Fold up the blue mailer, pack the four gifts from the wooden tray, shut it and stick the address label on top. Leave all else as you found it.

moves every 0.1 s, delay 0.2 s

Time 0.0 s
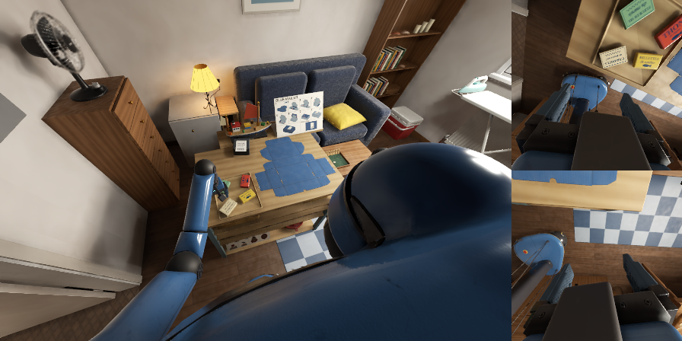C552 R624686360500600500586500551094e572642301 L452683341500600500586500551094e449639263 E470552

hold
R491501498 L494500495
R478502496 L485500486500499500500
R460504494501499500500 L476504474501498500500
R444505491503499499500 L469510463501498499500
R436506489503499499500 L466516455501498499500
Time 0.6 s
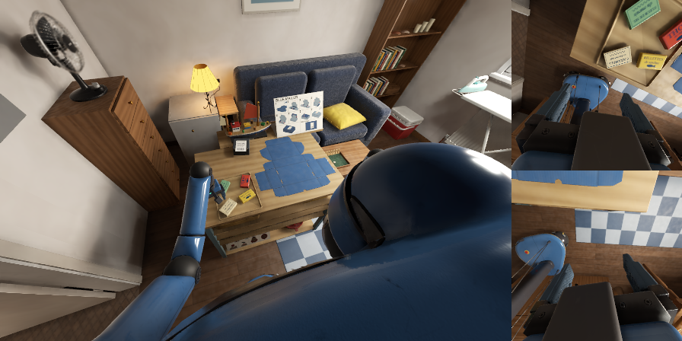C552 R614687358500600501586500551094e565646296 L446683335500600501585500552094e446643256 E470552

R434506489502499500500 L468519453502498500500
R435507489501499501500 L470520454501498500500
R436509489501499501500 L471521454501497500500
R436509490501498501500 L472521455501497501500
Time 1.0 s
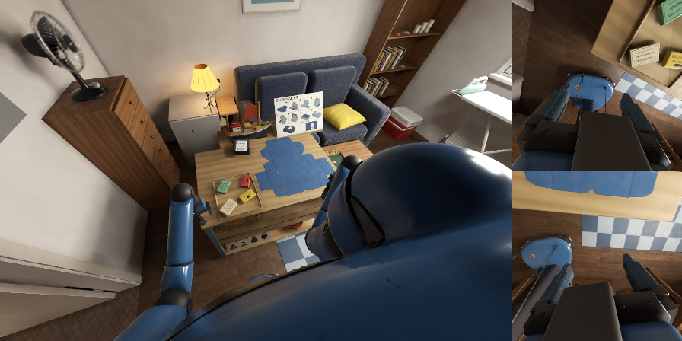C552 R586690354501600504585497552094e550654284 L433691315501600503584497554094e443653237 E470552

R435508491 L472521454501498501500
R435507490499499502500 L474518460501498500500
R435508490497499503500 L480514470
R435508490497499503500 L488508483500499500500
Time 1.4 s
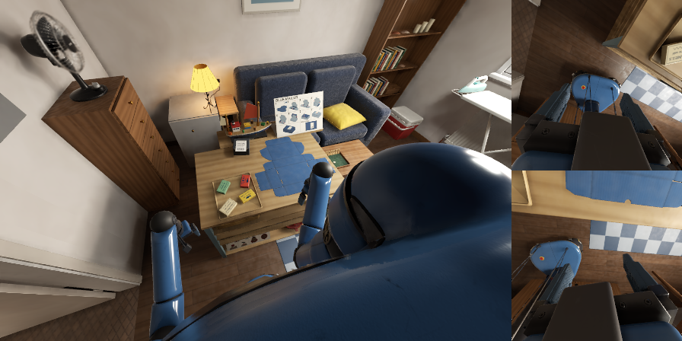C552 R557693349500600505584497554094e541657271 L420700296501600505582496558094e443657218 E470552

R435508491 L496503494
R435508491499499502500
R435508491500498502500
R435508490
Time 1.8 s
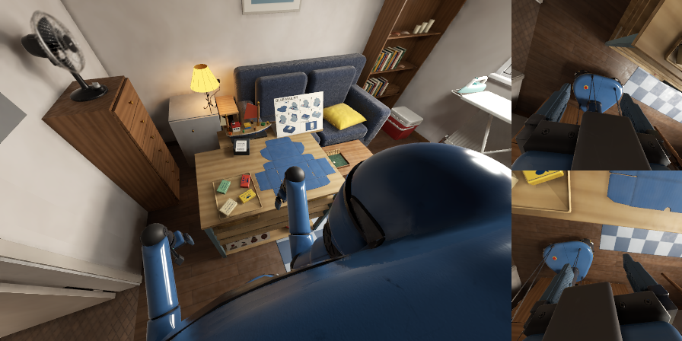C552 R529696344498600502583501555094e539657266 L417702291501600505581496558094e444657214 E470552

R434508490499499502500
R434507491499499502500
R434508491500499502500
R442507492500499502500
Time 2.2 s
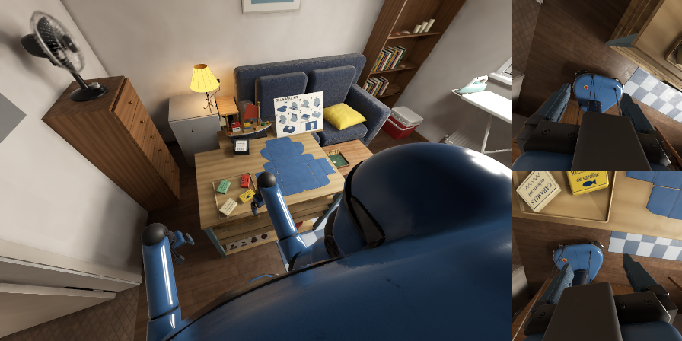C552 R500700339497600501582502557094e536657269 L417702291501600505581496558094e444657214 E470552

R456505494
R473502497
R489500499500499501500
R498500500
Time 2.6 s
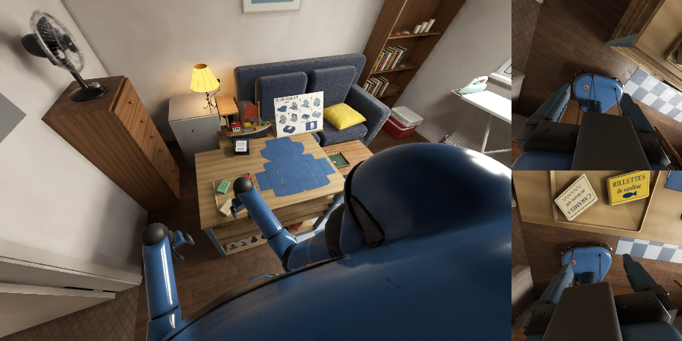C552 R481702336496600501582503558094e532656273 L417702291501600505581496558094e444657214 E470552

hold
hold
hold
hold
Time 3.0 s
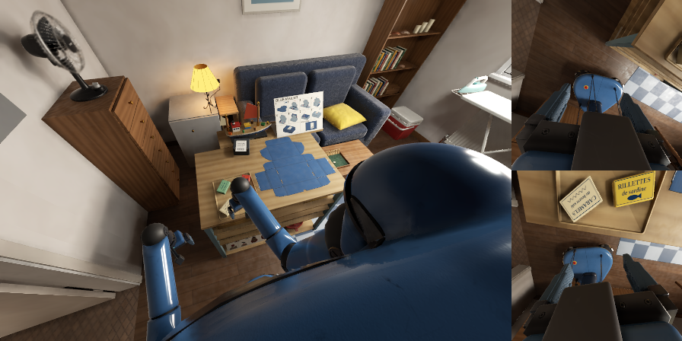C552 R480702336495600501581503558094e531656273 L417702291501600505581496558094e444657214 E470552

B502495498
B504487494
B506478491
B508470487
B511463484
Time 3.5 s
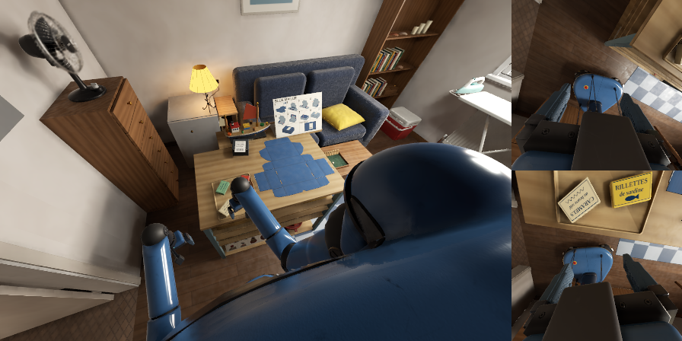C552 R481702337496600502581503558094e534656276 L418702292501600506581496558094e447657217 E470552

B513456481
B514450479
B515445476
B517441474
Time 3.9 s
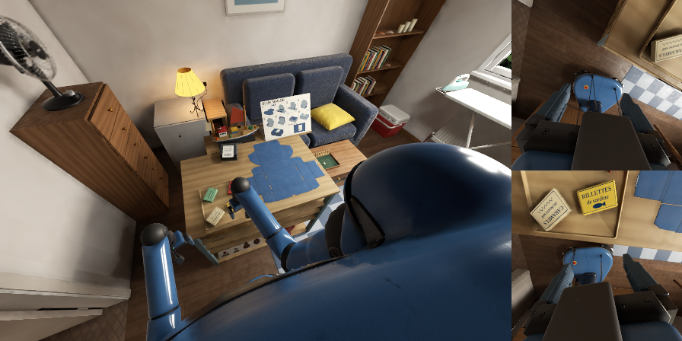C552 R480702336495600501581503558094e534656275 L417702291501600505581496558094e446657217 E470552

B518438473
B517435472
B516432470
B517433472
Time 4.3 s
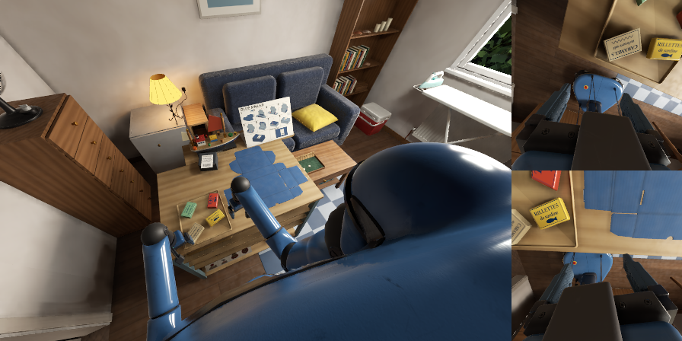C551 R483702340496600502581503559094e539657283 L420702295501600506581495558094e450658226 E470552

B518435472
B519437473
B518442475
B515447477
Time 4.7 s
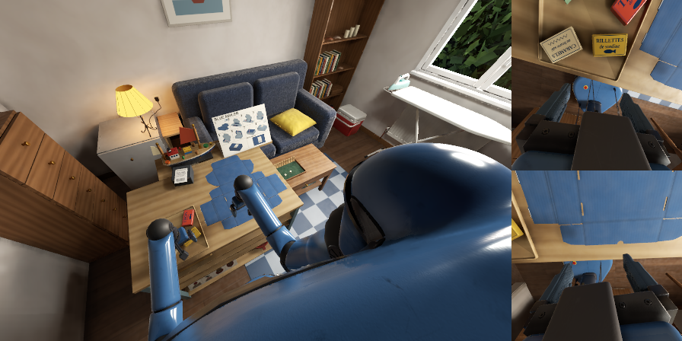C551 R484703342495600501581504558094e537657283 L421703297501600505581497558094e449658226 E470552

B512453479
B511459482
B510465485
B509471487
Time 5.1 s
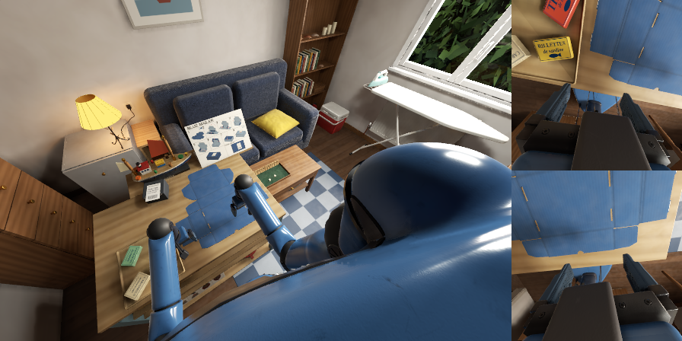C551 R485702344495600501581503558094e538657285 L422703299501600505581496558094e450658228 E470552

B507478490
B504487495
hold
hold
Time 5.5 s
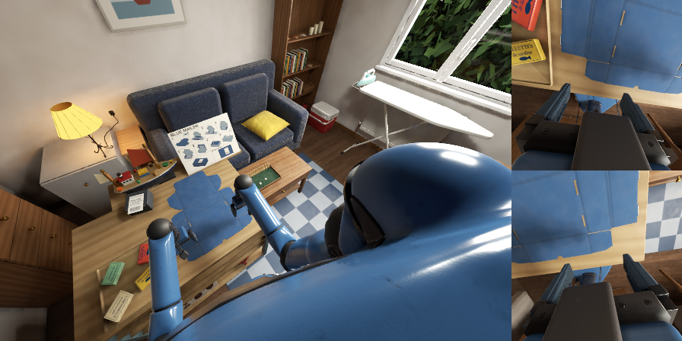C551 R484703342495600501581504558094e534657281 L421703297501600505581497558094e446658223 E470552

hold
hold
hold
hold
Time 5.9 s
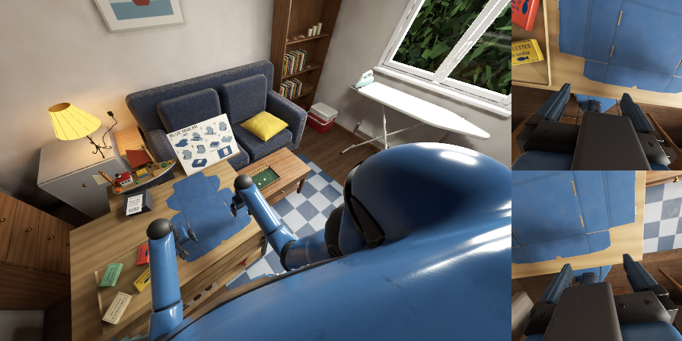C551 R485702344495600502581503558094e536657284 L422703299501600506581496558094e449658226 E470552

hold
hold
hold
hold
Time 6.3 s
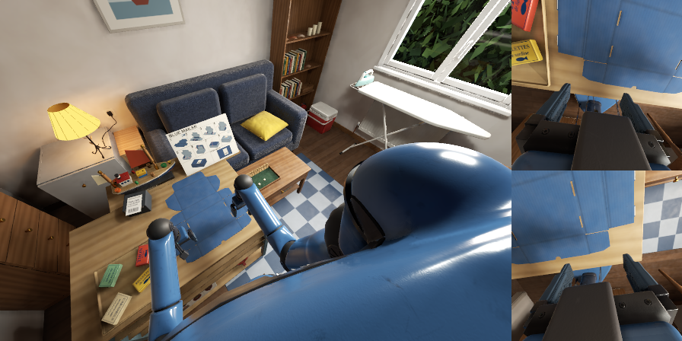C551 R484703343495600501581503558094e535657282 L421703298501600505581496558094e447658224 E470552

R501502502 L501502502
R502507503e502506492 L502506503e503506487
R501515503e502514493 L501514503e503514487
R500522502e502520493 L500522502e503520487
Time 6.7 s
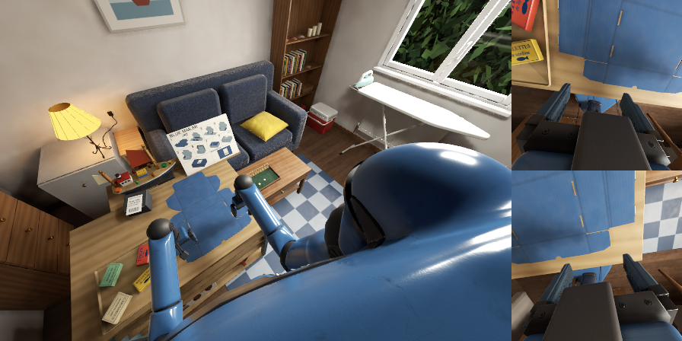C551 R485703344495600502581503558094e536658283 L422703299501600505581496558094e448658225 E470552

R500527502e502522493 L500527502e503522487
R500528502e502522493 L500527502e503522487
R500525502e502522493 L500524502e503522487
R500523502e501522493 L500522502e503522487
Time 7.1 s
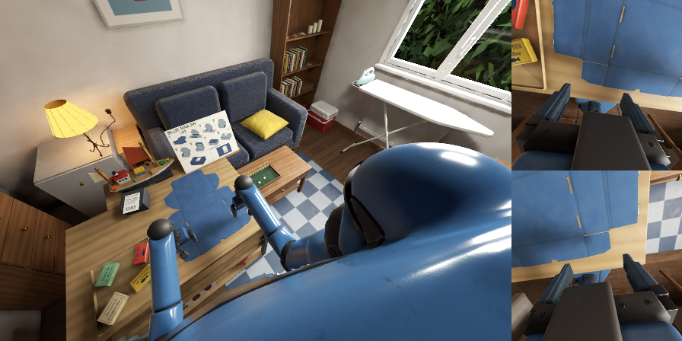C551 R485704343495600501581503558094e535658282 L422704298501600505581496558094e448659224 E470552

R500521502e501522493 L500521502e503522488
R500522502e501521493 L500522502e503522488
R500520502e501521494 L500520502e503521488
R500514502e501519494 L500514502e502520489
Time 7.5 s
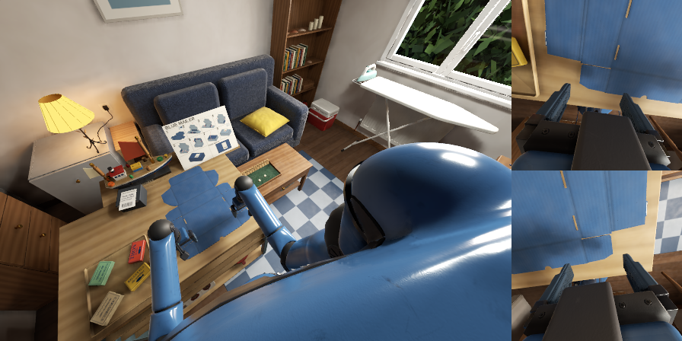C551 R485704343495600501581503558094e535658282 L422704298501600505581496558094e448659224 E470552

hold
hold
hold
hold
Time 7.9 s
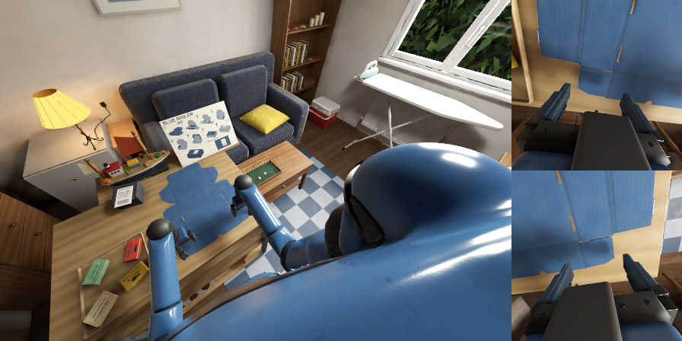C551 R485702343495600501581503558094e535657282 L422702298501600505581496558094e448658224 E470552

hold
R498511504 L498510503
R496517506 L497516505
R497513505 L498512504
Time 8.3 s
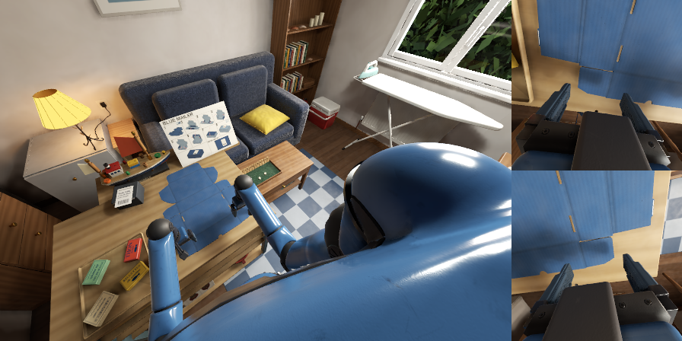C551 R484703343495600501581503558094e535657282 L421703298501600505581496558094e447658225 E470552

R499506503
L500503502
R500502501
hold
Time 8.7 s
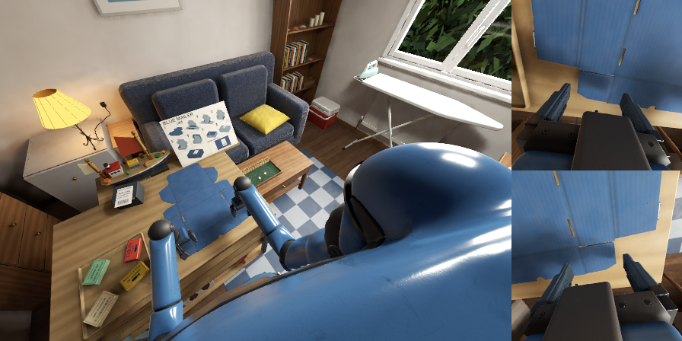C551 R484707344495600501581503558094e535657282 L421707299501600505581496558094e447658225 E470552

hold
R500503503 L500502503
R500504504 L501503504
R501504504 L501503504
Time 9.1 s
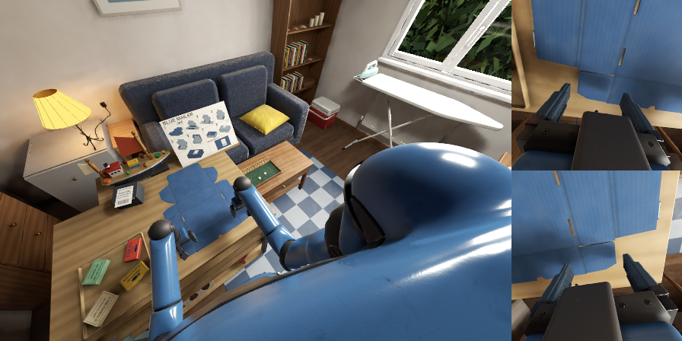C551 R483707344495600501581503558094e534657283 L421707299501600505581496558094e447658225 E470552

hold
L500502502
hold
E501500
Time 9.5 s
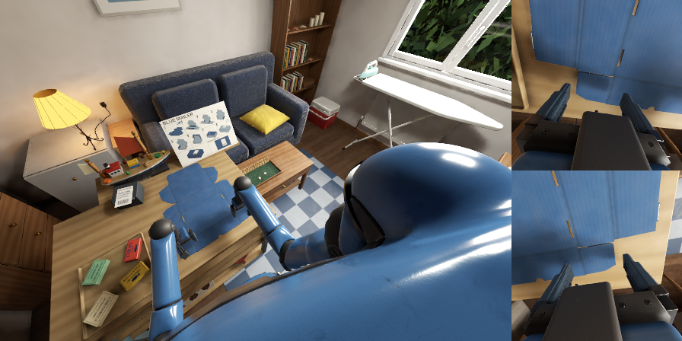C551 R484707345495600501581503558094e534657283 L421707300501600505581496558094e447658225 E470552

E514500
E542500
E575500
E602500
E613500
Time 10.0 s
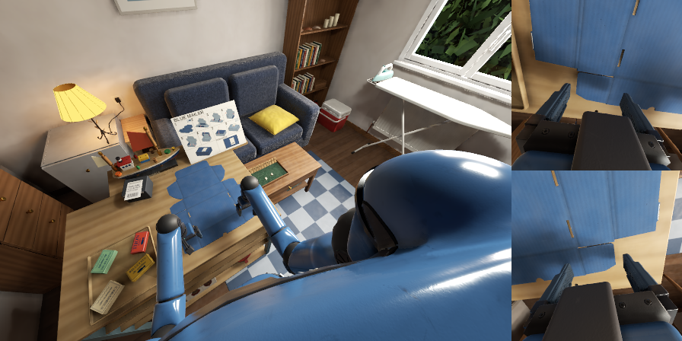C551 R501707346495600502589503546094e543657277 L433707310502600505589496546094e448658233 E478552

E605500
E578500
L501502501500500501500
hold
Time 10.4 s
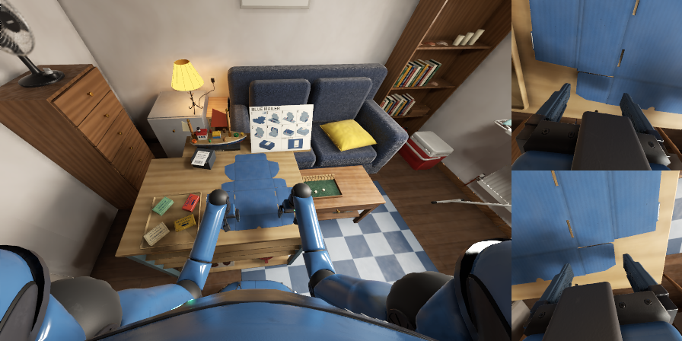C552 R554707332497600504600503502094e561657253 L477707331504600504600496502094e457657255 E504552

hold
hold
hold
hold
hold
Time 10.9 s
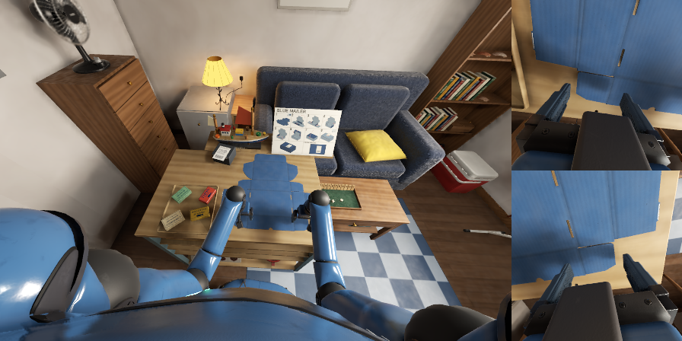C552 R561707329497600504600503496094e563657249 L484707332503600504600497496094e459657257 E508552

R499511501497500501500 L501511501497500500500
R497520501496500501500 L501520501495500500500
R498522502497500501500 L502522502
R498519502 L503519502
R496512502 L507512501
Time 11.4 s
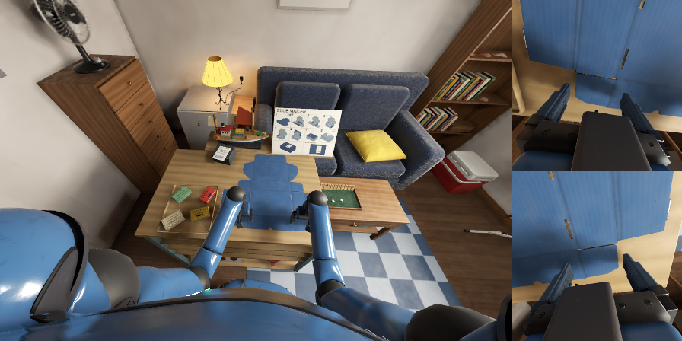C552 R560713328496600500600504495094e563656251 L484713332503600500600497496094e459657259 E508552

R493506501 L509505500
L507503500
R496504501 L506503501
hold
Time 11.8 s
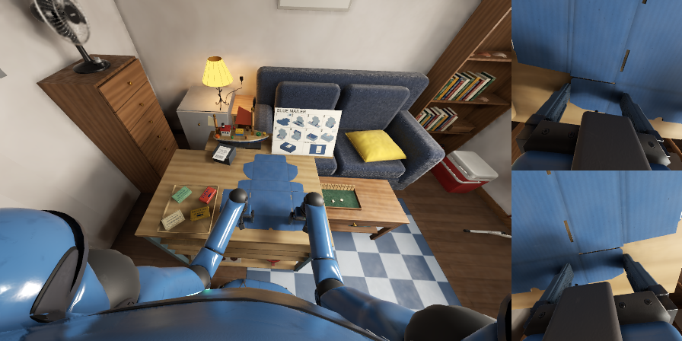C552 R559715329497600500600503495094e562656251 L485715332502600500600498496094e460657260 E508552

hold
R497500501 L506499501
R496495501 L506494501
R495488502 L507488501500500498500
R493483502502500502500 L510483501502500498500
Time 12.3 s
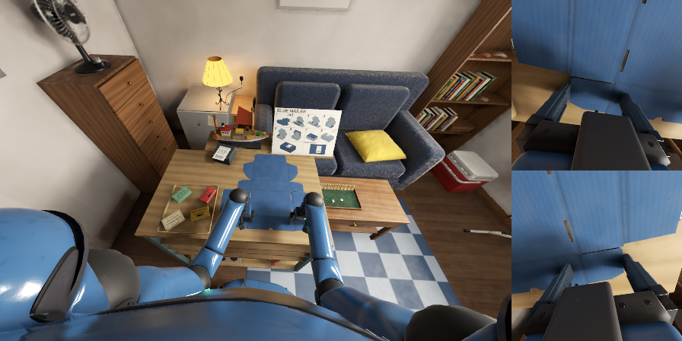C552 R559714329497600500600503495094e562656251 L485714332502600500600498496094e460657259 E508552

R487480502504500502500 L515479501504500498500
R482479501505500502500 L521477500505500498500
R476482502505500502500 L527481500505500497500
R472488502504500504500 L531488500504500496500
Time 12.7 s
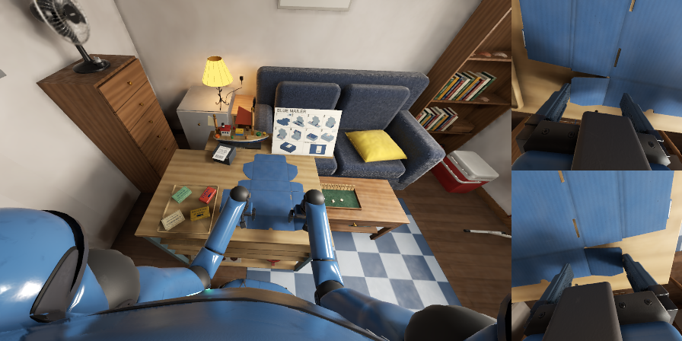C552 R556705329499600504600502495094e562657249 L488706332501600504600499496094e460657259 E508552

R470496502503500511500 L532495500501500489500
R471503502501500520500 L532502500498500481500
R472509502499499529500 L531508500496500472500
R474515503497499535500 L528511503495501467500
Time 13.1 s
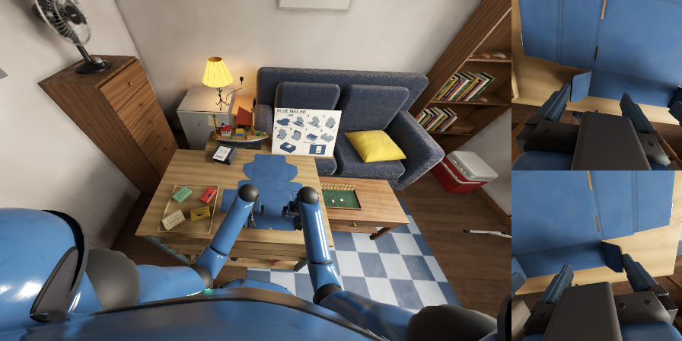C551 R545697331493599511600508496094e561657250 L499697333508599509600492496094e462657262 E508552

R482507505498499536500 L521506503495501465500
R490508501498498534500 L513509500495502466500
R496510499498497531500 L505511499495502469500
R500511501499498527500 L501511500496502473500
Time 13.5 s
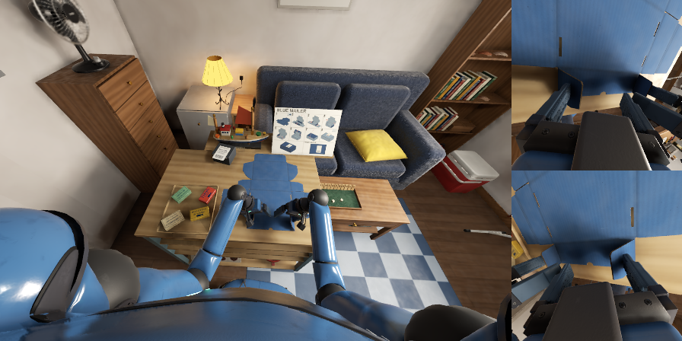C552 R535700329447585506585553496094e564656248 L508700330553585501585448497094e457657255 E508552

R502513502499499517500 L501512502498501484500
R502513501 L502511501
R502511493 L503509493
R503510485 L505509484499501500500
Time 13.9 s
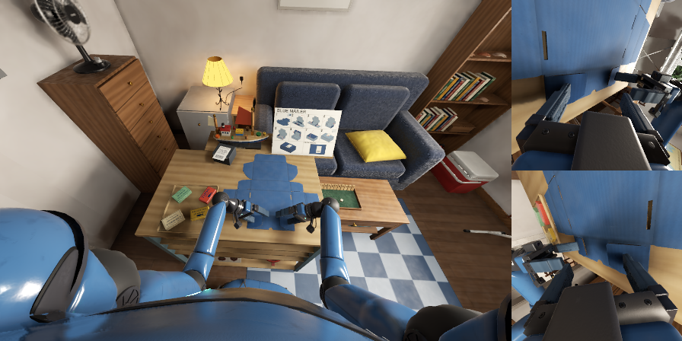C552 R535703330423563503563577497093e567656254 L509703331577564497564423498093e456658256 E508552

R504510479 L506509478
R504509478 L506509478
R502509485 L505509484
R501509493
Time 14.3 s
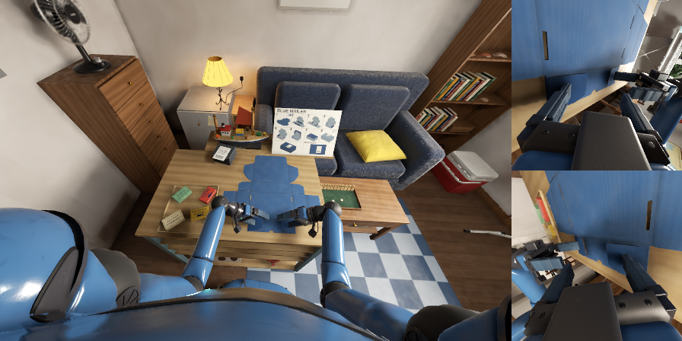C552 R537703324423564504564577498092e566657246 L510704325577564498564423496092e456658249 E508552

hold
hold
R506500501498501492500 L499499501499499508500
R511492503499502484500 L494491503500498517500
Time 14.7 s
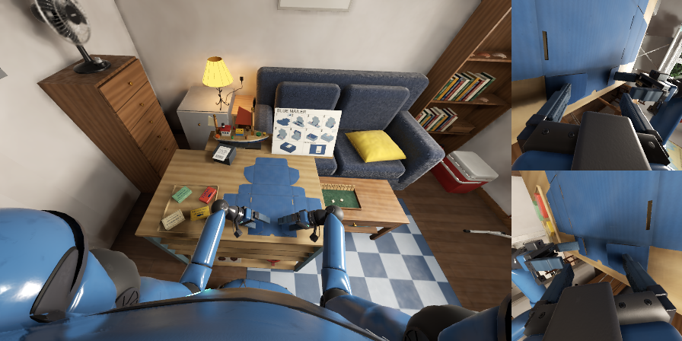C552 R537703322423564504564577498092e565657245 L510704323577564498564423496092e455658248 E508552

R516492503500502478500 L489492504502498523500
R520499503500501474500 L484498505502499526500
R524507510500500472500 L480506512502500528500
R526511523499500472500 L478511525501500528500
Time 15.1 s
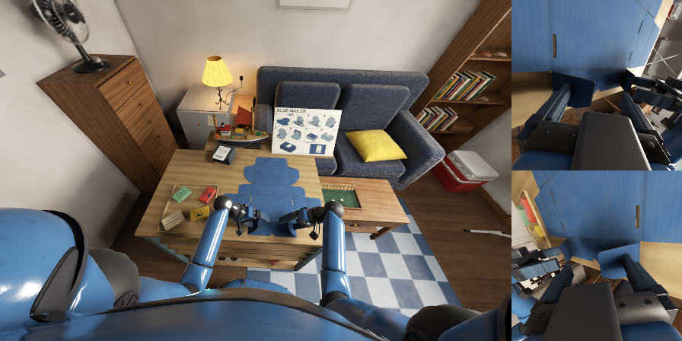C552 R541700322442581506581558496094e563657242 L506701323557582501582443497094e455658248 E508552

R526512543498500476500 L480511545500500524500
R525511559498500481500 L483510561500500519500
R523510566499500485500 L485510568500500515500
R522510566500500488500 L486510568500500512500
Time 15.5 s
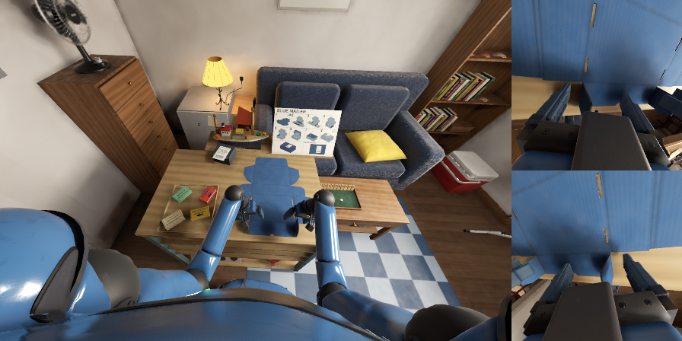C551 R552704335477597504597523496094e564654259 L496704338523597503597477496094e462656267 E508552

R520509560500500492500 L488509562501500508500
R518508555500500494500 L489508555502500506500
R514512546500500496500 L492512546501500504500
R509520534500500498500 L496519533499500502500
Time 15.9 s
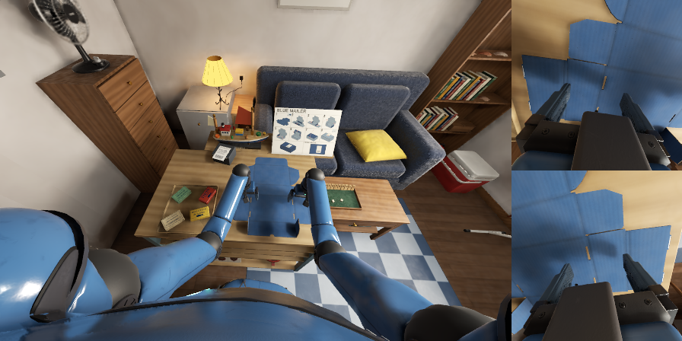C552 R561707361493600503600507496094e565641285 L490707364507600502600493496094e468646291 E508552

R506524522 L499522520498500501500
R503520512500500500500 L501519509498500500500
R498514505 L505513504499500500500
R493509504 L510507502
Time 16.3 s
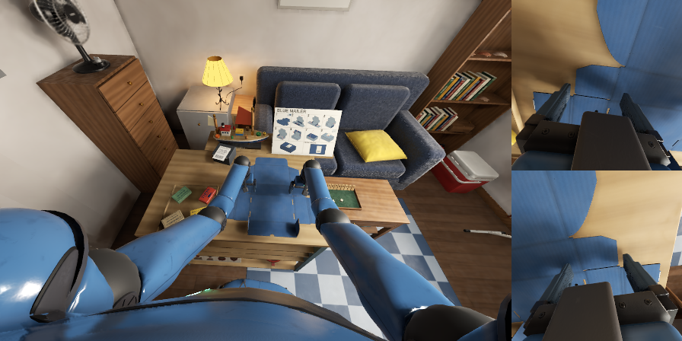C552 R564714373496600503600504496094e566629299 L487714376503600500600497496094e470637303 E508552

R492507503 L511504501
R495507503
R496506504
hold
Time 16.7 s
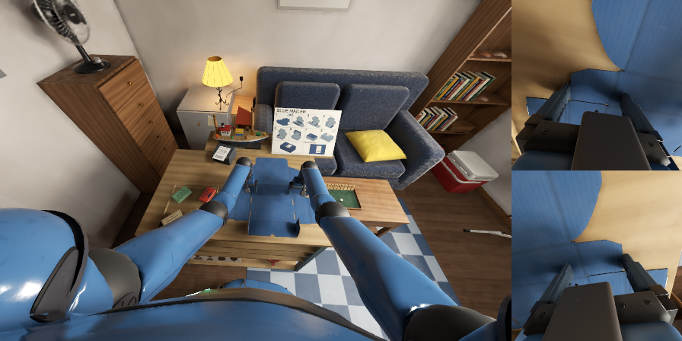C552 R563715374497600503600503496094e565628301 L489715377503600500600497496094e471636305 E508552

hold
R497502504 L506500503
R497497503 L506495503
R495490502 L508489502502500499500
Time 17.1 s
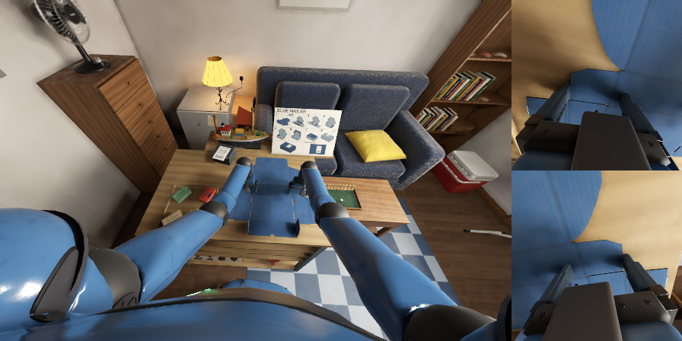C552 R563715374497600503600503496094e565629300 L489715376502600500600498496094e471636305 E508552

R492485502 L510484501504500498500
R487481502504500502500 L515480500506500498500
R482480502507500502500 L521478500507500498500
R476483501506500502500 L527482500506500498500
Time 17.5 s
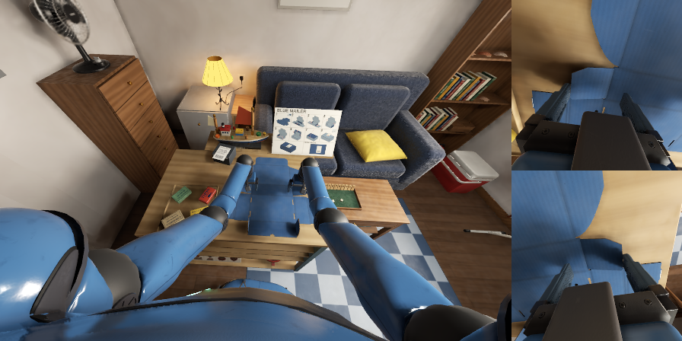C552 R561707374498600506600502496094e564634294 L491707377502600506600498496094e471640300 E508552

R472489501503500504500 L531489500503500496500
R470497502501500511500 L533496500500500489500
R471504502500501519500 L532503500498500481500
R472510502499500527500 L531510500497500473500
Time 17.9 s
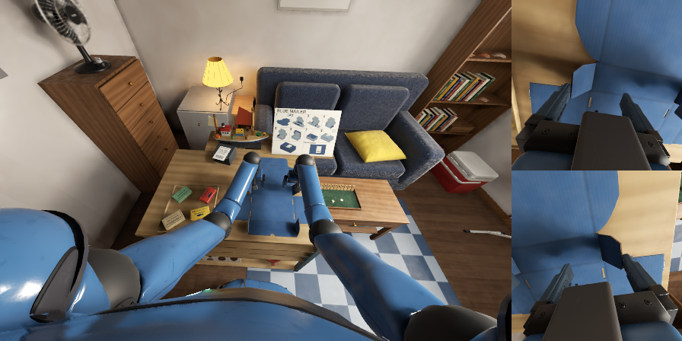C551 R551697376495599513600506496094e561638291 L501697378506599512600494496094e474641299 E508552

R474517502499499534500 L528516501496500467500
R480526502501501537500 L522526501498499465500
R489535502504503537500 L513534501501497465500
R497518508509505534500 L508515506506495466500
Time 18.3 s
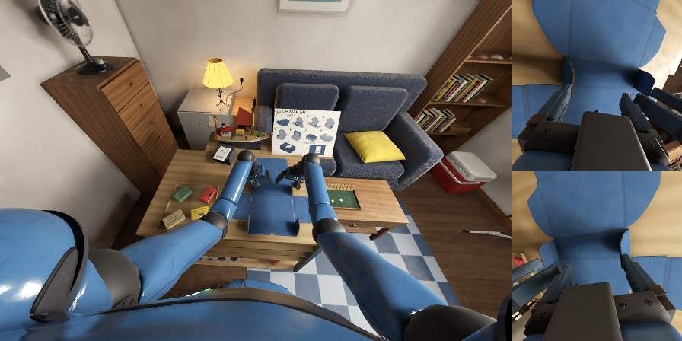C551 R540698375456589514589545496094e566639291 L512699377545589510589455496094e469644297 E508552

R502511502509506528500 L502509500506494470500
R503506499505505517500 L499505498504496482500
L500503499
R501506504500500502500
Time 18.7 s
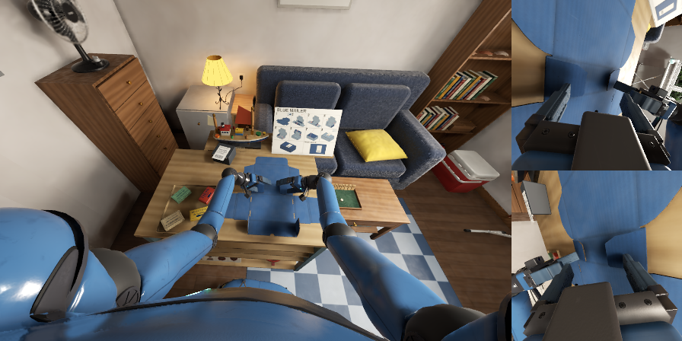C552 R539703375428563527565576497094e572639288 L512702376575563521565424497094e461648289 E508552

R501507506
hold
hold
hold
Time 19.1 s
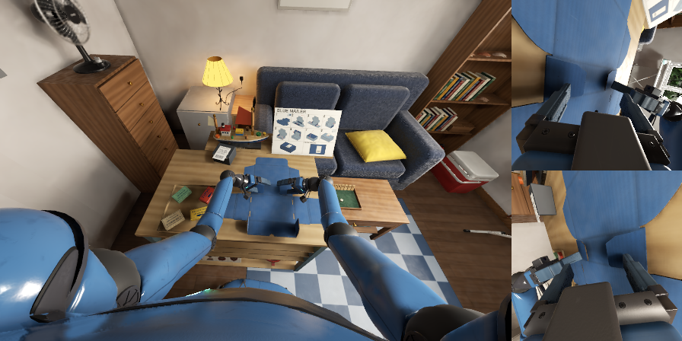C552 R539703375427562527564577497094e573639288 L513703376575563521565424497094e461648289 E508552

R504499502498498493500 L500491489497504513500
R508493501495496484500 L498481476494507527500
R514494501493495477500 L498489466492508536500
R519500499491495472500 L501504462492510539500
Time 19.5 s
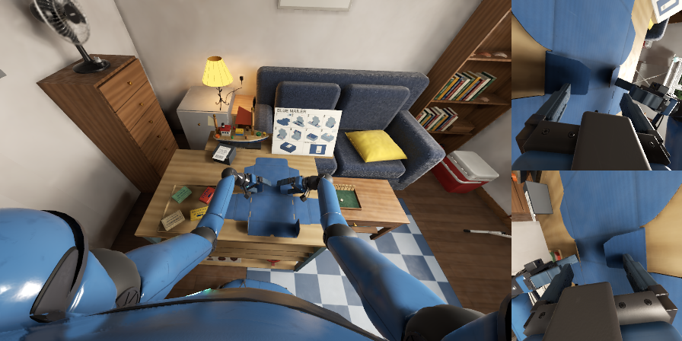C552 R541700374434571523573569496094e571640286 L512698370563577514578437496094e463649285 E508552

R527502494493497469500 L506508471500522528500
R531499486498496469500 L510507483506536513500
R522493471502483477500 L511508489508543507500
R510489457503467486500 L512508490509544505500
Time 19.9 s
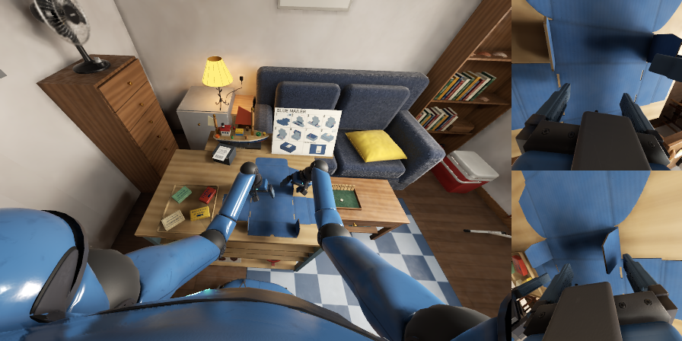C552 R551699370471595513595530497094e566642285 L514699357529596501590473467094e470649285 E508552

R504489451503459490500 L514508490509544505500
R503491452503457490500 L515508491509544505500
R501494457503457490500 L514508492509543505500
R500498462503456491500 L515510492509542504500
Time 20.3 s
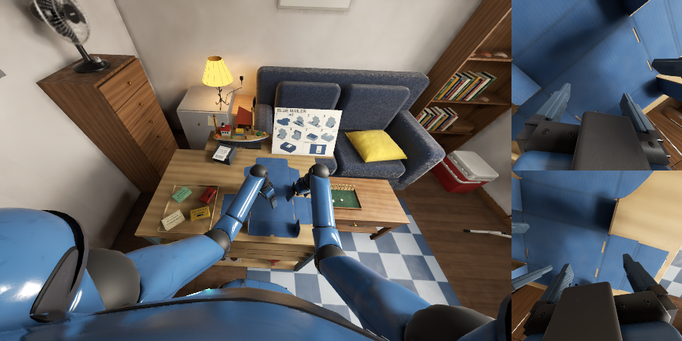C552 R554693350485599507586510550094e564650269 L519702352521598497550487414094e475648285 E508552

R498500464503456491500 L519518494507536502500
R498501463503458491500 L522526496505526500500
R499508459502461491500 L518529499503514499500
R499517459502466492500 L512528502
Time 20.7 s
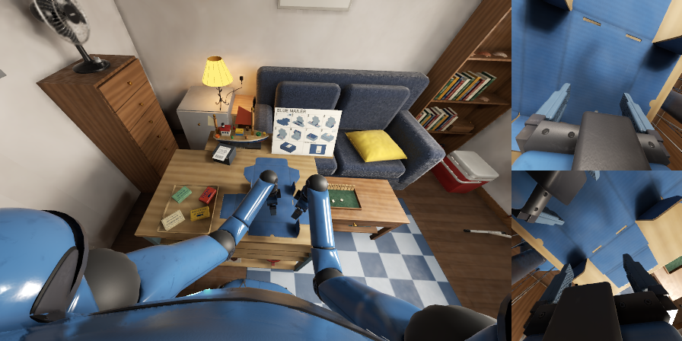C552 R553691333495600507538496592094e562656254 L527709348516599499499499400094e479647284 E508552

R500529474501479495500 L506523503
R501536492 L503516502
R501526502 L502517502
R502512504500500501500
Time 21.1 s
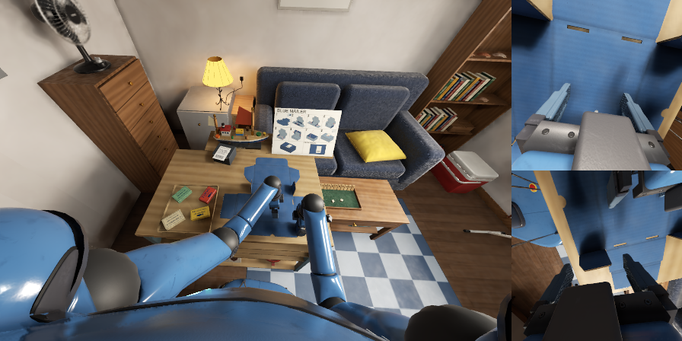C551 R553702322501600508505491599094e562658241 L530715350517599499495500400094e481645288 E508552

L502517501
R502503504 L502517501500500499500
R502502504499500500500
hold
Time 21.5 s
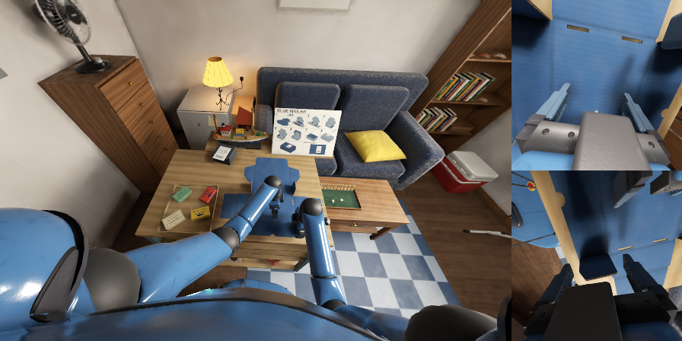C551 R553704322501600509505491599094e562658240 L529715350516599499495500400094e481645287 E508552

R502503504
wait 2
R502504505
R503504506
hold
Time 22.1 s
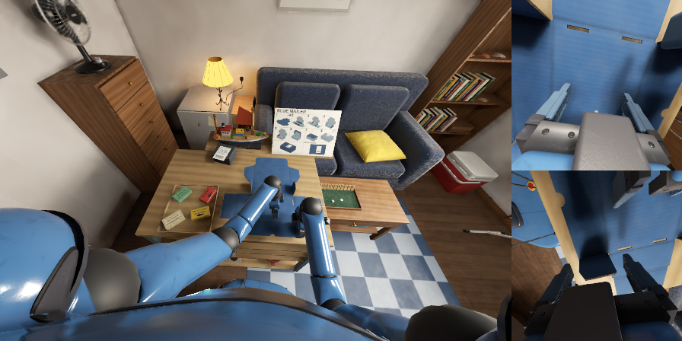C551 R553704322501600508505491599094e562658240 L530715350516599499495500400094e481645287 E508552

hold
R502503504
R502503508
R503502513
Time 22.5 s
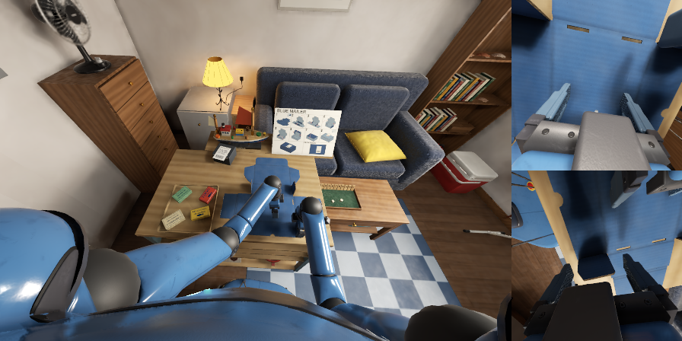C551 R553704322501600509505491599094e562658241 L530715350516599499495500400094e481645287 E508552

R503496516
R503490517
R503487522
R503487528
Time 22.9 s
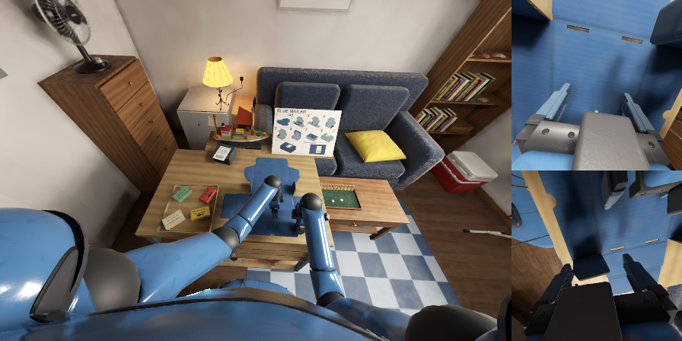C551 R553701327501600508505492600094e562657246 L530715350516599499495500400094e481645287 E508552

R504490533
R504495536
R504501538
R504507538
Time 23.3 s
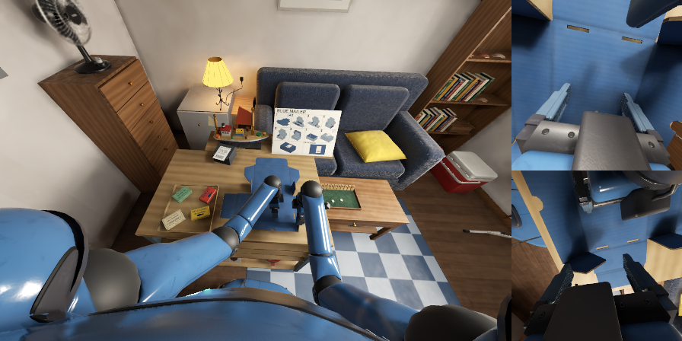C551 R554695338501600507505493600094e561655258 L530715350517599499495500400094e481645288 E508552

R505513536
R504517532
R503515521
hold
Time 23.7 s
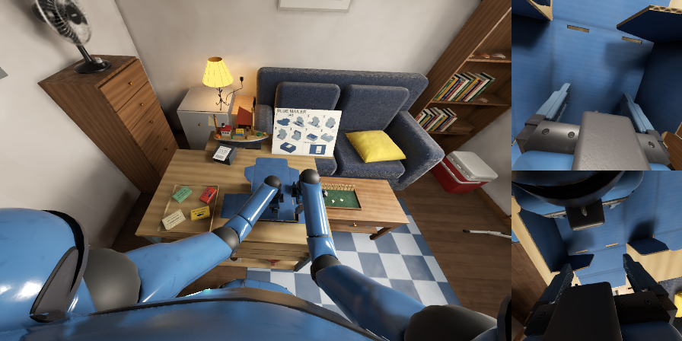C551 R555696351501600507505493600094e561651270 L530715350517599499495500400094e481645287 E508552

hold
hold
L503491502501499499500
L503466501502499499482
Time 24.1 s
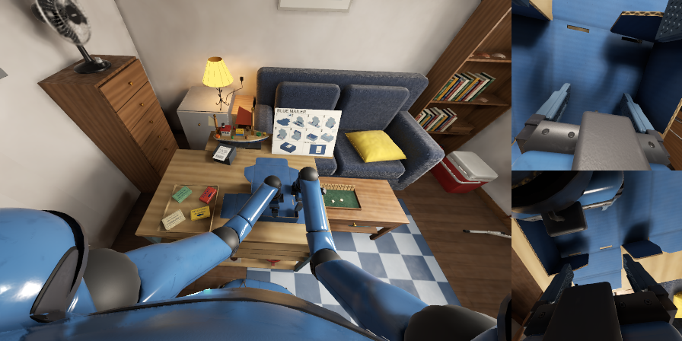C551 R555697352501600507505492600094e561650272 L530715350517599499495500400094e481645288 E508552

L503448499506499499500
L499450489508499500472
L496466475506500500500
L495485464503500500468
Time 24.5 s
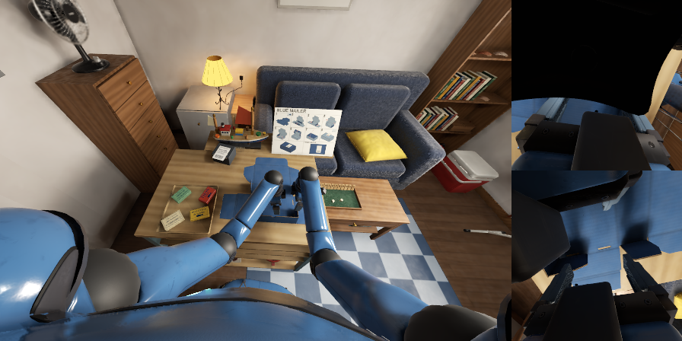C552 R554697352501600507506493600094e561650270 L529695346517598507496508400094e478649279 E508552

R502506501 L496504462500500500500
L498519467496500500479
L499532482494500500500
L501539497493500500478
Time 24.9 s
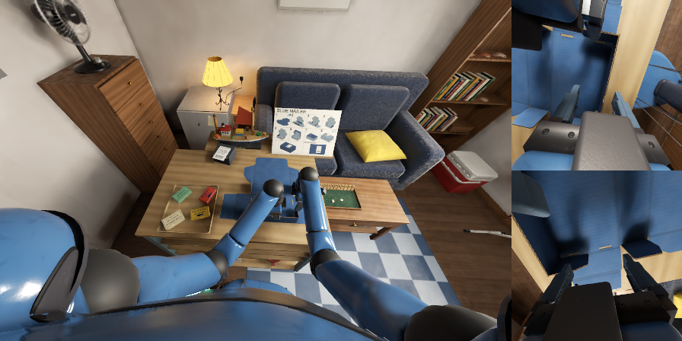C552 R555697352501600507505493600094e561650271 L527694330517598508496508400048e472654268 E508552

L502540504494500501500
L502538505496500501485
L501531504
L501522503500499499485
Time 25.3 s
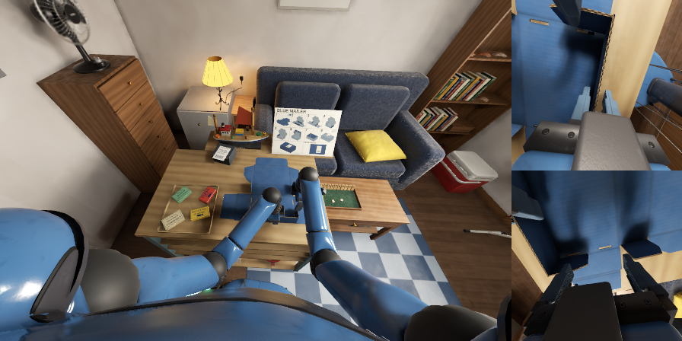C552 R554697352501600507506493600094e561650270 L527711329517599499496500400015e472654269 E508552

L502514503
L501512502500500500500
L501513502
hold
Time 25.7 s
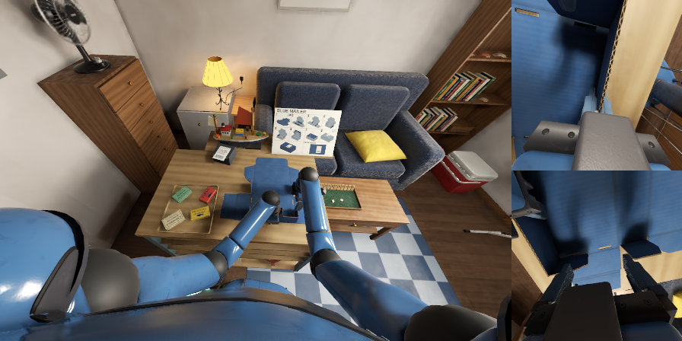C551 R555697353501600508505492599093e561650271 L527715331517599501496501400007e473654271 E508552

hold
R503498506495499501493
R505491513491499501500
R505491532493499500500
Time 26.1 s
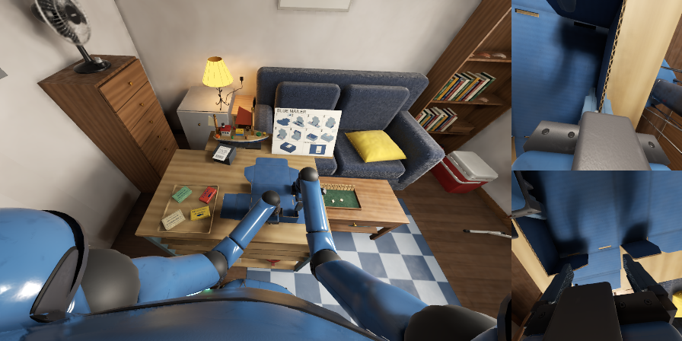C551 R555696353500600505505495600094e561649273 L527714331517599501496501400007e472654271 E508552

R504497548
R504502553
R504508550
R503520537
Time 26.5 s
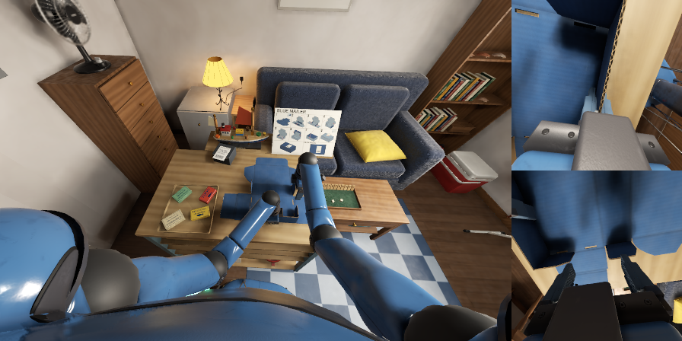C551 R556693369500600499504501600086e562637292 L527714331517599500496501400007e472654270 E508552

R503531522
R502526511
R502513507
hold
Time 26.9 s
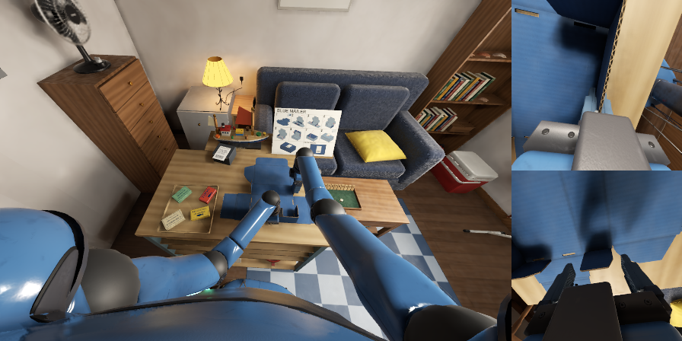C551 R556701378501600499504501600086e562626304 L527714331517599500496501400007e472654270 E508552

hold
hold
hold
R501506506
R501507507
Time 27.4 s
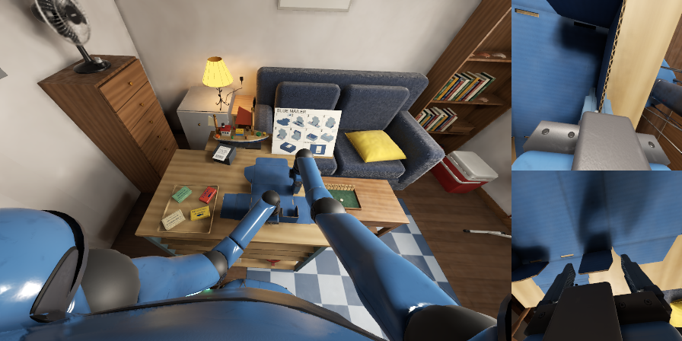C551 R557701378501600500504500600086e562626304 L527714331517599500496501400007e472654270 E508552

hold
hold
hold
R501515498
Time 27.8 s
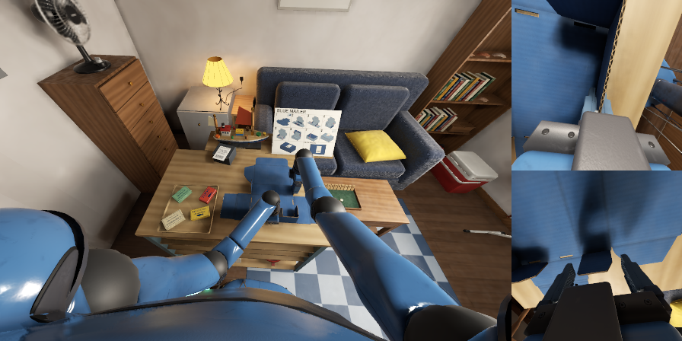C551 R556702379501600500504500600086e562625304 L527714331517599500496501400007e472654270 E508552

R500521492
R500510491
R500494492
R500490487
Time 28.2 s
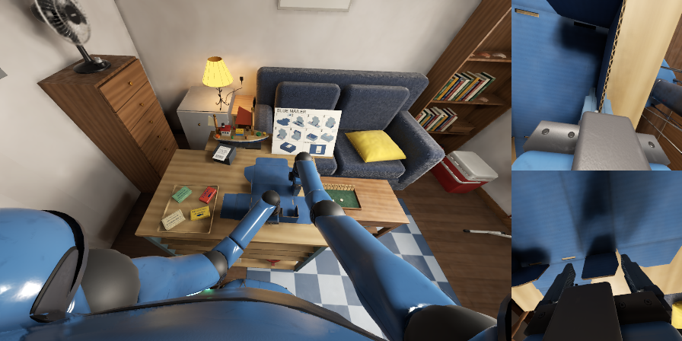C551 R556705375501600500504500600087e561630299 L527714331517599500496501400007e472654270 E508552

R501490481
R501492475
R500496471
R500502469
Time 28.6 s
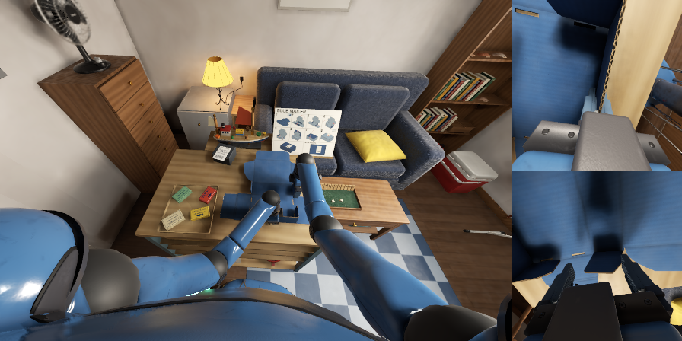C551 R556698368501600502504498600088e561640288 L527714330517599500496501400007e472654270 E508552

R500507469
R500513472
R501516477
R501518485
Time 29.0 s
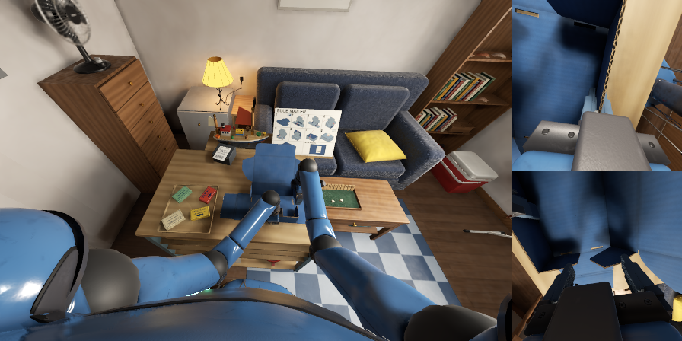C551 R555695356501600503504497600087e561648276 L527715331517599500496501400007e473654271 E508552

R501519494496500501483
R501518500
R500518503496500501486
R497519505
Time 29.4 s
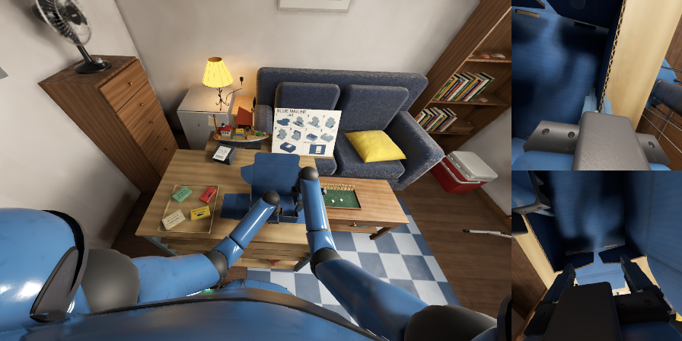C551 R555698350501600503504497600085e562650272 L527715332517598501496502400007e473654272 E508552

R494520508
R495519508
hold
hold
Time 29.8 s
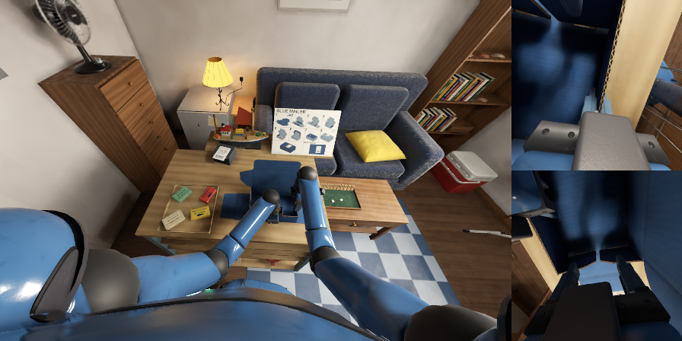C551 R553698350501600500504500600071e561649274 L527715332517599499496500400007e473653273 E508552

hold
hold
hold
L502504505499500500500
hold
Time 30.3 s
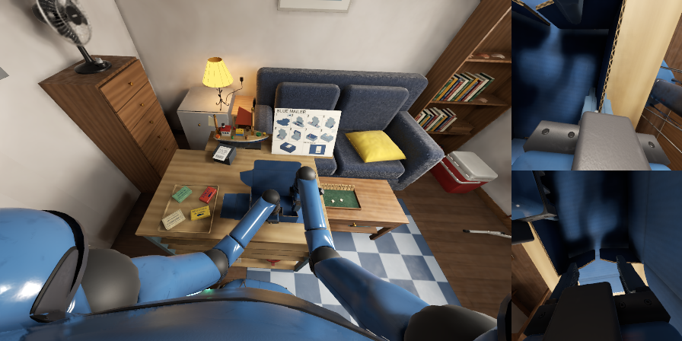C551 R553699350501600500504500600071e561649274 L527715332517599499496500400007e473653273 E508552

hold
hold
L502504504499500500500
hold
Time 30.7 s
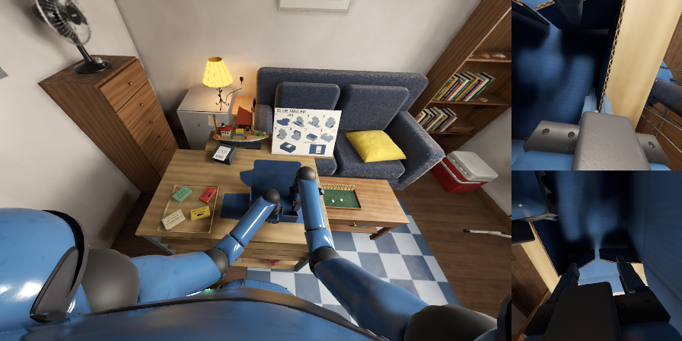C551 R553698350501600500504500600071e561649273 L527714332517599498496499400007e473653273 E508552

L502504504500500500500
hold
hold
L502504504500500500527
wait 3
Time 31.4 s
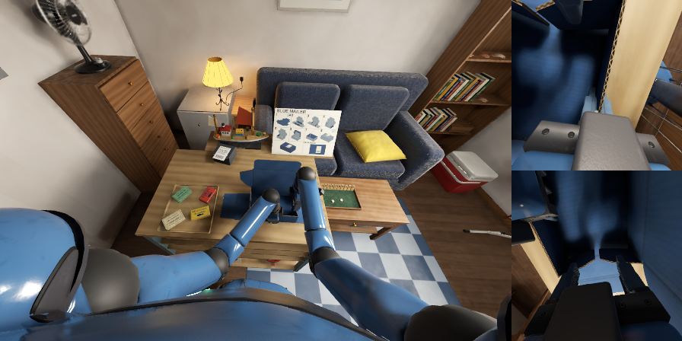C551 R553699350501600501504499600071e561650273 L527715332517598497496498400007e473653273 E508552

hold
hold
L502495505501500500500
L502480503501499500500
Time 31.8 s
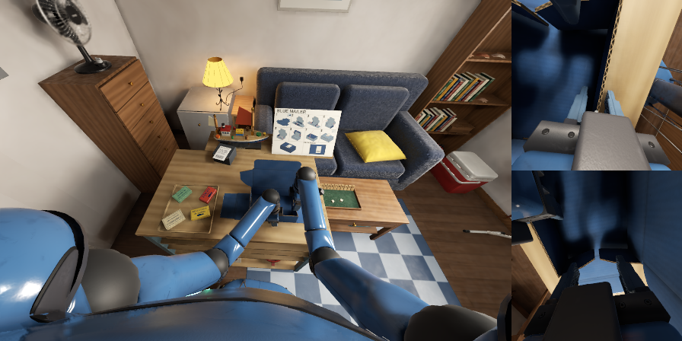C551 R553699350501600501504499600070e561650273 L527714332517598498496499400034e473653273 E508552

L499465503
L496451505
L485454510499492501500
L467472517498478503500
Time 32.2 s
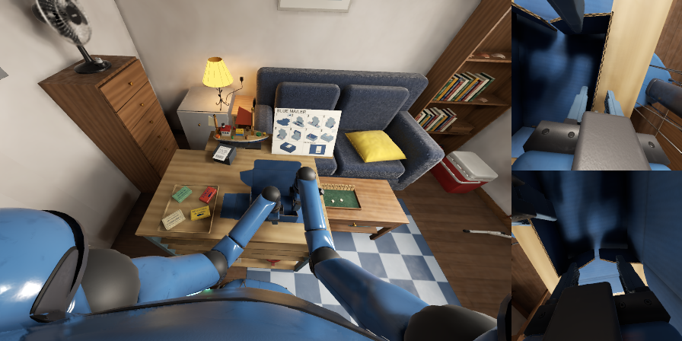C551 R553699350501600501504499600070e561650273 L526701331518598500497500400034e472654272 E508552

L452489521496467504500
L445497524496462504500
L443502524496461504466
L443504524496461505500
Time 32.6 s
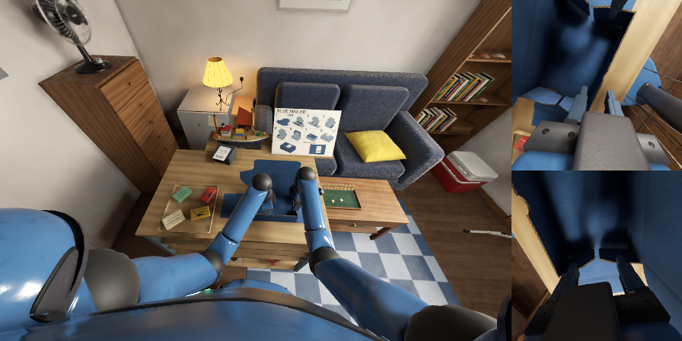C551 R552699350501600501504499600070e561650273 L509688336514599503533498405034e467655272 E508552

L442508524496461505500
L441513523496461504500
L440518523497462504500
L442521523497463505500
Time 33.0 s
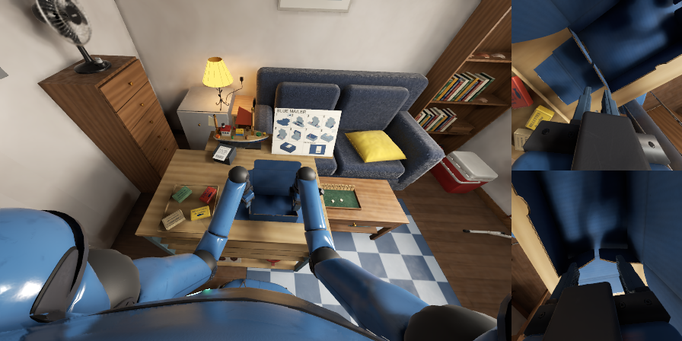C551 R552699350501600501504499600070e561650273 L483689345506600504580497440008e462655273 E508552

L448531521497468504500
L458545519497476503500
L471549514498484503500
L487541509
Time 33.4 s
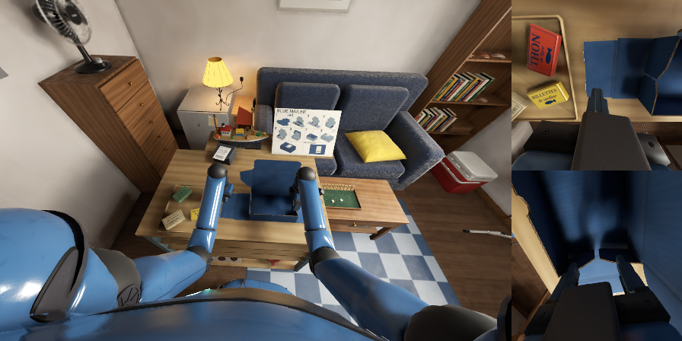C551 R553699350501600501504499600070e561650273 L459699352500600501599500487000e457654276 E508552

L498530506
L503522504
L504515504
L505509505
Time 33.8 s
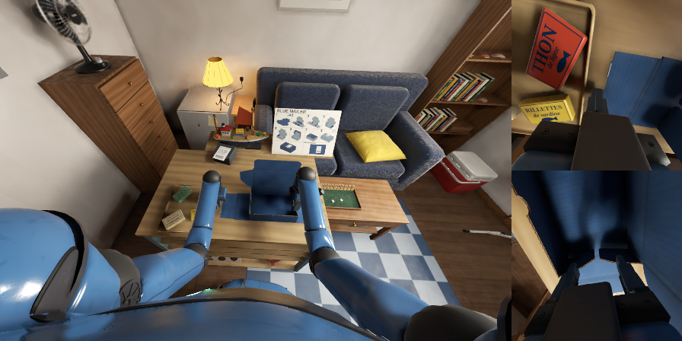C551 R553699350501600501504499600070e561650273 L453714353498600500600502497000e456654277 E508552

L508505505
L512505504
L512504504
hold
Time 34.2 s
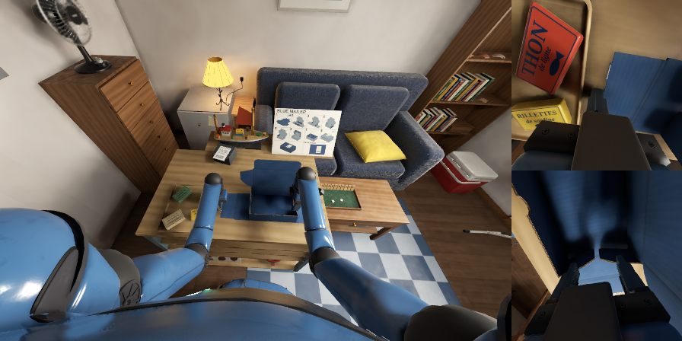C551 R553699350501600501504499600070e561650274 L455716354498600500600502496000e457654277 E508552

hold
hold
L507498504500500497500
L507493504499500494500
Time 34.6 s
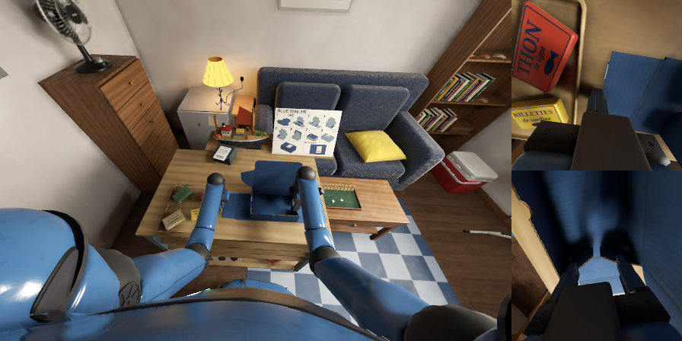C551 R553699350501600500504500600071e561649274 L456716353497600500600503497000e458654276 E508552

L509490504499500488500
L512489504499500482500
L515489503499500478500
L518490503499501475500
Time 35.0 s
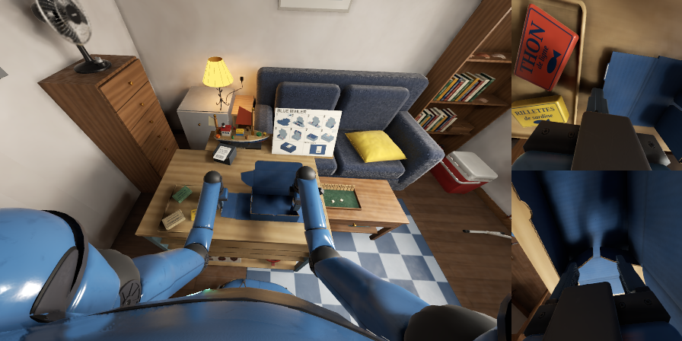C551 R553699350501600500504500600071e561649274 L457711353509600500600491497000e456654276 E508552

L522494503499501475500
L526499502498500476500
L526504502498500481500
L522504503499500486514
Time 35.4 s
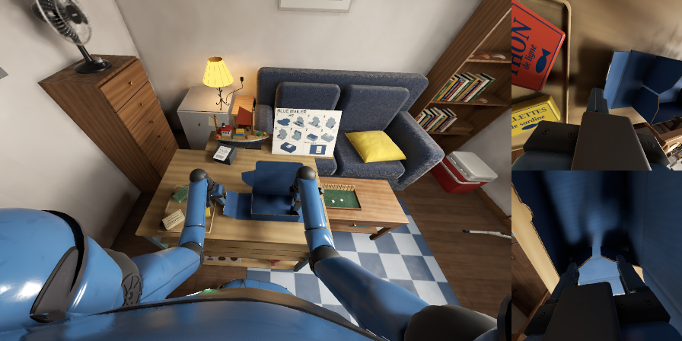C551 R553699351501600500504500600071e561649274 L463706353542591499590458497000e452653278 E508552

L519497503500500490500
L517489502500500492534
L519486502499500492500
L521487502499500493540
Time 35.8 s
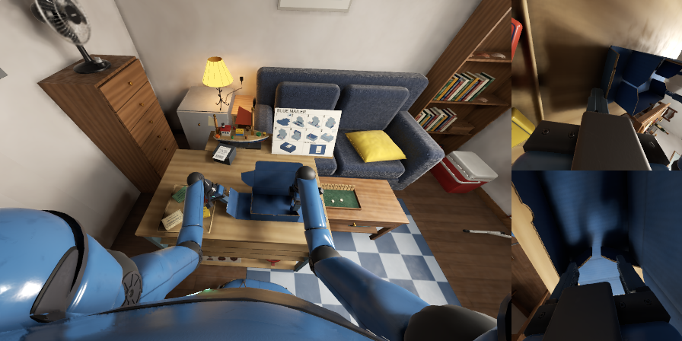C551 R553699350500600500504500600071e561649274 L470704353559580498580441497000e452653278 E508552

L523488502499500492538
L526491502499500491529
L530496502499501491500
L532501502499501492500
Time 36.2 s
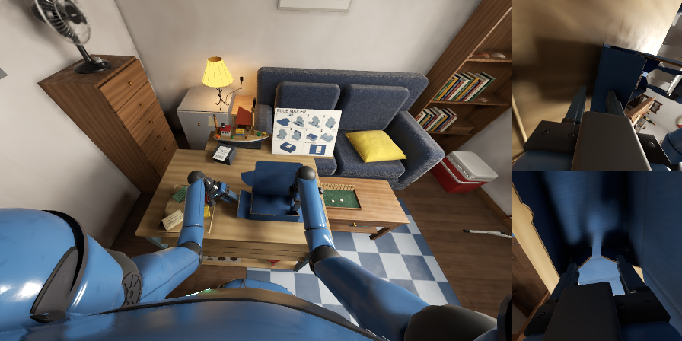C551 R552699350500600500504500600071e561649274 L478697352569572498572431498052e452654277 E508552

L532505502500500497500
L532507502500500503500
L529511503500500510500
L525514503500500515500
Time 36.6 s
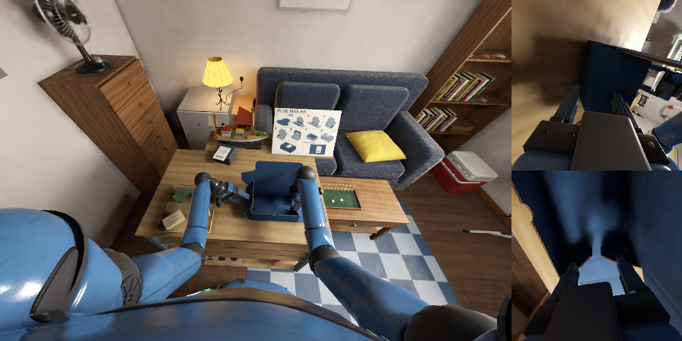C551 R552699350500600500504500600071e561649274 L491696352575567498567425498060e455654276 E508552

L518515505502499520497
L513515506505497523494
L509515508509495524500
L505516510513494526479
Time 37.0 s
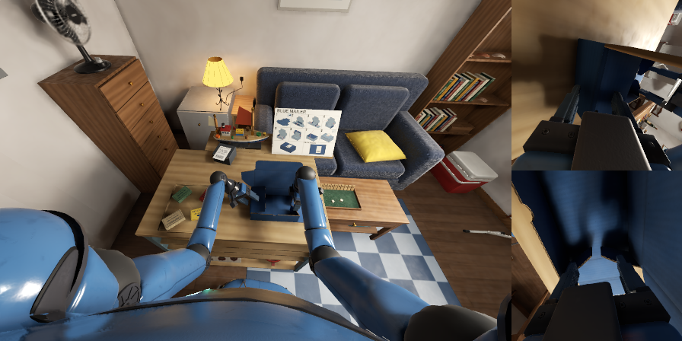C551 R552699351500600500504500600072e561649274 L500700352557582500582443497060e460654275 E508552

L501519512516494528500
L501520514518496528490
L497520515519497527479
L494519515519499524468
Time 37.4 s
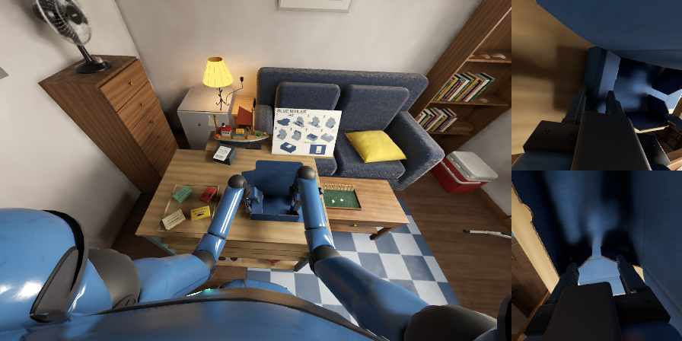C551 R553699351501600500504500600072e561649275 L500704355520595522598480496033e465655270 E508552

L495514513516501516500
L494513511513501509500
L493513510509500506500
R503518501499500500500 L492514510506499504497
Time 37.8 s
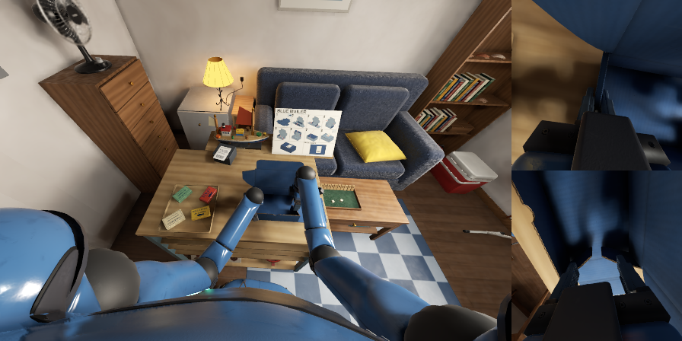C551 R553699351501600500504500600072e561649275 L497707358494588546599509495014e465656265 E508552

L493515509504499502500
L494517509502498500500
L495521508501498498496
L495526508500499498490
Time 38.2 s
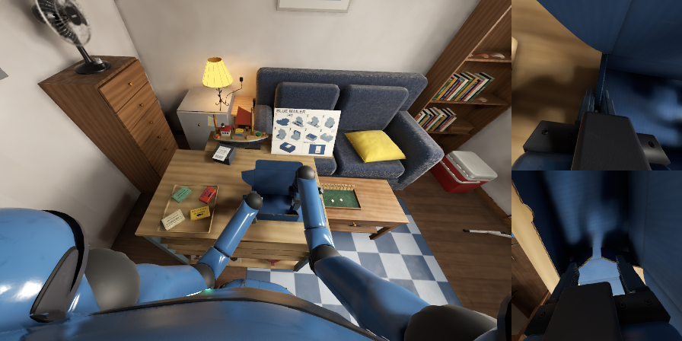C551 R552699351500600500505500600071e560649275 L496707359497585553600507495014e462657262 E508552

L494525506499499500497
L493524504
L492524503
L491527502499499503500
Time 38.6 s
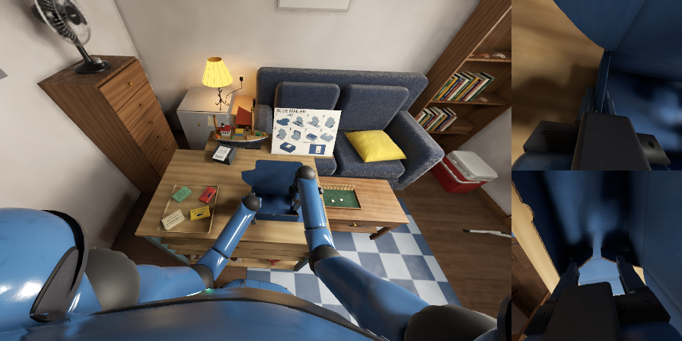C551 R552699351500600500505500600071e560649275 L497711359501585553600502496013e462657262 E508552

hold
R501505506499500500500 L502502506500500500500
hold
hold
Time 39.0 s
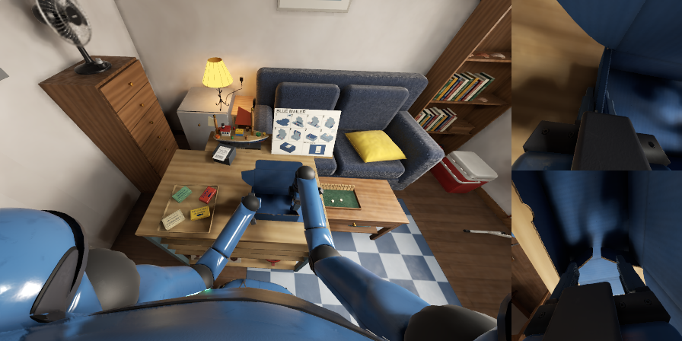C551 R552699351500600500505500600071e560649275 L496712359501586552600502495014e462657262 E508552

hold
hold
R503512496 L495514499502499503500
R503518493500499501500 L491523498503499505500
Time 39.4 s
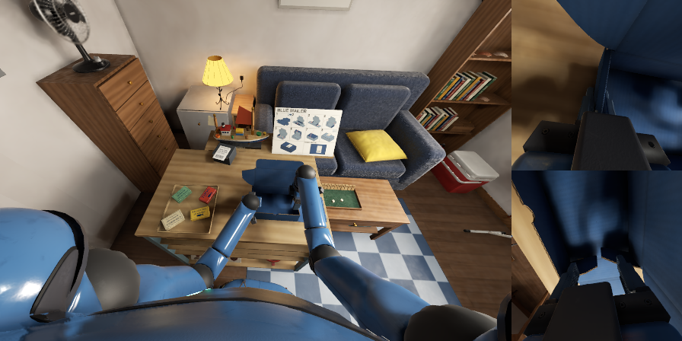C552 R552698350500600500505500600072e560649273 L497711359502585552600501495014e462657260 E508552

R502519493 L490525496
L491525496
L493524498
hold
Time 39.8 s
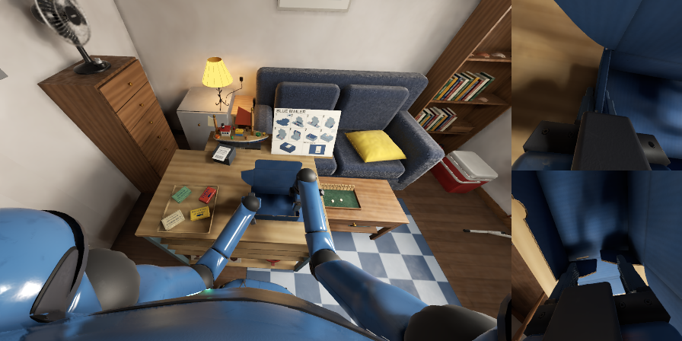C551 R552700351500600505504495600073e560651271 L496712360500584554600503495015e461657262 E508552

R500514497
R501501501
R504487504493502501460
R519479505496511500460
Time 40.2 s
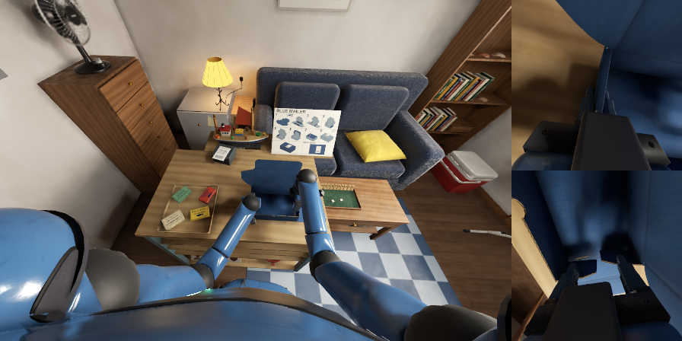C551 R552699350500600505504495600073e560650271 L496712359500585553600503495015e462657261 E508552

R534482501498522500460
R540495497499530500460
R541504497499534500460
R538510498499535500460
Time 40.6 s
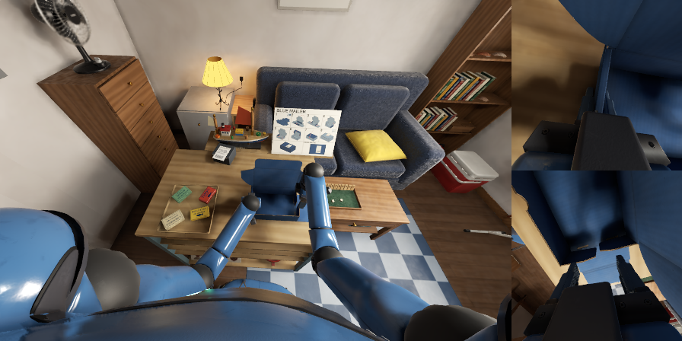C551 R563691349500600501527499596056e564650272 L496712359499585552600503496015e462657261 E508552

R534512500500535500466
R532513500500535499500
R531515501499535499500
R530521505499535499500
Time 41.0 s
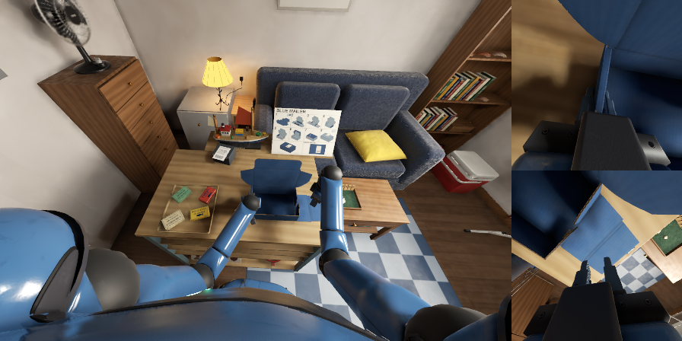C551 R579694347500600501573499569013e569650271 L495712359499586552600503496015e461657261 E508552

R530526508500536499500
R530529509500536499500
R527531510500533500500
R517531508500520500500
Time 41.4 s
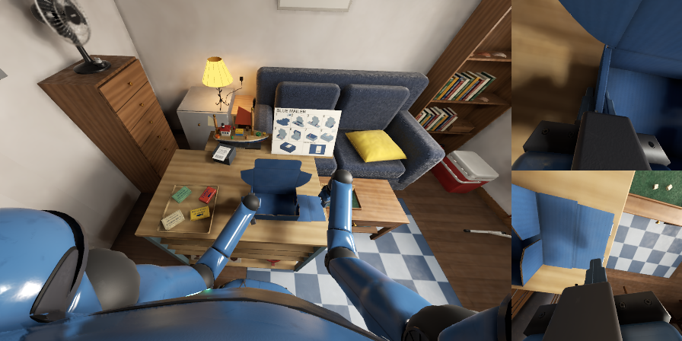C551 R592703347501600500598499520000e574648274 L495712359499586552600503496015e462657261 E508552

R506531506
R500526504
R499518504
R498511505
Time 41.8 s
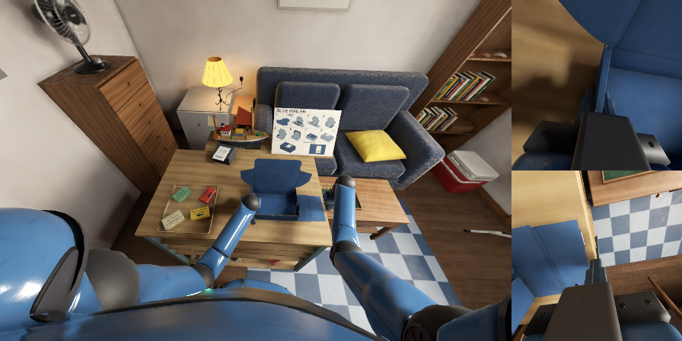C551 R598715349501600500600499496000e576646277 L495712359499586552600503496015e461657261 E508552

R496509505
R491509505500500500500
R487509505 L495522499504500502500
R489509504
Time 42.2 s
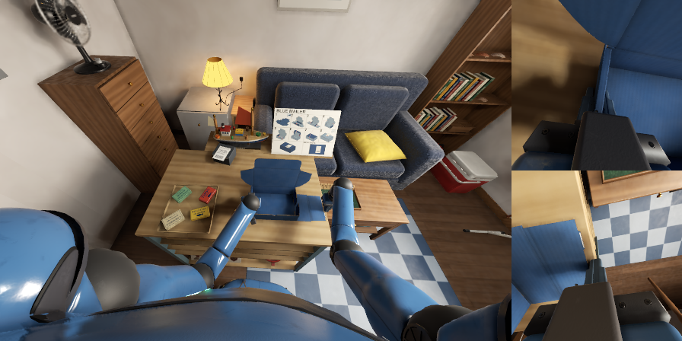C551 R598716349502600500600498496000e575646277 L495713359499586551600503497015e462657262 E508552

hold
hold
R493503503500500504500
R493497503500500507500
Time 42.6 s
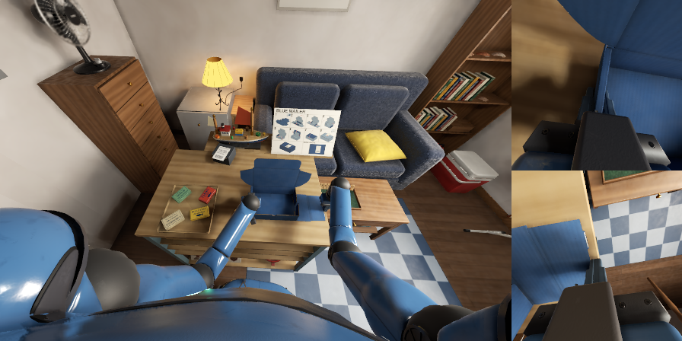C551 R596716350503600500600497496000e574646277 L495713359499586551600504497014e461657262 E508552

R492492504500500512500
R490491504500499518500
R488491505501499523500
R484492505501500526500
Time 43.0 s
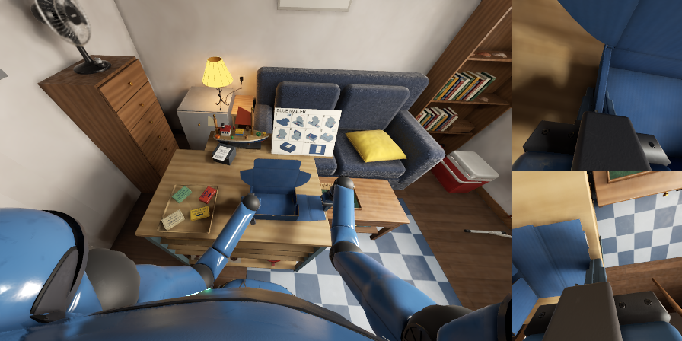C551 R595712349492600501600508496000e578646277 L495712359499586551600504497014e461657261 E508552

R479496505500499526500
R475502505500499524500
R476508506500500519500
R481507507500500515514
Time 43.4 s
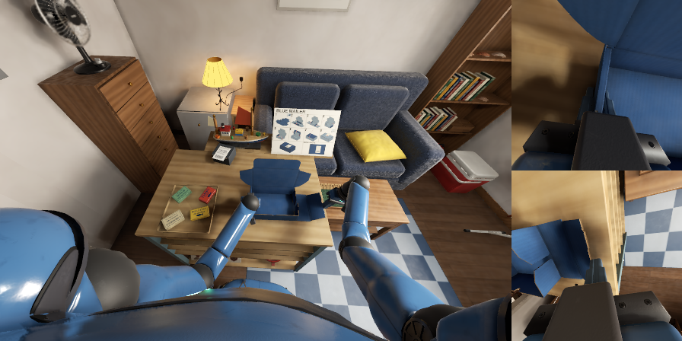C551 R589707350458590502590543496000e584642281 L495713359499586551600503497014e461657262 E508552

R485499506500500511500
R486491506500499508534
R483488505501499508500
R482488505500500508540
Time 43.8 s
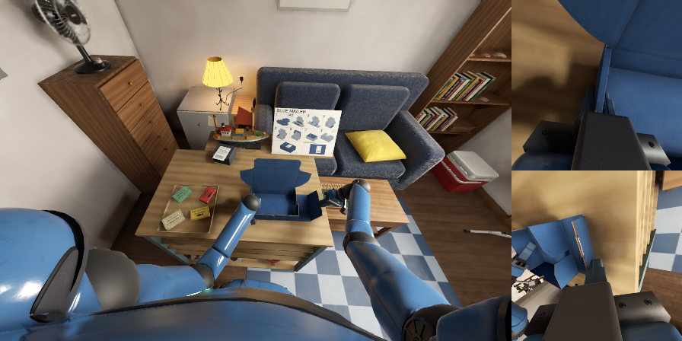C551 R582705350441581503580559496000e585641282 L495713359498586551600504497014e461657262 E508552

R480489506500500508536
R478492506500500509528
R474498506500500510500
R472503507500500509500
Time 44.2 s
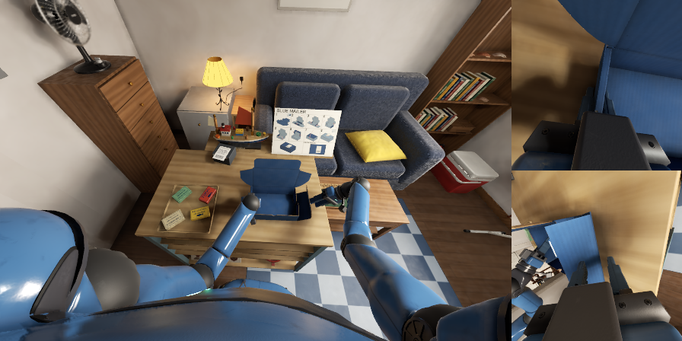C551 R573698350432573503573568497054e584643280 L495713359498586551600504497014e462657262 E508552

R471506507500500503500
R472509506500500497500
R475513505499500491500
R479515505499500486497
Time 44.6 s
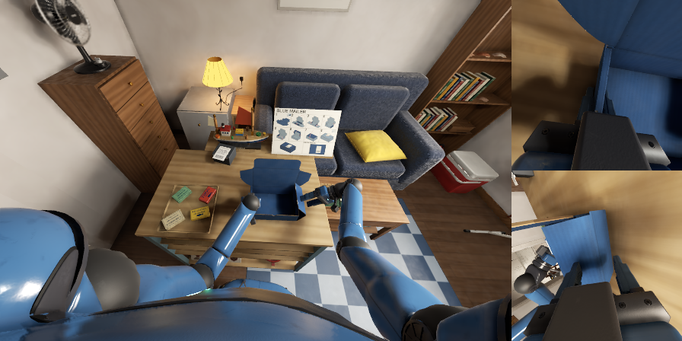C551 R560697351426567504567574497060e578645278 L495713359498586551600504497014e462657262 E508552

R484516506501501481500
R490516508504503477500
R495516509507505475495
R499516510510506474479
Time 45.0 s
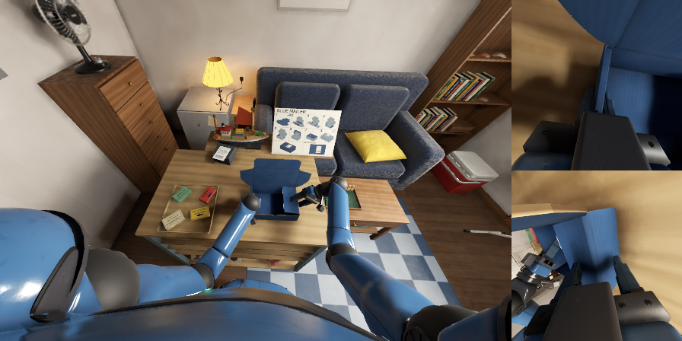C551 R552701351443582505582557497057e570649272 L495713359498586551600504497014e462657262 E508552

R503518512513505472500
R501520514516504471490
R505520514518503472490
R508518513518501476467 L498521501
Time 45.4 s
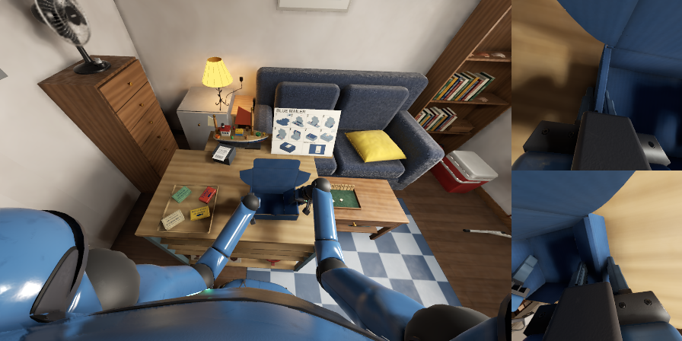C551 R552706354482596524598519496034e562654262 L494713359498586551600504497015e461657262 E508552

R510514512515499483500 L498516500
R512514510512499489500 L498510501504501502517
R512515509508500493500 L498504501
R509514507505501495496 L500498502
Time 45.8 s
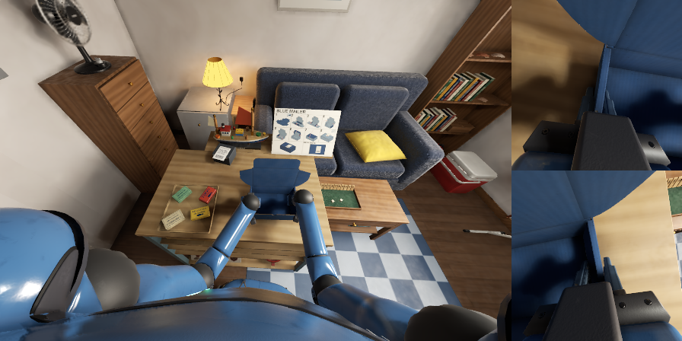C551 R555708357509588547600491497018e561656252 L495712359498586551600504498015e462657262 E508552

R508515507503502498500 L501499502
R507516505502502501500 L502501504503501500500
R506521504501502502500 L502503504
R505522502500502502500
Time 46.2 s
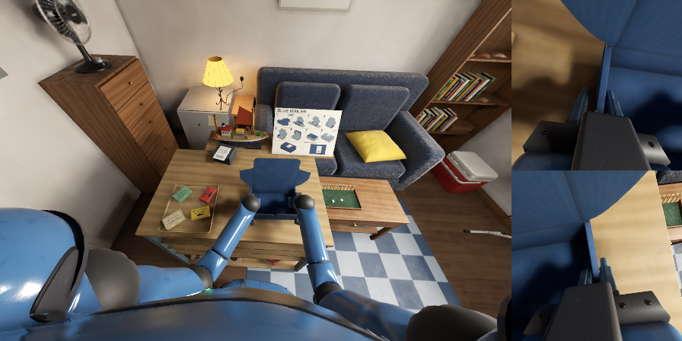C551 R556708358507585553600493498015e562657250 L495711358497584554600505497032e462657259 E508552

R504523501
R504523500
R505525499
R505527499
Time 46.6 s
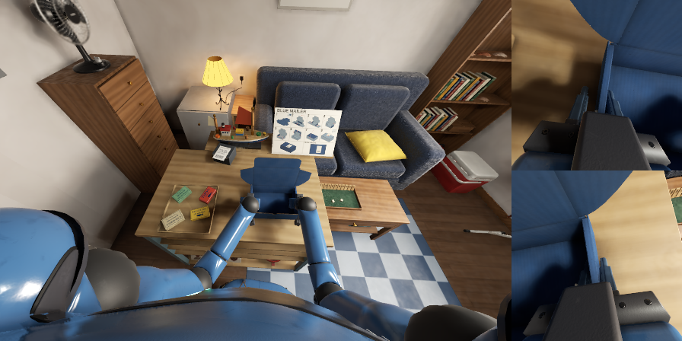C551 R556712358504584554600497497015e562657250 L494710358498584555600505497032e461657259 E508552

hold
hold
hold
hold
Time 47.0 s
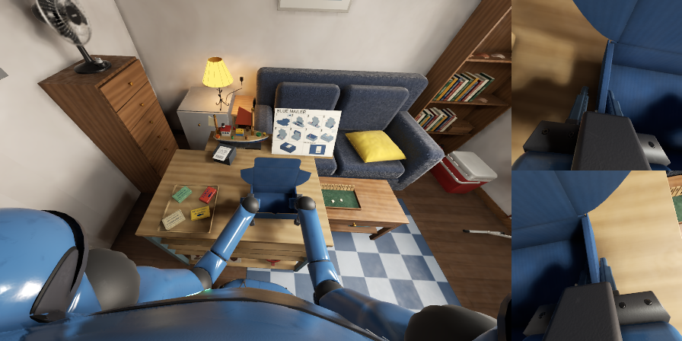C551 R556712359504585552600497497014e562657251 L494711358498584555600505497032e461657259 E508552

hold
R505525500502501498496
R505525500502501498508 L502506506
L502507507
hold
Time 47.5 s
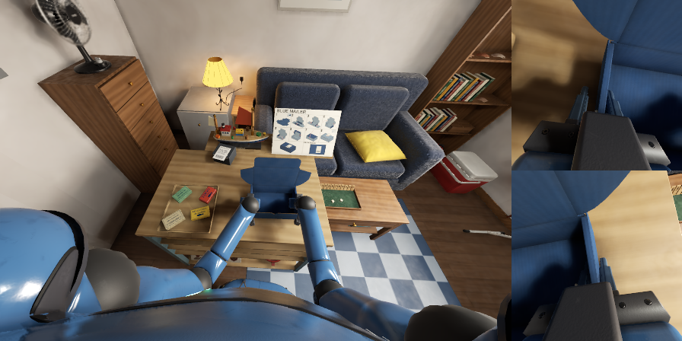C551 R556712359504586552600497497014e562656252 L494711358498584555600505497032e461657260 E508552

hold
hold
hold
R503504504500500500500
hold
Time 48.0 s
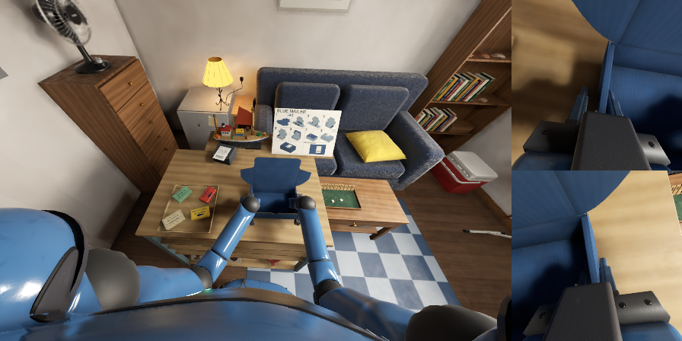C551 R556712359504586552600497497014e562656252 L494711359498584555600505497032e462657260 E508552

hold
hold
hold
R502502501500500500500
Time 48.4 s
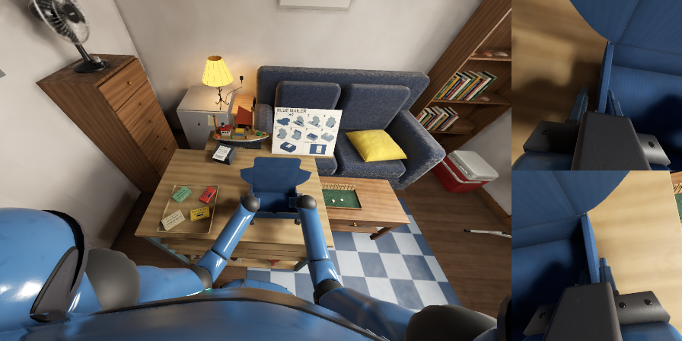C552 R556712358503586551600498497014e561656250 L494711358498584554600505497032e461657258 E508552

R502502501
hold
hold
R502502502501500500518
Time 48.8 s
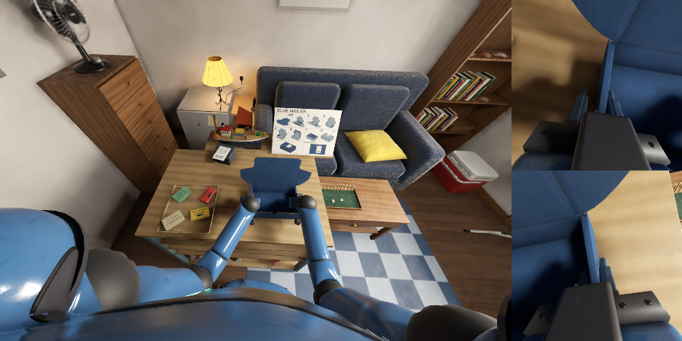C552 R556712357503586550600499497014e561656250 L494711358498584554600505497032e461657258 E508552

hold
hold
hold
hold
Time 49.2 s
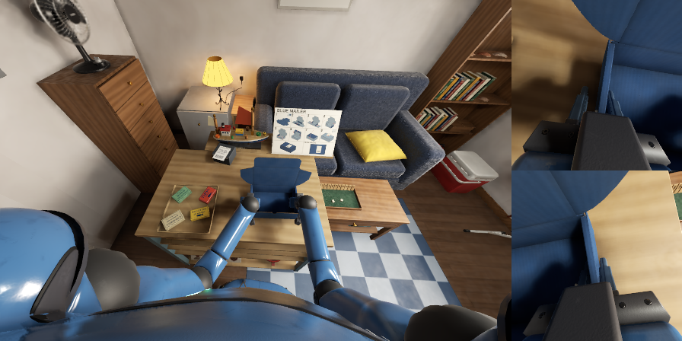C552 R556712358503586551600499497028e561656250 L494711358498584554600505497032e461657259 E508552

R502502501502501498500 L502495502
R504499499502501497500 L502483502
R504482498501500498500 L502466501
R502457499 L500452501500500500540
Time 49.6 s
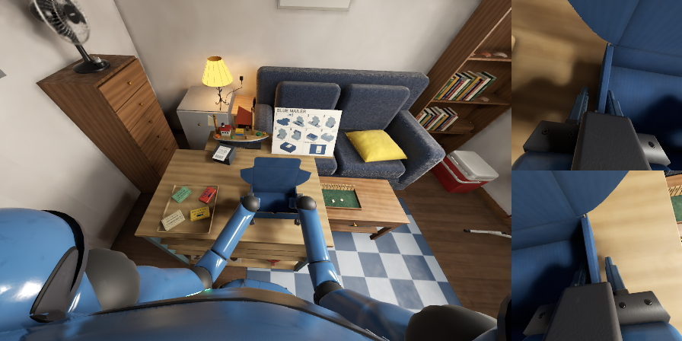C552 R557711357505585553600496496032e561657248 L494707358498584554600505497032e461657258 E508552

R509446497 L486453497497502504540
R522448494 L466465491493506510540
R536468489 L451481487489510512540
R548495484 L444496485487511511533
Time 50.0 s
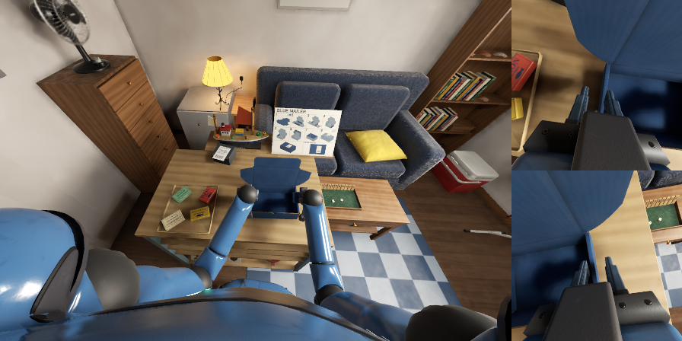C552 R561689355506584553600496496032e562657247 L487687356494586551599511492041e460657259 E508552

R546514485 L442505484487512510500
R534521490 L442509483487512509500
R520518495 L442512483487512508500
R509510499 L441512484487512507500
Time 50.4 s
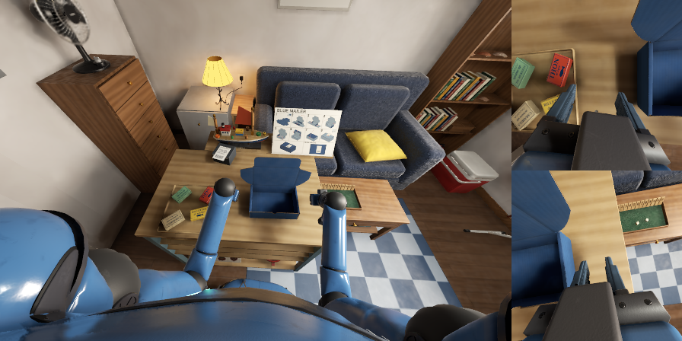C552 R578690349505585553600496496032e564657243 L461687348489593535593522471074e456658255 E508552

R502505501 L442512484487513505500
L442512483488514502500
L443511483489514500500
L444511484489515499500
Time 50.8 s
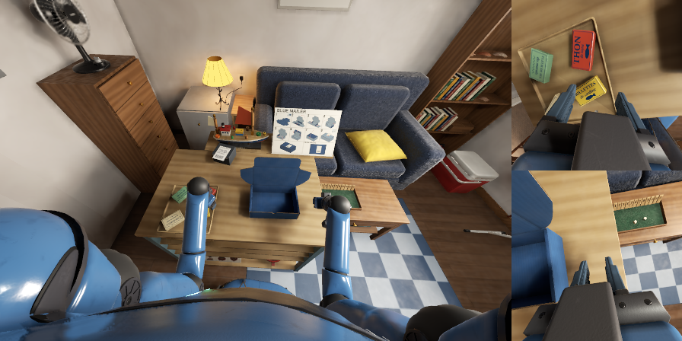C552 R580692348506585553600496496032e564657242 L435691340489597520584520449074e454658255 E508552

L444511484490515498500
L443511484491515496500
L451509486493513496500
L463507490494510497500
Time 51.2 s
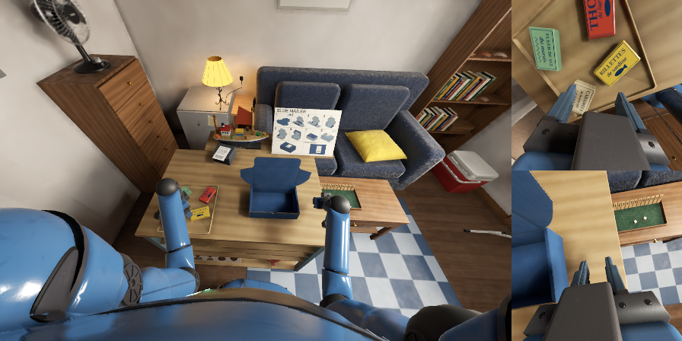C552 R580692348506585553600496496032e564658242 L410695333497600507570507429074e449657260 E508552

L478505494496507498500
R502503501 L492502498
hold
hold
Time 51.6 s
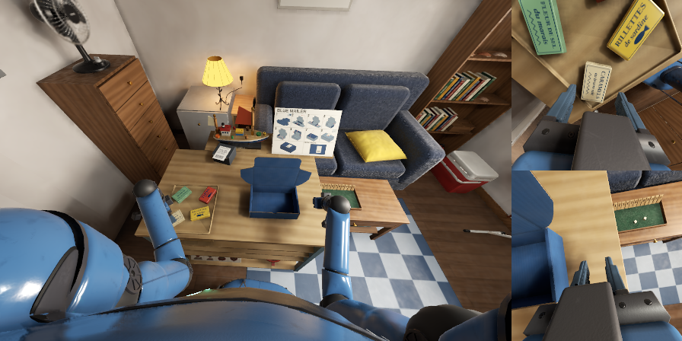C552 R580692348506585553600496496032e564658242 L399697329501600502562500422074e445656264 E508552

hold
hold
hold
R500502500 L501500500
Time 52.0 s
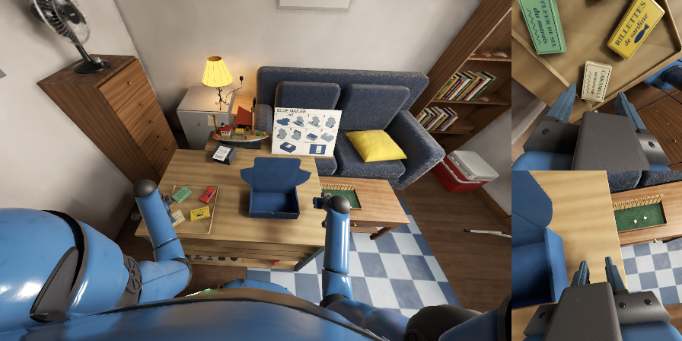C552 R580692348506585553600496496032e564658242 L399697329501600502563501422074e445656264 E508552

R500501499 L500499499
hold
hold
L502501501
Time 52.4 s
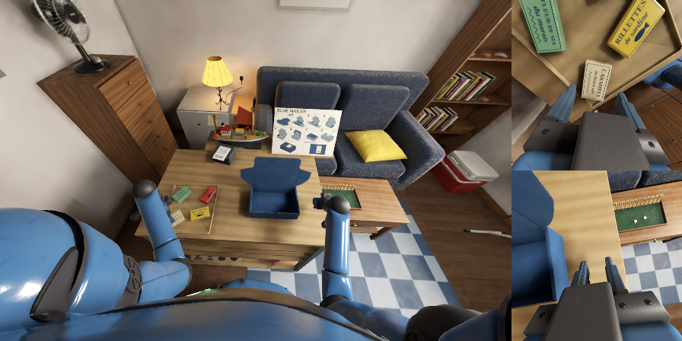C552 R580692347506585553600496496032e564658241 L399696329501600502563501422074e445656264 E508552

hold
L502504501500500500497
L502514501499500501500
L501524501
L501529502499500501500
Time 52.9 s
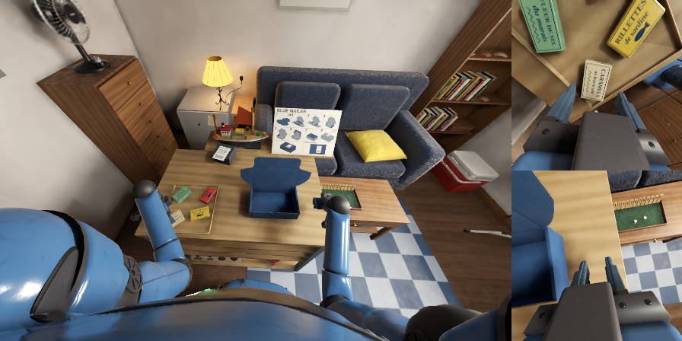C552 R580692347506585553600496496032e564658241 L399699329500600501563501422074e445656264 E508552

L501528502499499501497
L502522501
L502514500500500500497
L502507501
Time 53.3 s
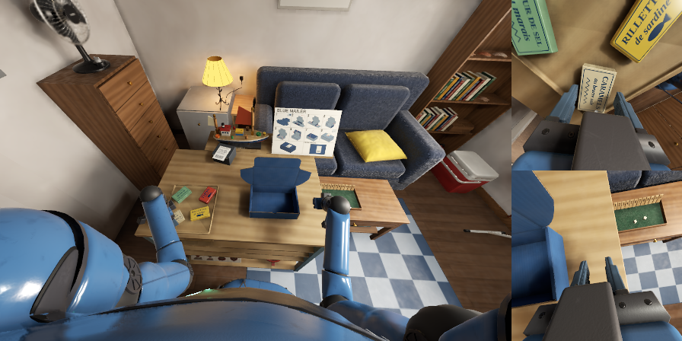C552 R580692347506585553600496496032e564658241 L399710329500600500563500423068e446656263 E508552

L502503501500500500497
hold
L501501501500500500497
hold
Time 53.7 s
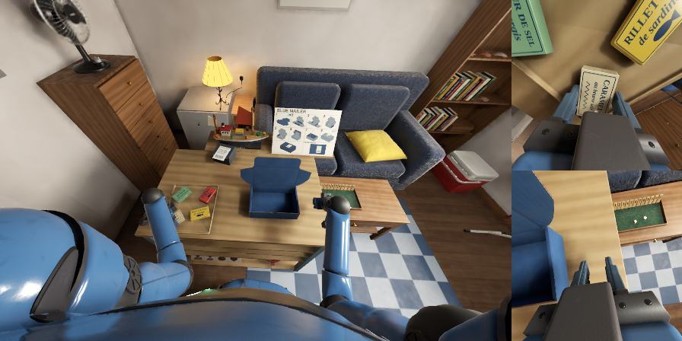C552 R580692347506585553600496496032e564658241 L399712329500600500563500423063e446656263 E508552

L501500501500500500497
hold
L502500501500500500497
L503497502
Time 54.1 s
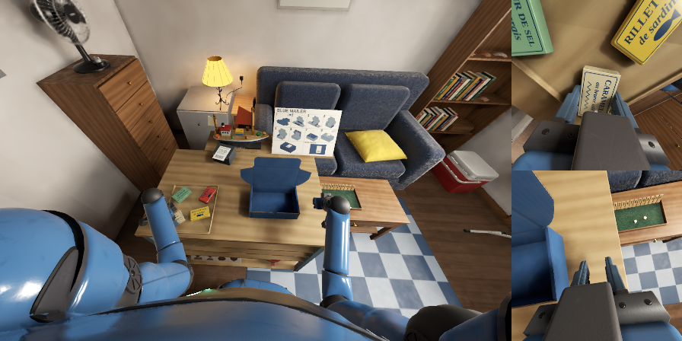C552 R580692347506585553600496496032e564658241 L399712329500600500563500423057e446656262 E508552

L506485503499499500500
L514474504499497501500
L534476508500491501500
L554485512500486500500
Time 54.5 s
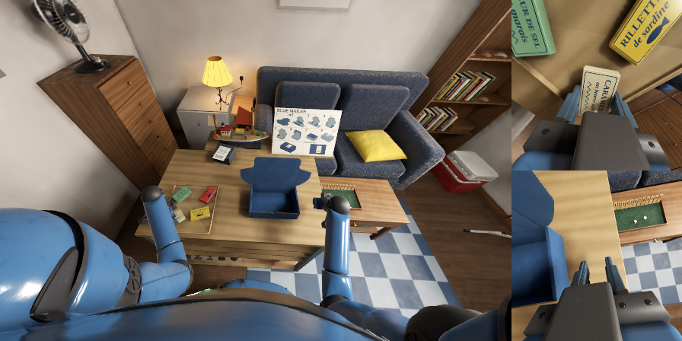C552 R580692347506585553600496496032e564658241 L402705329499600500565500424057e446656263 E508552

L562489515500484499500
L564490515500484499500
L564490515500483500500
L562490515500483499500
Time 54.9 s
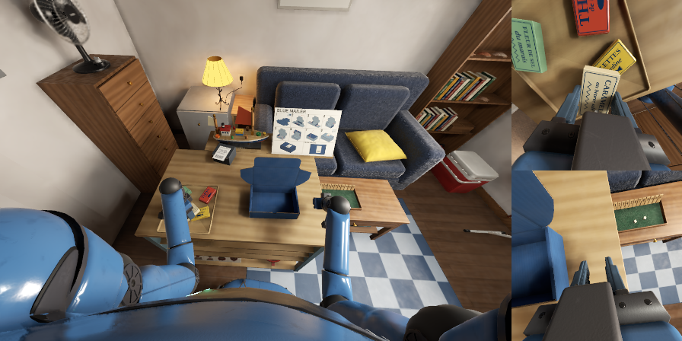C552 R580692347506585553600496496032e564658241 L426699335499600500580501441057e451657261 E508552

L562490516502484499500
L563490516503484498500
L563490515504483497500
L563490515504483497500
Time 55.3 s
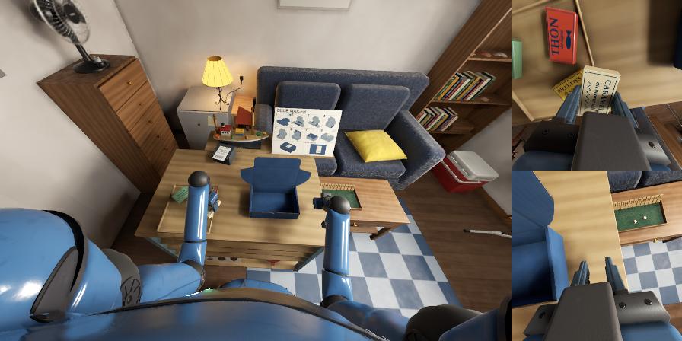C552 R580692347506585553600496496032e564658241 L453694341499600503593502463057e456656264 E508552

L564492516502484497500
L563494516499485498500
L563497516495489500500
L564501516493493501500
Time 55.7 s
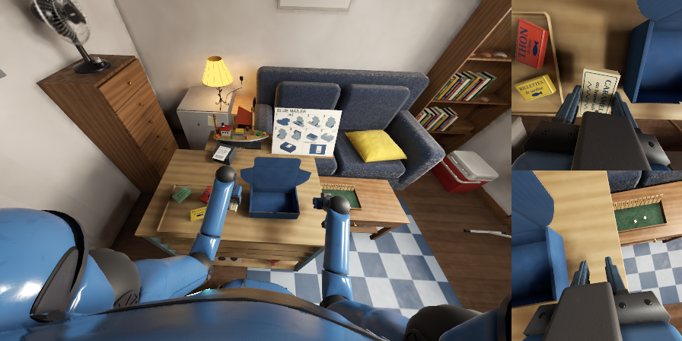C552 R580692347506585553600496496032e564658242 L480689347501600506599500486057e462654272 E508552

L564504517495495500500
L560510516499495500500
L545525512500496500500
L528540508500498499500
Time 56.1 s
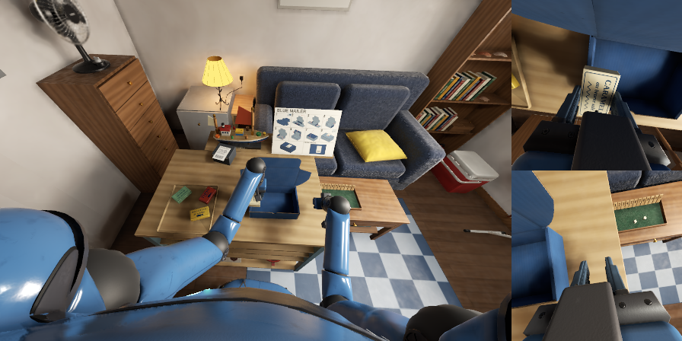C552 R580692347506585553600496496032e564658241 L507690352499600500600501496057e475647285 E508552

L513546505
L504543504
L501531504
L501518503500500500509
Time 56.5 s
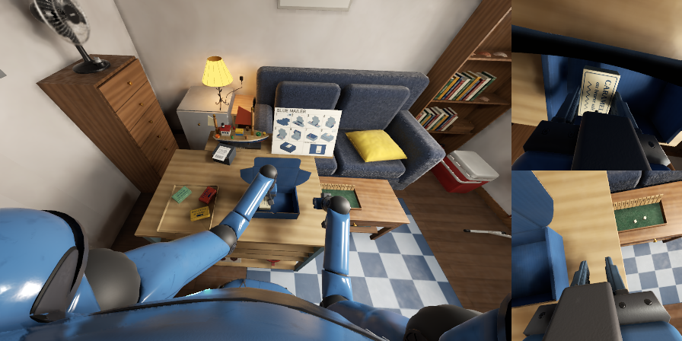C552 R580692347506585553600496496032e564658241 L514707354500600499600500498057e479645288 E508552

L502509502
hold
hold
hold
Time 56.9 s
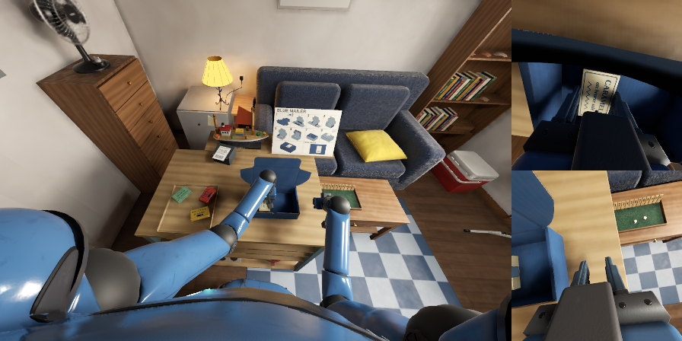C552 R580692347506585553600496496032e564658241 L514712354500600499600500498059e479645288 E508552

hold
hold
L502503503500500500500
hold
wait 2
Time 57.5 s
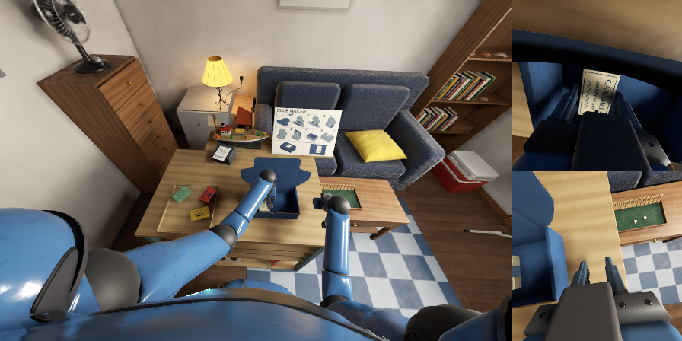C552 R580692347506585553600496496032e564658241 L514712354500600500600500497066e479645288 E508552

hold
hold
L502504502
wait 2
L502501503
L501490503
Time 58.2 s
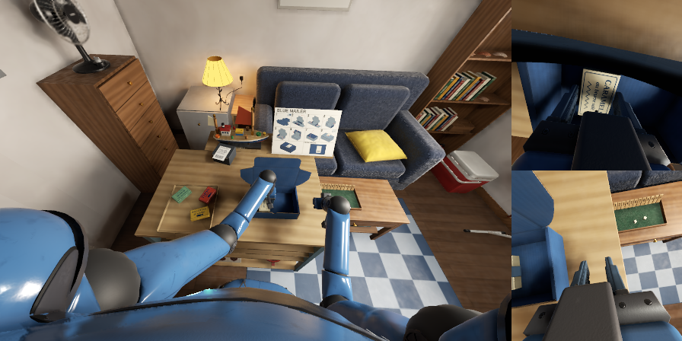C552 R580692347506585553600496496032e564658241 L514712354500600500600500497066e479645288 E508552

L501476502
L500460501
L495451499500502500507
L477460494500511500500
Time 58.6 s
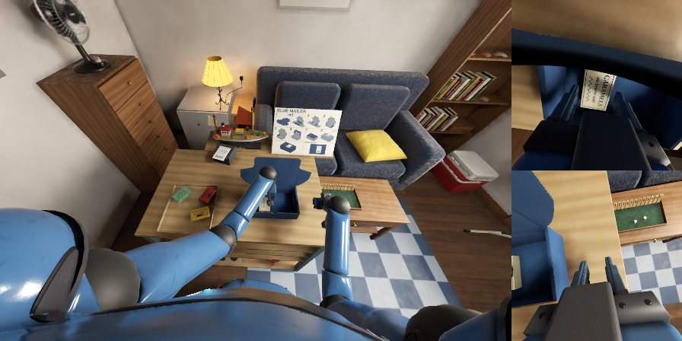C552 R580692347506585553600496496032e564658241 L514701354500600500600500497066e478645287 E508552

L458475488500520500500
L446486486505524499500
L443491486509525498500
L442498486507526500500
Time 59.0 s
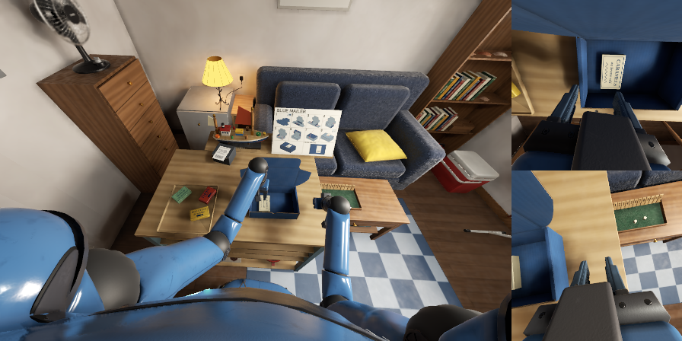C552 R580692347506585553600496496032e563658241 L497687349502600504596499473072e469651279 E508552

L442504488504525503500
L442510491502525505500
L442514494500525506500
L442515494498525505500
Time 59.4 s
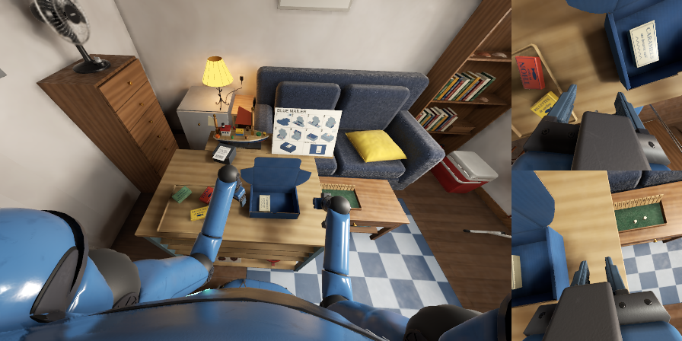C552 R580692348506585553600496496032e564658242 L472687344503599511579504439073e459656266 E508552

L442515493497525505500
L441515493496525504500
L443515493495524503500
L454512495495519502500
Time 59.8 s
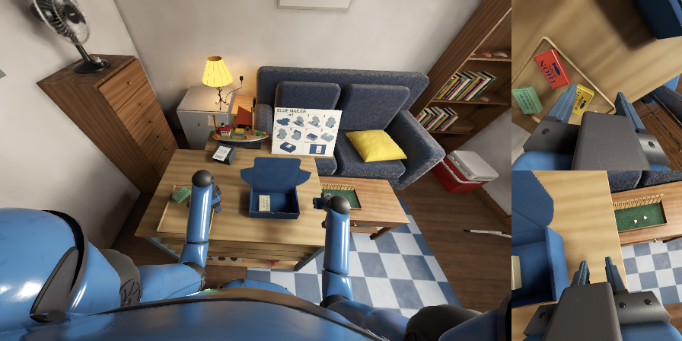C552 R580692347506585553600496496032e564658241 L446693340501600506550505414073e454657262 E508552

L468509497496514501500
L483506499497508501500
hold
hold
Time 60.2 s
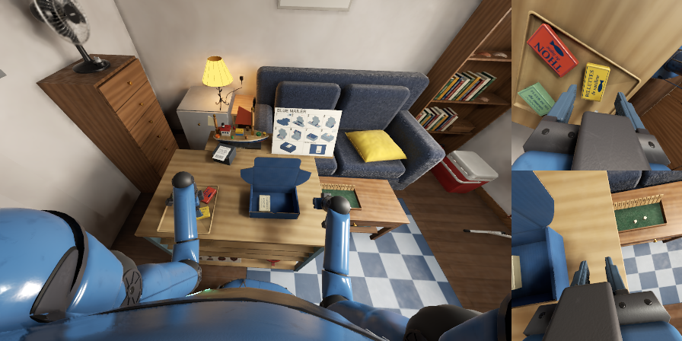C552 R580692347506585553600496496032e564658241 L431696338500600500530500405073e452656264 E508552

hold
hold
hold
L501501501
hold
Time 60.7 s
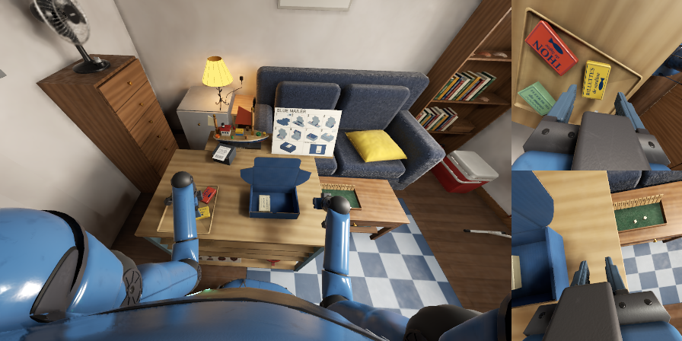C552 R580692347506585553600496496032e564658241 L431696338500600500530500405073e452656264 E508552

hold
L501513501500500500497
L500525501
L500530502500501500500
L500529502
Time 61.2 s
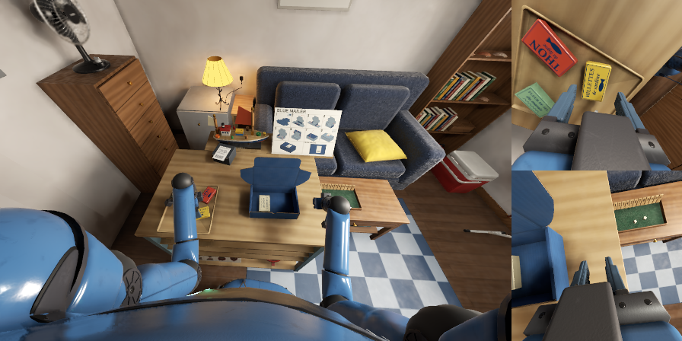C552 R580692347506585553600496496032e564658241 L430701338500600500530500405073e452657263 E508552

L501523501
L501516501500500500497
L502509501
L502503501500500500497
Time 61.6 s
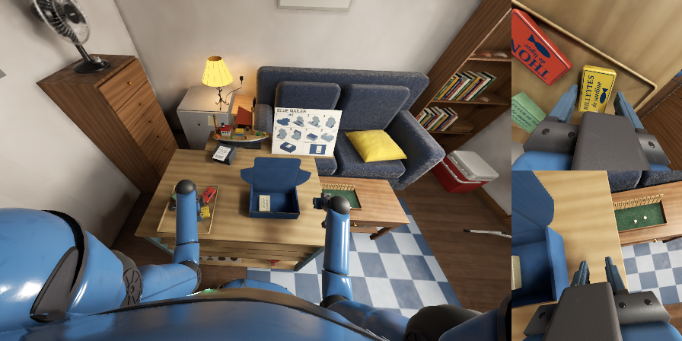C552 R580692347506585553600496496032e564658241 L430711338500600500529500404067e452657262 E508552

hold
L501501501500500500497
hold
L501501501500500501497
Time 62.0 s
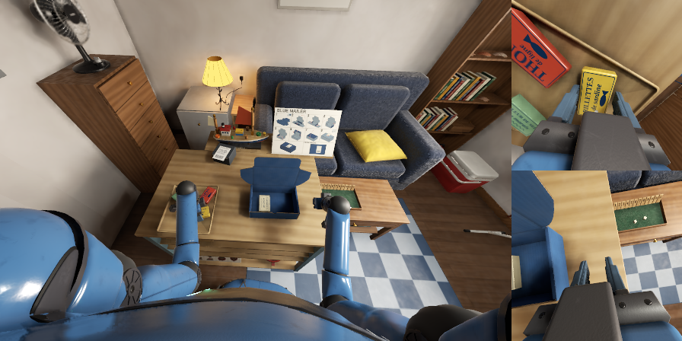C552 R580692347506585553600496496032e564658241 L430712338500600500529500404061e452657262 E508552

hold
L502501501500500500497
hold
L501501501500500500497
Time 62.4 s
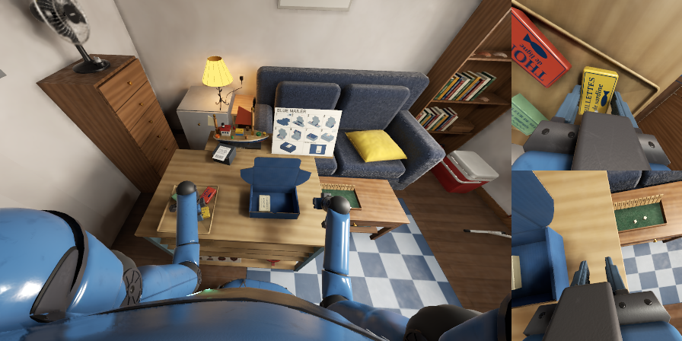C552 R580692347506585553600496496032e564658241 L430712338500600500529500404056e452657262 E508552

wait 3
L504487502499499500500
L510473503499496500500
L528473506500484500500
L547479508500471500500
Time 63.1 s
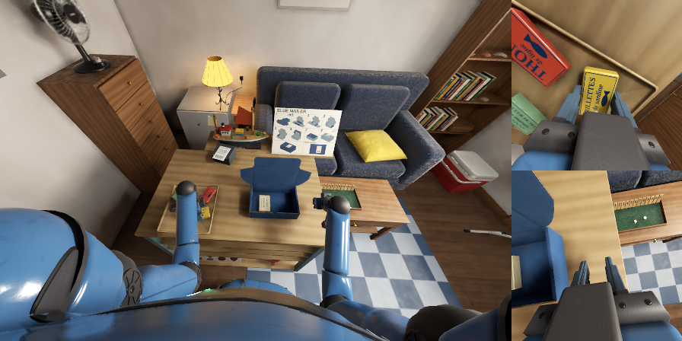C552 R580692347506585553600496496032e564658241 L431707338500600500531500405056e452657262 E508552

L557481509500466500500
L559483510500465500500
L558484510501465499500
L558485510503466498500
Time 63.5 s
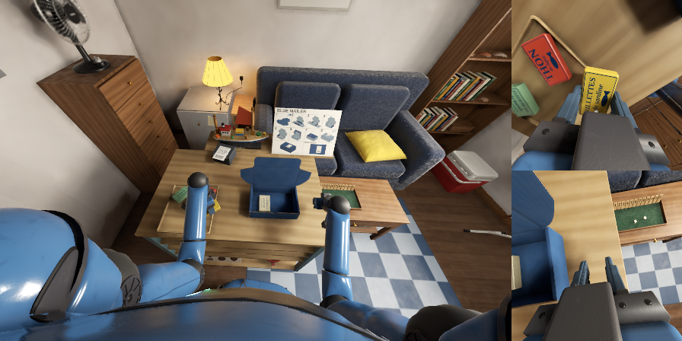C552 R580692347506585553600496496032e564658241 L451697341499600500567501426056e456656266 E508552

L559486510504467497500
L559488510503470496500
L560494510500479497500
L561499511497489499500
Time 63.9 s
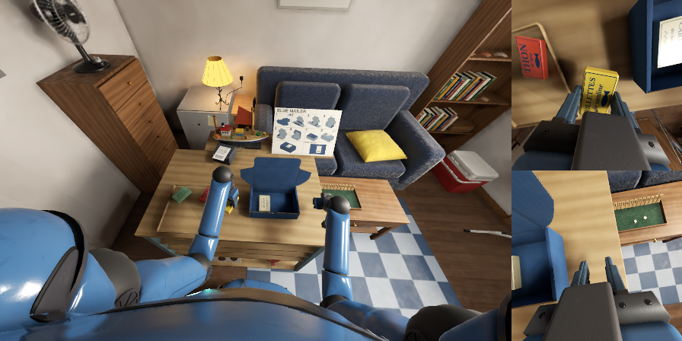C552 R580692347506585553600496496032e564658241 L476690345501600505595501468056e462655270 E508552

L561501511496493501500
L561502511496494501500
L562503511497494500500
L562504511499494500500
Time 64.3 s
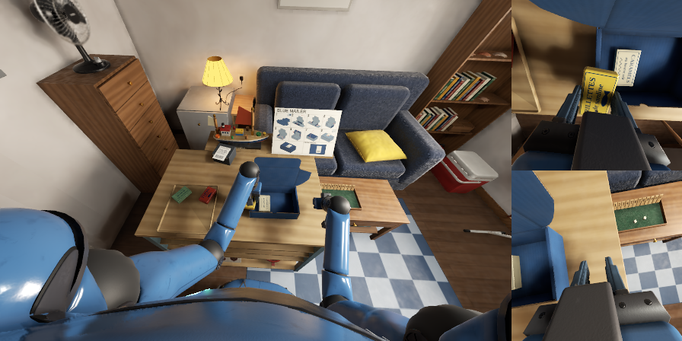C552 R580692347506585553600496496032e564658241 L502689348500600502599500486056e473649282 E508552

L561506511500494500500
L558511511500494499500
L543526510
L525541508500499499500
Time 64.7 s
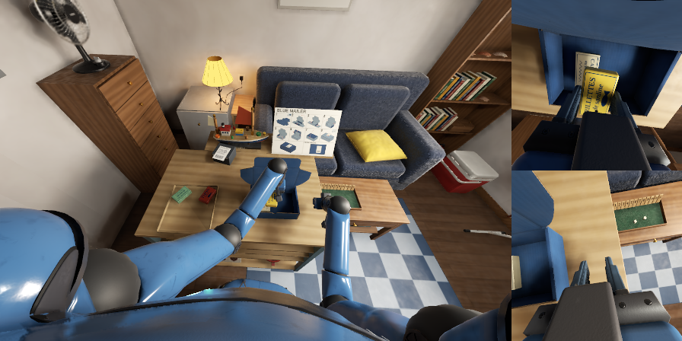C552 R580692347506585553600496496032e564658241 L528690352499600500600501495056e488640291 E508552

L512546506
L505542505
L503531505
L503520505501500500508
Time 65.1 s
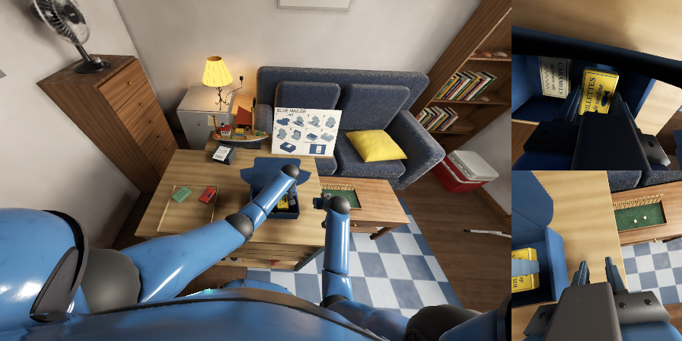C552 R580692347506585553600496496032e564658241 L537706353500600499600500497056e493635294 E508552

hold
L503506504
hold
hold
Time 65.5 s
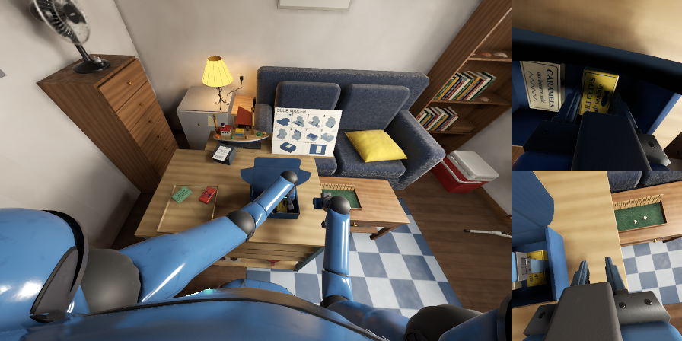C552 R580692347506585553600496496032e564658241 L537712354500600500600500497056e493634295 E508552

hold
hold
hold
L503490503
L502475502
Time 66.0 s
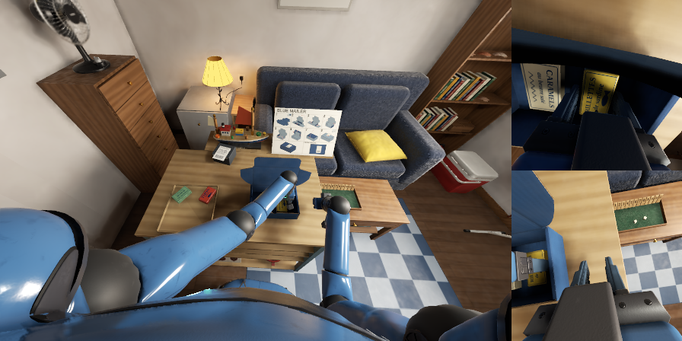C552 R580692347506585553600496496032e564658241 L537712354500600501600500497064e493634295 E508552

L500460501
L495452500499500500508
L475461495499503500500
L455478489500506500500
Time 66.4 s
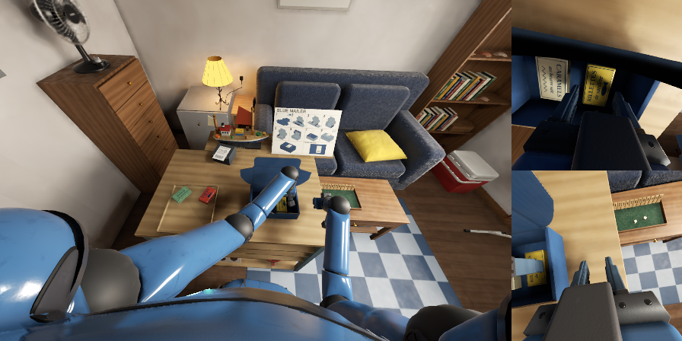C552 R580692347506585553600496496032e564658241 L536697354500600501600500497064e491638293 E508552

L445488486501507500500
L443491487503508499500
L442495490505508498500
L441498495506508498500
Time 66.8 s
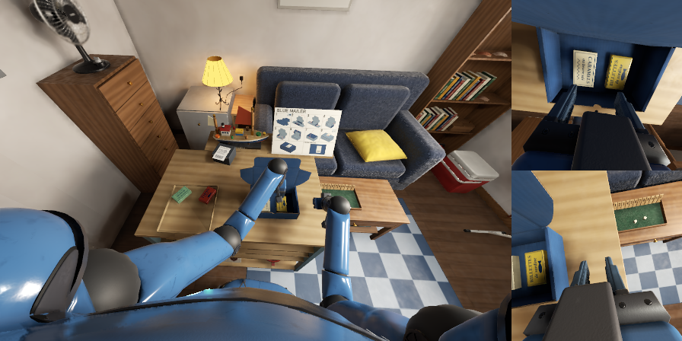C552 R580692347506585553600496496032e564658241 L516686348502600502599498489072e476648282 E508552

L441501501505508500500
L441504507502507502500
L441508511499507504500
L441510514497508504500
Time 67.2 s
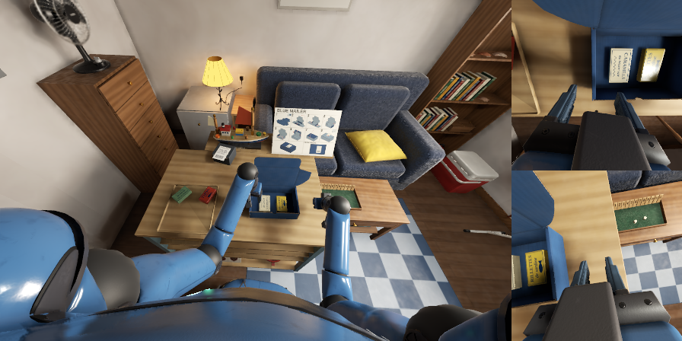C552 R580692348506585553600496496032e564658242 L490685347505599510597497477072e464654273 E508552

L441510515498508503500
L441509514499507503500
L442510514496507503500
L442509514493507502500
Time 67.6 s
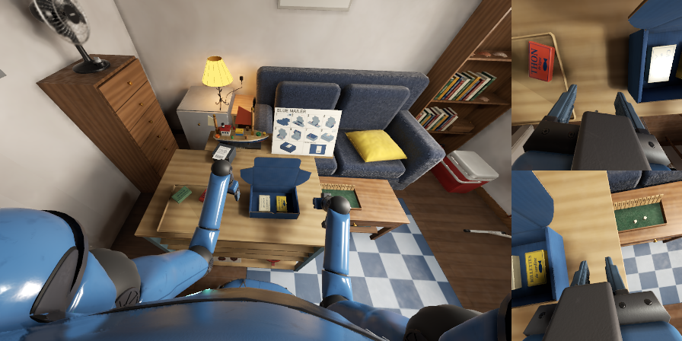C552 R580692347506585553600496496032e564658241 L464688352502600507594500466072e457654274 E508552

L441509515495507501500
L441509515498508501500
L441509514500508501500
L441509514500507501500
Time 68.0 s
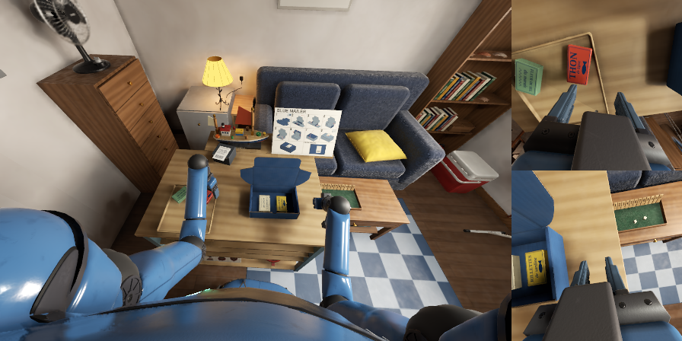C552 R580692347506585553600496496032e564658241 L438691357501600500590499456072e450651283 E508552

L441509514500507501500
L443508514500507501500
L454507512500506501500
L468505509501504501500
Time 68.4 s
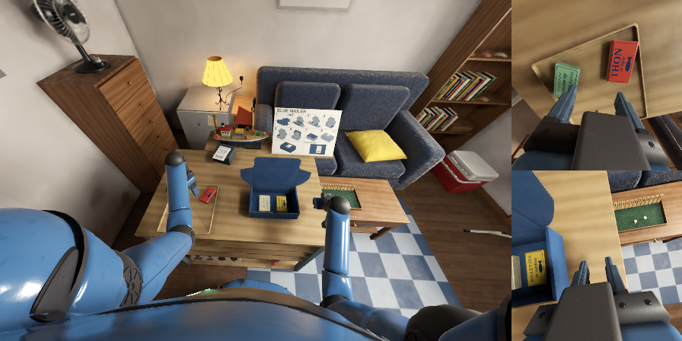C552 R580692347506585553600496496032e564658241 L411694363501600500584499446072e439645291 E508552

L483503505501502501500
hold
hold
hold
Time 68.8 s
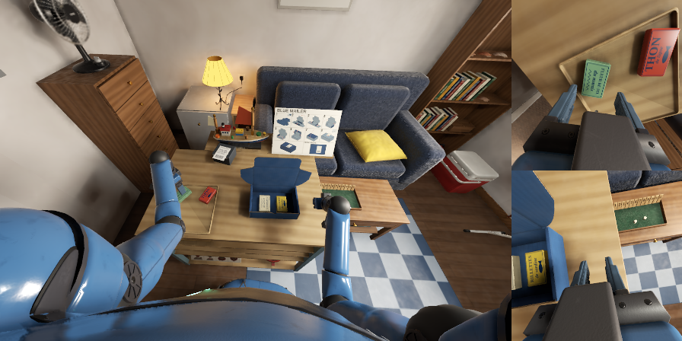C552 R580692347506585553600496496032e564658241 L399696365500600500581500442072e435643294 E508552

L501514503500501500497
L500526505
L500530505
L501529504500500501497
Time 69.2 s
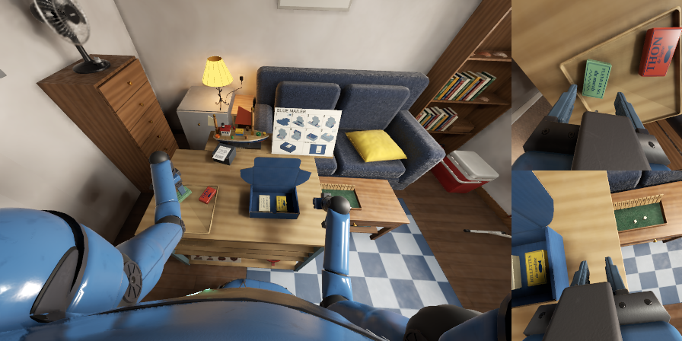C552 R580692347506585553600496496032e564658241 L399700366500600500581500441070e435642295 E508552

L502523502
L502515501500500500497
L501507501500500500500
L501503500500500500497
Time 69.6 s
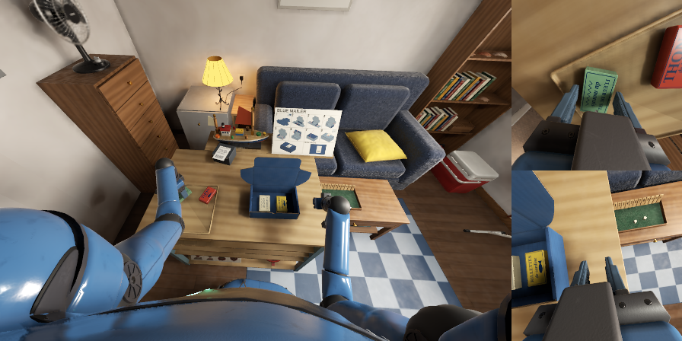C552 R580692347506585553600496496032e564658241 L399710367500600500581500441063e435641296 E508552

hold
L501501501500500500497
hold
L502501501500500501497
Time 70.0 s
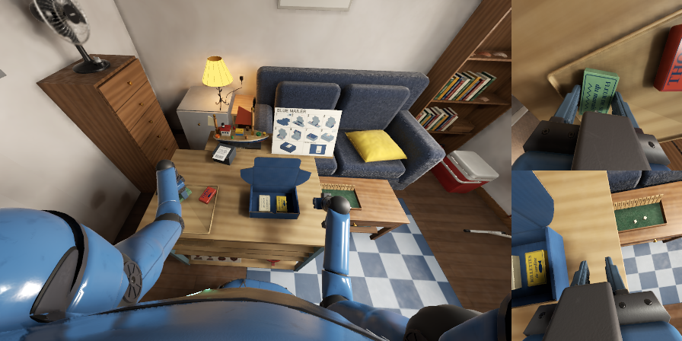C552 R580692347506585553600496496032e564658241 L399712367500600500581500441057e434641296 E508552

hold
L502501501499500500497
L501501501
L501501501500500500500
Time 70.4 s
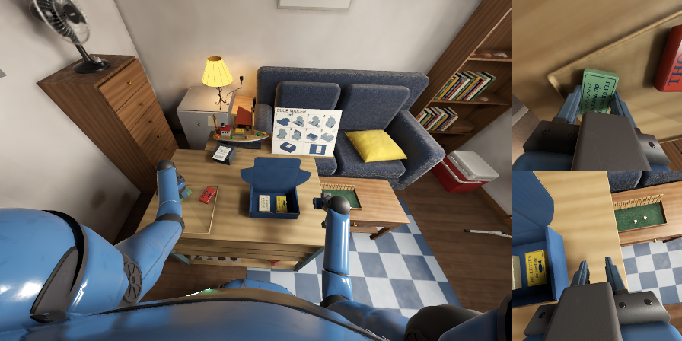C552 R580692347506585553600496496032e564658241 L399712367499600500581500441054e435641296 E508552

hold
L502499500
L504487500
L511475500500499500500
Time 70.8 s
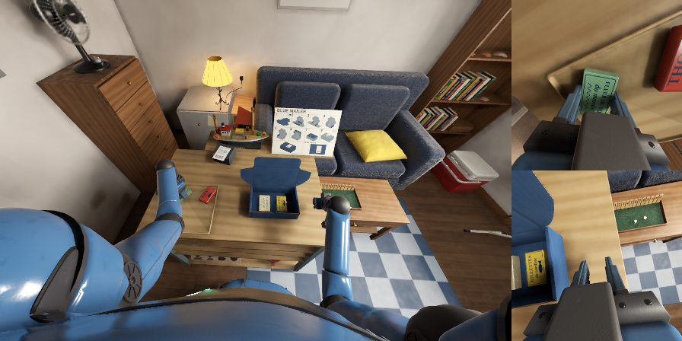C552 R580692347506585553600496496032e564658241 L399711367500600500581500441054e435641296 E508552

L531476497500495500500
L551484494500490500500
L560489492499489500500
L561490492499489500500
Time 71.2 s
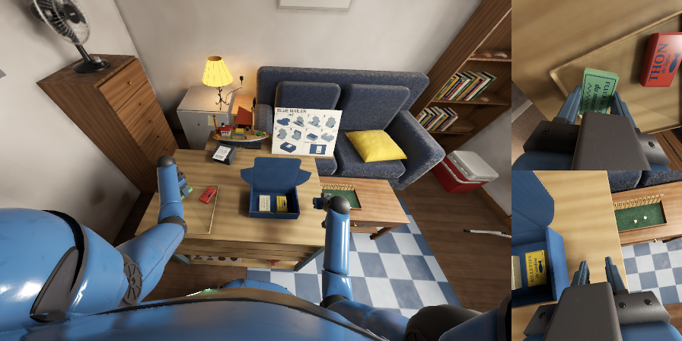C552 R580692347506585553600496496032e564658241 L408702365500600500584500446054e441646291 E508552

L561490493499489500500
L561491493499489500500
L560491493500489499500
L561491493500488499500
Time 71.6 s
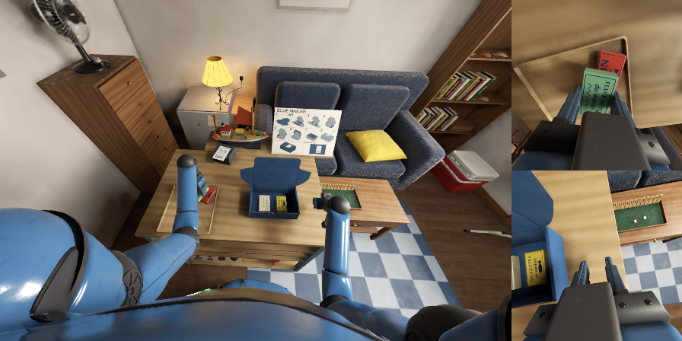C552 R580692347506585553600496496032e564658241 L434697362499600500592501460054e451650285 E508552

L561491493499488500500
L560491493499489500500
L561491494500489499500
L561492494500489499500
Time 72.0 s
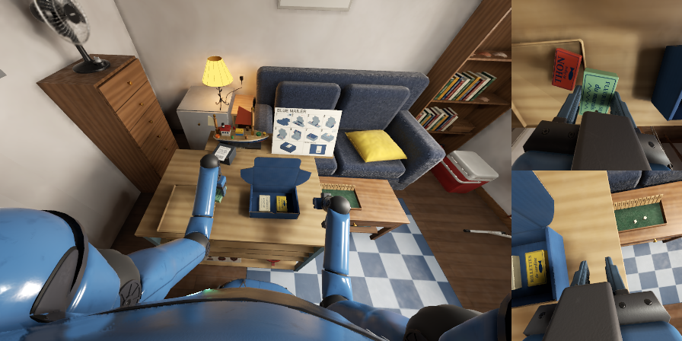C552 R580692347506585553600496496032e564658241 L460692358499600500597501477054e459651283 E508552

L561495496500492499500
L562499498499494499500
L562501499499495500500
L560504500500496500500
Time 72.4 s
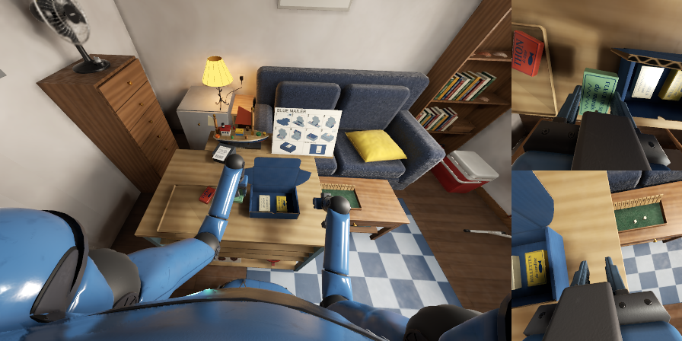C552 R580692347506585553600496496032e564658241 L486689355500600500600500491054e468649284 E508552

L553515501
L542526501500498499500
L524535502
L508538503
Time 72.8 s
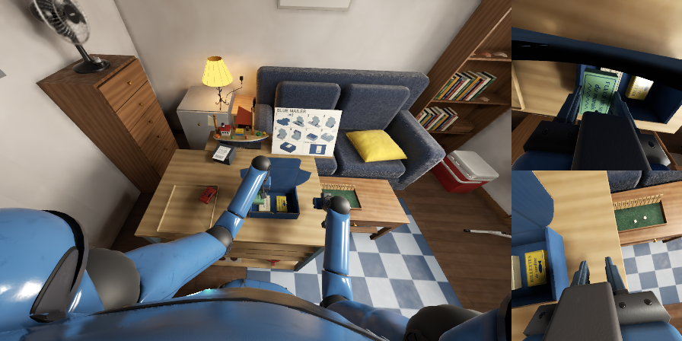C552 R580692347506585553600496496032e563658241 L510692354499600500600501496054e478645287 E508552

L501530502
L500518502500500500509
L501509502
hold
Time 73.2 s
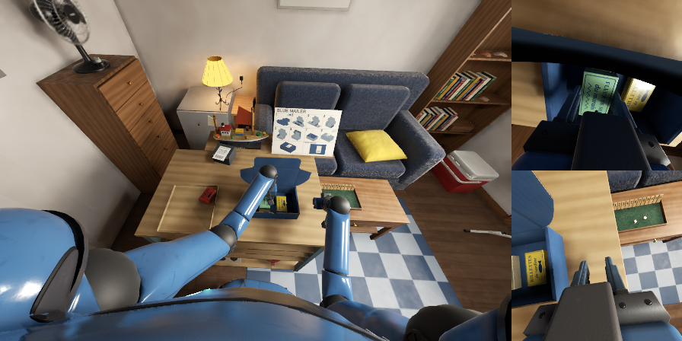C552 R580692347506585553600496496032e564658241 L514705354500600499600500497054e479645287 E508552

hold
hold
hold
hold
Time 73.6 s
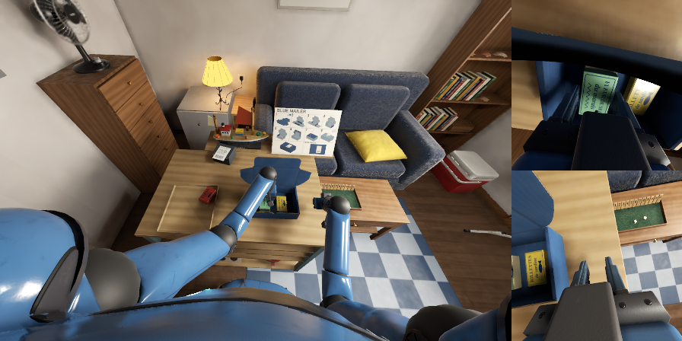C552 R580692347506585553600496496032e564658241 L514706354500600500600500497063e478645288 E508552

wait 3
L502503503
hold
L502503503
hold
hold
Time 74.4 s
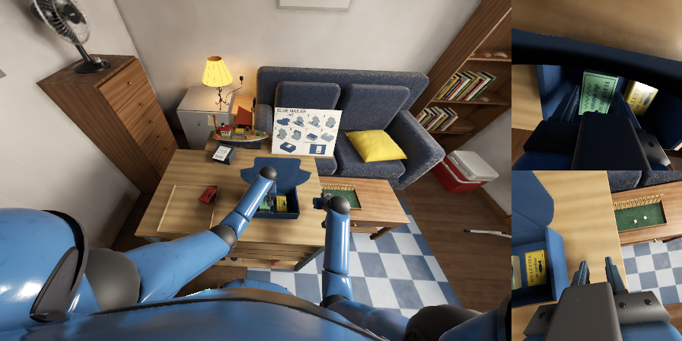C552 R580692347506585553600496496032e564658241 L514706354500600500600500497063e479645288 E508552

L502489502
L500474501500500500508
L490464497500502500500
L476462492500504500500
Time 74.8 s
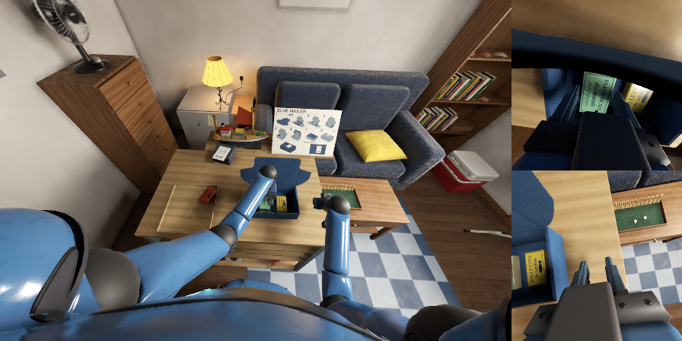C552 R580692347506585553600496496032e564658241 L514700354500600500600500497063e478645287 E508552

L460471487503506499500
L447485485506508498500
L440495491504509499500
L438502501501509501500
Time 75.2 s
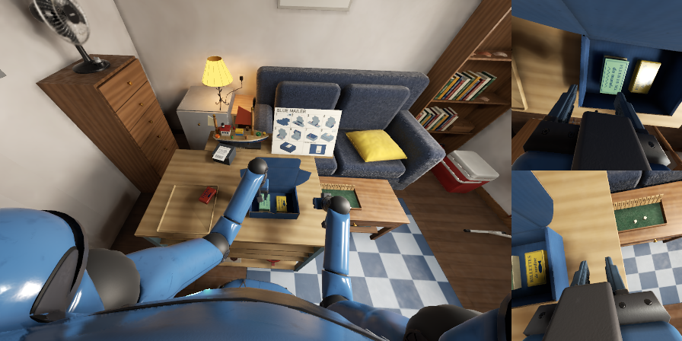C552 R580692347506585553600496496032e564658241 L497687349502600505599498488071e469652278 E508552

L439509512498508503500
L441513519496508503500
L441514523496509503500
L440515522496509502500
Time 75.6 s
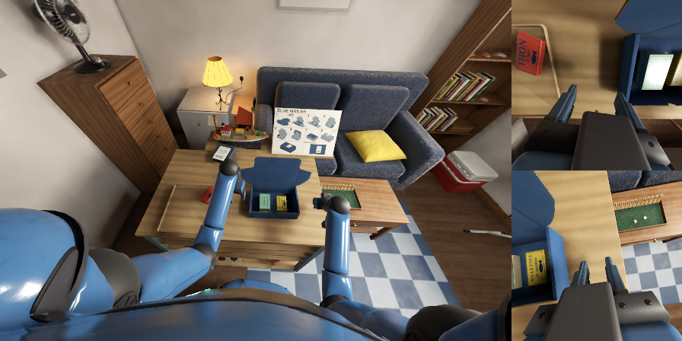C552 R580692347506585553600496496032e564658242 L470689352501600503597499476071e461653277 E508552

L440515521497508501500
L442514520499508501500
L453511517500507501500
L467508513501505501500
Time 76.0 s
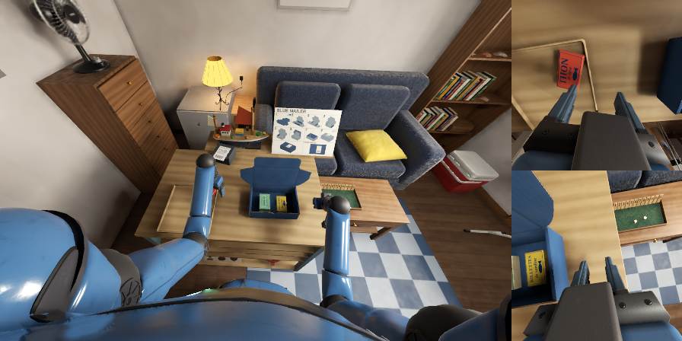C552 R580692347506585553600496496032e564658241 L444694361500600499593499463071e453650285 E508552

L483505508
L495503503
hold
hold
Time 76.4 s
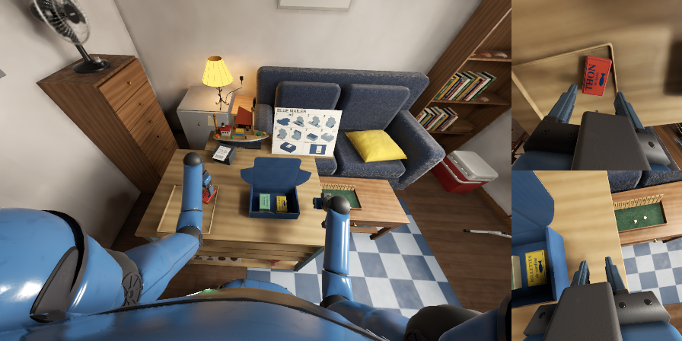C552 R580692347506585553600496496032e564658241 L435696364500600500591500459071e450649287 E508552

hold
hold
hold
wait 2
L501513501499500500497
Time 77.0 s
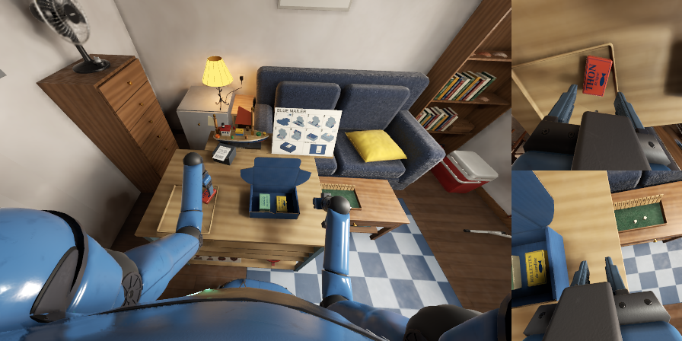C552 R580692347506585553600496496032e564658241 L435696364500600500591500459071e450649287 E508552

L501525501
L501530501
L501530501
L501524501
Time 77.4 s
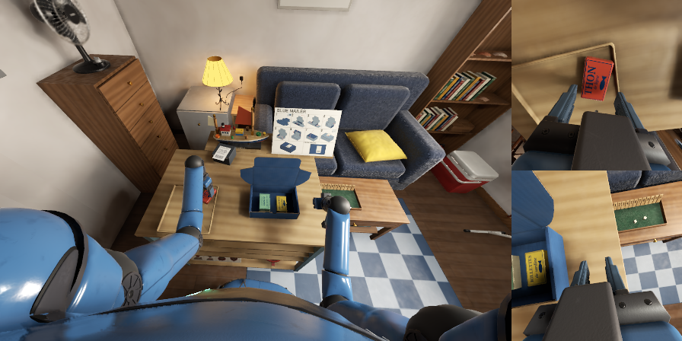C552 R580692347506585553600496496032e564658241 L435704364500600499591500459071e450649287 E508552

L501516501500500500497
L501508501
L501503501500500500497
hold
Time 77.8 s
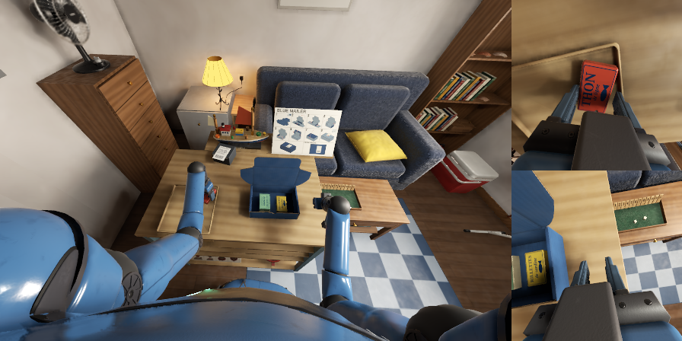C552 R580692347506585553600496496032e564658241 L435711364500600499591500459065e450649287 E508552

L501501501500500500497
hold
L502501501500500500497
hold
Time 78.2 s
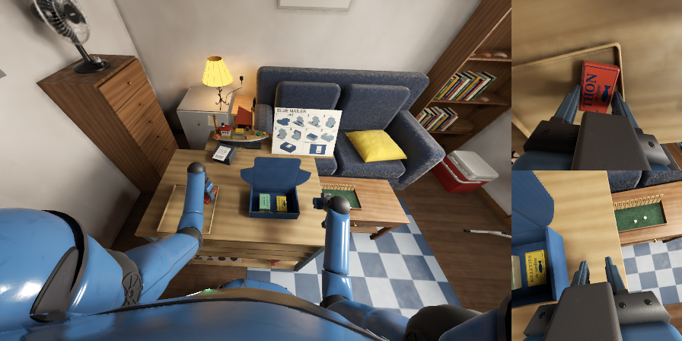C552 R580692347506585553600496496032e564658241 L435711364500600499591500459059e450649287 E508552

L502502501500500500497
hold
hold
hold
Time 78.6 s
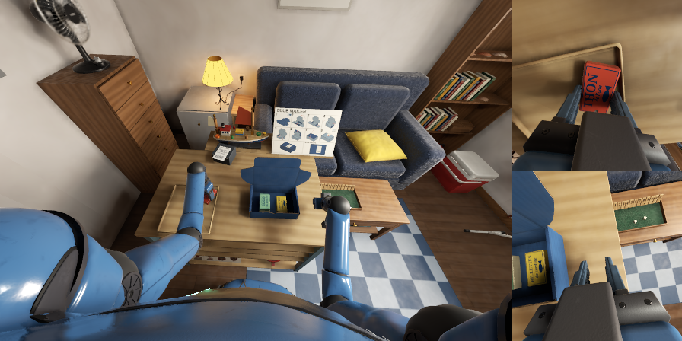C552 R580692347506585553600496496032e564658241 L435711364500600500591500459056e450649287 E508552

hold
L504486501
L510472501500499500500
L528467500500495500500
L547470496500491500500
L555474495500489500500
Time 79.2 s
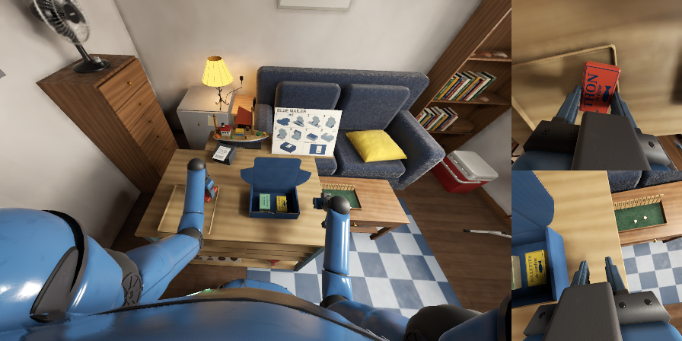C552 R580692347506585553600496496032e564658241 L441701363500600500593500463056e452649286 E508552

L557478493499488500500
L558483489499488500500
L559489485500489500500
L560494485500490499500
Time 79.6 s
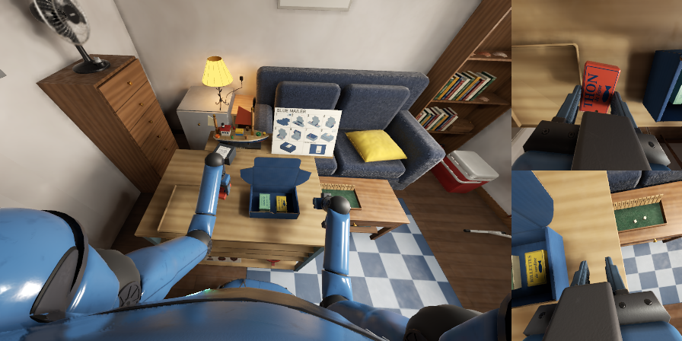C552 R580692347506585553600496496032e564658241 L465691359500600500598500479056e460650284 E508552

L561497488499491499500
L561500493499494500500
L563502497500497500500
L563503500500498499500
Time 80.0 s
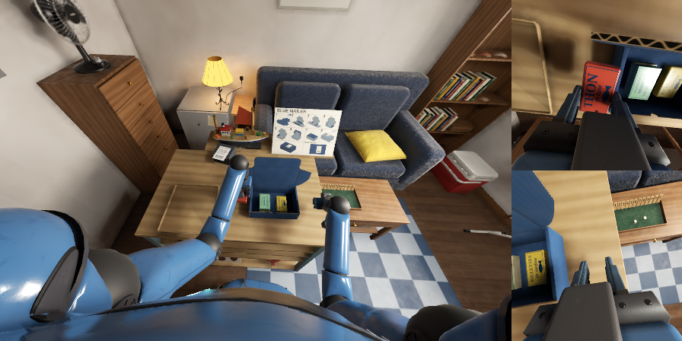C552 R580692347506585553600496496032e564658242 L491688353500600499600500492056e469650283 E508552

L563503501500498499500
L563503501500498500500
L562505501500498500500
L556514502500498499500
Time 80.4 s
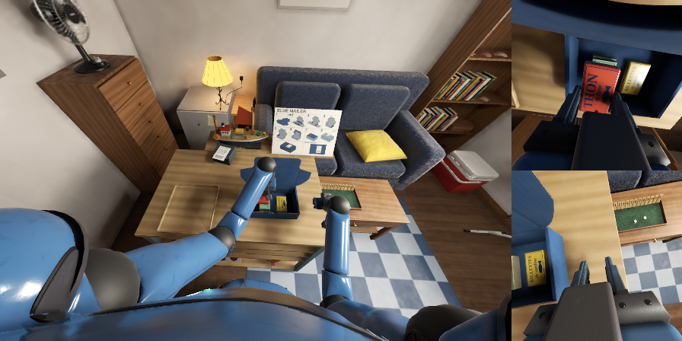C552 R580692347506585553600496496032e564658241 L518689352499600500600501495056e481644288 E508552

L546524503
L527534503500499499500
L510539504
L502531504
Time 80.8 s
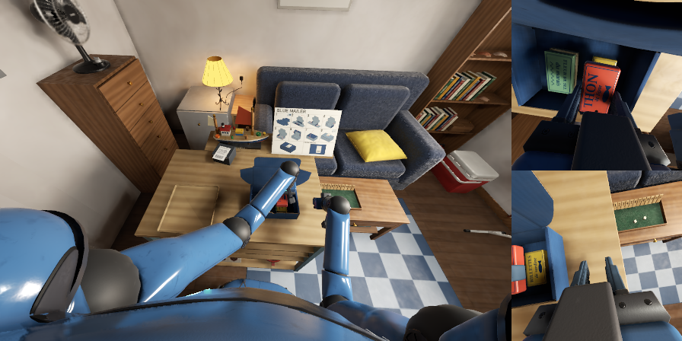C552 R580692347506585553600496496032e563658241 L537698351500600499600500497056e491638292 E508552

L501519504500500500508
L502510504
hold
hold
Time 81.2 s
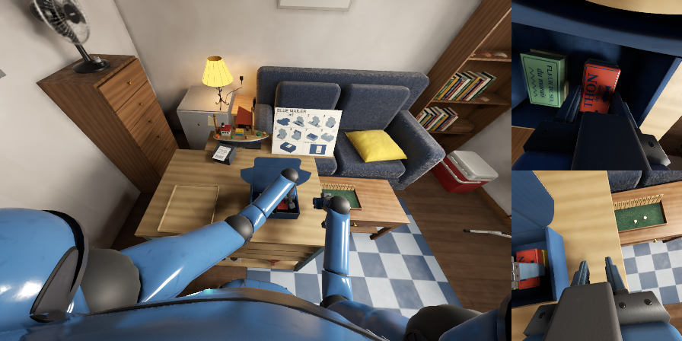C552 R580692347506585553600496496032e564658241 L537706352500600499600500498056e492637293 E508552

hold
hold
hold
hold
R502502501500500500512 L503489503
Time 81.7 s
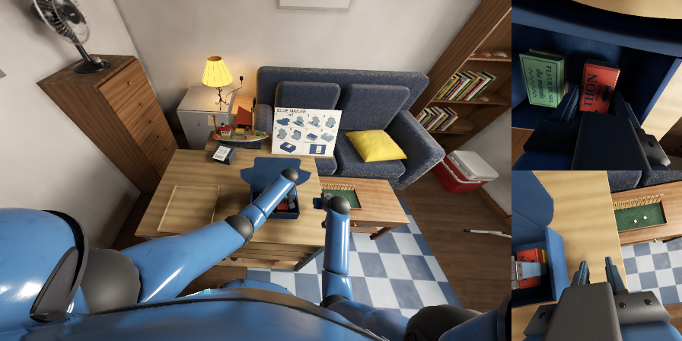C552 R580692347506585553600496496032e564658241 L537706352500600499600500498064e492637293 E508552

L500474503500500500497
L488464504502500499500
L473461505503500499500
L456469507504500498500
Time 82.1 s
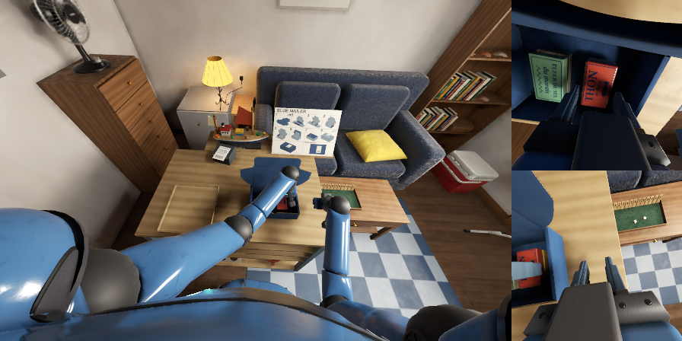C552 R580692347506584553600496496032e563658241 L535698352501600500600499497064e489639291 E508552

L443480510505500498497
L438485510505500498500
L438485510506500499497
R501503502 L438485510506500500500
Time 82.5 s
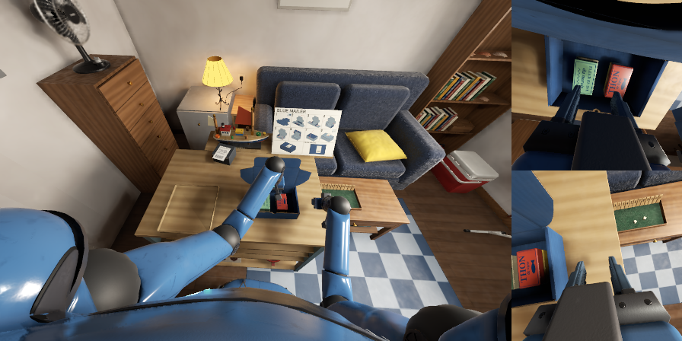C552 R580692347506584553600496496044e564658241 L515684355504600508600496497058e476647285 E508552

L440486510506500500497
L450489509505500500500
L465493507504500501497
L482497504
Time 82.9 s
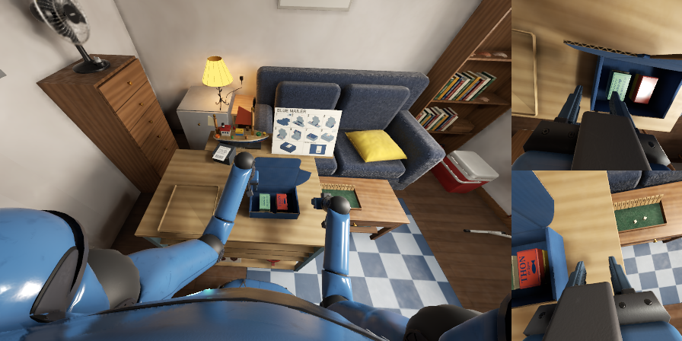C552 R580692347506584553600496496044e564658241 L488677358506598517600494497052e465651280 E508552

L496500502501500501497
L501502502
hold
R501502501 L501502502
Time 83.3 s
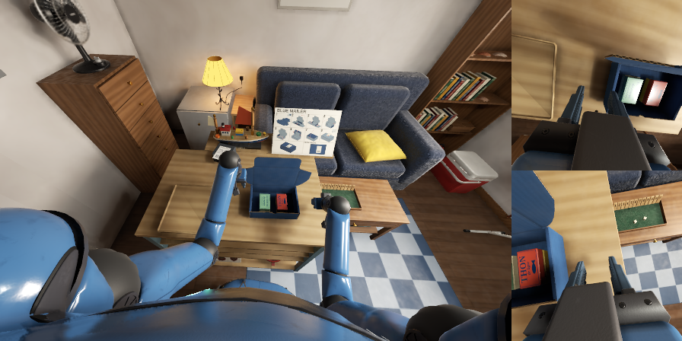C552 R580692347506584553600496496044e564658241 L481675359506598520600495496046e464652279 E508552

R501498501e497497492 L501497502e492499494
R501490501e497489493 L501489502e492491494
R502482502e497482493 L501482502e492484494
R502478501e497479493 L501477502e493481495
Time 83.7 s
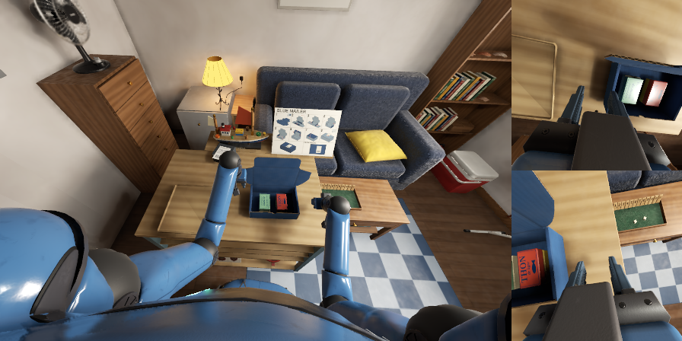C552 R580692347506584553600496496044e564657241 L481675359506598520600495496046e464651279 E508552

R502478501e497480493 L502477501e492482495
R501481501e497481493 L502480501e492483493
R501483502e497481492 L501483502e492484493
R501483502e497481492 L501483502e492483493
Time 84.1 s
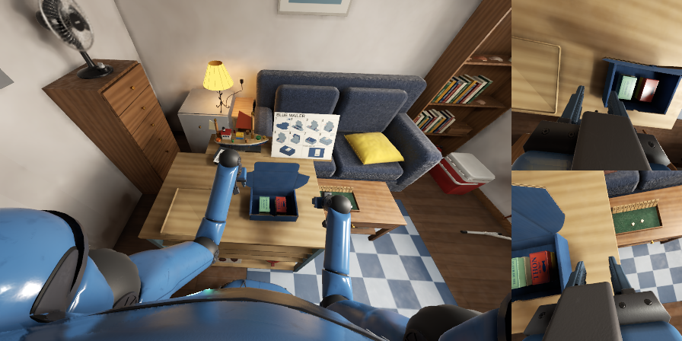C552 R580690348506584553600496496044e564656242 L481673359506598520600495496046e464650280 E508552

R501487501e496481491 L501486502e491484491
R502494501e496485490 L501493501e491488490
hold
L502502502
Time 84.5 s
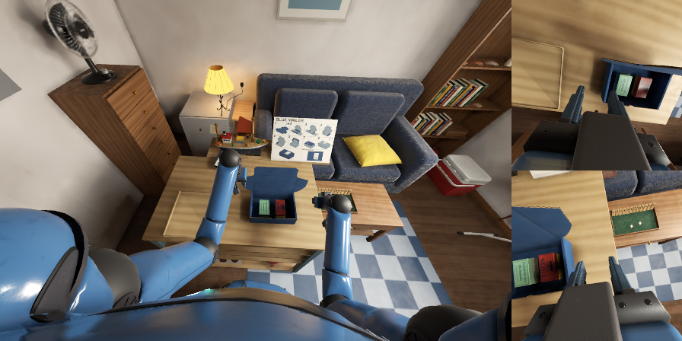C552 R580691347506584553600496496044e564657242 L481674359506598520600495496046e464651280 E508552

hold
hold
R501501503499499500500 L501501502500501500500
R500499506498493498500 L502502504500507500500
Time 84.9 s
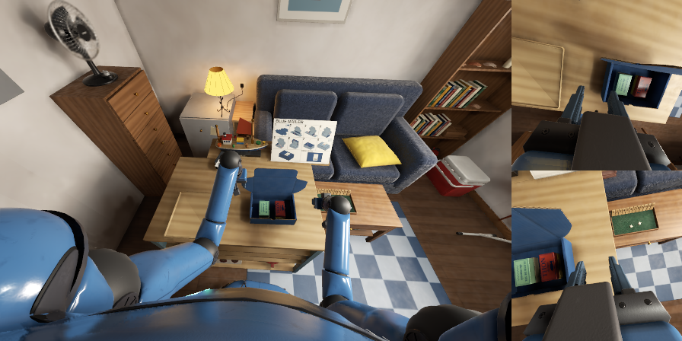C552 R580692347506584553600496496044e564658242 L481675359506598520600495496046e464652280 E508552

R499496511496486496500 L503503507500514501500
R498493518493479493500 L504503511500523503500
R497491523491472491500 L506504513500530503500
R496489525491468491500 L506505514501533503500
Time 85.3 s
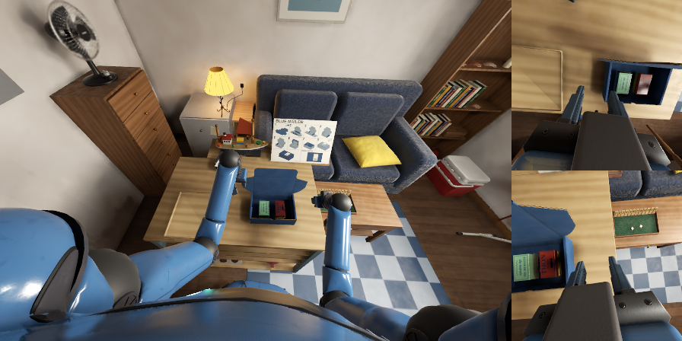C552 R580690351502586550599491511044e566657250 L481675361507598519598496481046e464651282 E508552

R496489525491468492500 L506505515502533503500
R496488524492468493500 L505505514502533502500
R496488523493467494500 L505504513502533502500
R494490522494467495500 L505504513503533502500
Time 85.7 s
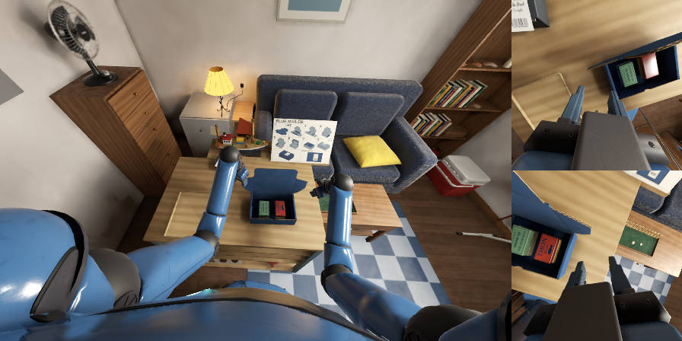C552 R577684360493593537581483557044e570651267 L483677366512598516577501436046e465648287 E508552

R491492521495467496500 L506504514504533502500
R486496518496466497500 L506505514504533501500
R481500516496467498500 L506504514504532501500
R482502512497474499500 L504504511504526501500
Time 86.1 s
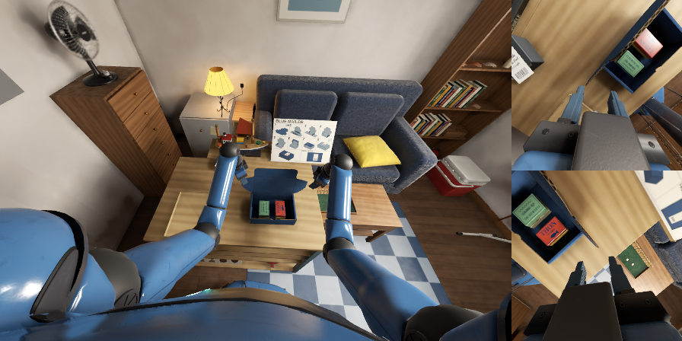C552 R573679369485596523541485590044e572642283 L485678371517598514536507407046e465646292 E508552

R488502509498481499500 L503503509503519501500
R494502505499490499500 L502502505501510500500
R499502502500497500500 L502501502
R502502502
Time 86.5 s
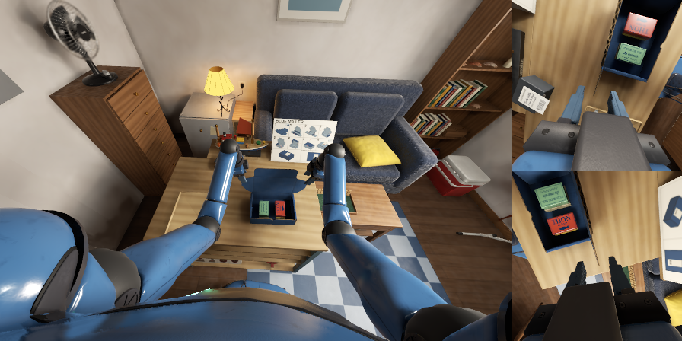C552 R566679373480597512506489599044e571637290 L487679375520597511501511401046e465644295 E508552

hold
R502504503499500500492 L502504502499500500490
R501515505496499500500 L505515503496500501500
R499525507493499501460 L508525504493501501460
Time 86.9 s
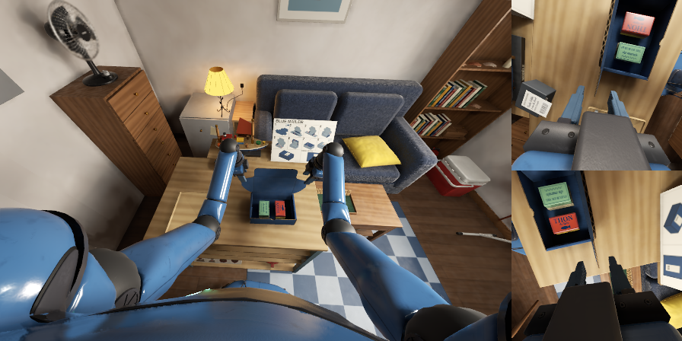C552 R566679373480597512505488599044e571637290 L487679375521597511500511401046e465644296 E508552

R498527506492498501464 L508526504492502500460
R499521505492498500500 L506521503492502500460
R500513504495499500500 L504512502495501500468
hold
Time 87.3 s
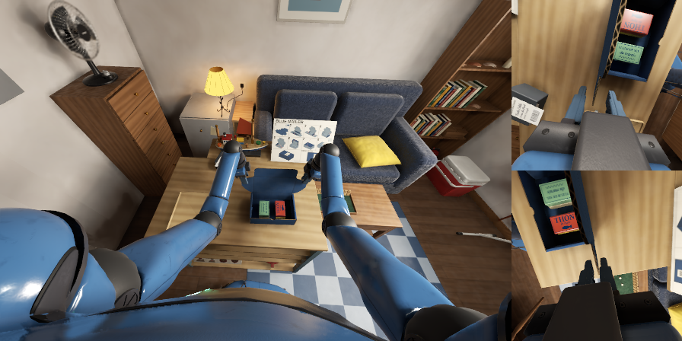C552 R565687374479598502503498600003e571631297 L489688375520598501498501400024e466640300 E508552

hold
hold
hold
hold
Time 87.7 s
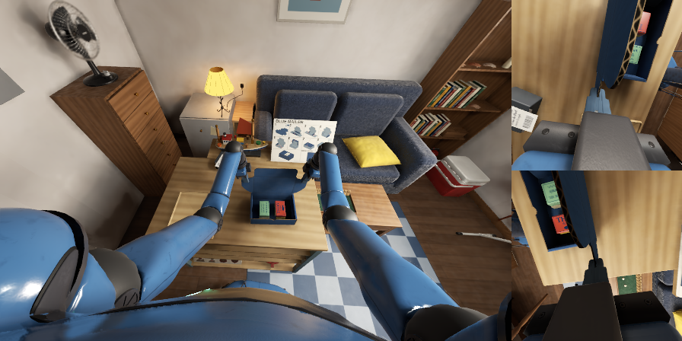C551 R565687375479598500502501600002e572630299 L490689376521598498498499400002e467640302 E508552

hold
hold
hold
L502503506
hold
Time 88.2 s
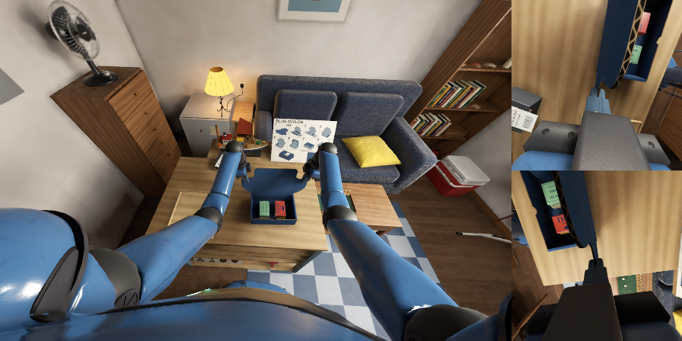C552 R565687375479598499502501600002e572630299 L490689376521598498498498400002e467640302 E508552

hold
hold
R500510499499510500500 L502503501500490500500
R499509495499521500500 L503503498500479501500
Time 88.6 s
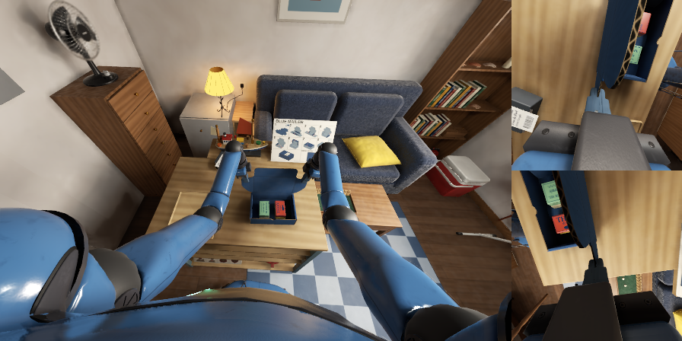C551 R565687375479598499503501600002e572630299 L490689376521598498498498400002e467640302 E508552

R497509491500531499500 L504503494500469501500
R495509490500538499500 L506503491500462501500
R493509489500543499500 L509503489500457501500
R491509490499546499500 L511503490500455501500
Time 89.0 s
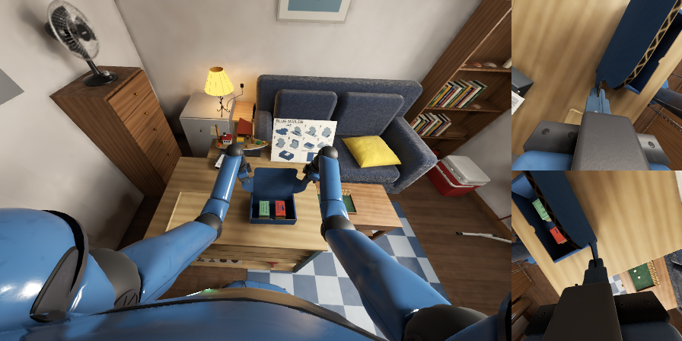C552 R564687371481598508544501590002e570638289 L490689372519598507540499408002e466645294 E508552

R489509492499547500500 L514503493499454501500
R488509494499546500500 L515503495500455501500
R488510494502543500500 L516505494502457500500
R489512493506539501500 L515506493505461499500
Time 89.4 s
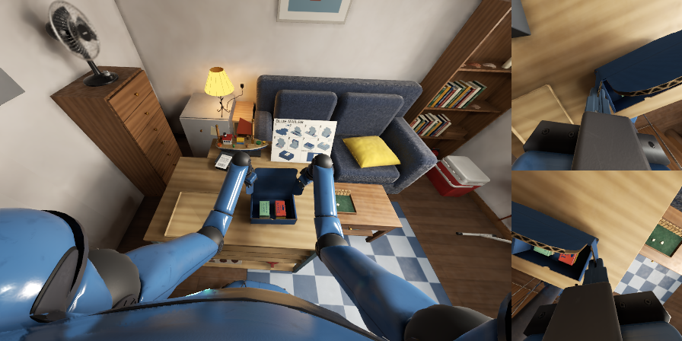C551 R559687366492598518591500541002e565646280 L495689368509598518589500455002e469649287 E508552

R491514489511534503500 L514508489510467498500
R494517486516527503500 L511511486515474497500
R498521482521516502500 L508515482520486497500
R501524479524506501500 L504519479524496498500
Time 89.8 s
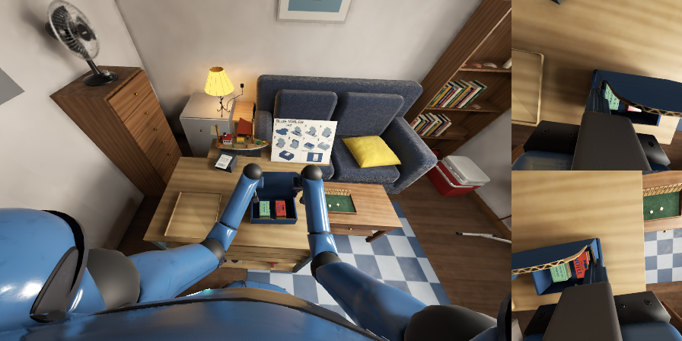C552 R554689361502593537600501492002e561653263 L499691362499593537600499505002e469653274 E508552

R502526479526501500500 L502522479526500499500
R503528481527501499500 L501524481526500499500
R503527484525501499500 L500524484525500499500
R505525487523501499500 L500523487523500499500
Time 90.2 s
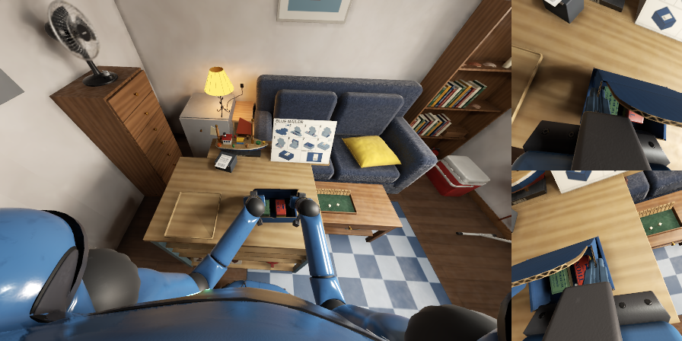C552 R553698352504570571599506489002e562658232 L499699353498570571600495507002e457658250 E508552

R505520492517501500500 L501519492517500498500
R504514495511501500500 L501514495511501498500
L502508498505501499500
hold
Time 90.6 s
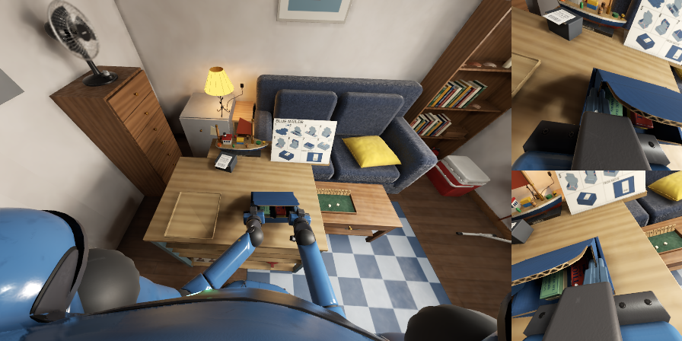C552 R553706347505548588599507490002e564657221 L499706348499548588600493505002e451658243 E508552

L502503500
R505502502500500500500
hold
hold
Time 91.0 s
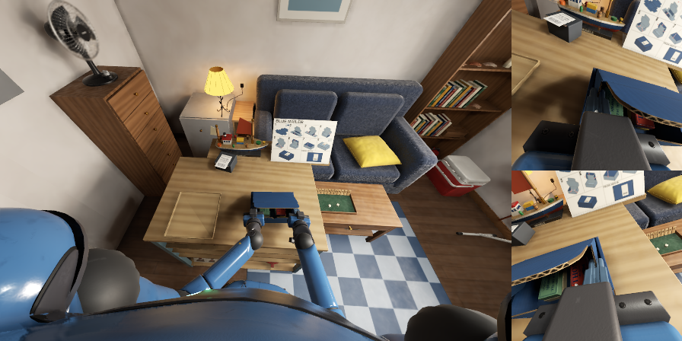C552 R553706346505546588599508490002e564657220 L499706348499547588600493505002e451658243 E508552

L502502500500501499518
hold
hold
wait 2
L501503501
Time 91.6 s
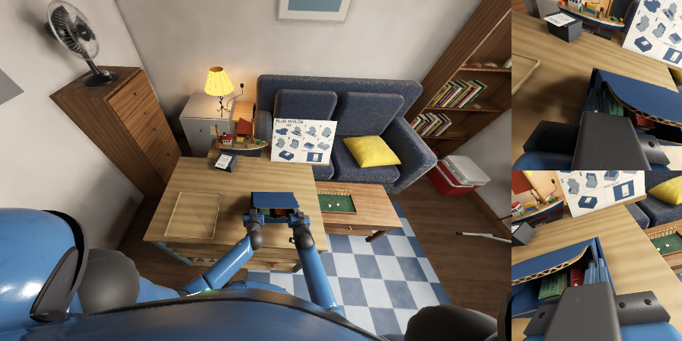C552 R553706346505546589599508491002e564657220 L499706348499547588600492505012e451658243 E508552

L501502500499500500520
L500495489497499498500
L498490479495498495500
L494493483492500490500
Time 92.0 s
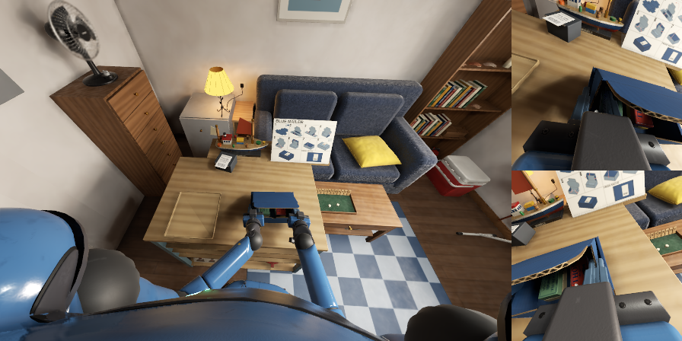C552 R553706346505546589599508491002e564657220 L499705347500548588599491505039e449658241 E508552

L491499494488503485500
L490502498487504482500
L491502499487504482500
R505501502499500500500 L493501499487505483500
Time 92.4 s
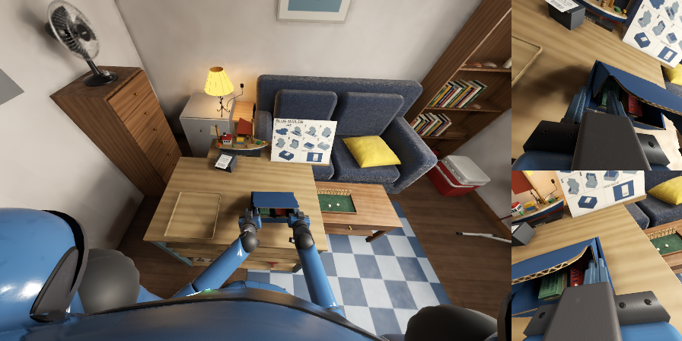C552 R553706346505546589599508490002e564657221 L496702341511559580596474506040e444656233 E508552

L493500499487505483500
L493499499487504483500
L496497499484505479500
L501495499481506474500
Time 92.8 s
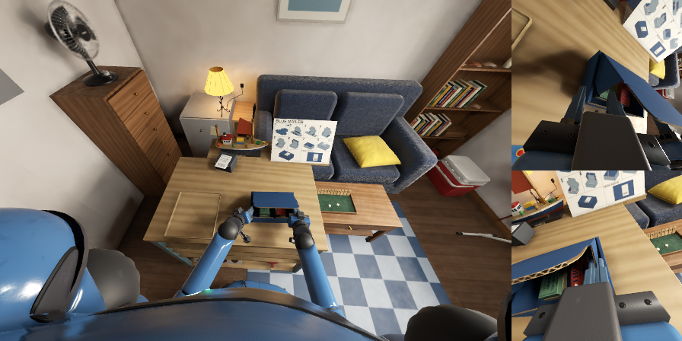C552 R553706346505547588599508491002e564657220 L491702340533568566587451507040e449656229 E508552

R505502503 L505493500479507471500
L507491501478508470500
L507489501477508469500
L507487501476508469500
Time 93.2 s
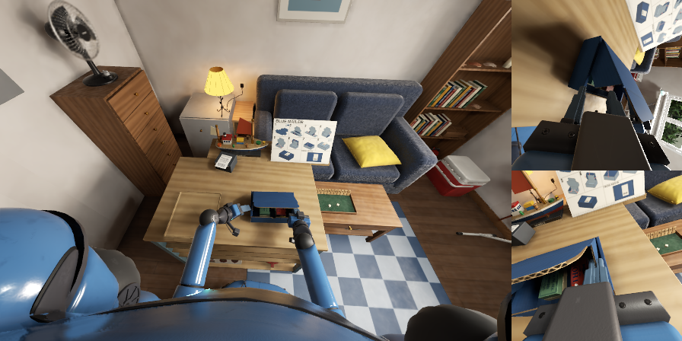C552 R553706346505547588599508491002e564657221 L490699339565563542562424518040e455658239 E508552

L506486502476508469500
L506486503476508469500
L505485503477508469500
L505484504477508470492
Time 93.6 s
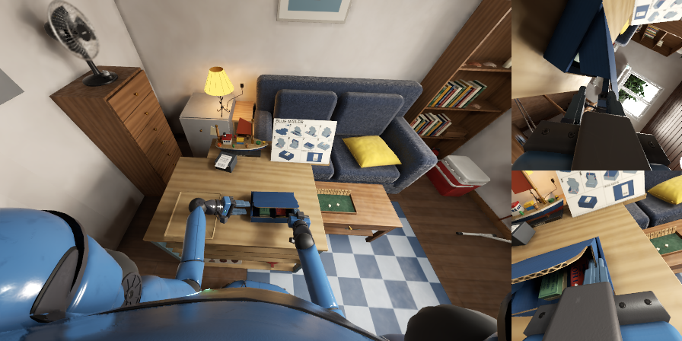C552 R553706346505547588599508491002e564657220 L492692339593535514526413543040e454657257 E508552

L513489503484506479500
L526497502493502491478
L531502501
R505502502 L526502501500500501461
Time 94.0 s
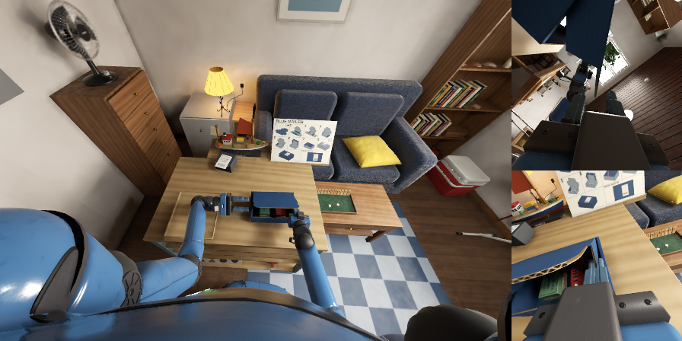C552 R554706346505547588599508490002e564657220 L496686339600500500500423564040e453656268 E508552

L517502501
hold
hold
hold
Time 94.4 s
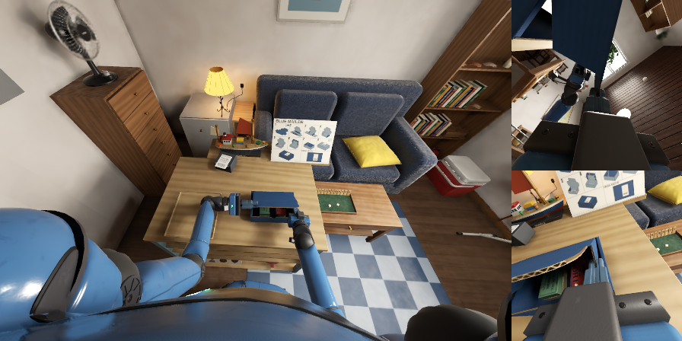C552 R554706346505546588599508490002e563657221 L505686340600500500500423564002e454656268 E508552

hold
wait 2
R504502502499500500518 L502502504500500499500
R505501500499499499500 L502502505500501499500
R511494491497496497500
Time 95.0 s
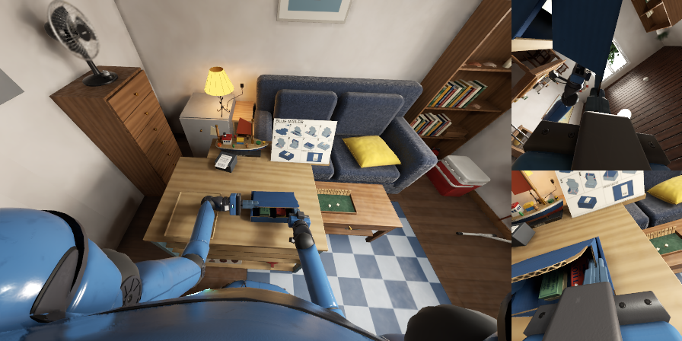C552 R554706347505546588599508490002e564657221 L505686340600500499501423564002e454656269 E508552

R518486482495493496500
R520487484494490495500 L502503502502500500500
R520492492493487493500 L502504501506500500500
R519496497493487492500 L502505501508500499500
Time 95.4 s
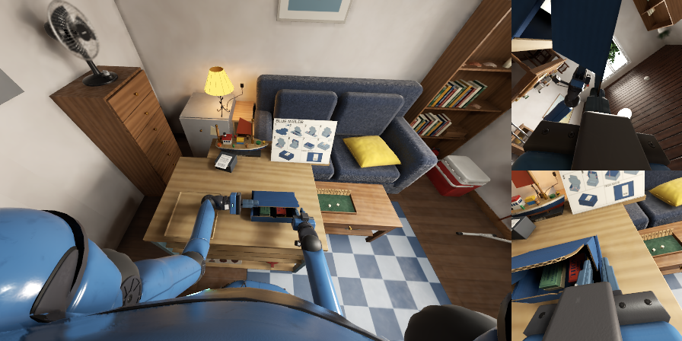C552 R558701340500551586600502499020e562656214 L505686340600500498501422563002e454655270 E508552

R518497499493487492500 L502505501509500499500
R517496499493486491500 L502505501510500499500
R514490501490481488500 L502508500519500499500
R511485503486474483540 L501512499532500499500
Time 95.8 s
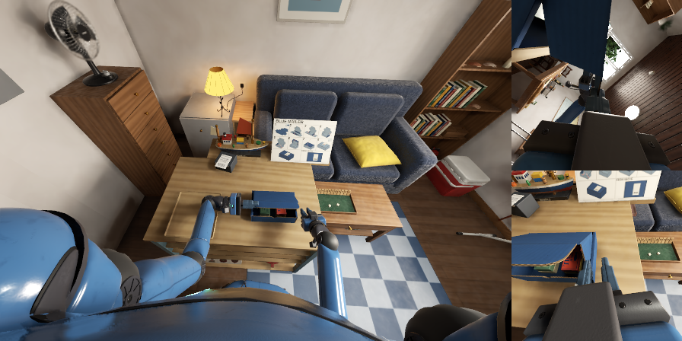C552 R564697339490560579598491520020e559656216 L505687340600500498501415552002e454655270 E508552

R503484505483470480540 L501514499541500499500
R494487508482468479540 L501515501545500499500
R484490509482468479540 L501516504546500499500
R476493509483469480540 L501515506546500499500
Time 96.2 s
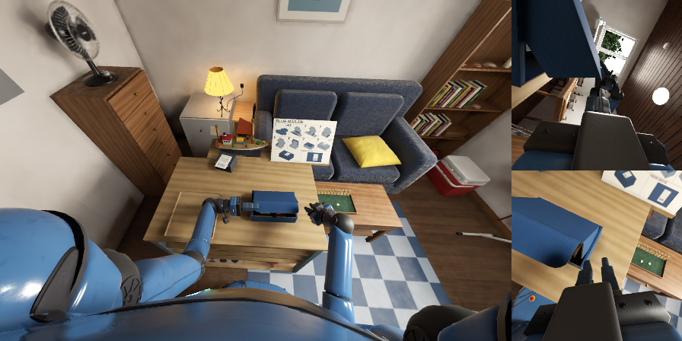C552 R565690340480580556574475562034e562658233 L505692338600500498500400498002e454655271 E508552

R467495509484471481540 L501514507545499499500
R459498507486474483531 L501512508542499500500
R451502505488479486500 L501510508535500500500
R445505504490483489500 L501507506527500500500
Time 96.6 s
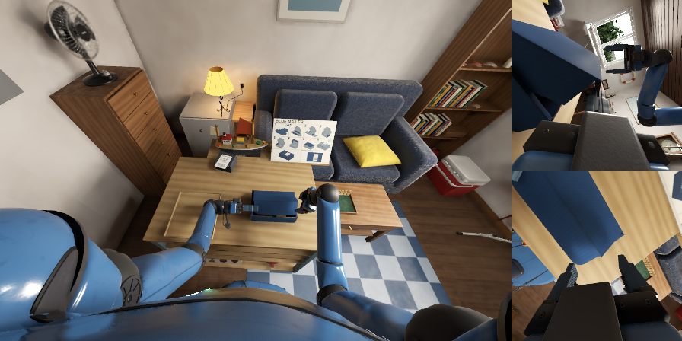C552 R551687343487595528532477592092e562656252 L505698340600500499499422437002e454653277 E508552

R441506503492485491500 L501505504516500500500
R441506503492486491500
R458516507492490494500 L501502501502500501500
R481530514491495498496
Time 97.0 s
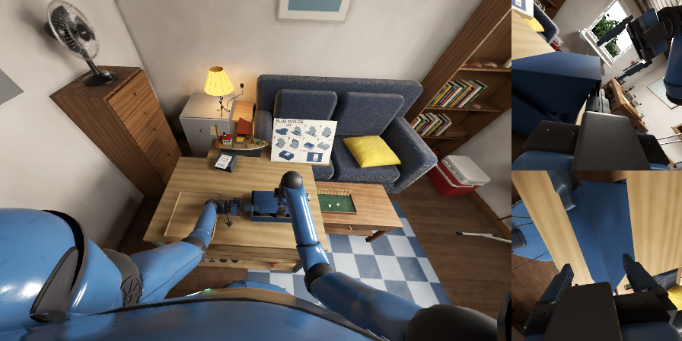C552 R525688344499599512506488599094e553652264 L505699342600500499499440420002e454652280 E508552

R496534515491499501500
R502530513491501502500 L502502502501501500513
R503521508494501501500 L502501500
R502509504 L502500498
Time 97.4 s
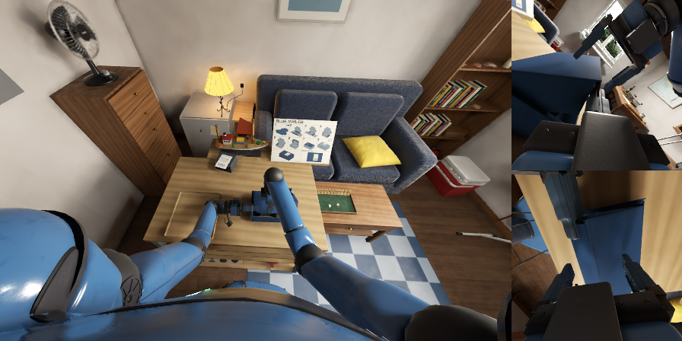C552 R519701349500600498502502600090e549646276 L505699342600500499499441420002e454652280 E508552

L498499498
L493499498501501501500
L481503501502501505486
L469507504504503509500
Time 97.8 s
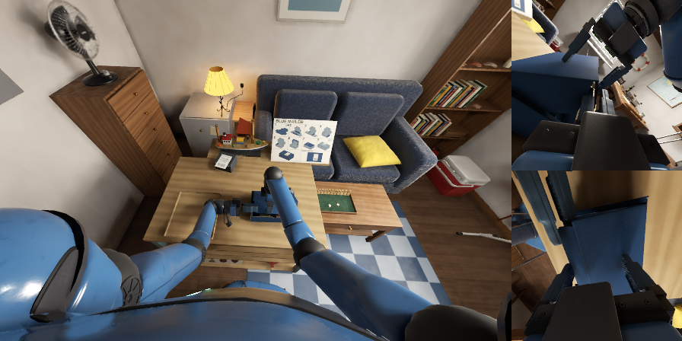C552 R519702350500600497502503600091e548645277 L503699341600500499499441419015e453653279 E508552

L473511505509506518500
L486515505514510529500
L495518505517512535500
L497518507518512536500
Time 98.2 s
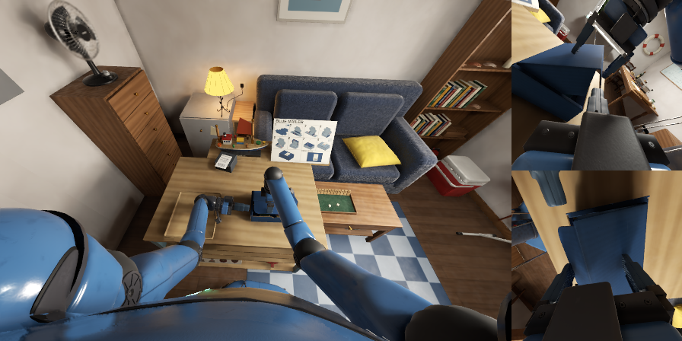C552 R520702349500600497502503600090e549646277 L493702342596528492506454412000e452653276 E508552

L500520508517512535500
L505522508517511535500
L507522508517511534500
L507520508516510532500
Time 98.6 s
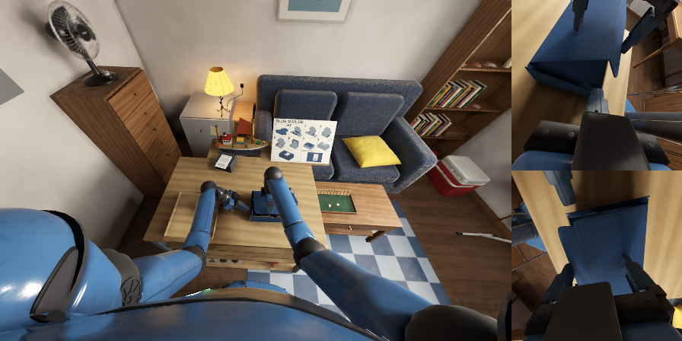C552 R519702349500600497502503600090e549645277 L492710345565575492507483402000e456655273 E508552

L505519507510507522500
R502503502500500500490 L502520504504503509500
R502506504504500500490 L501516502
R502509507511500500490
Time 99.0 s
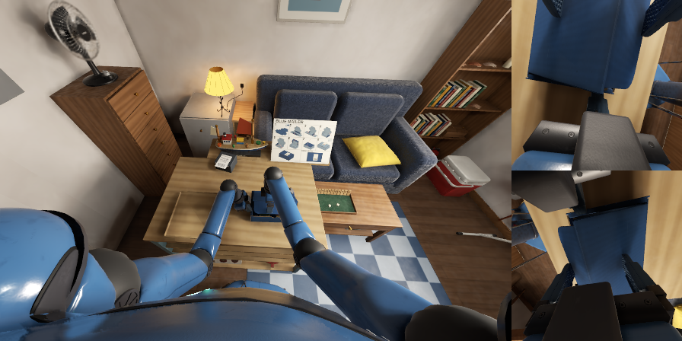C552 R519702350500600497502503600090e548645277 L494717347537593500498500400000e460655272 E508552

R502512508515500500490
R502514506516500500483
R502514504514500500500
R502514502511500500500
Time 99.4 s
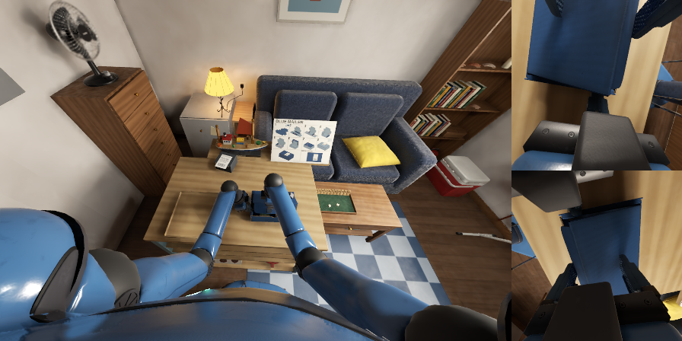C551 R519706351500599516502484599075e550650269 L494718348538593500499501400000e460655272 E508552

R502511501506499500500
hold
R502504503499500500500
hold
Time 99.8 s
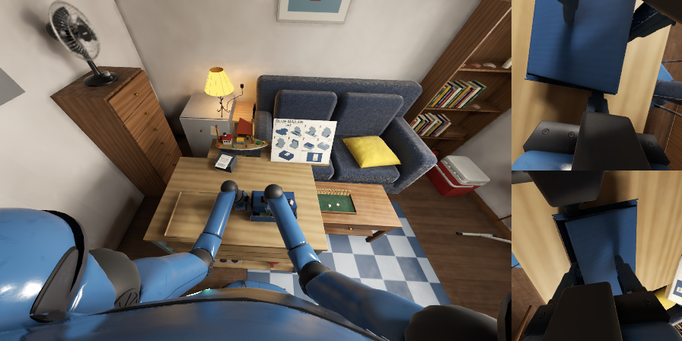C551 R519708351500596527501473596065e552653263 L494717348538592500499501400000e460655272 E508552

hold
R502503503500500500500 L502503503500500500500
hold
hold
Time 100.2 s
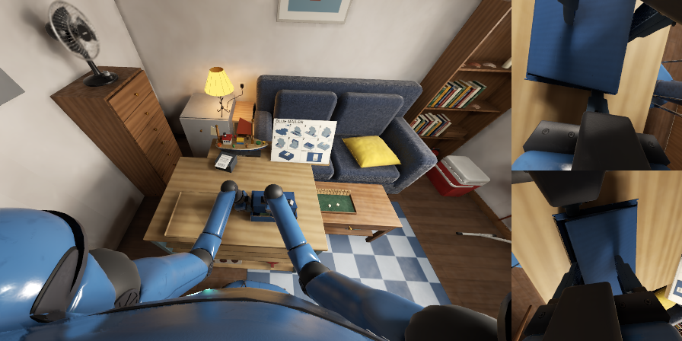C551 R519708351500596527501473596065e552653262 L494717347538592500498501400000e460655272 E508552

hold
L501503501
R502504502 L500505500
R501506502 L499509499498499501500
R501509501 L498511498
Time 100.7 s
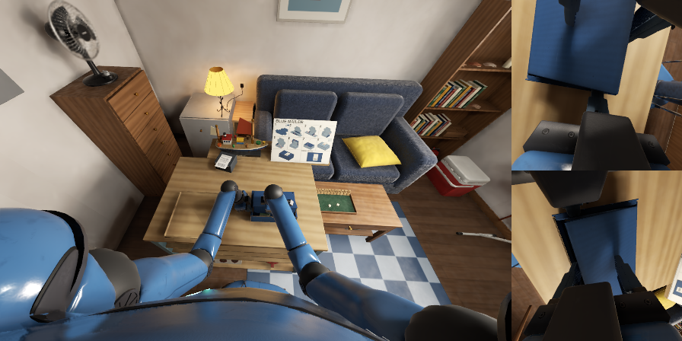C552 R519708350500596527501473596064e552653262 L495717347538592501498502400000e460655271 E508552

R501512499497500500500
R501512495490500500528
R501507490482500501500 L499511498
R501506488481500501500
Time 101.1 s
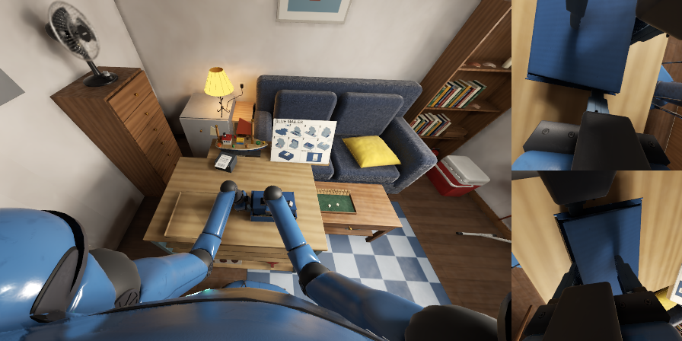C551 R519711349500598522501478597065e551652264 L494717348539592501500501400000e460655272 E508552

R501509492487500500500
R501513497492499500500
R501516499
R501517500
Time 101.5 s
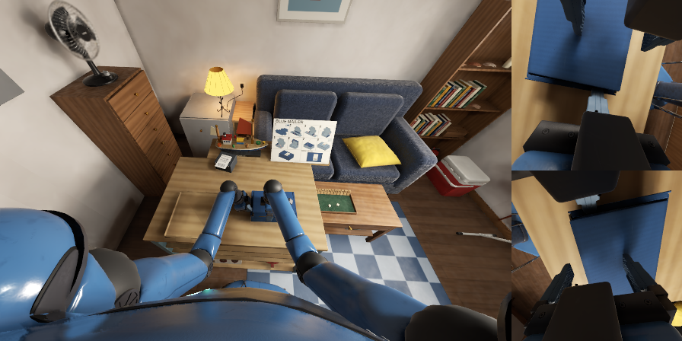C552 R519713345500600503501497600093e550650270 L494717347539592501499501400000e460655272 E508552

R501518501498500500500
R501515502
R501511501
hold
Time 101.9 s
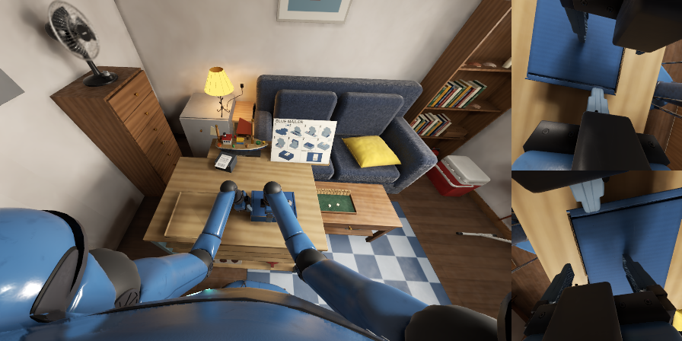C551 R519718345500600503501497600092e549649271 L494718348539592501500501400000e460655272 E508552

L499511498
hold
R501505501 L499505498
R501493501 L499493498
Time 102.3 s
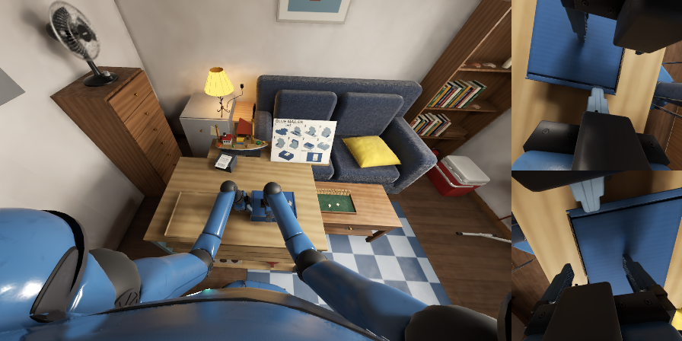C551 R519718345500600504501496600092e549649271 L494717348539592501500501400000e460655272 E508552

R508480500498500500467 L495479507503501500536
R523468497 L485468524512503498500
R537468493501500500500 L476468536519504496500
R547474491503500500500 L471473545524504494500
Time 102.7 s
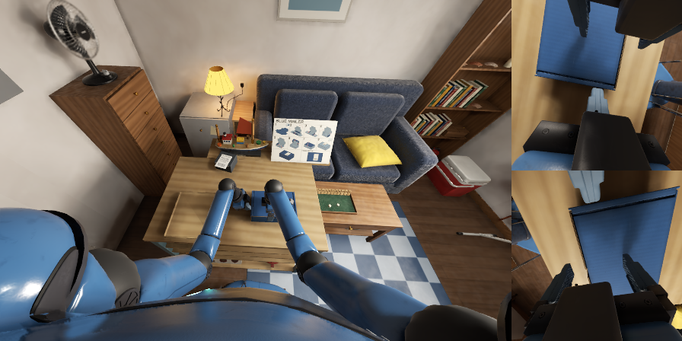C552 R524709343500600502501498600090e552651266 L491709350539592507498508400005e459655269 E508552

R552480491503501500500 L468478549526504493500
R553482492503501500500 L466479552526504493500
R553482493503500500500 L466480552526503496500
R553481492503500499500 L464480551526499500500
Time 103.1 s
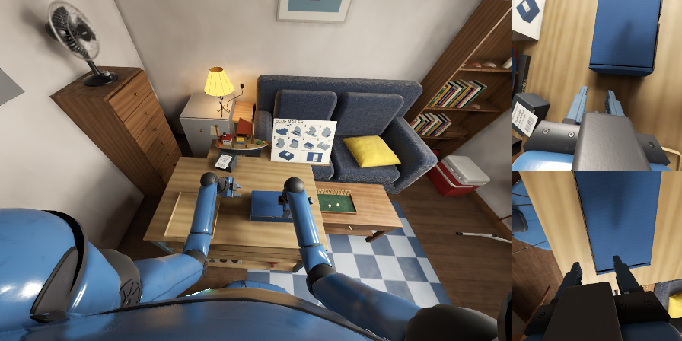C552 R544698339500600508502492600060e559654259 L476697371550579537494545411036e454655272 E508552

R553481492503500499500 L463479550526496503500
R554481491503500498500 L463478549526494506500
R549483492502500498500 L463478550526492508500
R539488494502500498500 L463478550525491509500
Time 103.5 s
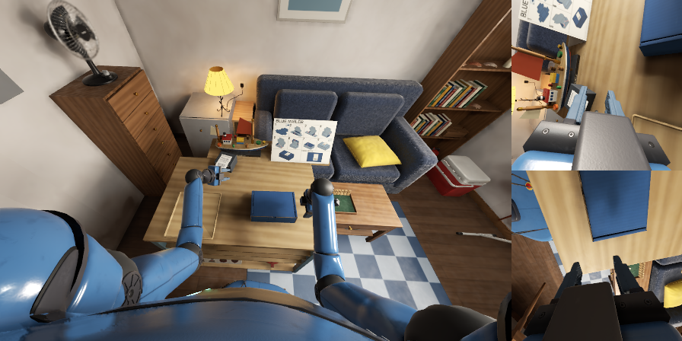C552 R567689335501599513501487599060e564656253 L459687392545560566494576435036e451653277 E508552

R525493498 L465480545523491508500
R511499501 L473485535518493506500
L483492523511495504500
R502502501 L493497511
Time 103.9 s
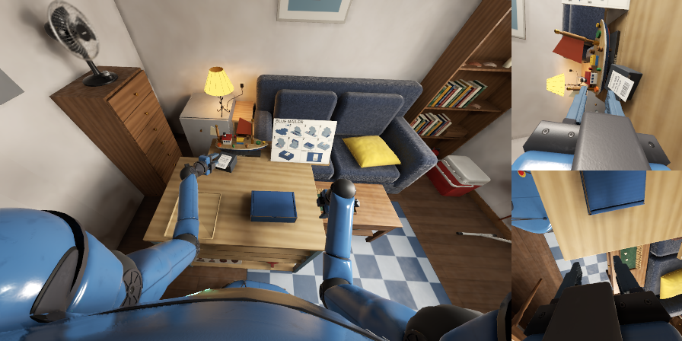C552 R578684333502599515501485599060e566656253 L444677411531538587490592463036e448650283 E508552

L500500502501499500500
L503501500
hold
R501503502
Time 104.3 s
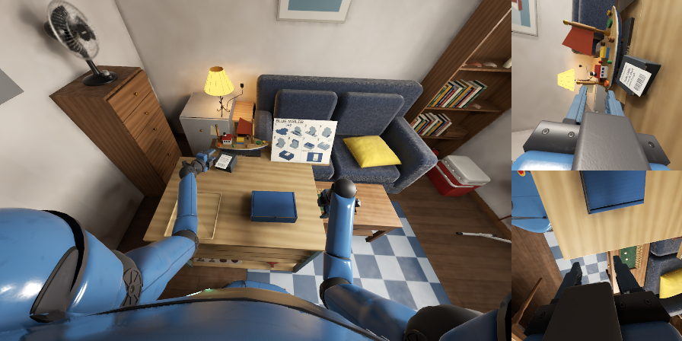C552 R578684332502599515501485599060e567656253 L442676413528534590490594467036e447650285 E508552

hold
L502502500
hold
L503501500
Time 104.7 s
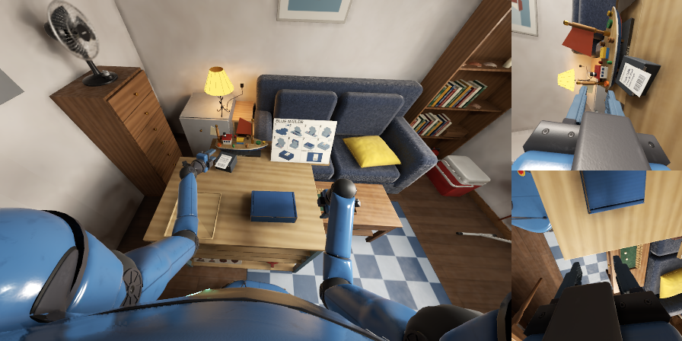C552 R578684332503599515501485599060e566656252 L442676413528534590490594467036e447650284 E508552

hold
L502502501
hold
R501505502 L501504501
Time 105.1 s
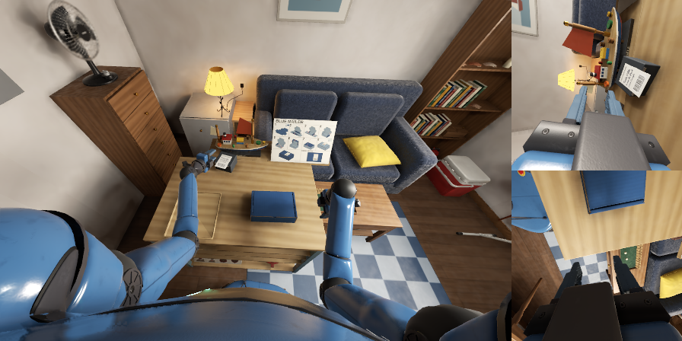C552 R578684333502599515501485599060e566656253 L442676413528534590490594467036e447650284 E508552

R501510502e495509494 L501509501e494508496
R501516502e495517494 L502516501e494516496
R502521502e495521494 L502521501e494521497
R502526502e495522492 L502525502e494521497
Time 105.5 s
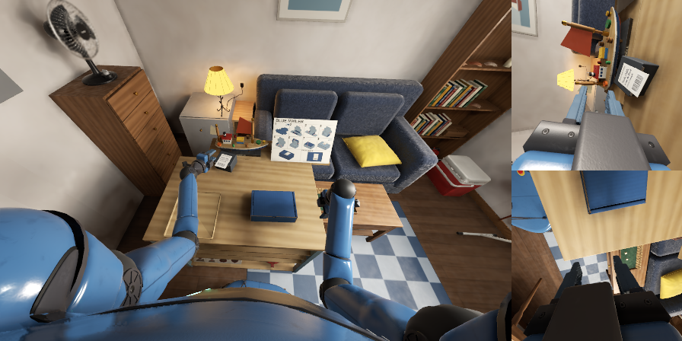C552 R578685332502599515501485599060e566656253 L442677413528534590490594467036e447650284 E508552

R501528502e494523492 L501528502e494521497
R501525502e495522493 L501524501e494521497
R501522501e495521494 L501521501e494521496
R501522501e495521494 L502521501e495521497
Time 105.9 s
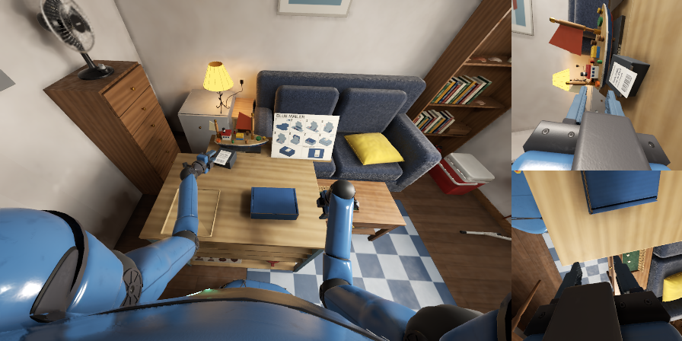C552 R578686332502599515501485599060e566656252 L442678412528534590490594467036e447650284 E508552

R502521501e495521494 L502520501e495521497
R502521502e495521494 L502520501e495521497
R501521502e495521495 L501521501e495521497
R501522502e495521494 L501522501e495521497
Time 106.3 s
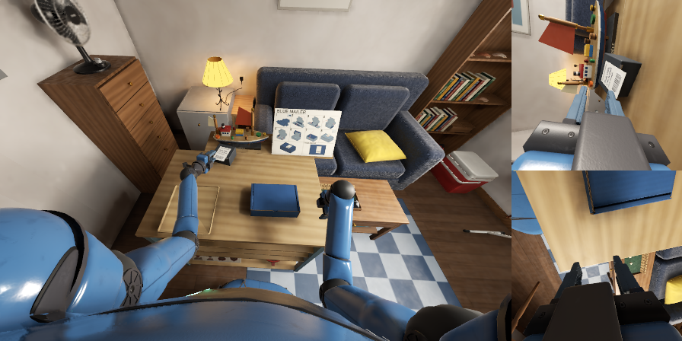C552 R578686332503599515501485599060e566656252 L442678412528534590490594467036e447650284 E508552

R501521502e495521494 L501520501e495521497
R501522501e495521494 L502520501e495521497
R501522501e495521494 L502521501e495521497
R502520501e495521495 L502519501e495521497
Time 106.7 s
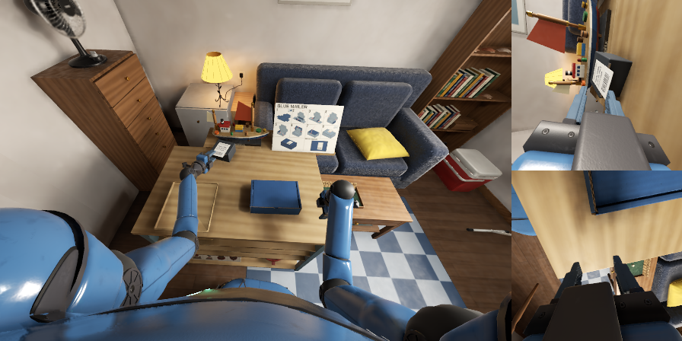C552 R578686332503599515501485599060e566656252 L442678412528534590490594467036e447650284 E508552

R502515502e496521497 L501515501e495521496
R501509502e496513497 L501509501e495513497
hold
hold
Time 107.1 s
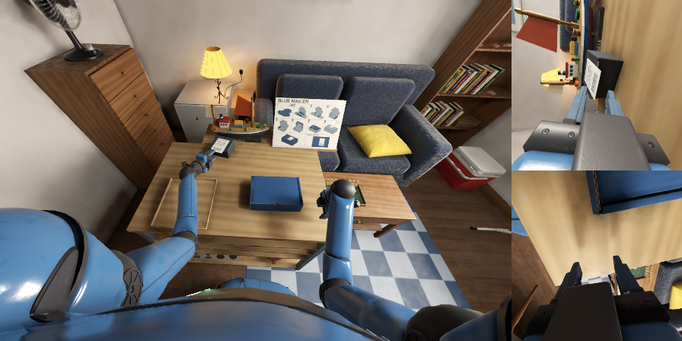C552 R578684332502599515501485599060e566656252 L441676412528534590490594467036e447650283 E508552

hold
hold
L502502503
L505504515500501500500
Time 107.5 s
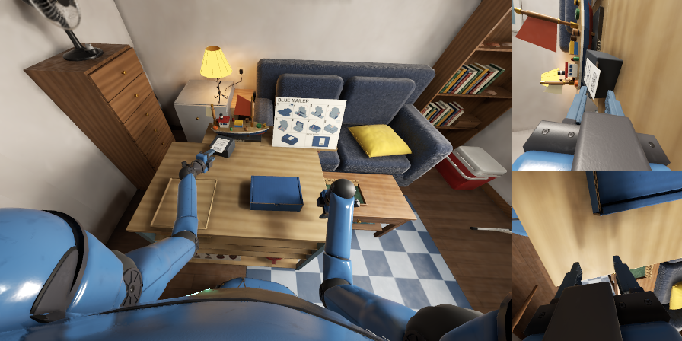C552 R578684332502599515501485599060e566656252 L441676412528534590490594467036e447650284 E508552

L508506527
L508506528
L507506523499500501464
L506505516
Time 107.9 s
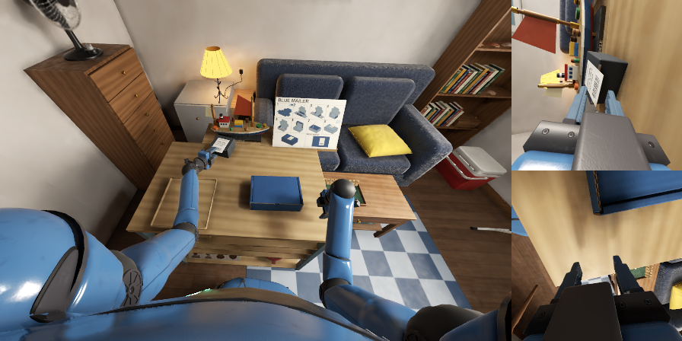C552 R578684332503599515501485599060e566656252 L444678421529534589490594468036e446645293 E508552

L504503509500500500500
L503502504
hold
hold
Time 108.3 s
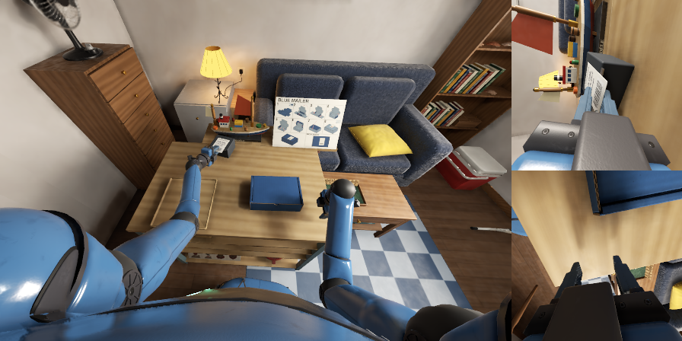C552 R578684332503599515501485599060e566656252 L445679426529534589489594468006e446642298 E508552

hold
hold
R500494492504500499500 L499490497
R499485482507500498500 L500475493
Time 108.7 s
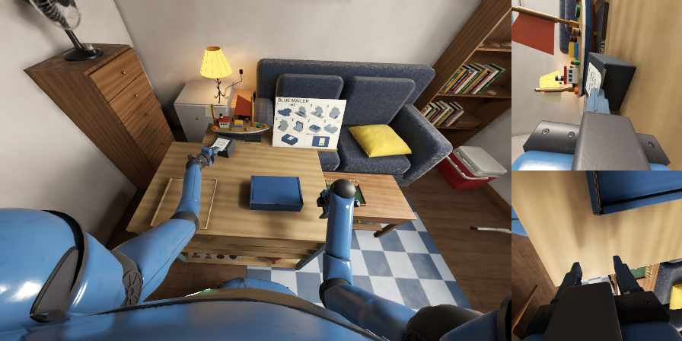C552 R577684332502599515501485599060e565656252 L445678426529534590490594468000e446642298 E508552

R500481476509500498500 L507462484497501501500
R500483477508500498500 L519460474494503502500
R501491487505500499500 L535472467490504502500
L548486463487505503500
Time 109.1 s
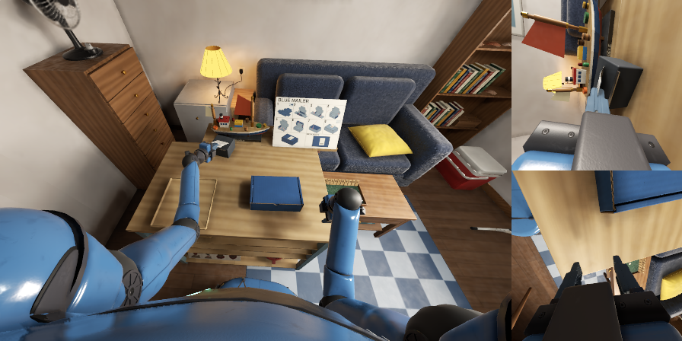C552 R577676323506596527500473596060e563658240 L448663419530538587488592464000e448647291 E508552

L554493461487505504500
L554494461487503504500
L554494460489500504500
L553493459492498505500
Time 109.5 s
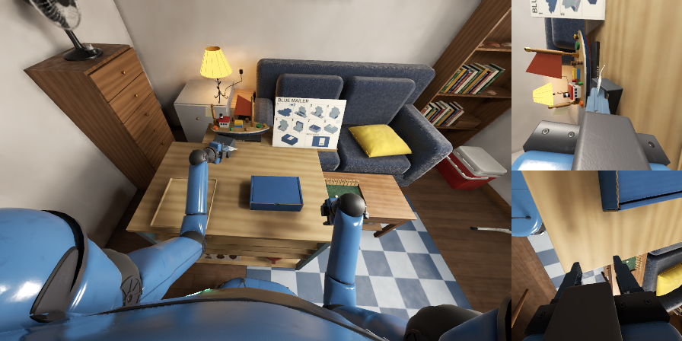C552 R577675322506596528500472596060e562658237 L469657401532555577481583448000e455651282 E508552

L553496460494497505500
L553501461495495504500
L552507462498493504500
L551510463501491503500
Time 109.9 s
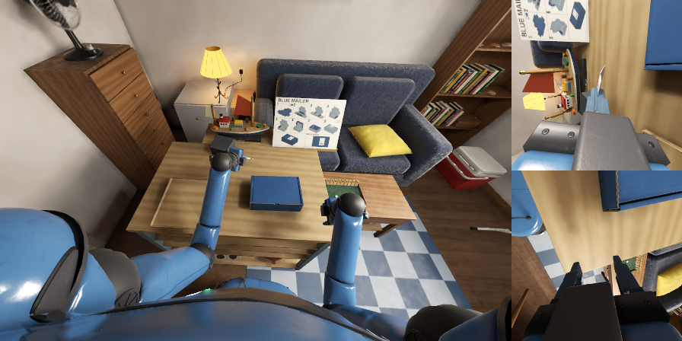C552 R577675322506596528500472596060e563658238 L491655383523564573479577440000e462654274 E508552

L551511463504490501500
R501502501 L551511463507490499500
L550510464509490497500
L548510465510489496500
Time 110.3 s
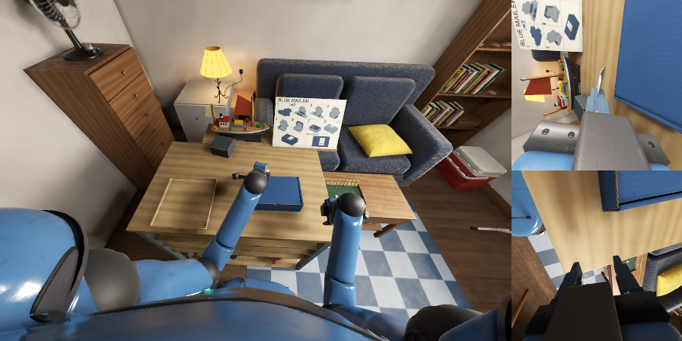C552 R577675322506596528500472596060e563658238 L513658366511560580486580442000e467656263 E508552

L540508472509491496500
L529507481507494496500
L515505491
L506503499501499499500
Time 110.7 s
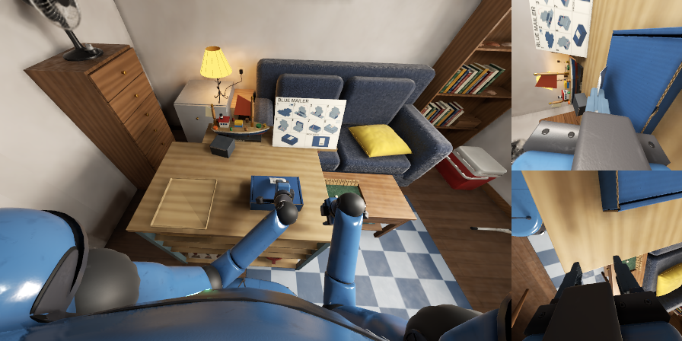C552 R577675322506596528500472596060e562658238 L530661353502548588498588452000e470656259 E508552

hold
hold
hold
hold
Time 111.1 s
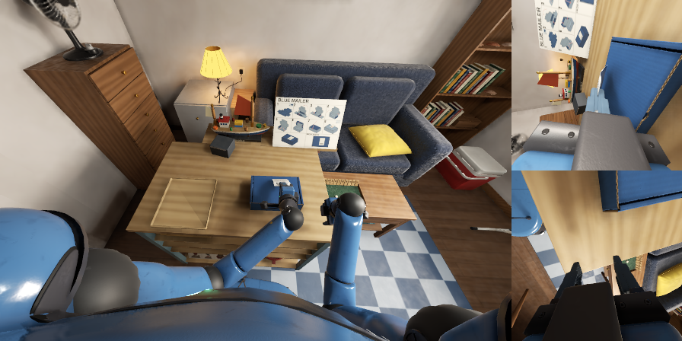C552 R577675322506596528500472596060e563658238 L531661352502547588500588453000e471656259 E508552

R502502501
R502502501
hold
hold
L502509504
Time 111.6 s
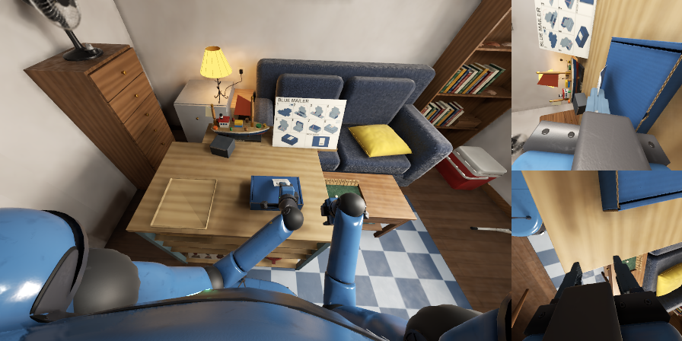C552 R577675322506596528500472596060e563658238 L531661352502547588499588453000e471656259 E508552

L502516506
L501520502
L501521498
L502521495
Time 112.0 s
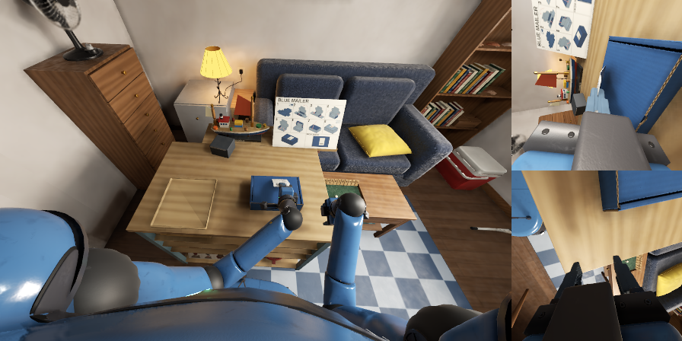C552 R577675322506596528500472596060e563658238 L531666353502547588499588453000e470656258 E508552

L502520493
L501519493
L501516495
L502512498
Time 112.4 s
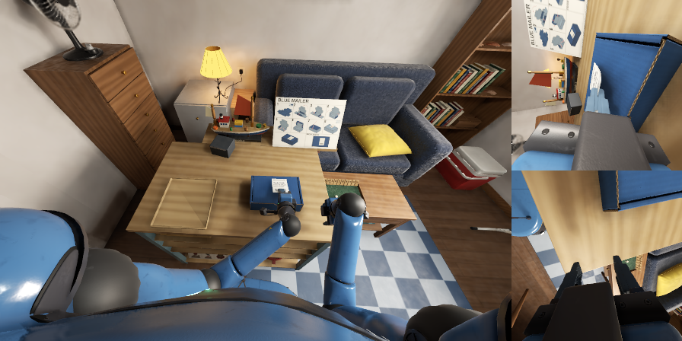C552 R577675322506596528500472596060e563658238 L531673350502547588499588453000e468657256 E508552

L502509499
hold
L502503500499500501513
L502501501
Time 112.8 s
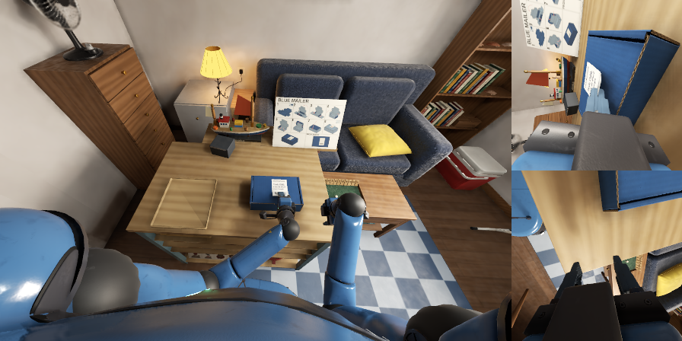C552 R577675322506596528500472596060e563658238 L531676349502547588499588453000e468657255 E508552

L502500501500500500500
hold
hold
hold
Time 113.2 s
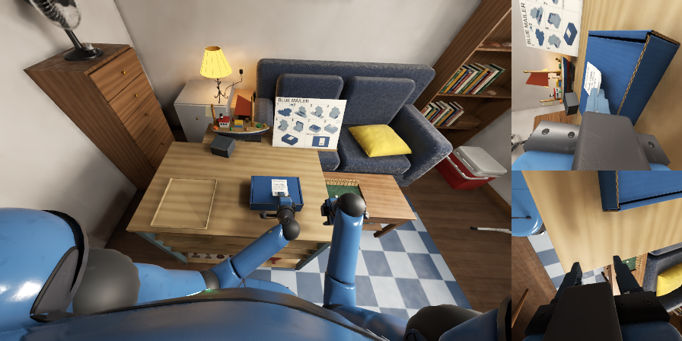C552 R577675322506596528500472596060e563658238 L531676349502547588499588453012e468657256 E508552

hold
hold
hold
hold
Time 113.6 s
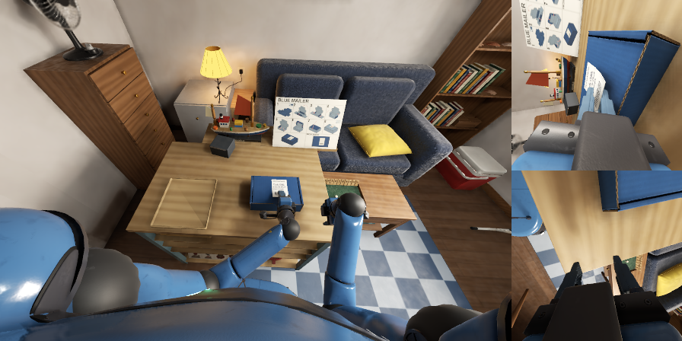C552 R577675322506596528500472596060e563658238 L531676349502547588499588453013e468657256 E508552

L501503501
hold
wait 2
L501501491491499500500
L501500482482499501500
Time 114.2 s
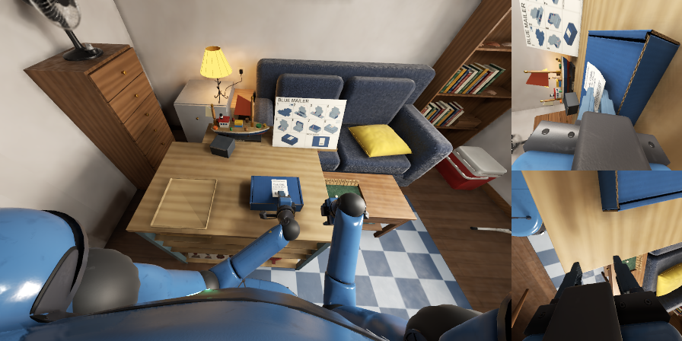C552 R577675322506596528500472596060e563658238 L531676349502547588499588453013e468657256 E508552

L502499482477500501500
L502497487474500501487
L502494504473500500500
L503494520475501500500
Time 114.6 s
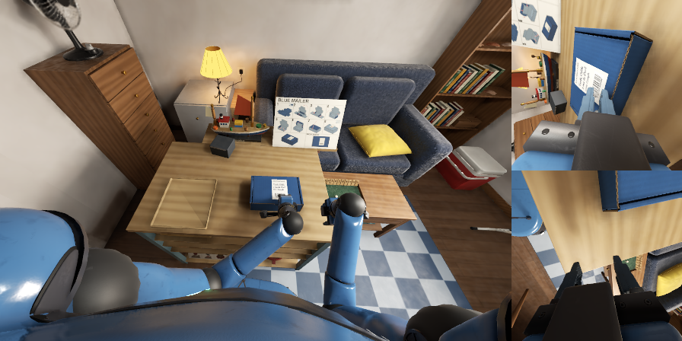C552 R577675322506596528500472596060e563658238 L531674341501572569499569428013e472656259 E508552

L503505522484501501500
L502517517
L501522509
L501519503
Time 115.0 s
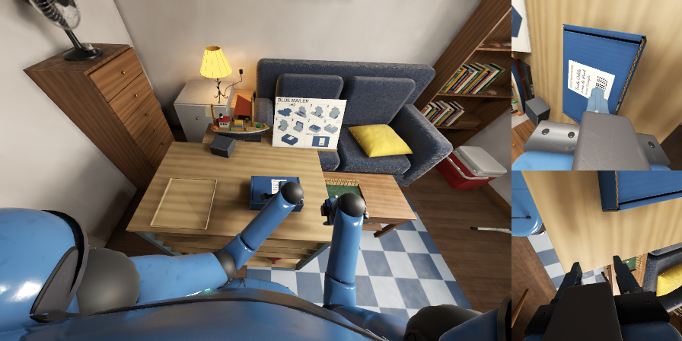C552 R577675322506596528500472596060e562658237 L531676348501587550498550413000e479651270 E508552

L501506502
L502494505
L503492522
L503497535
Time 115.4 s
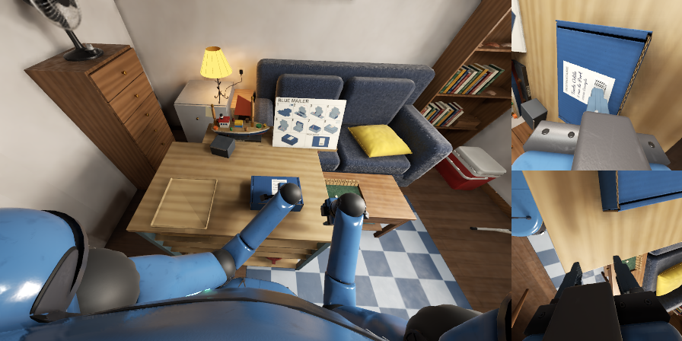C552 R577675322506596528500472596060e563658238 L531678350501587550498550413000e479652271 E508552

L502509526
L502516510
L501505503
L501494504
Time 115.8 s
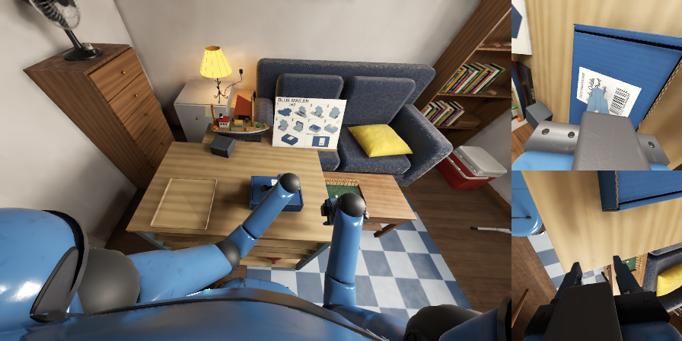C552 R577675322506596528500472596060e563658238 L531679359501587550498550413000e482649276 E508552

L502492520
L503498533
L503509526
L502516510
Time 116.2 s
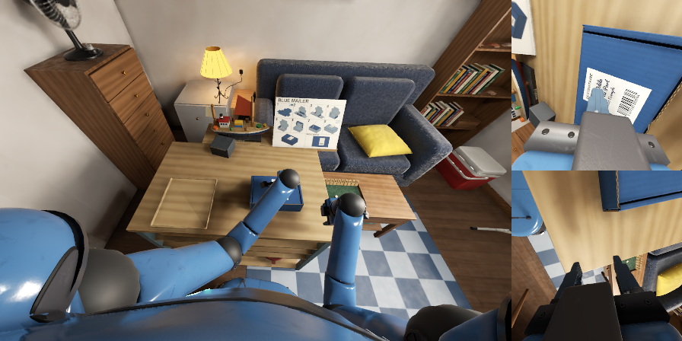C552 R577675322506596528500472596060e563658238 L531676366501587550498550413000e484646281 E508552

L502505502
L501494501
L502494502
hold
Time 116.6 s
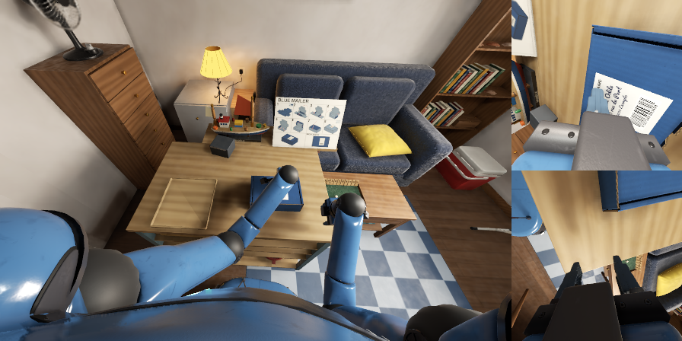C552 R577675322506596528500472596060e563658238 L531677369501587550498550413000e485645283 E508552

hold
hold
L500490501
L496479500500500500540
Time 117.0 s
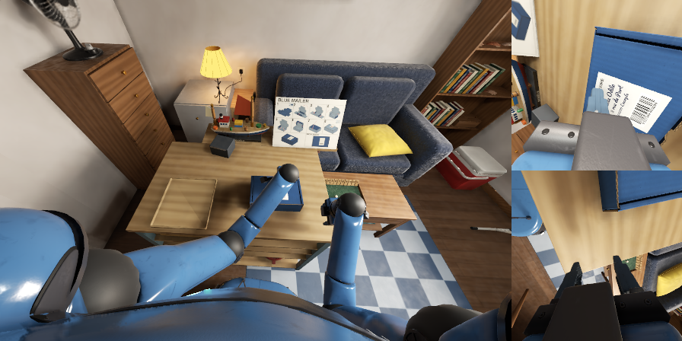C552 R577675322506596528500472596060e563658238 L531676369501587550498550413000e485645282 E508552

L479479496500500500540
L461485490500500500540
L452489487500500500540
L449490486499499500540
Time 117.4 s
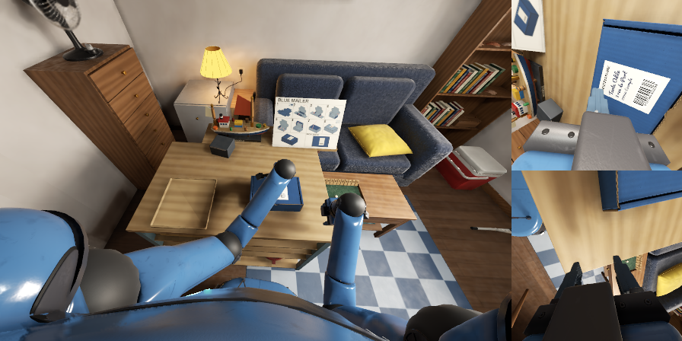C552 R577675322506596528500472596060e562658238 L521667366501586550498550414000e480648280 E508552

L449490486499499500540
L451491487500500501538
L461494489
L473496493
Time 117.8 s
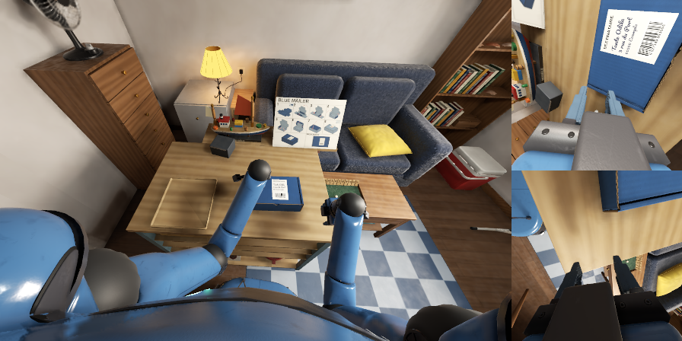C552 R577675322506596528500472596060e563658238 L499661359501587550499550413051e469653273 E508552

L486499497
hold
hold
hold
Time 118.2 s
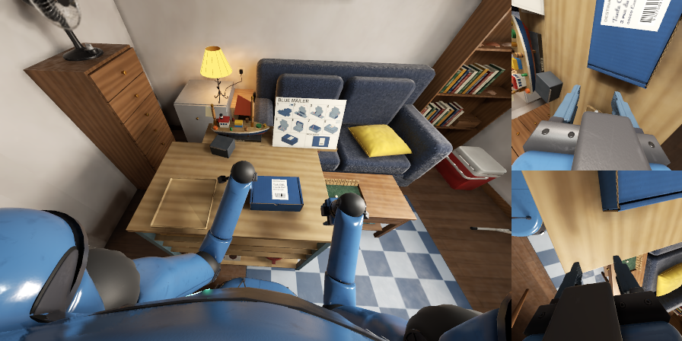C552 R577675322506596528500472596060e563658238 L491660357501586550498550414060e466654270 E508552

hold
hold
L501501502
hold
L501502502
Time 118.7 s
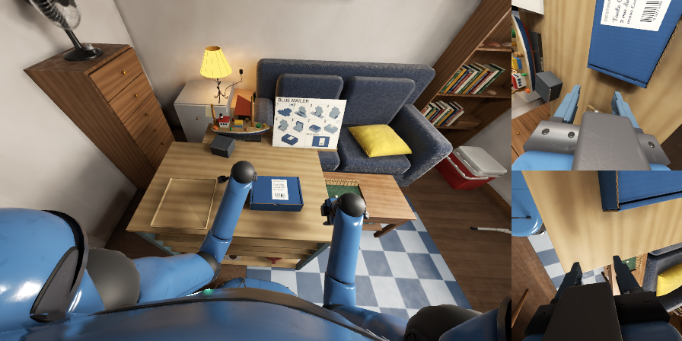C552 R577675322506596528500472596060e563658238 L491660357501587550499550414060e466654270 E508552

hold
hold
hold
hold
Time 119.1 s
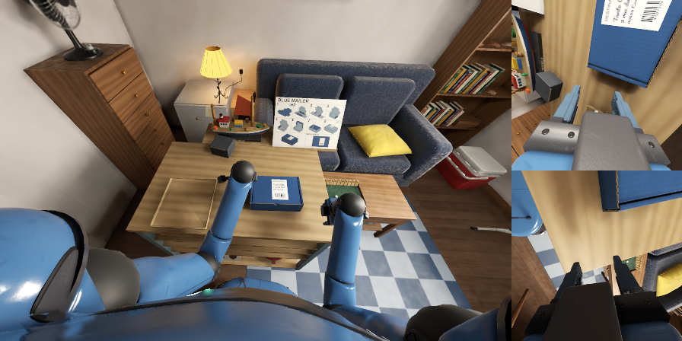C552 R577675322506596528500472596060e563658238 L491660357501587550499550413060e466654270 E508552

hold
hold
hold
hold
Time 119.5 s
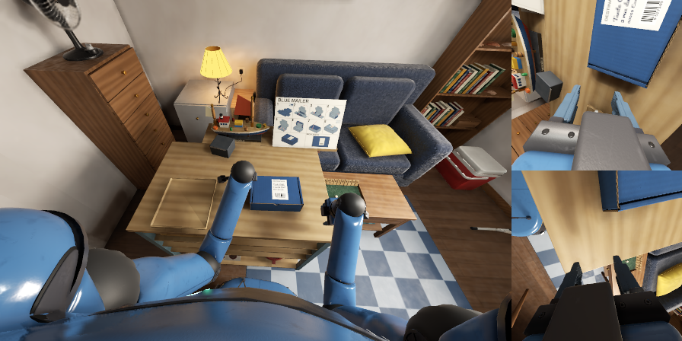C552 R577675322506596528500472596060e563658238 L491660357501587550499550413060e466654270 E508552

done
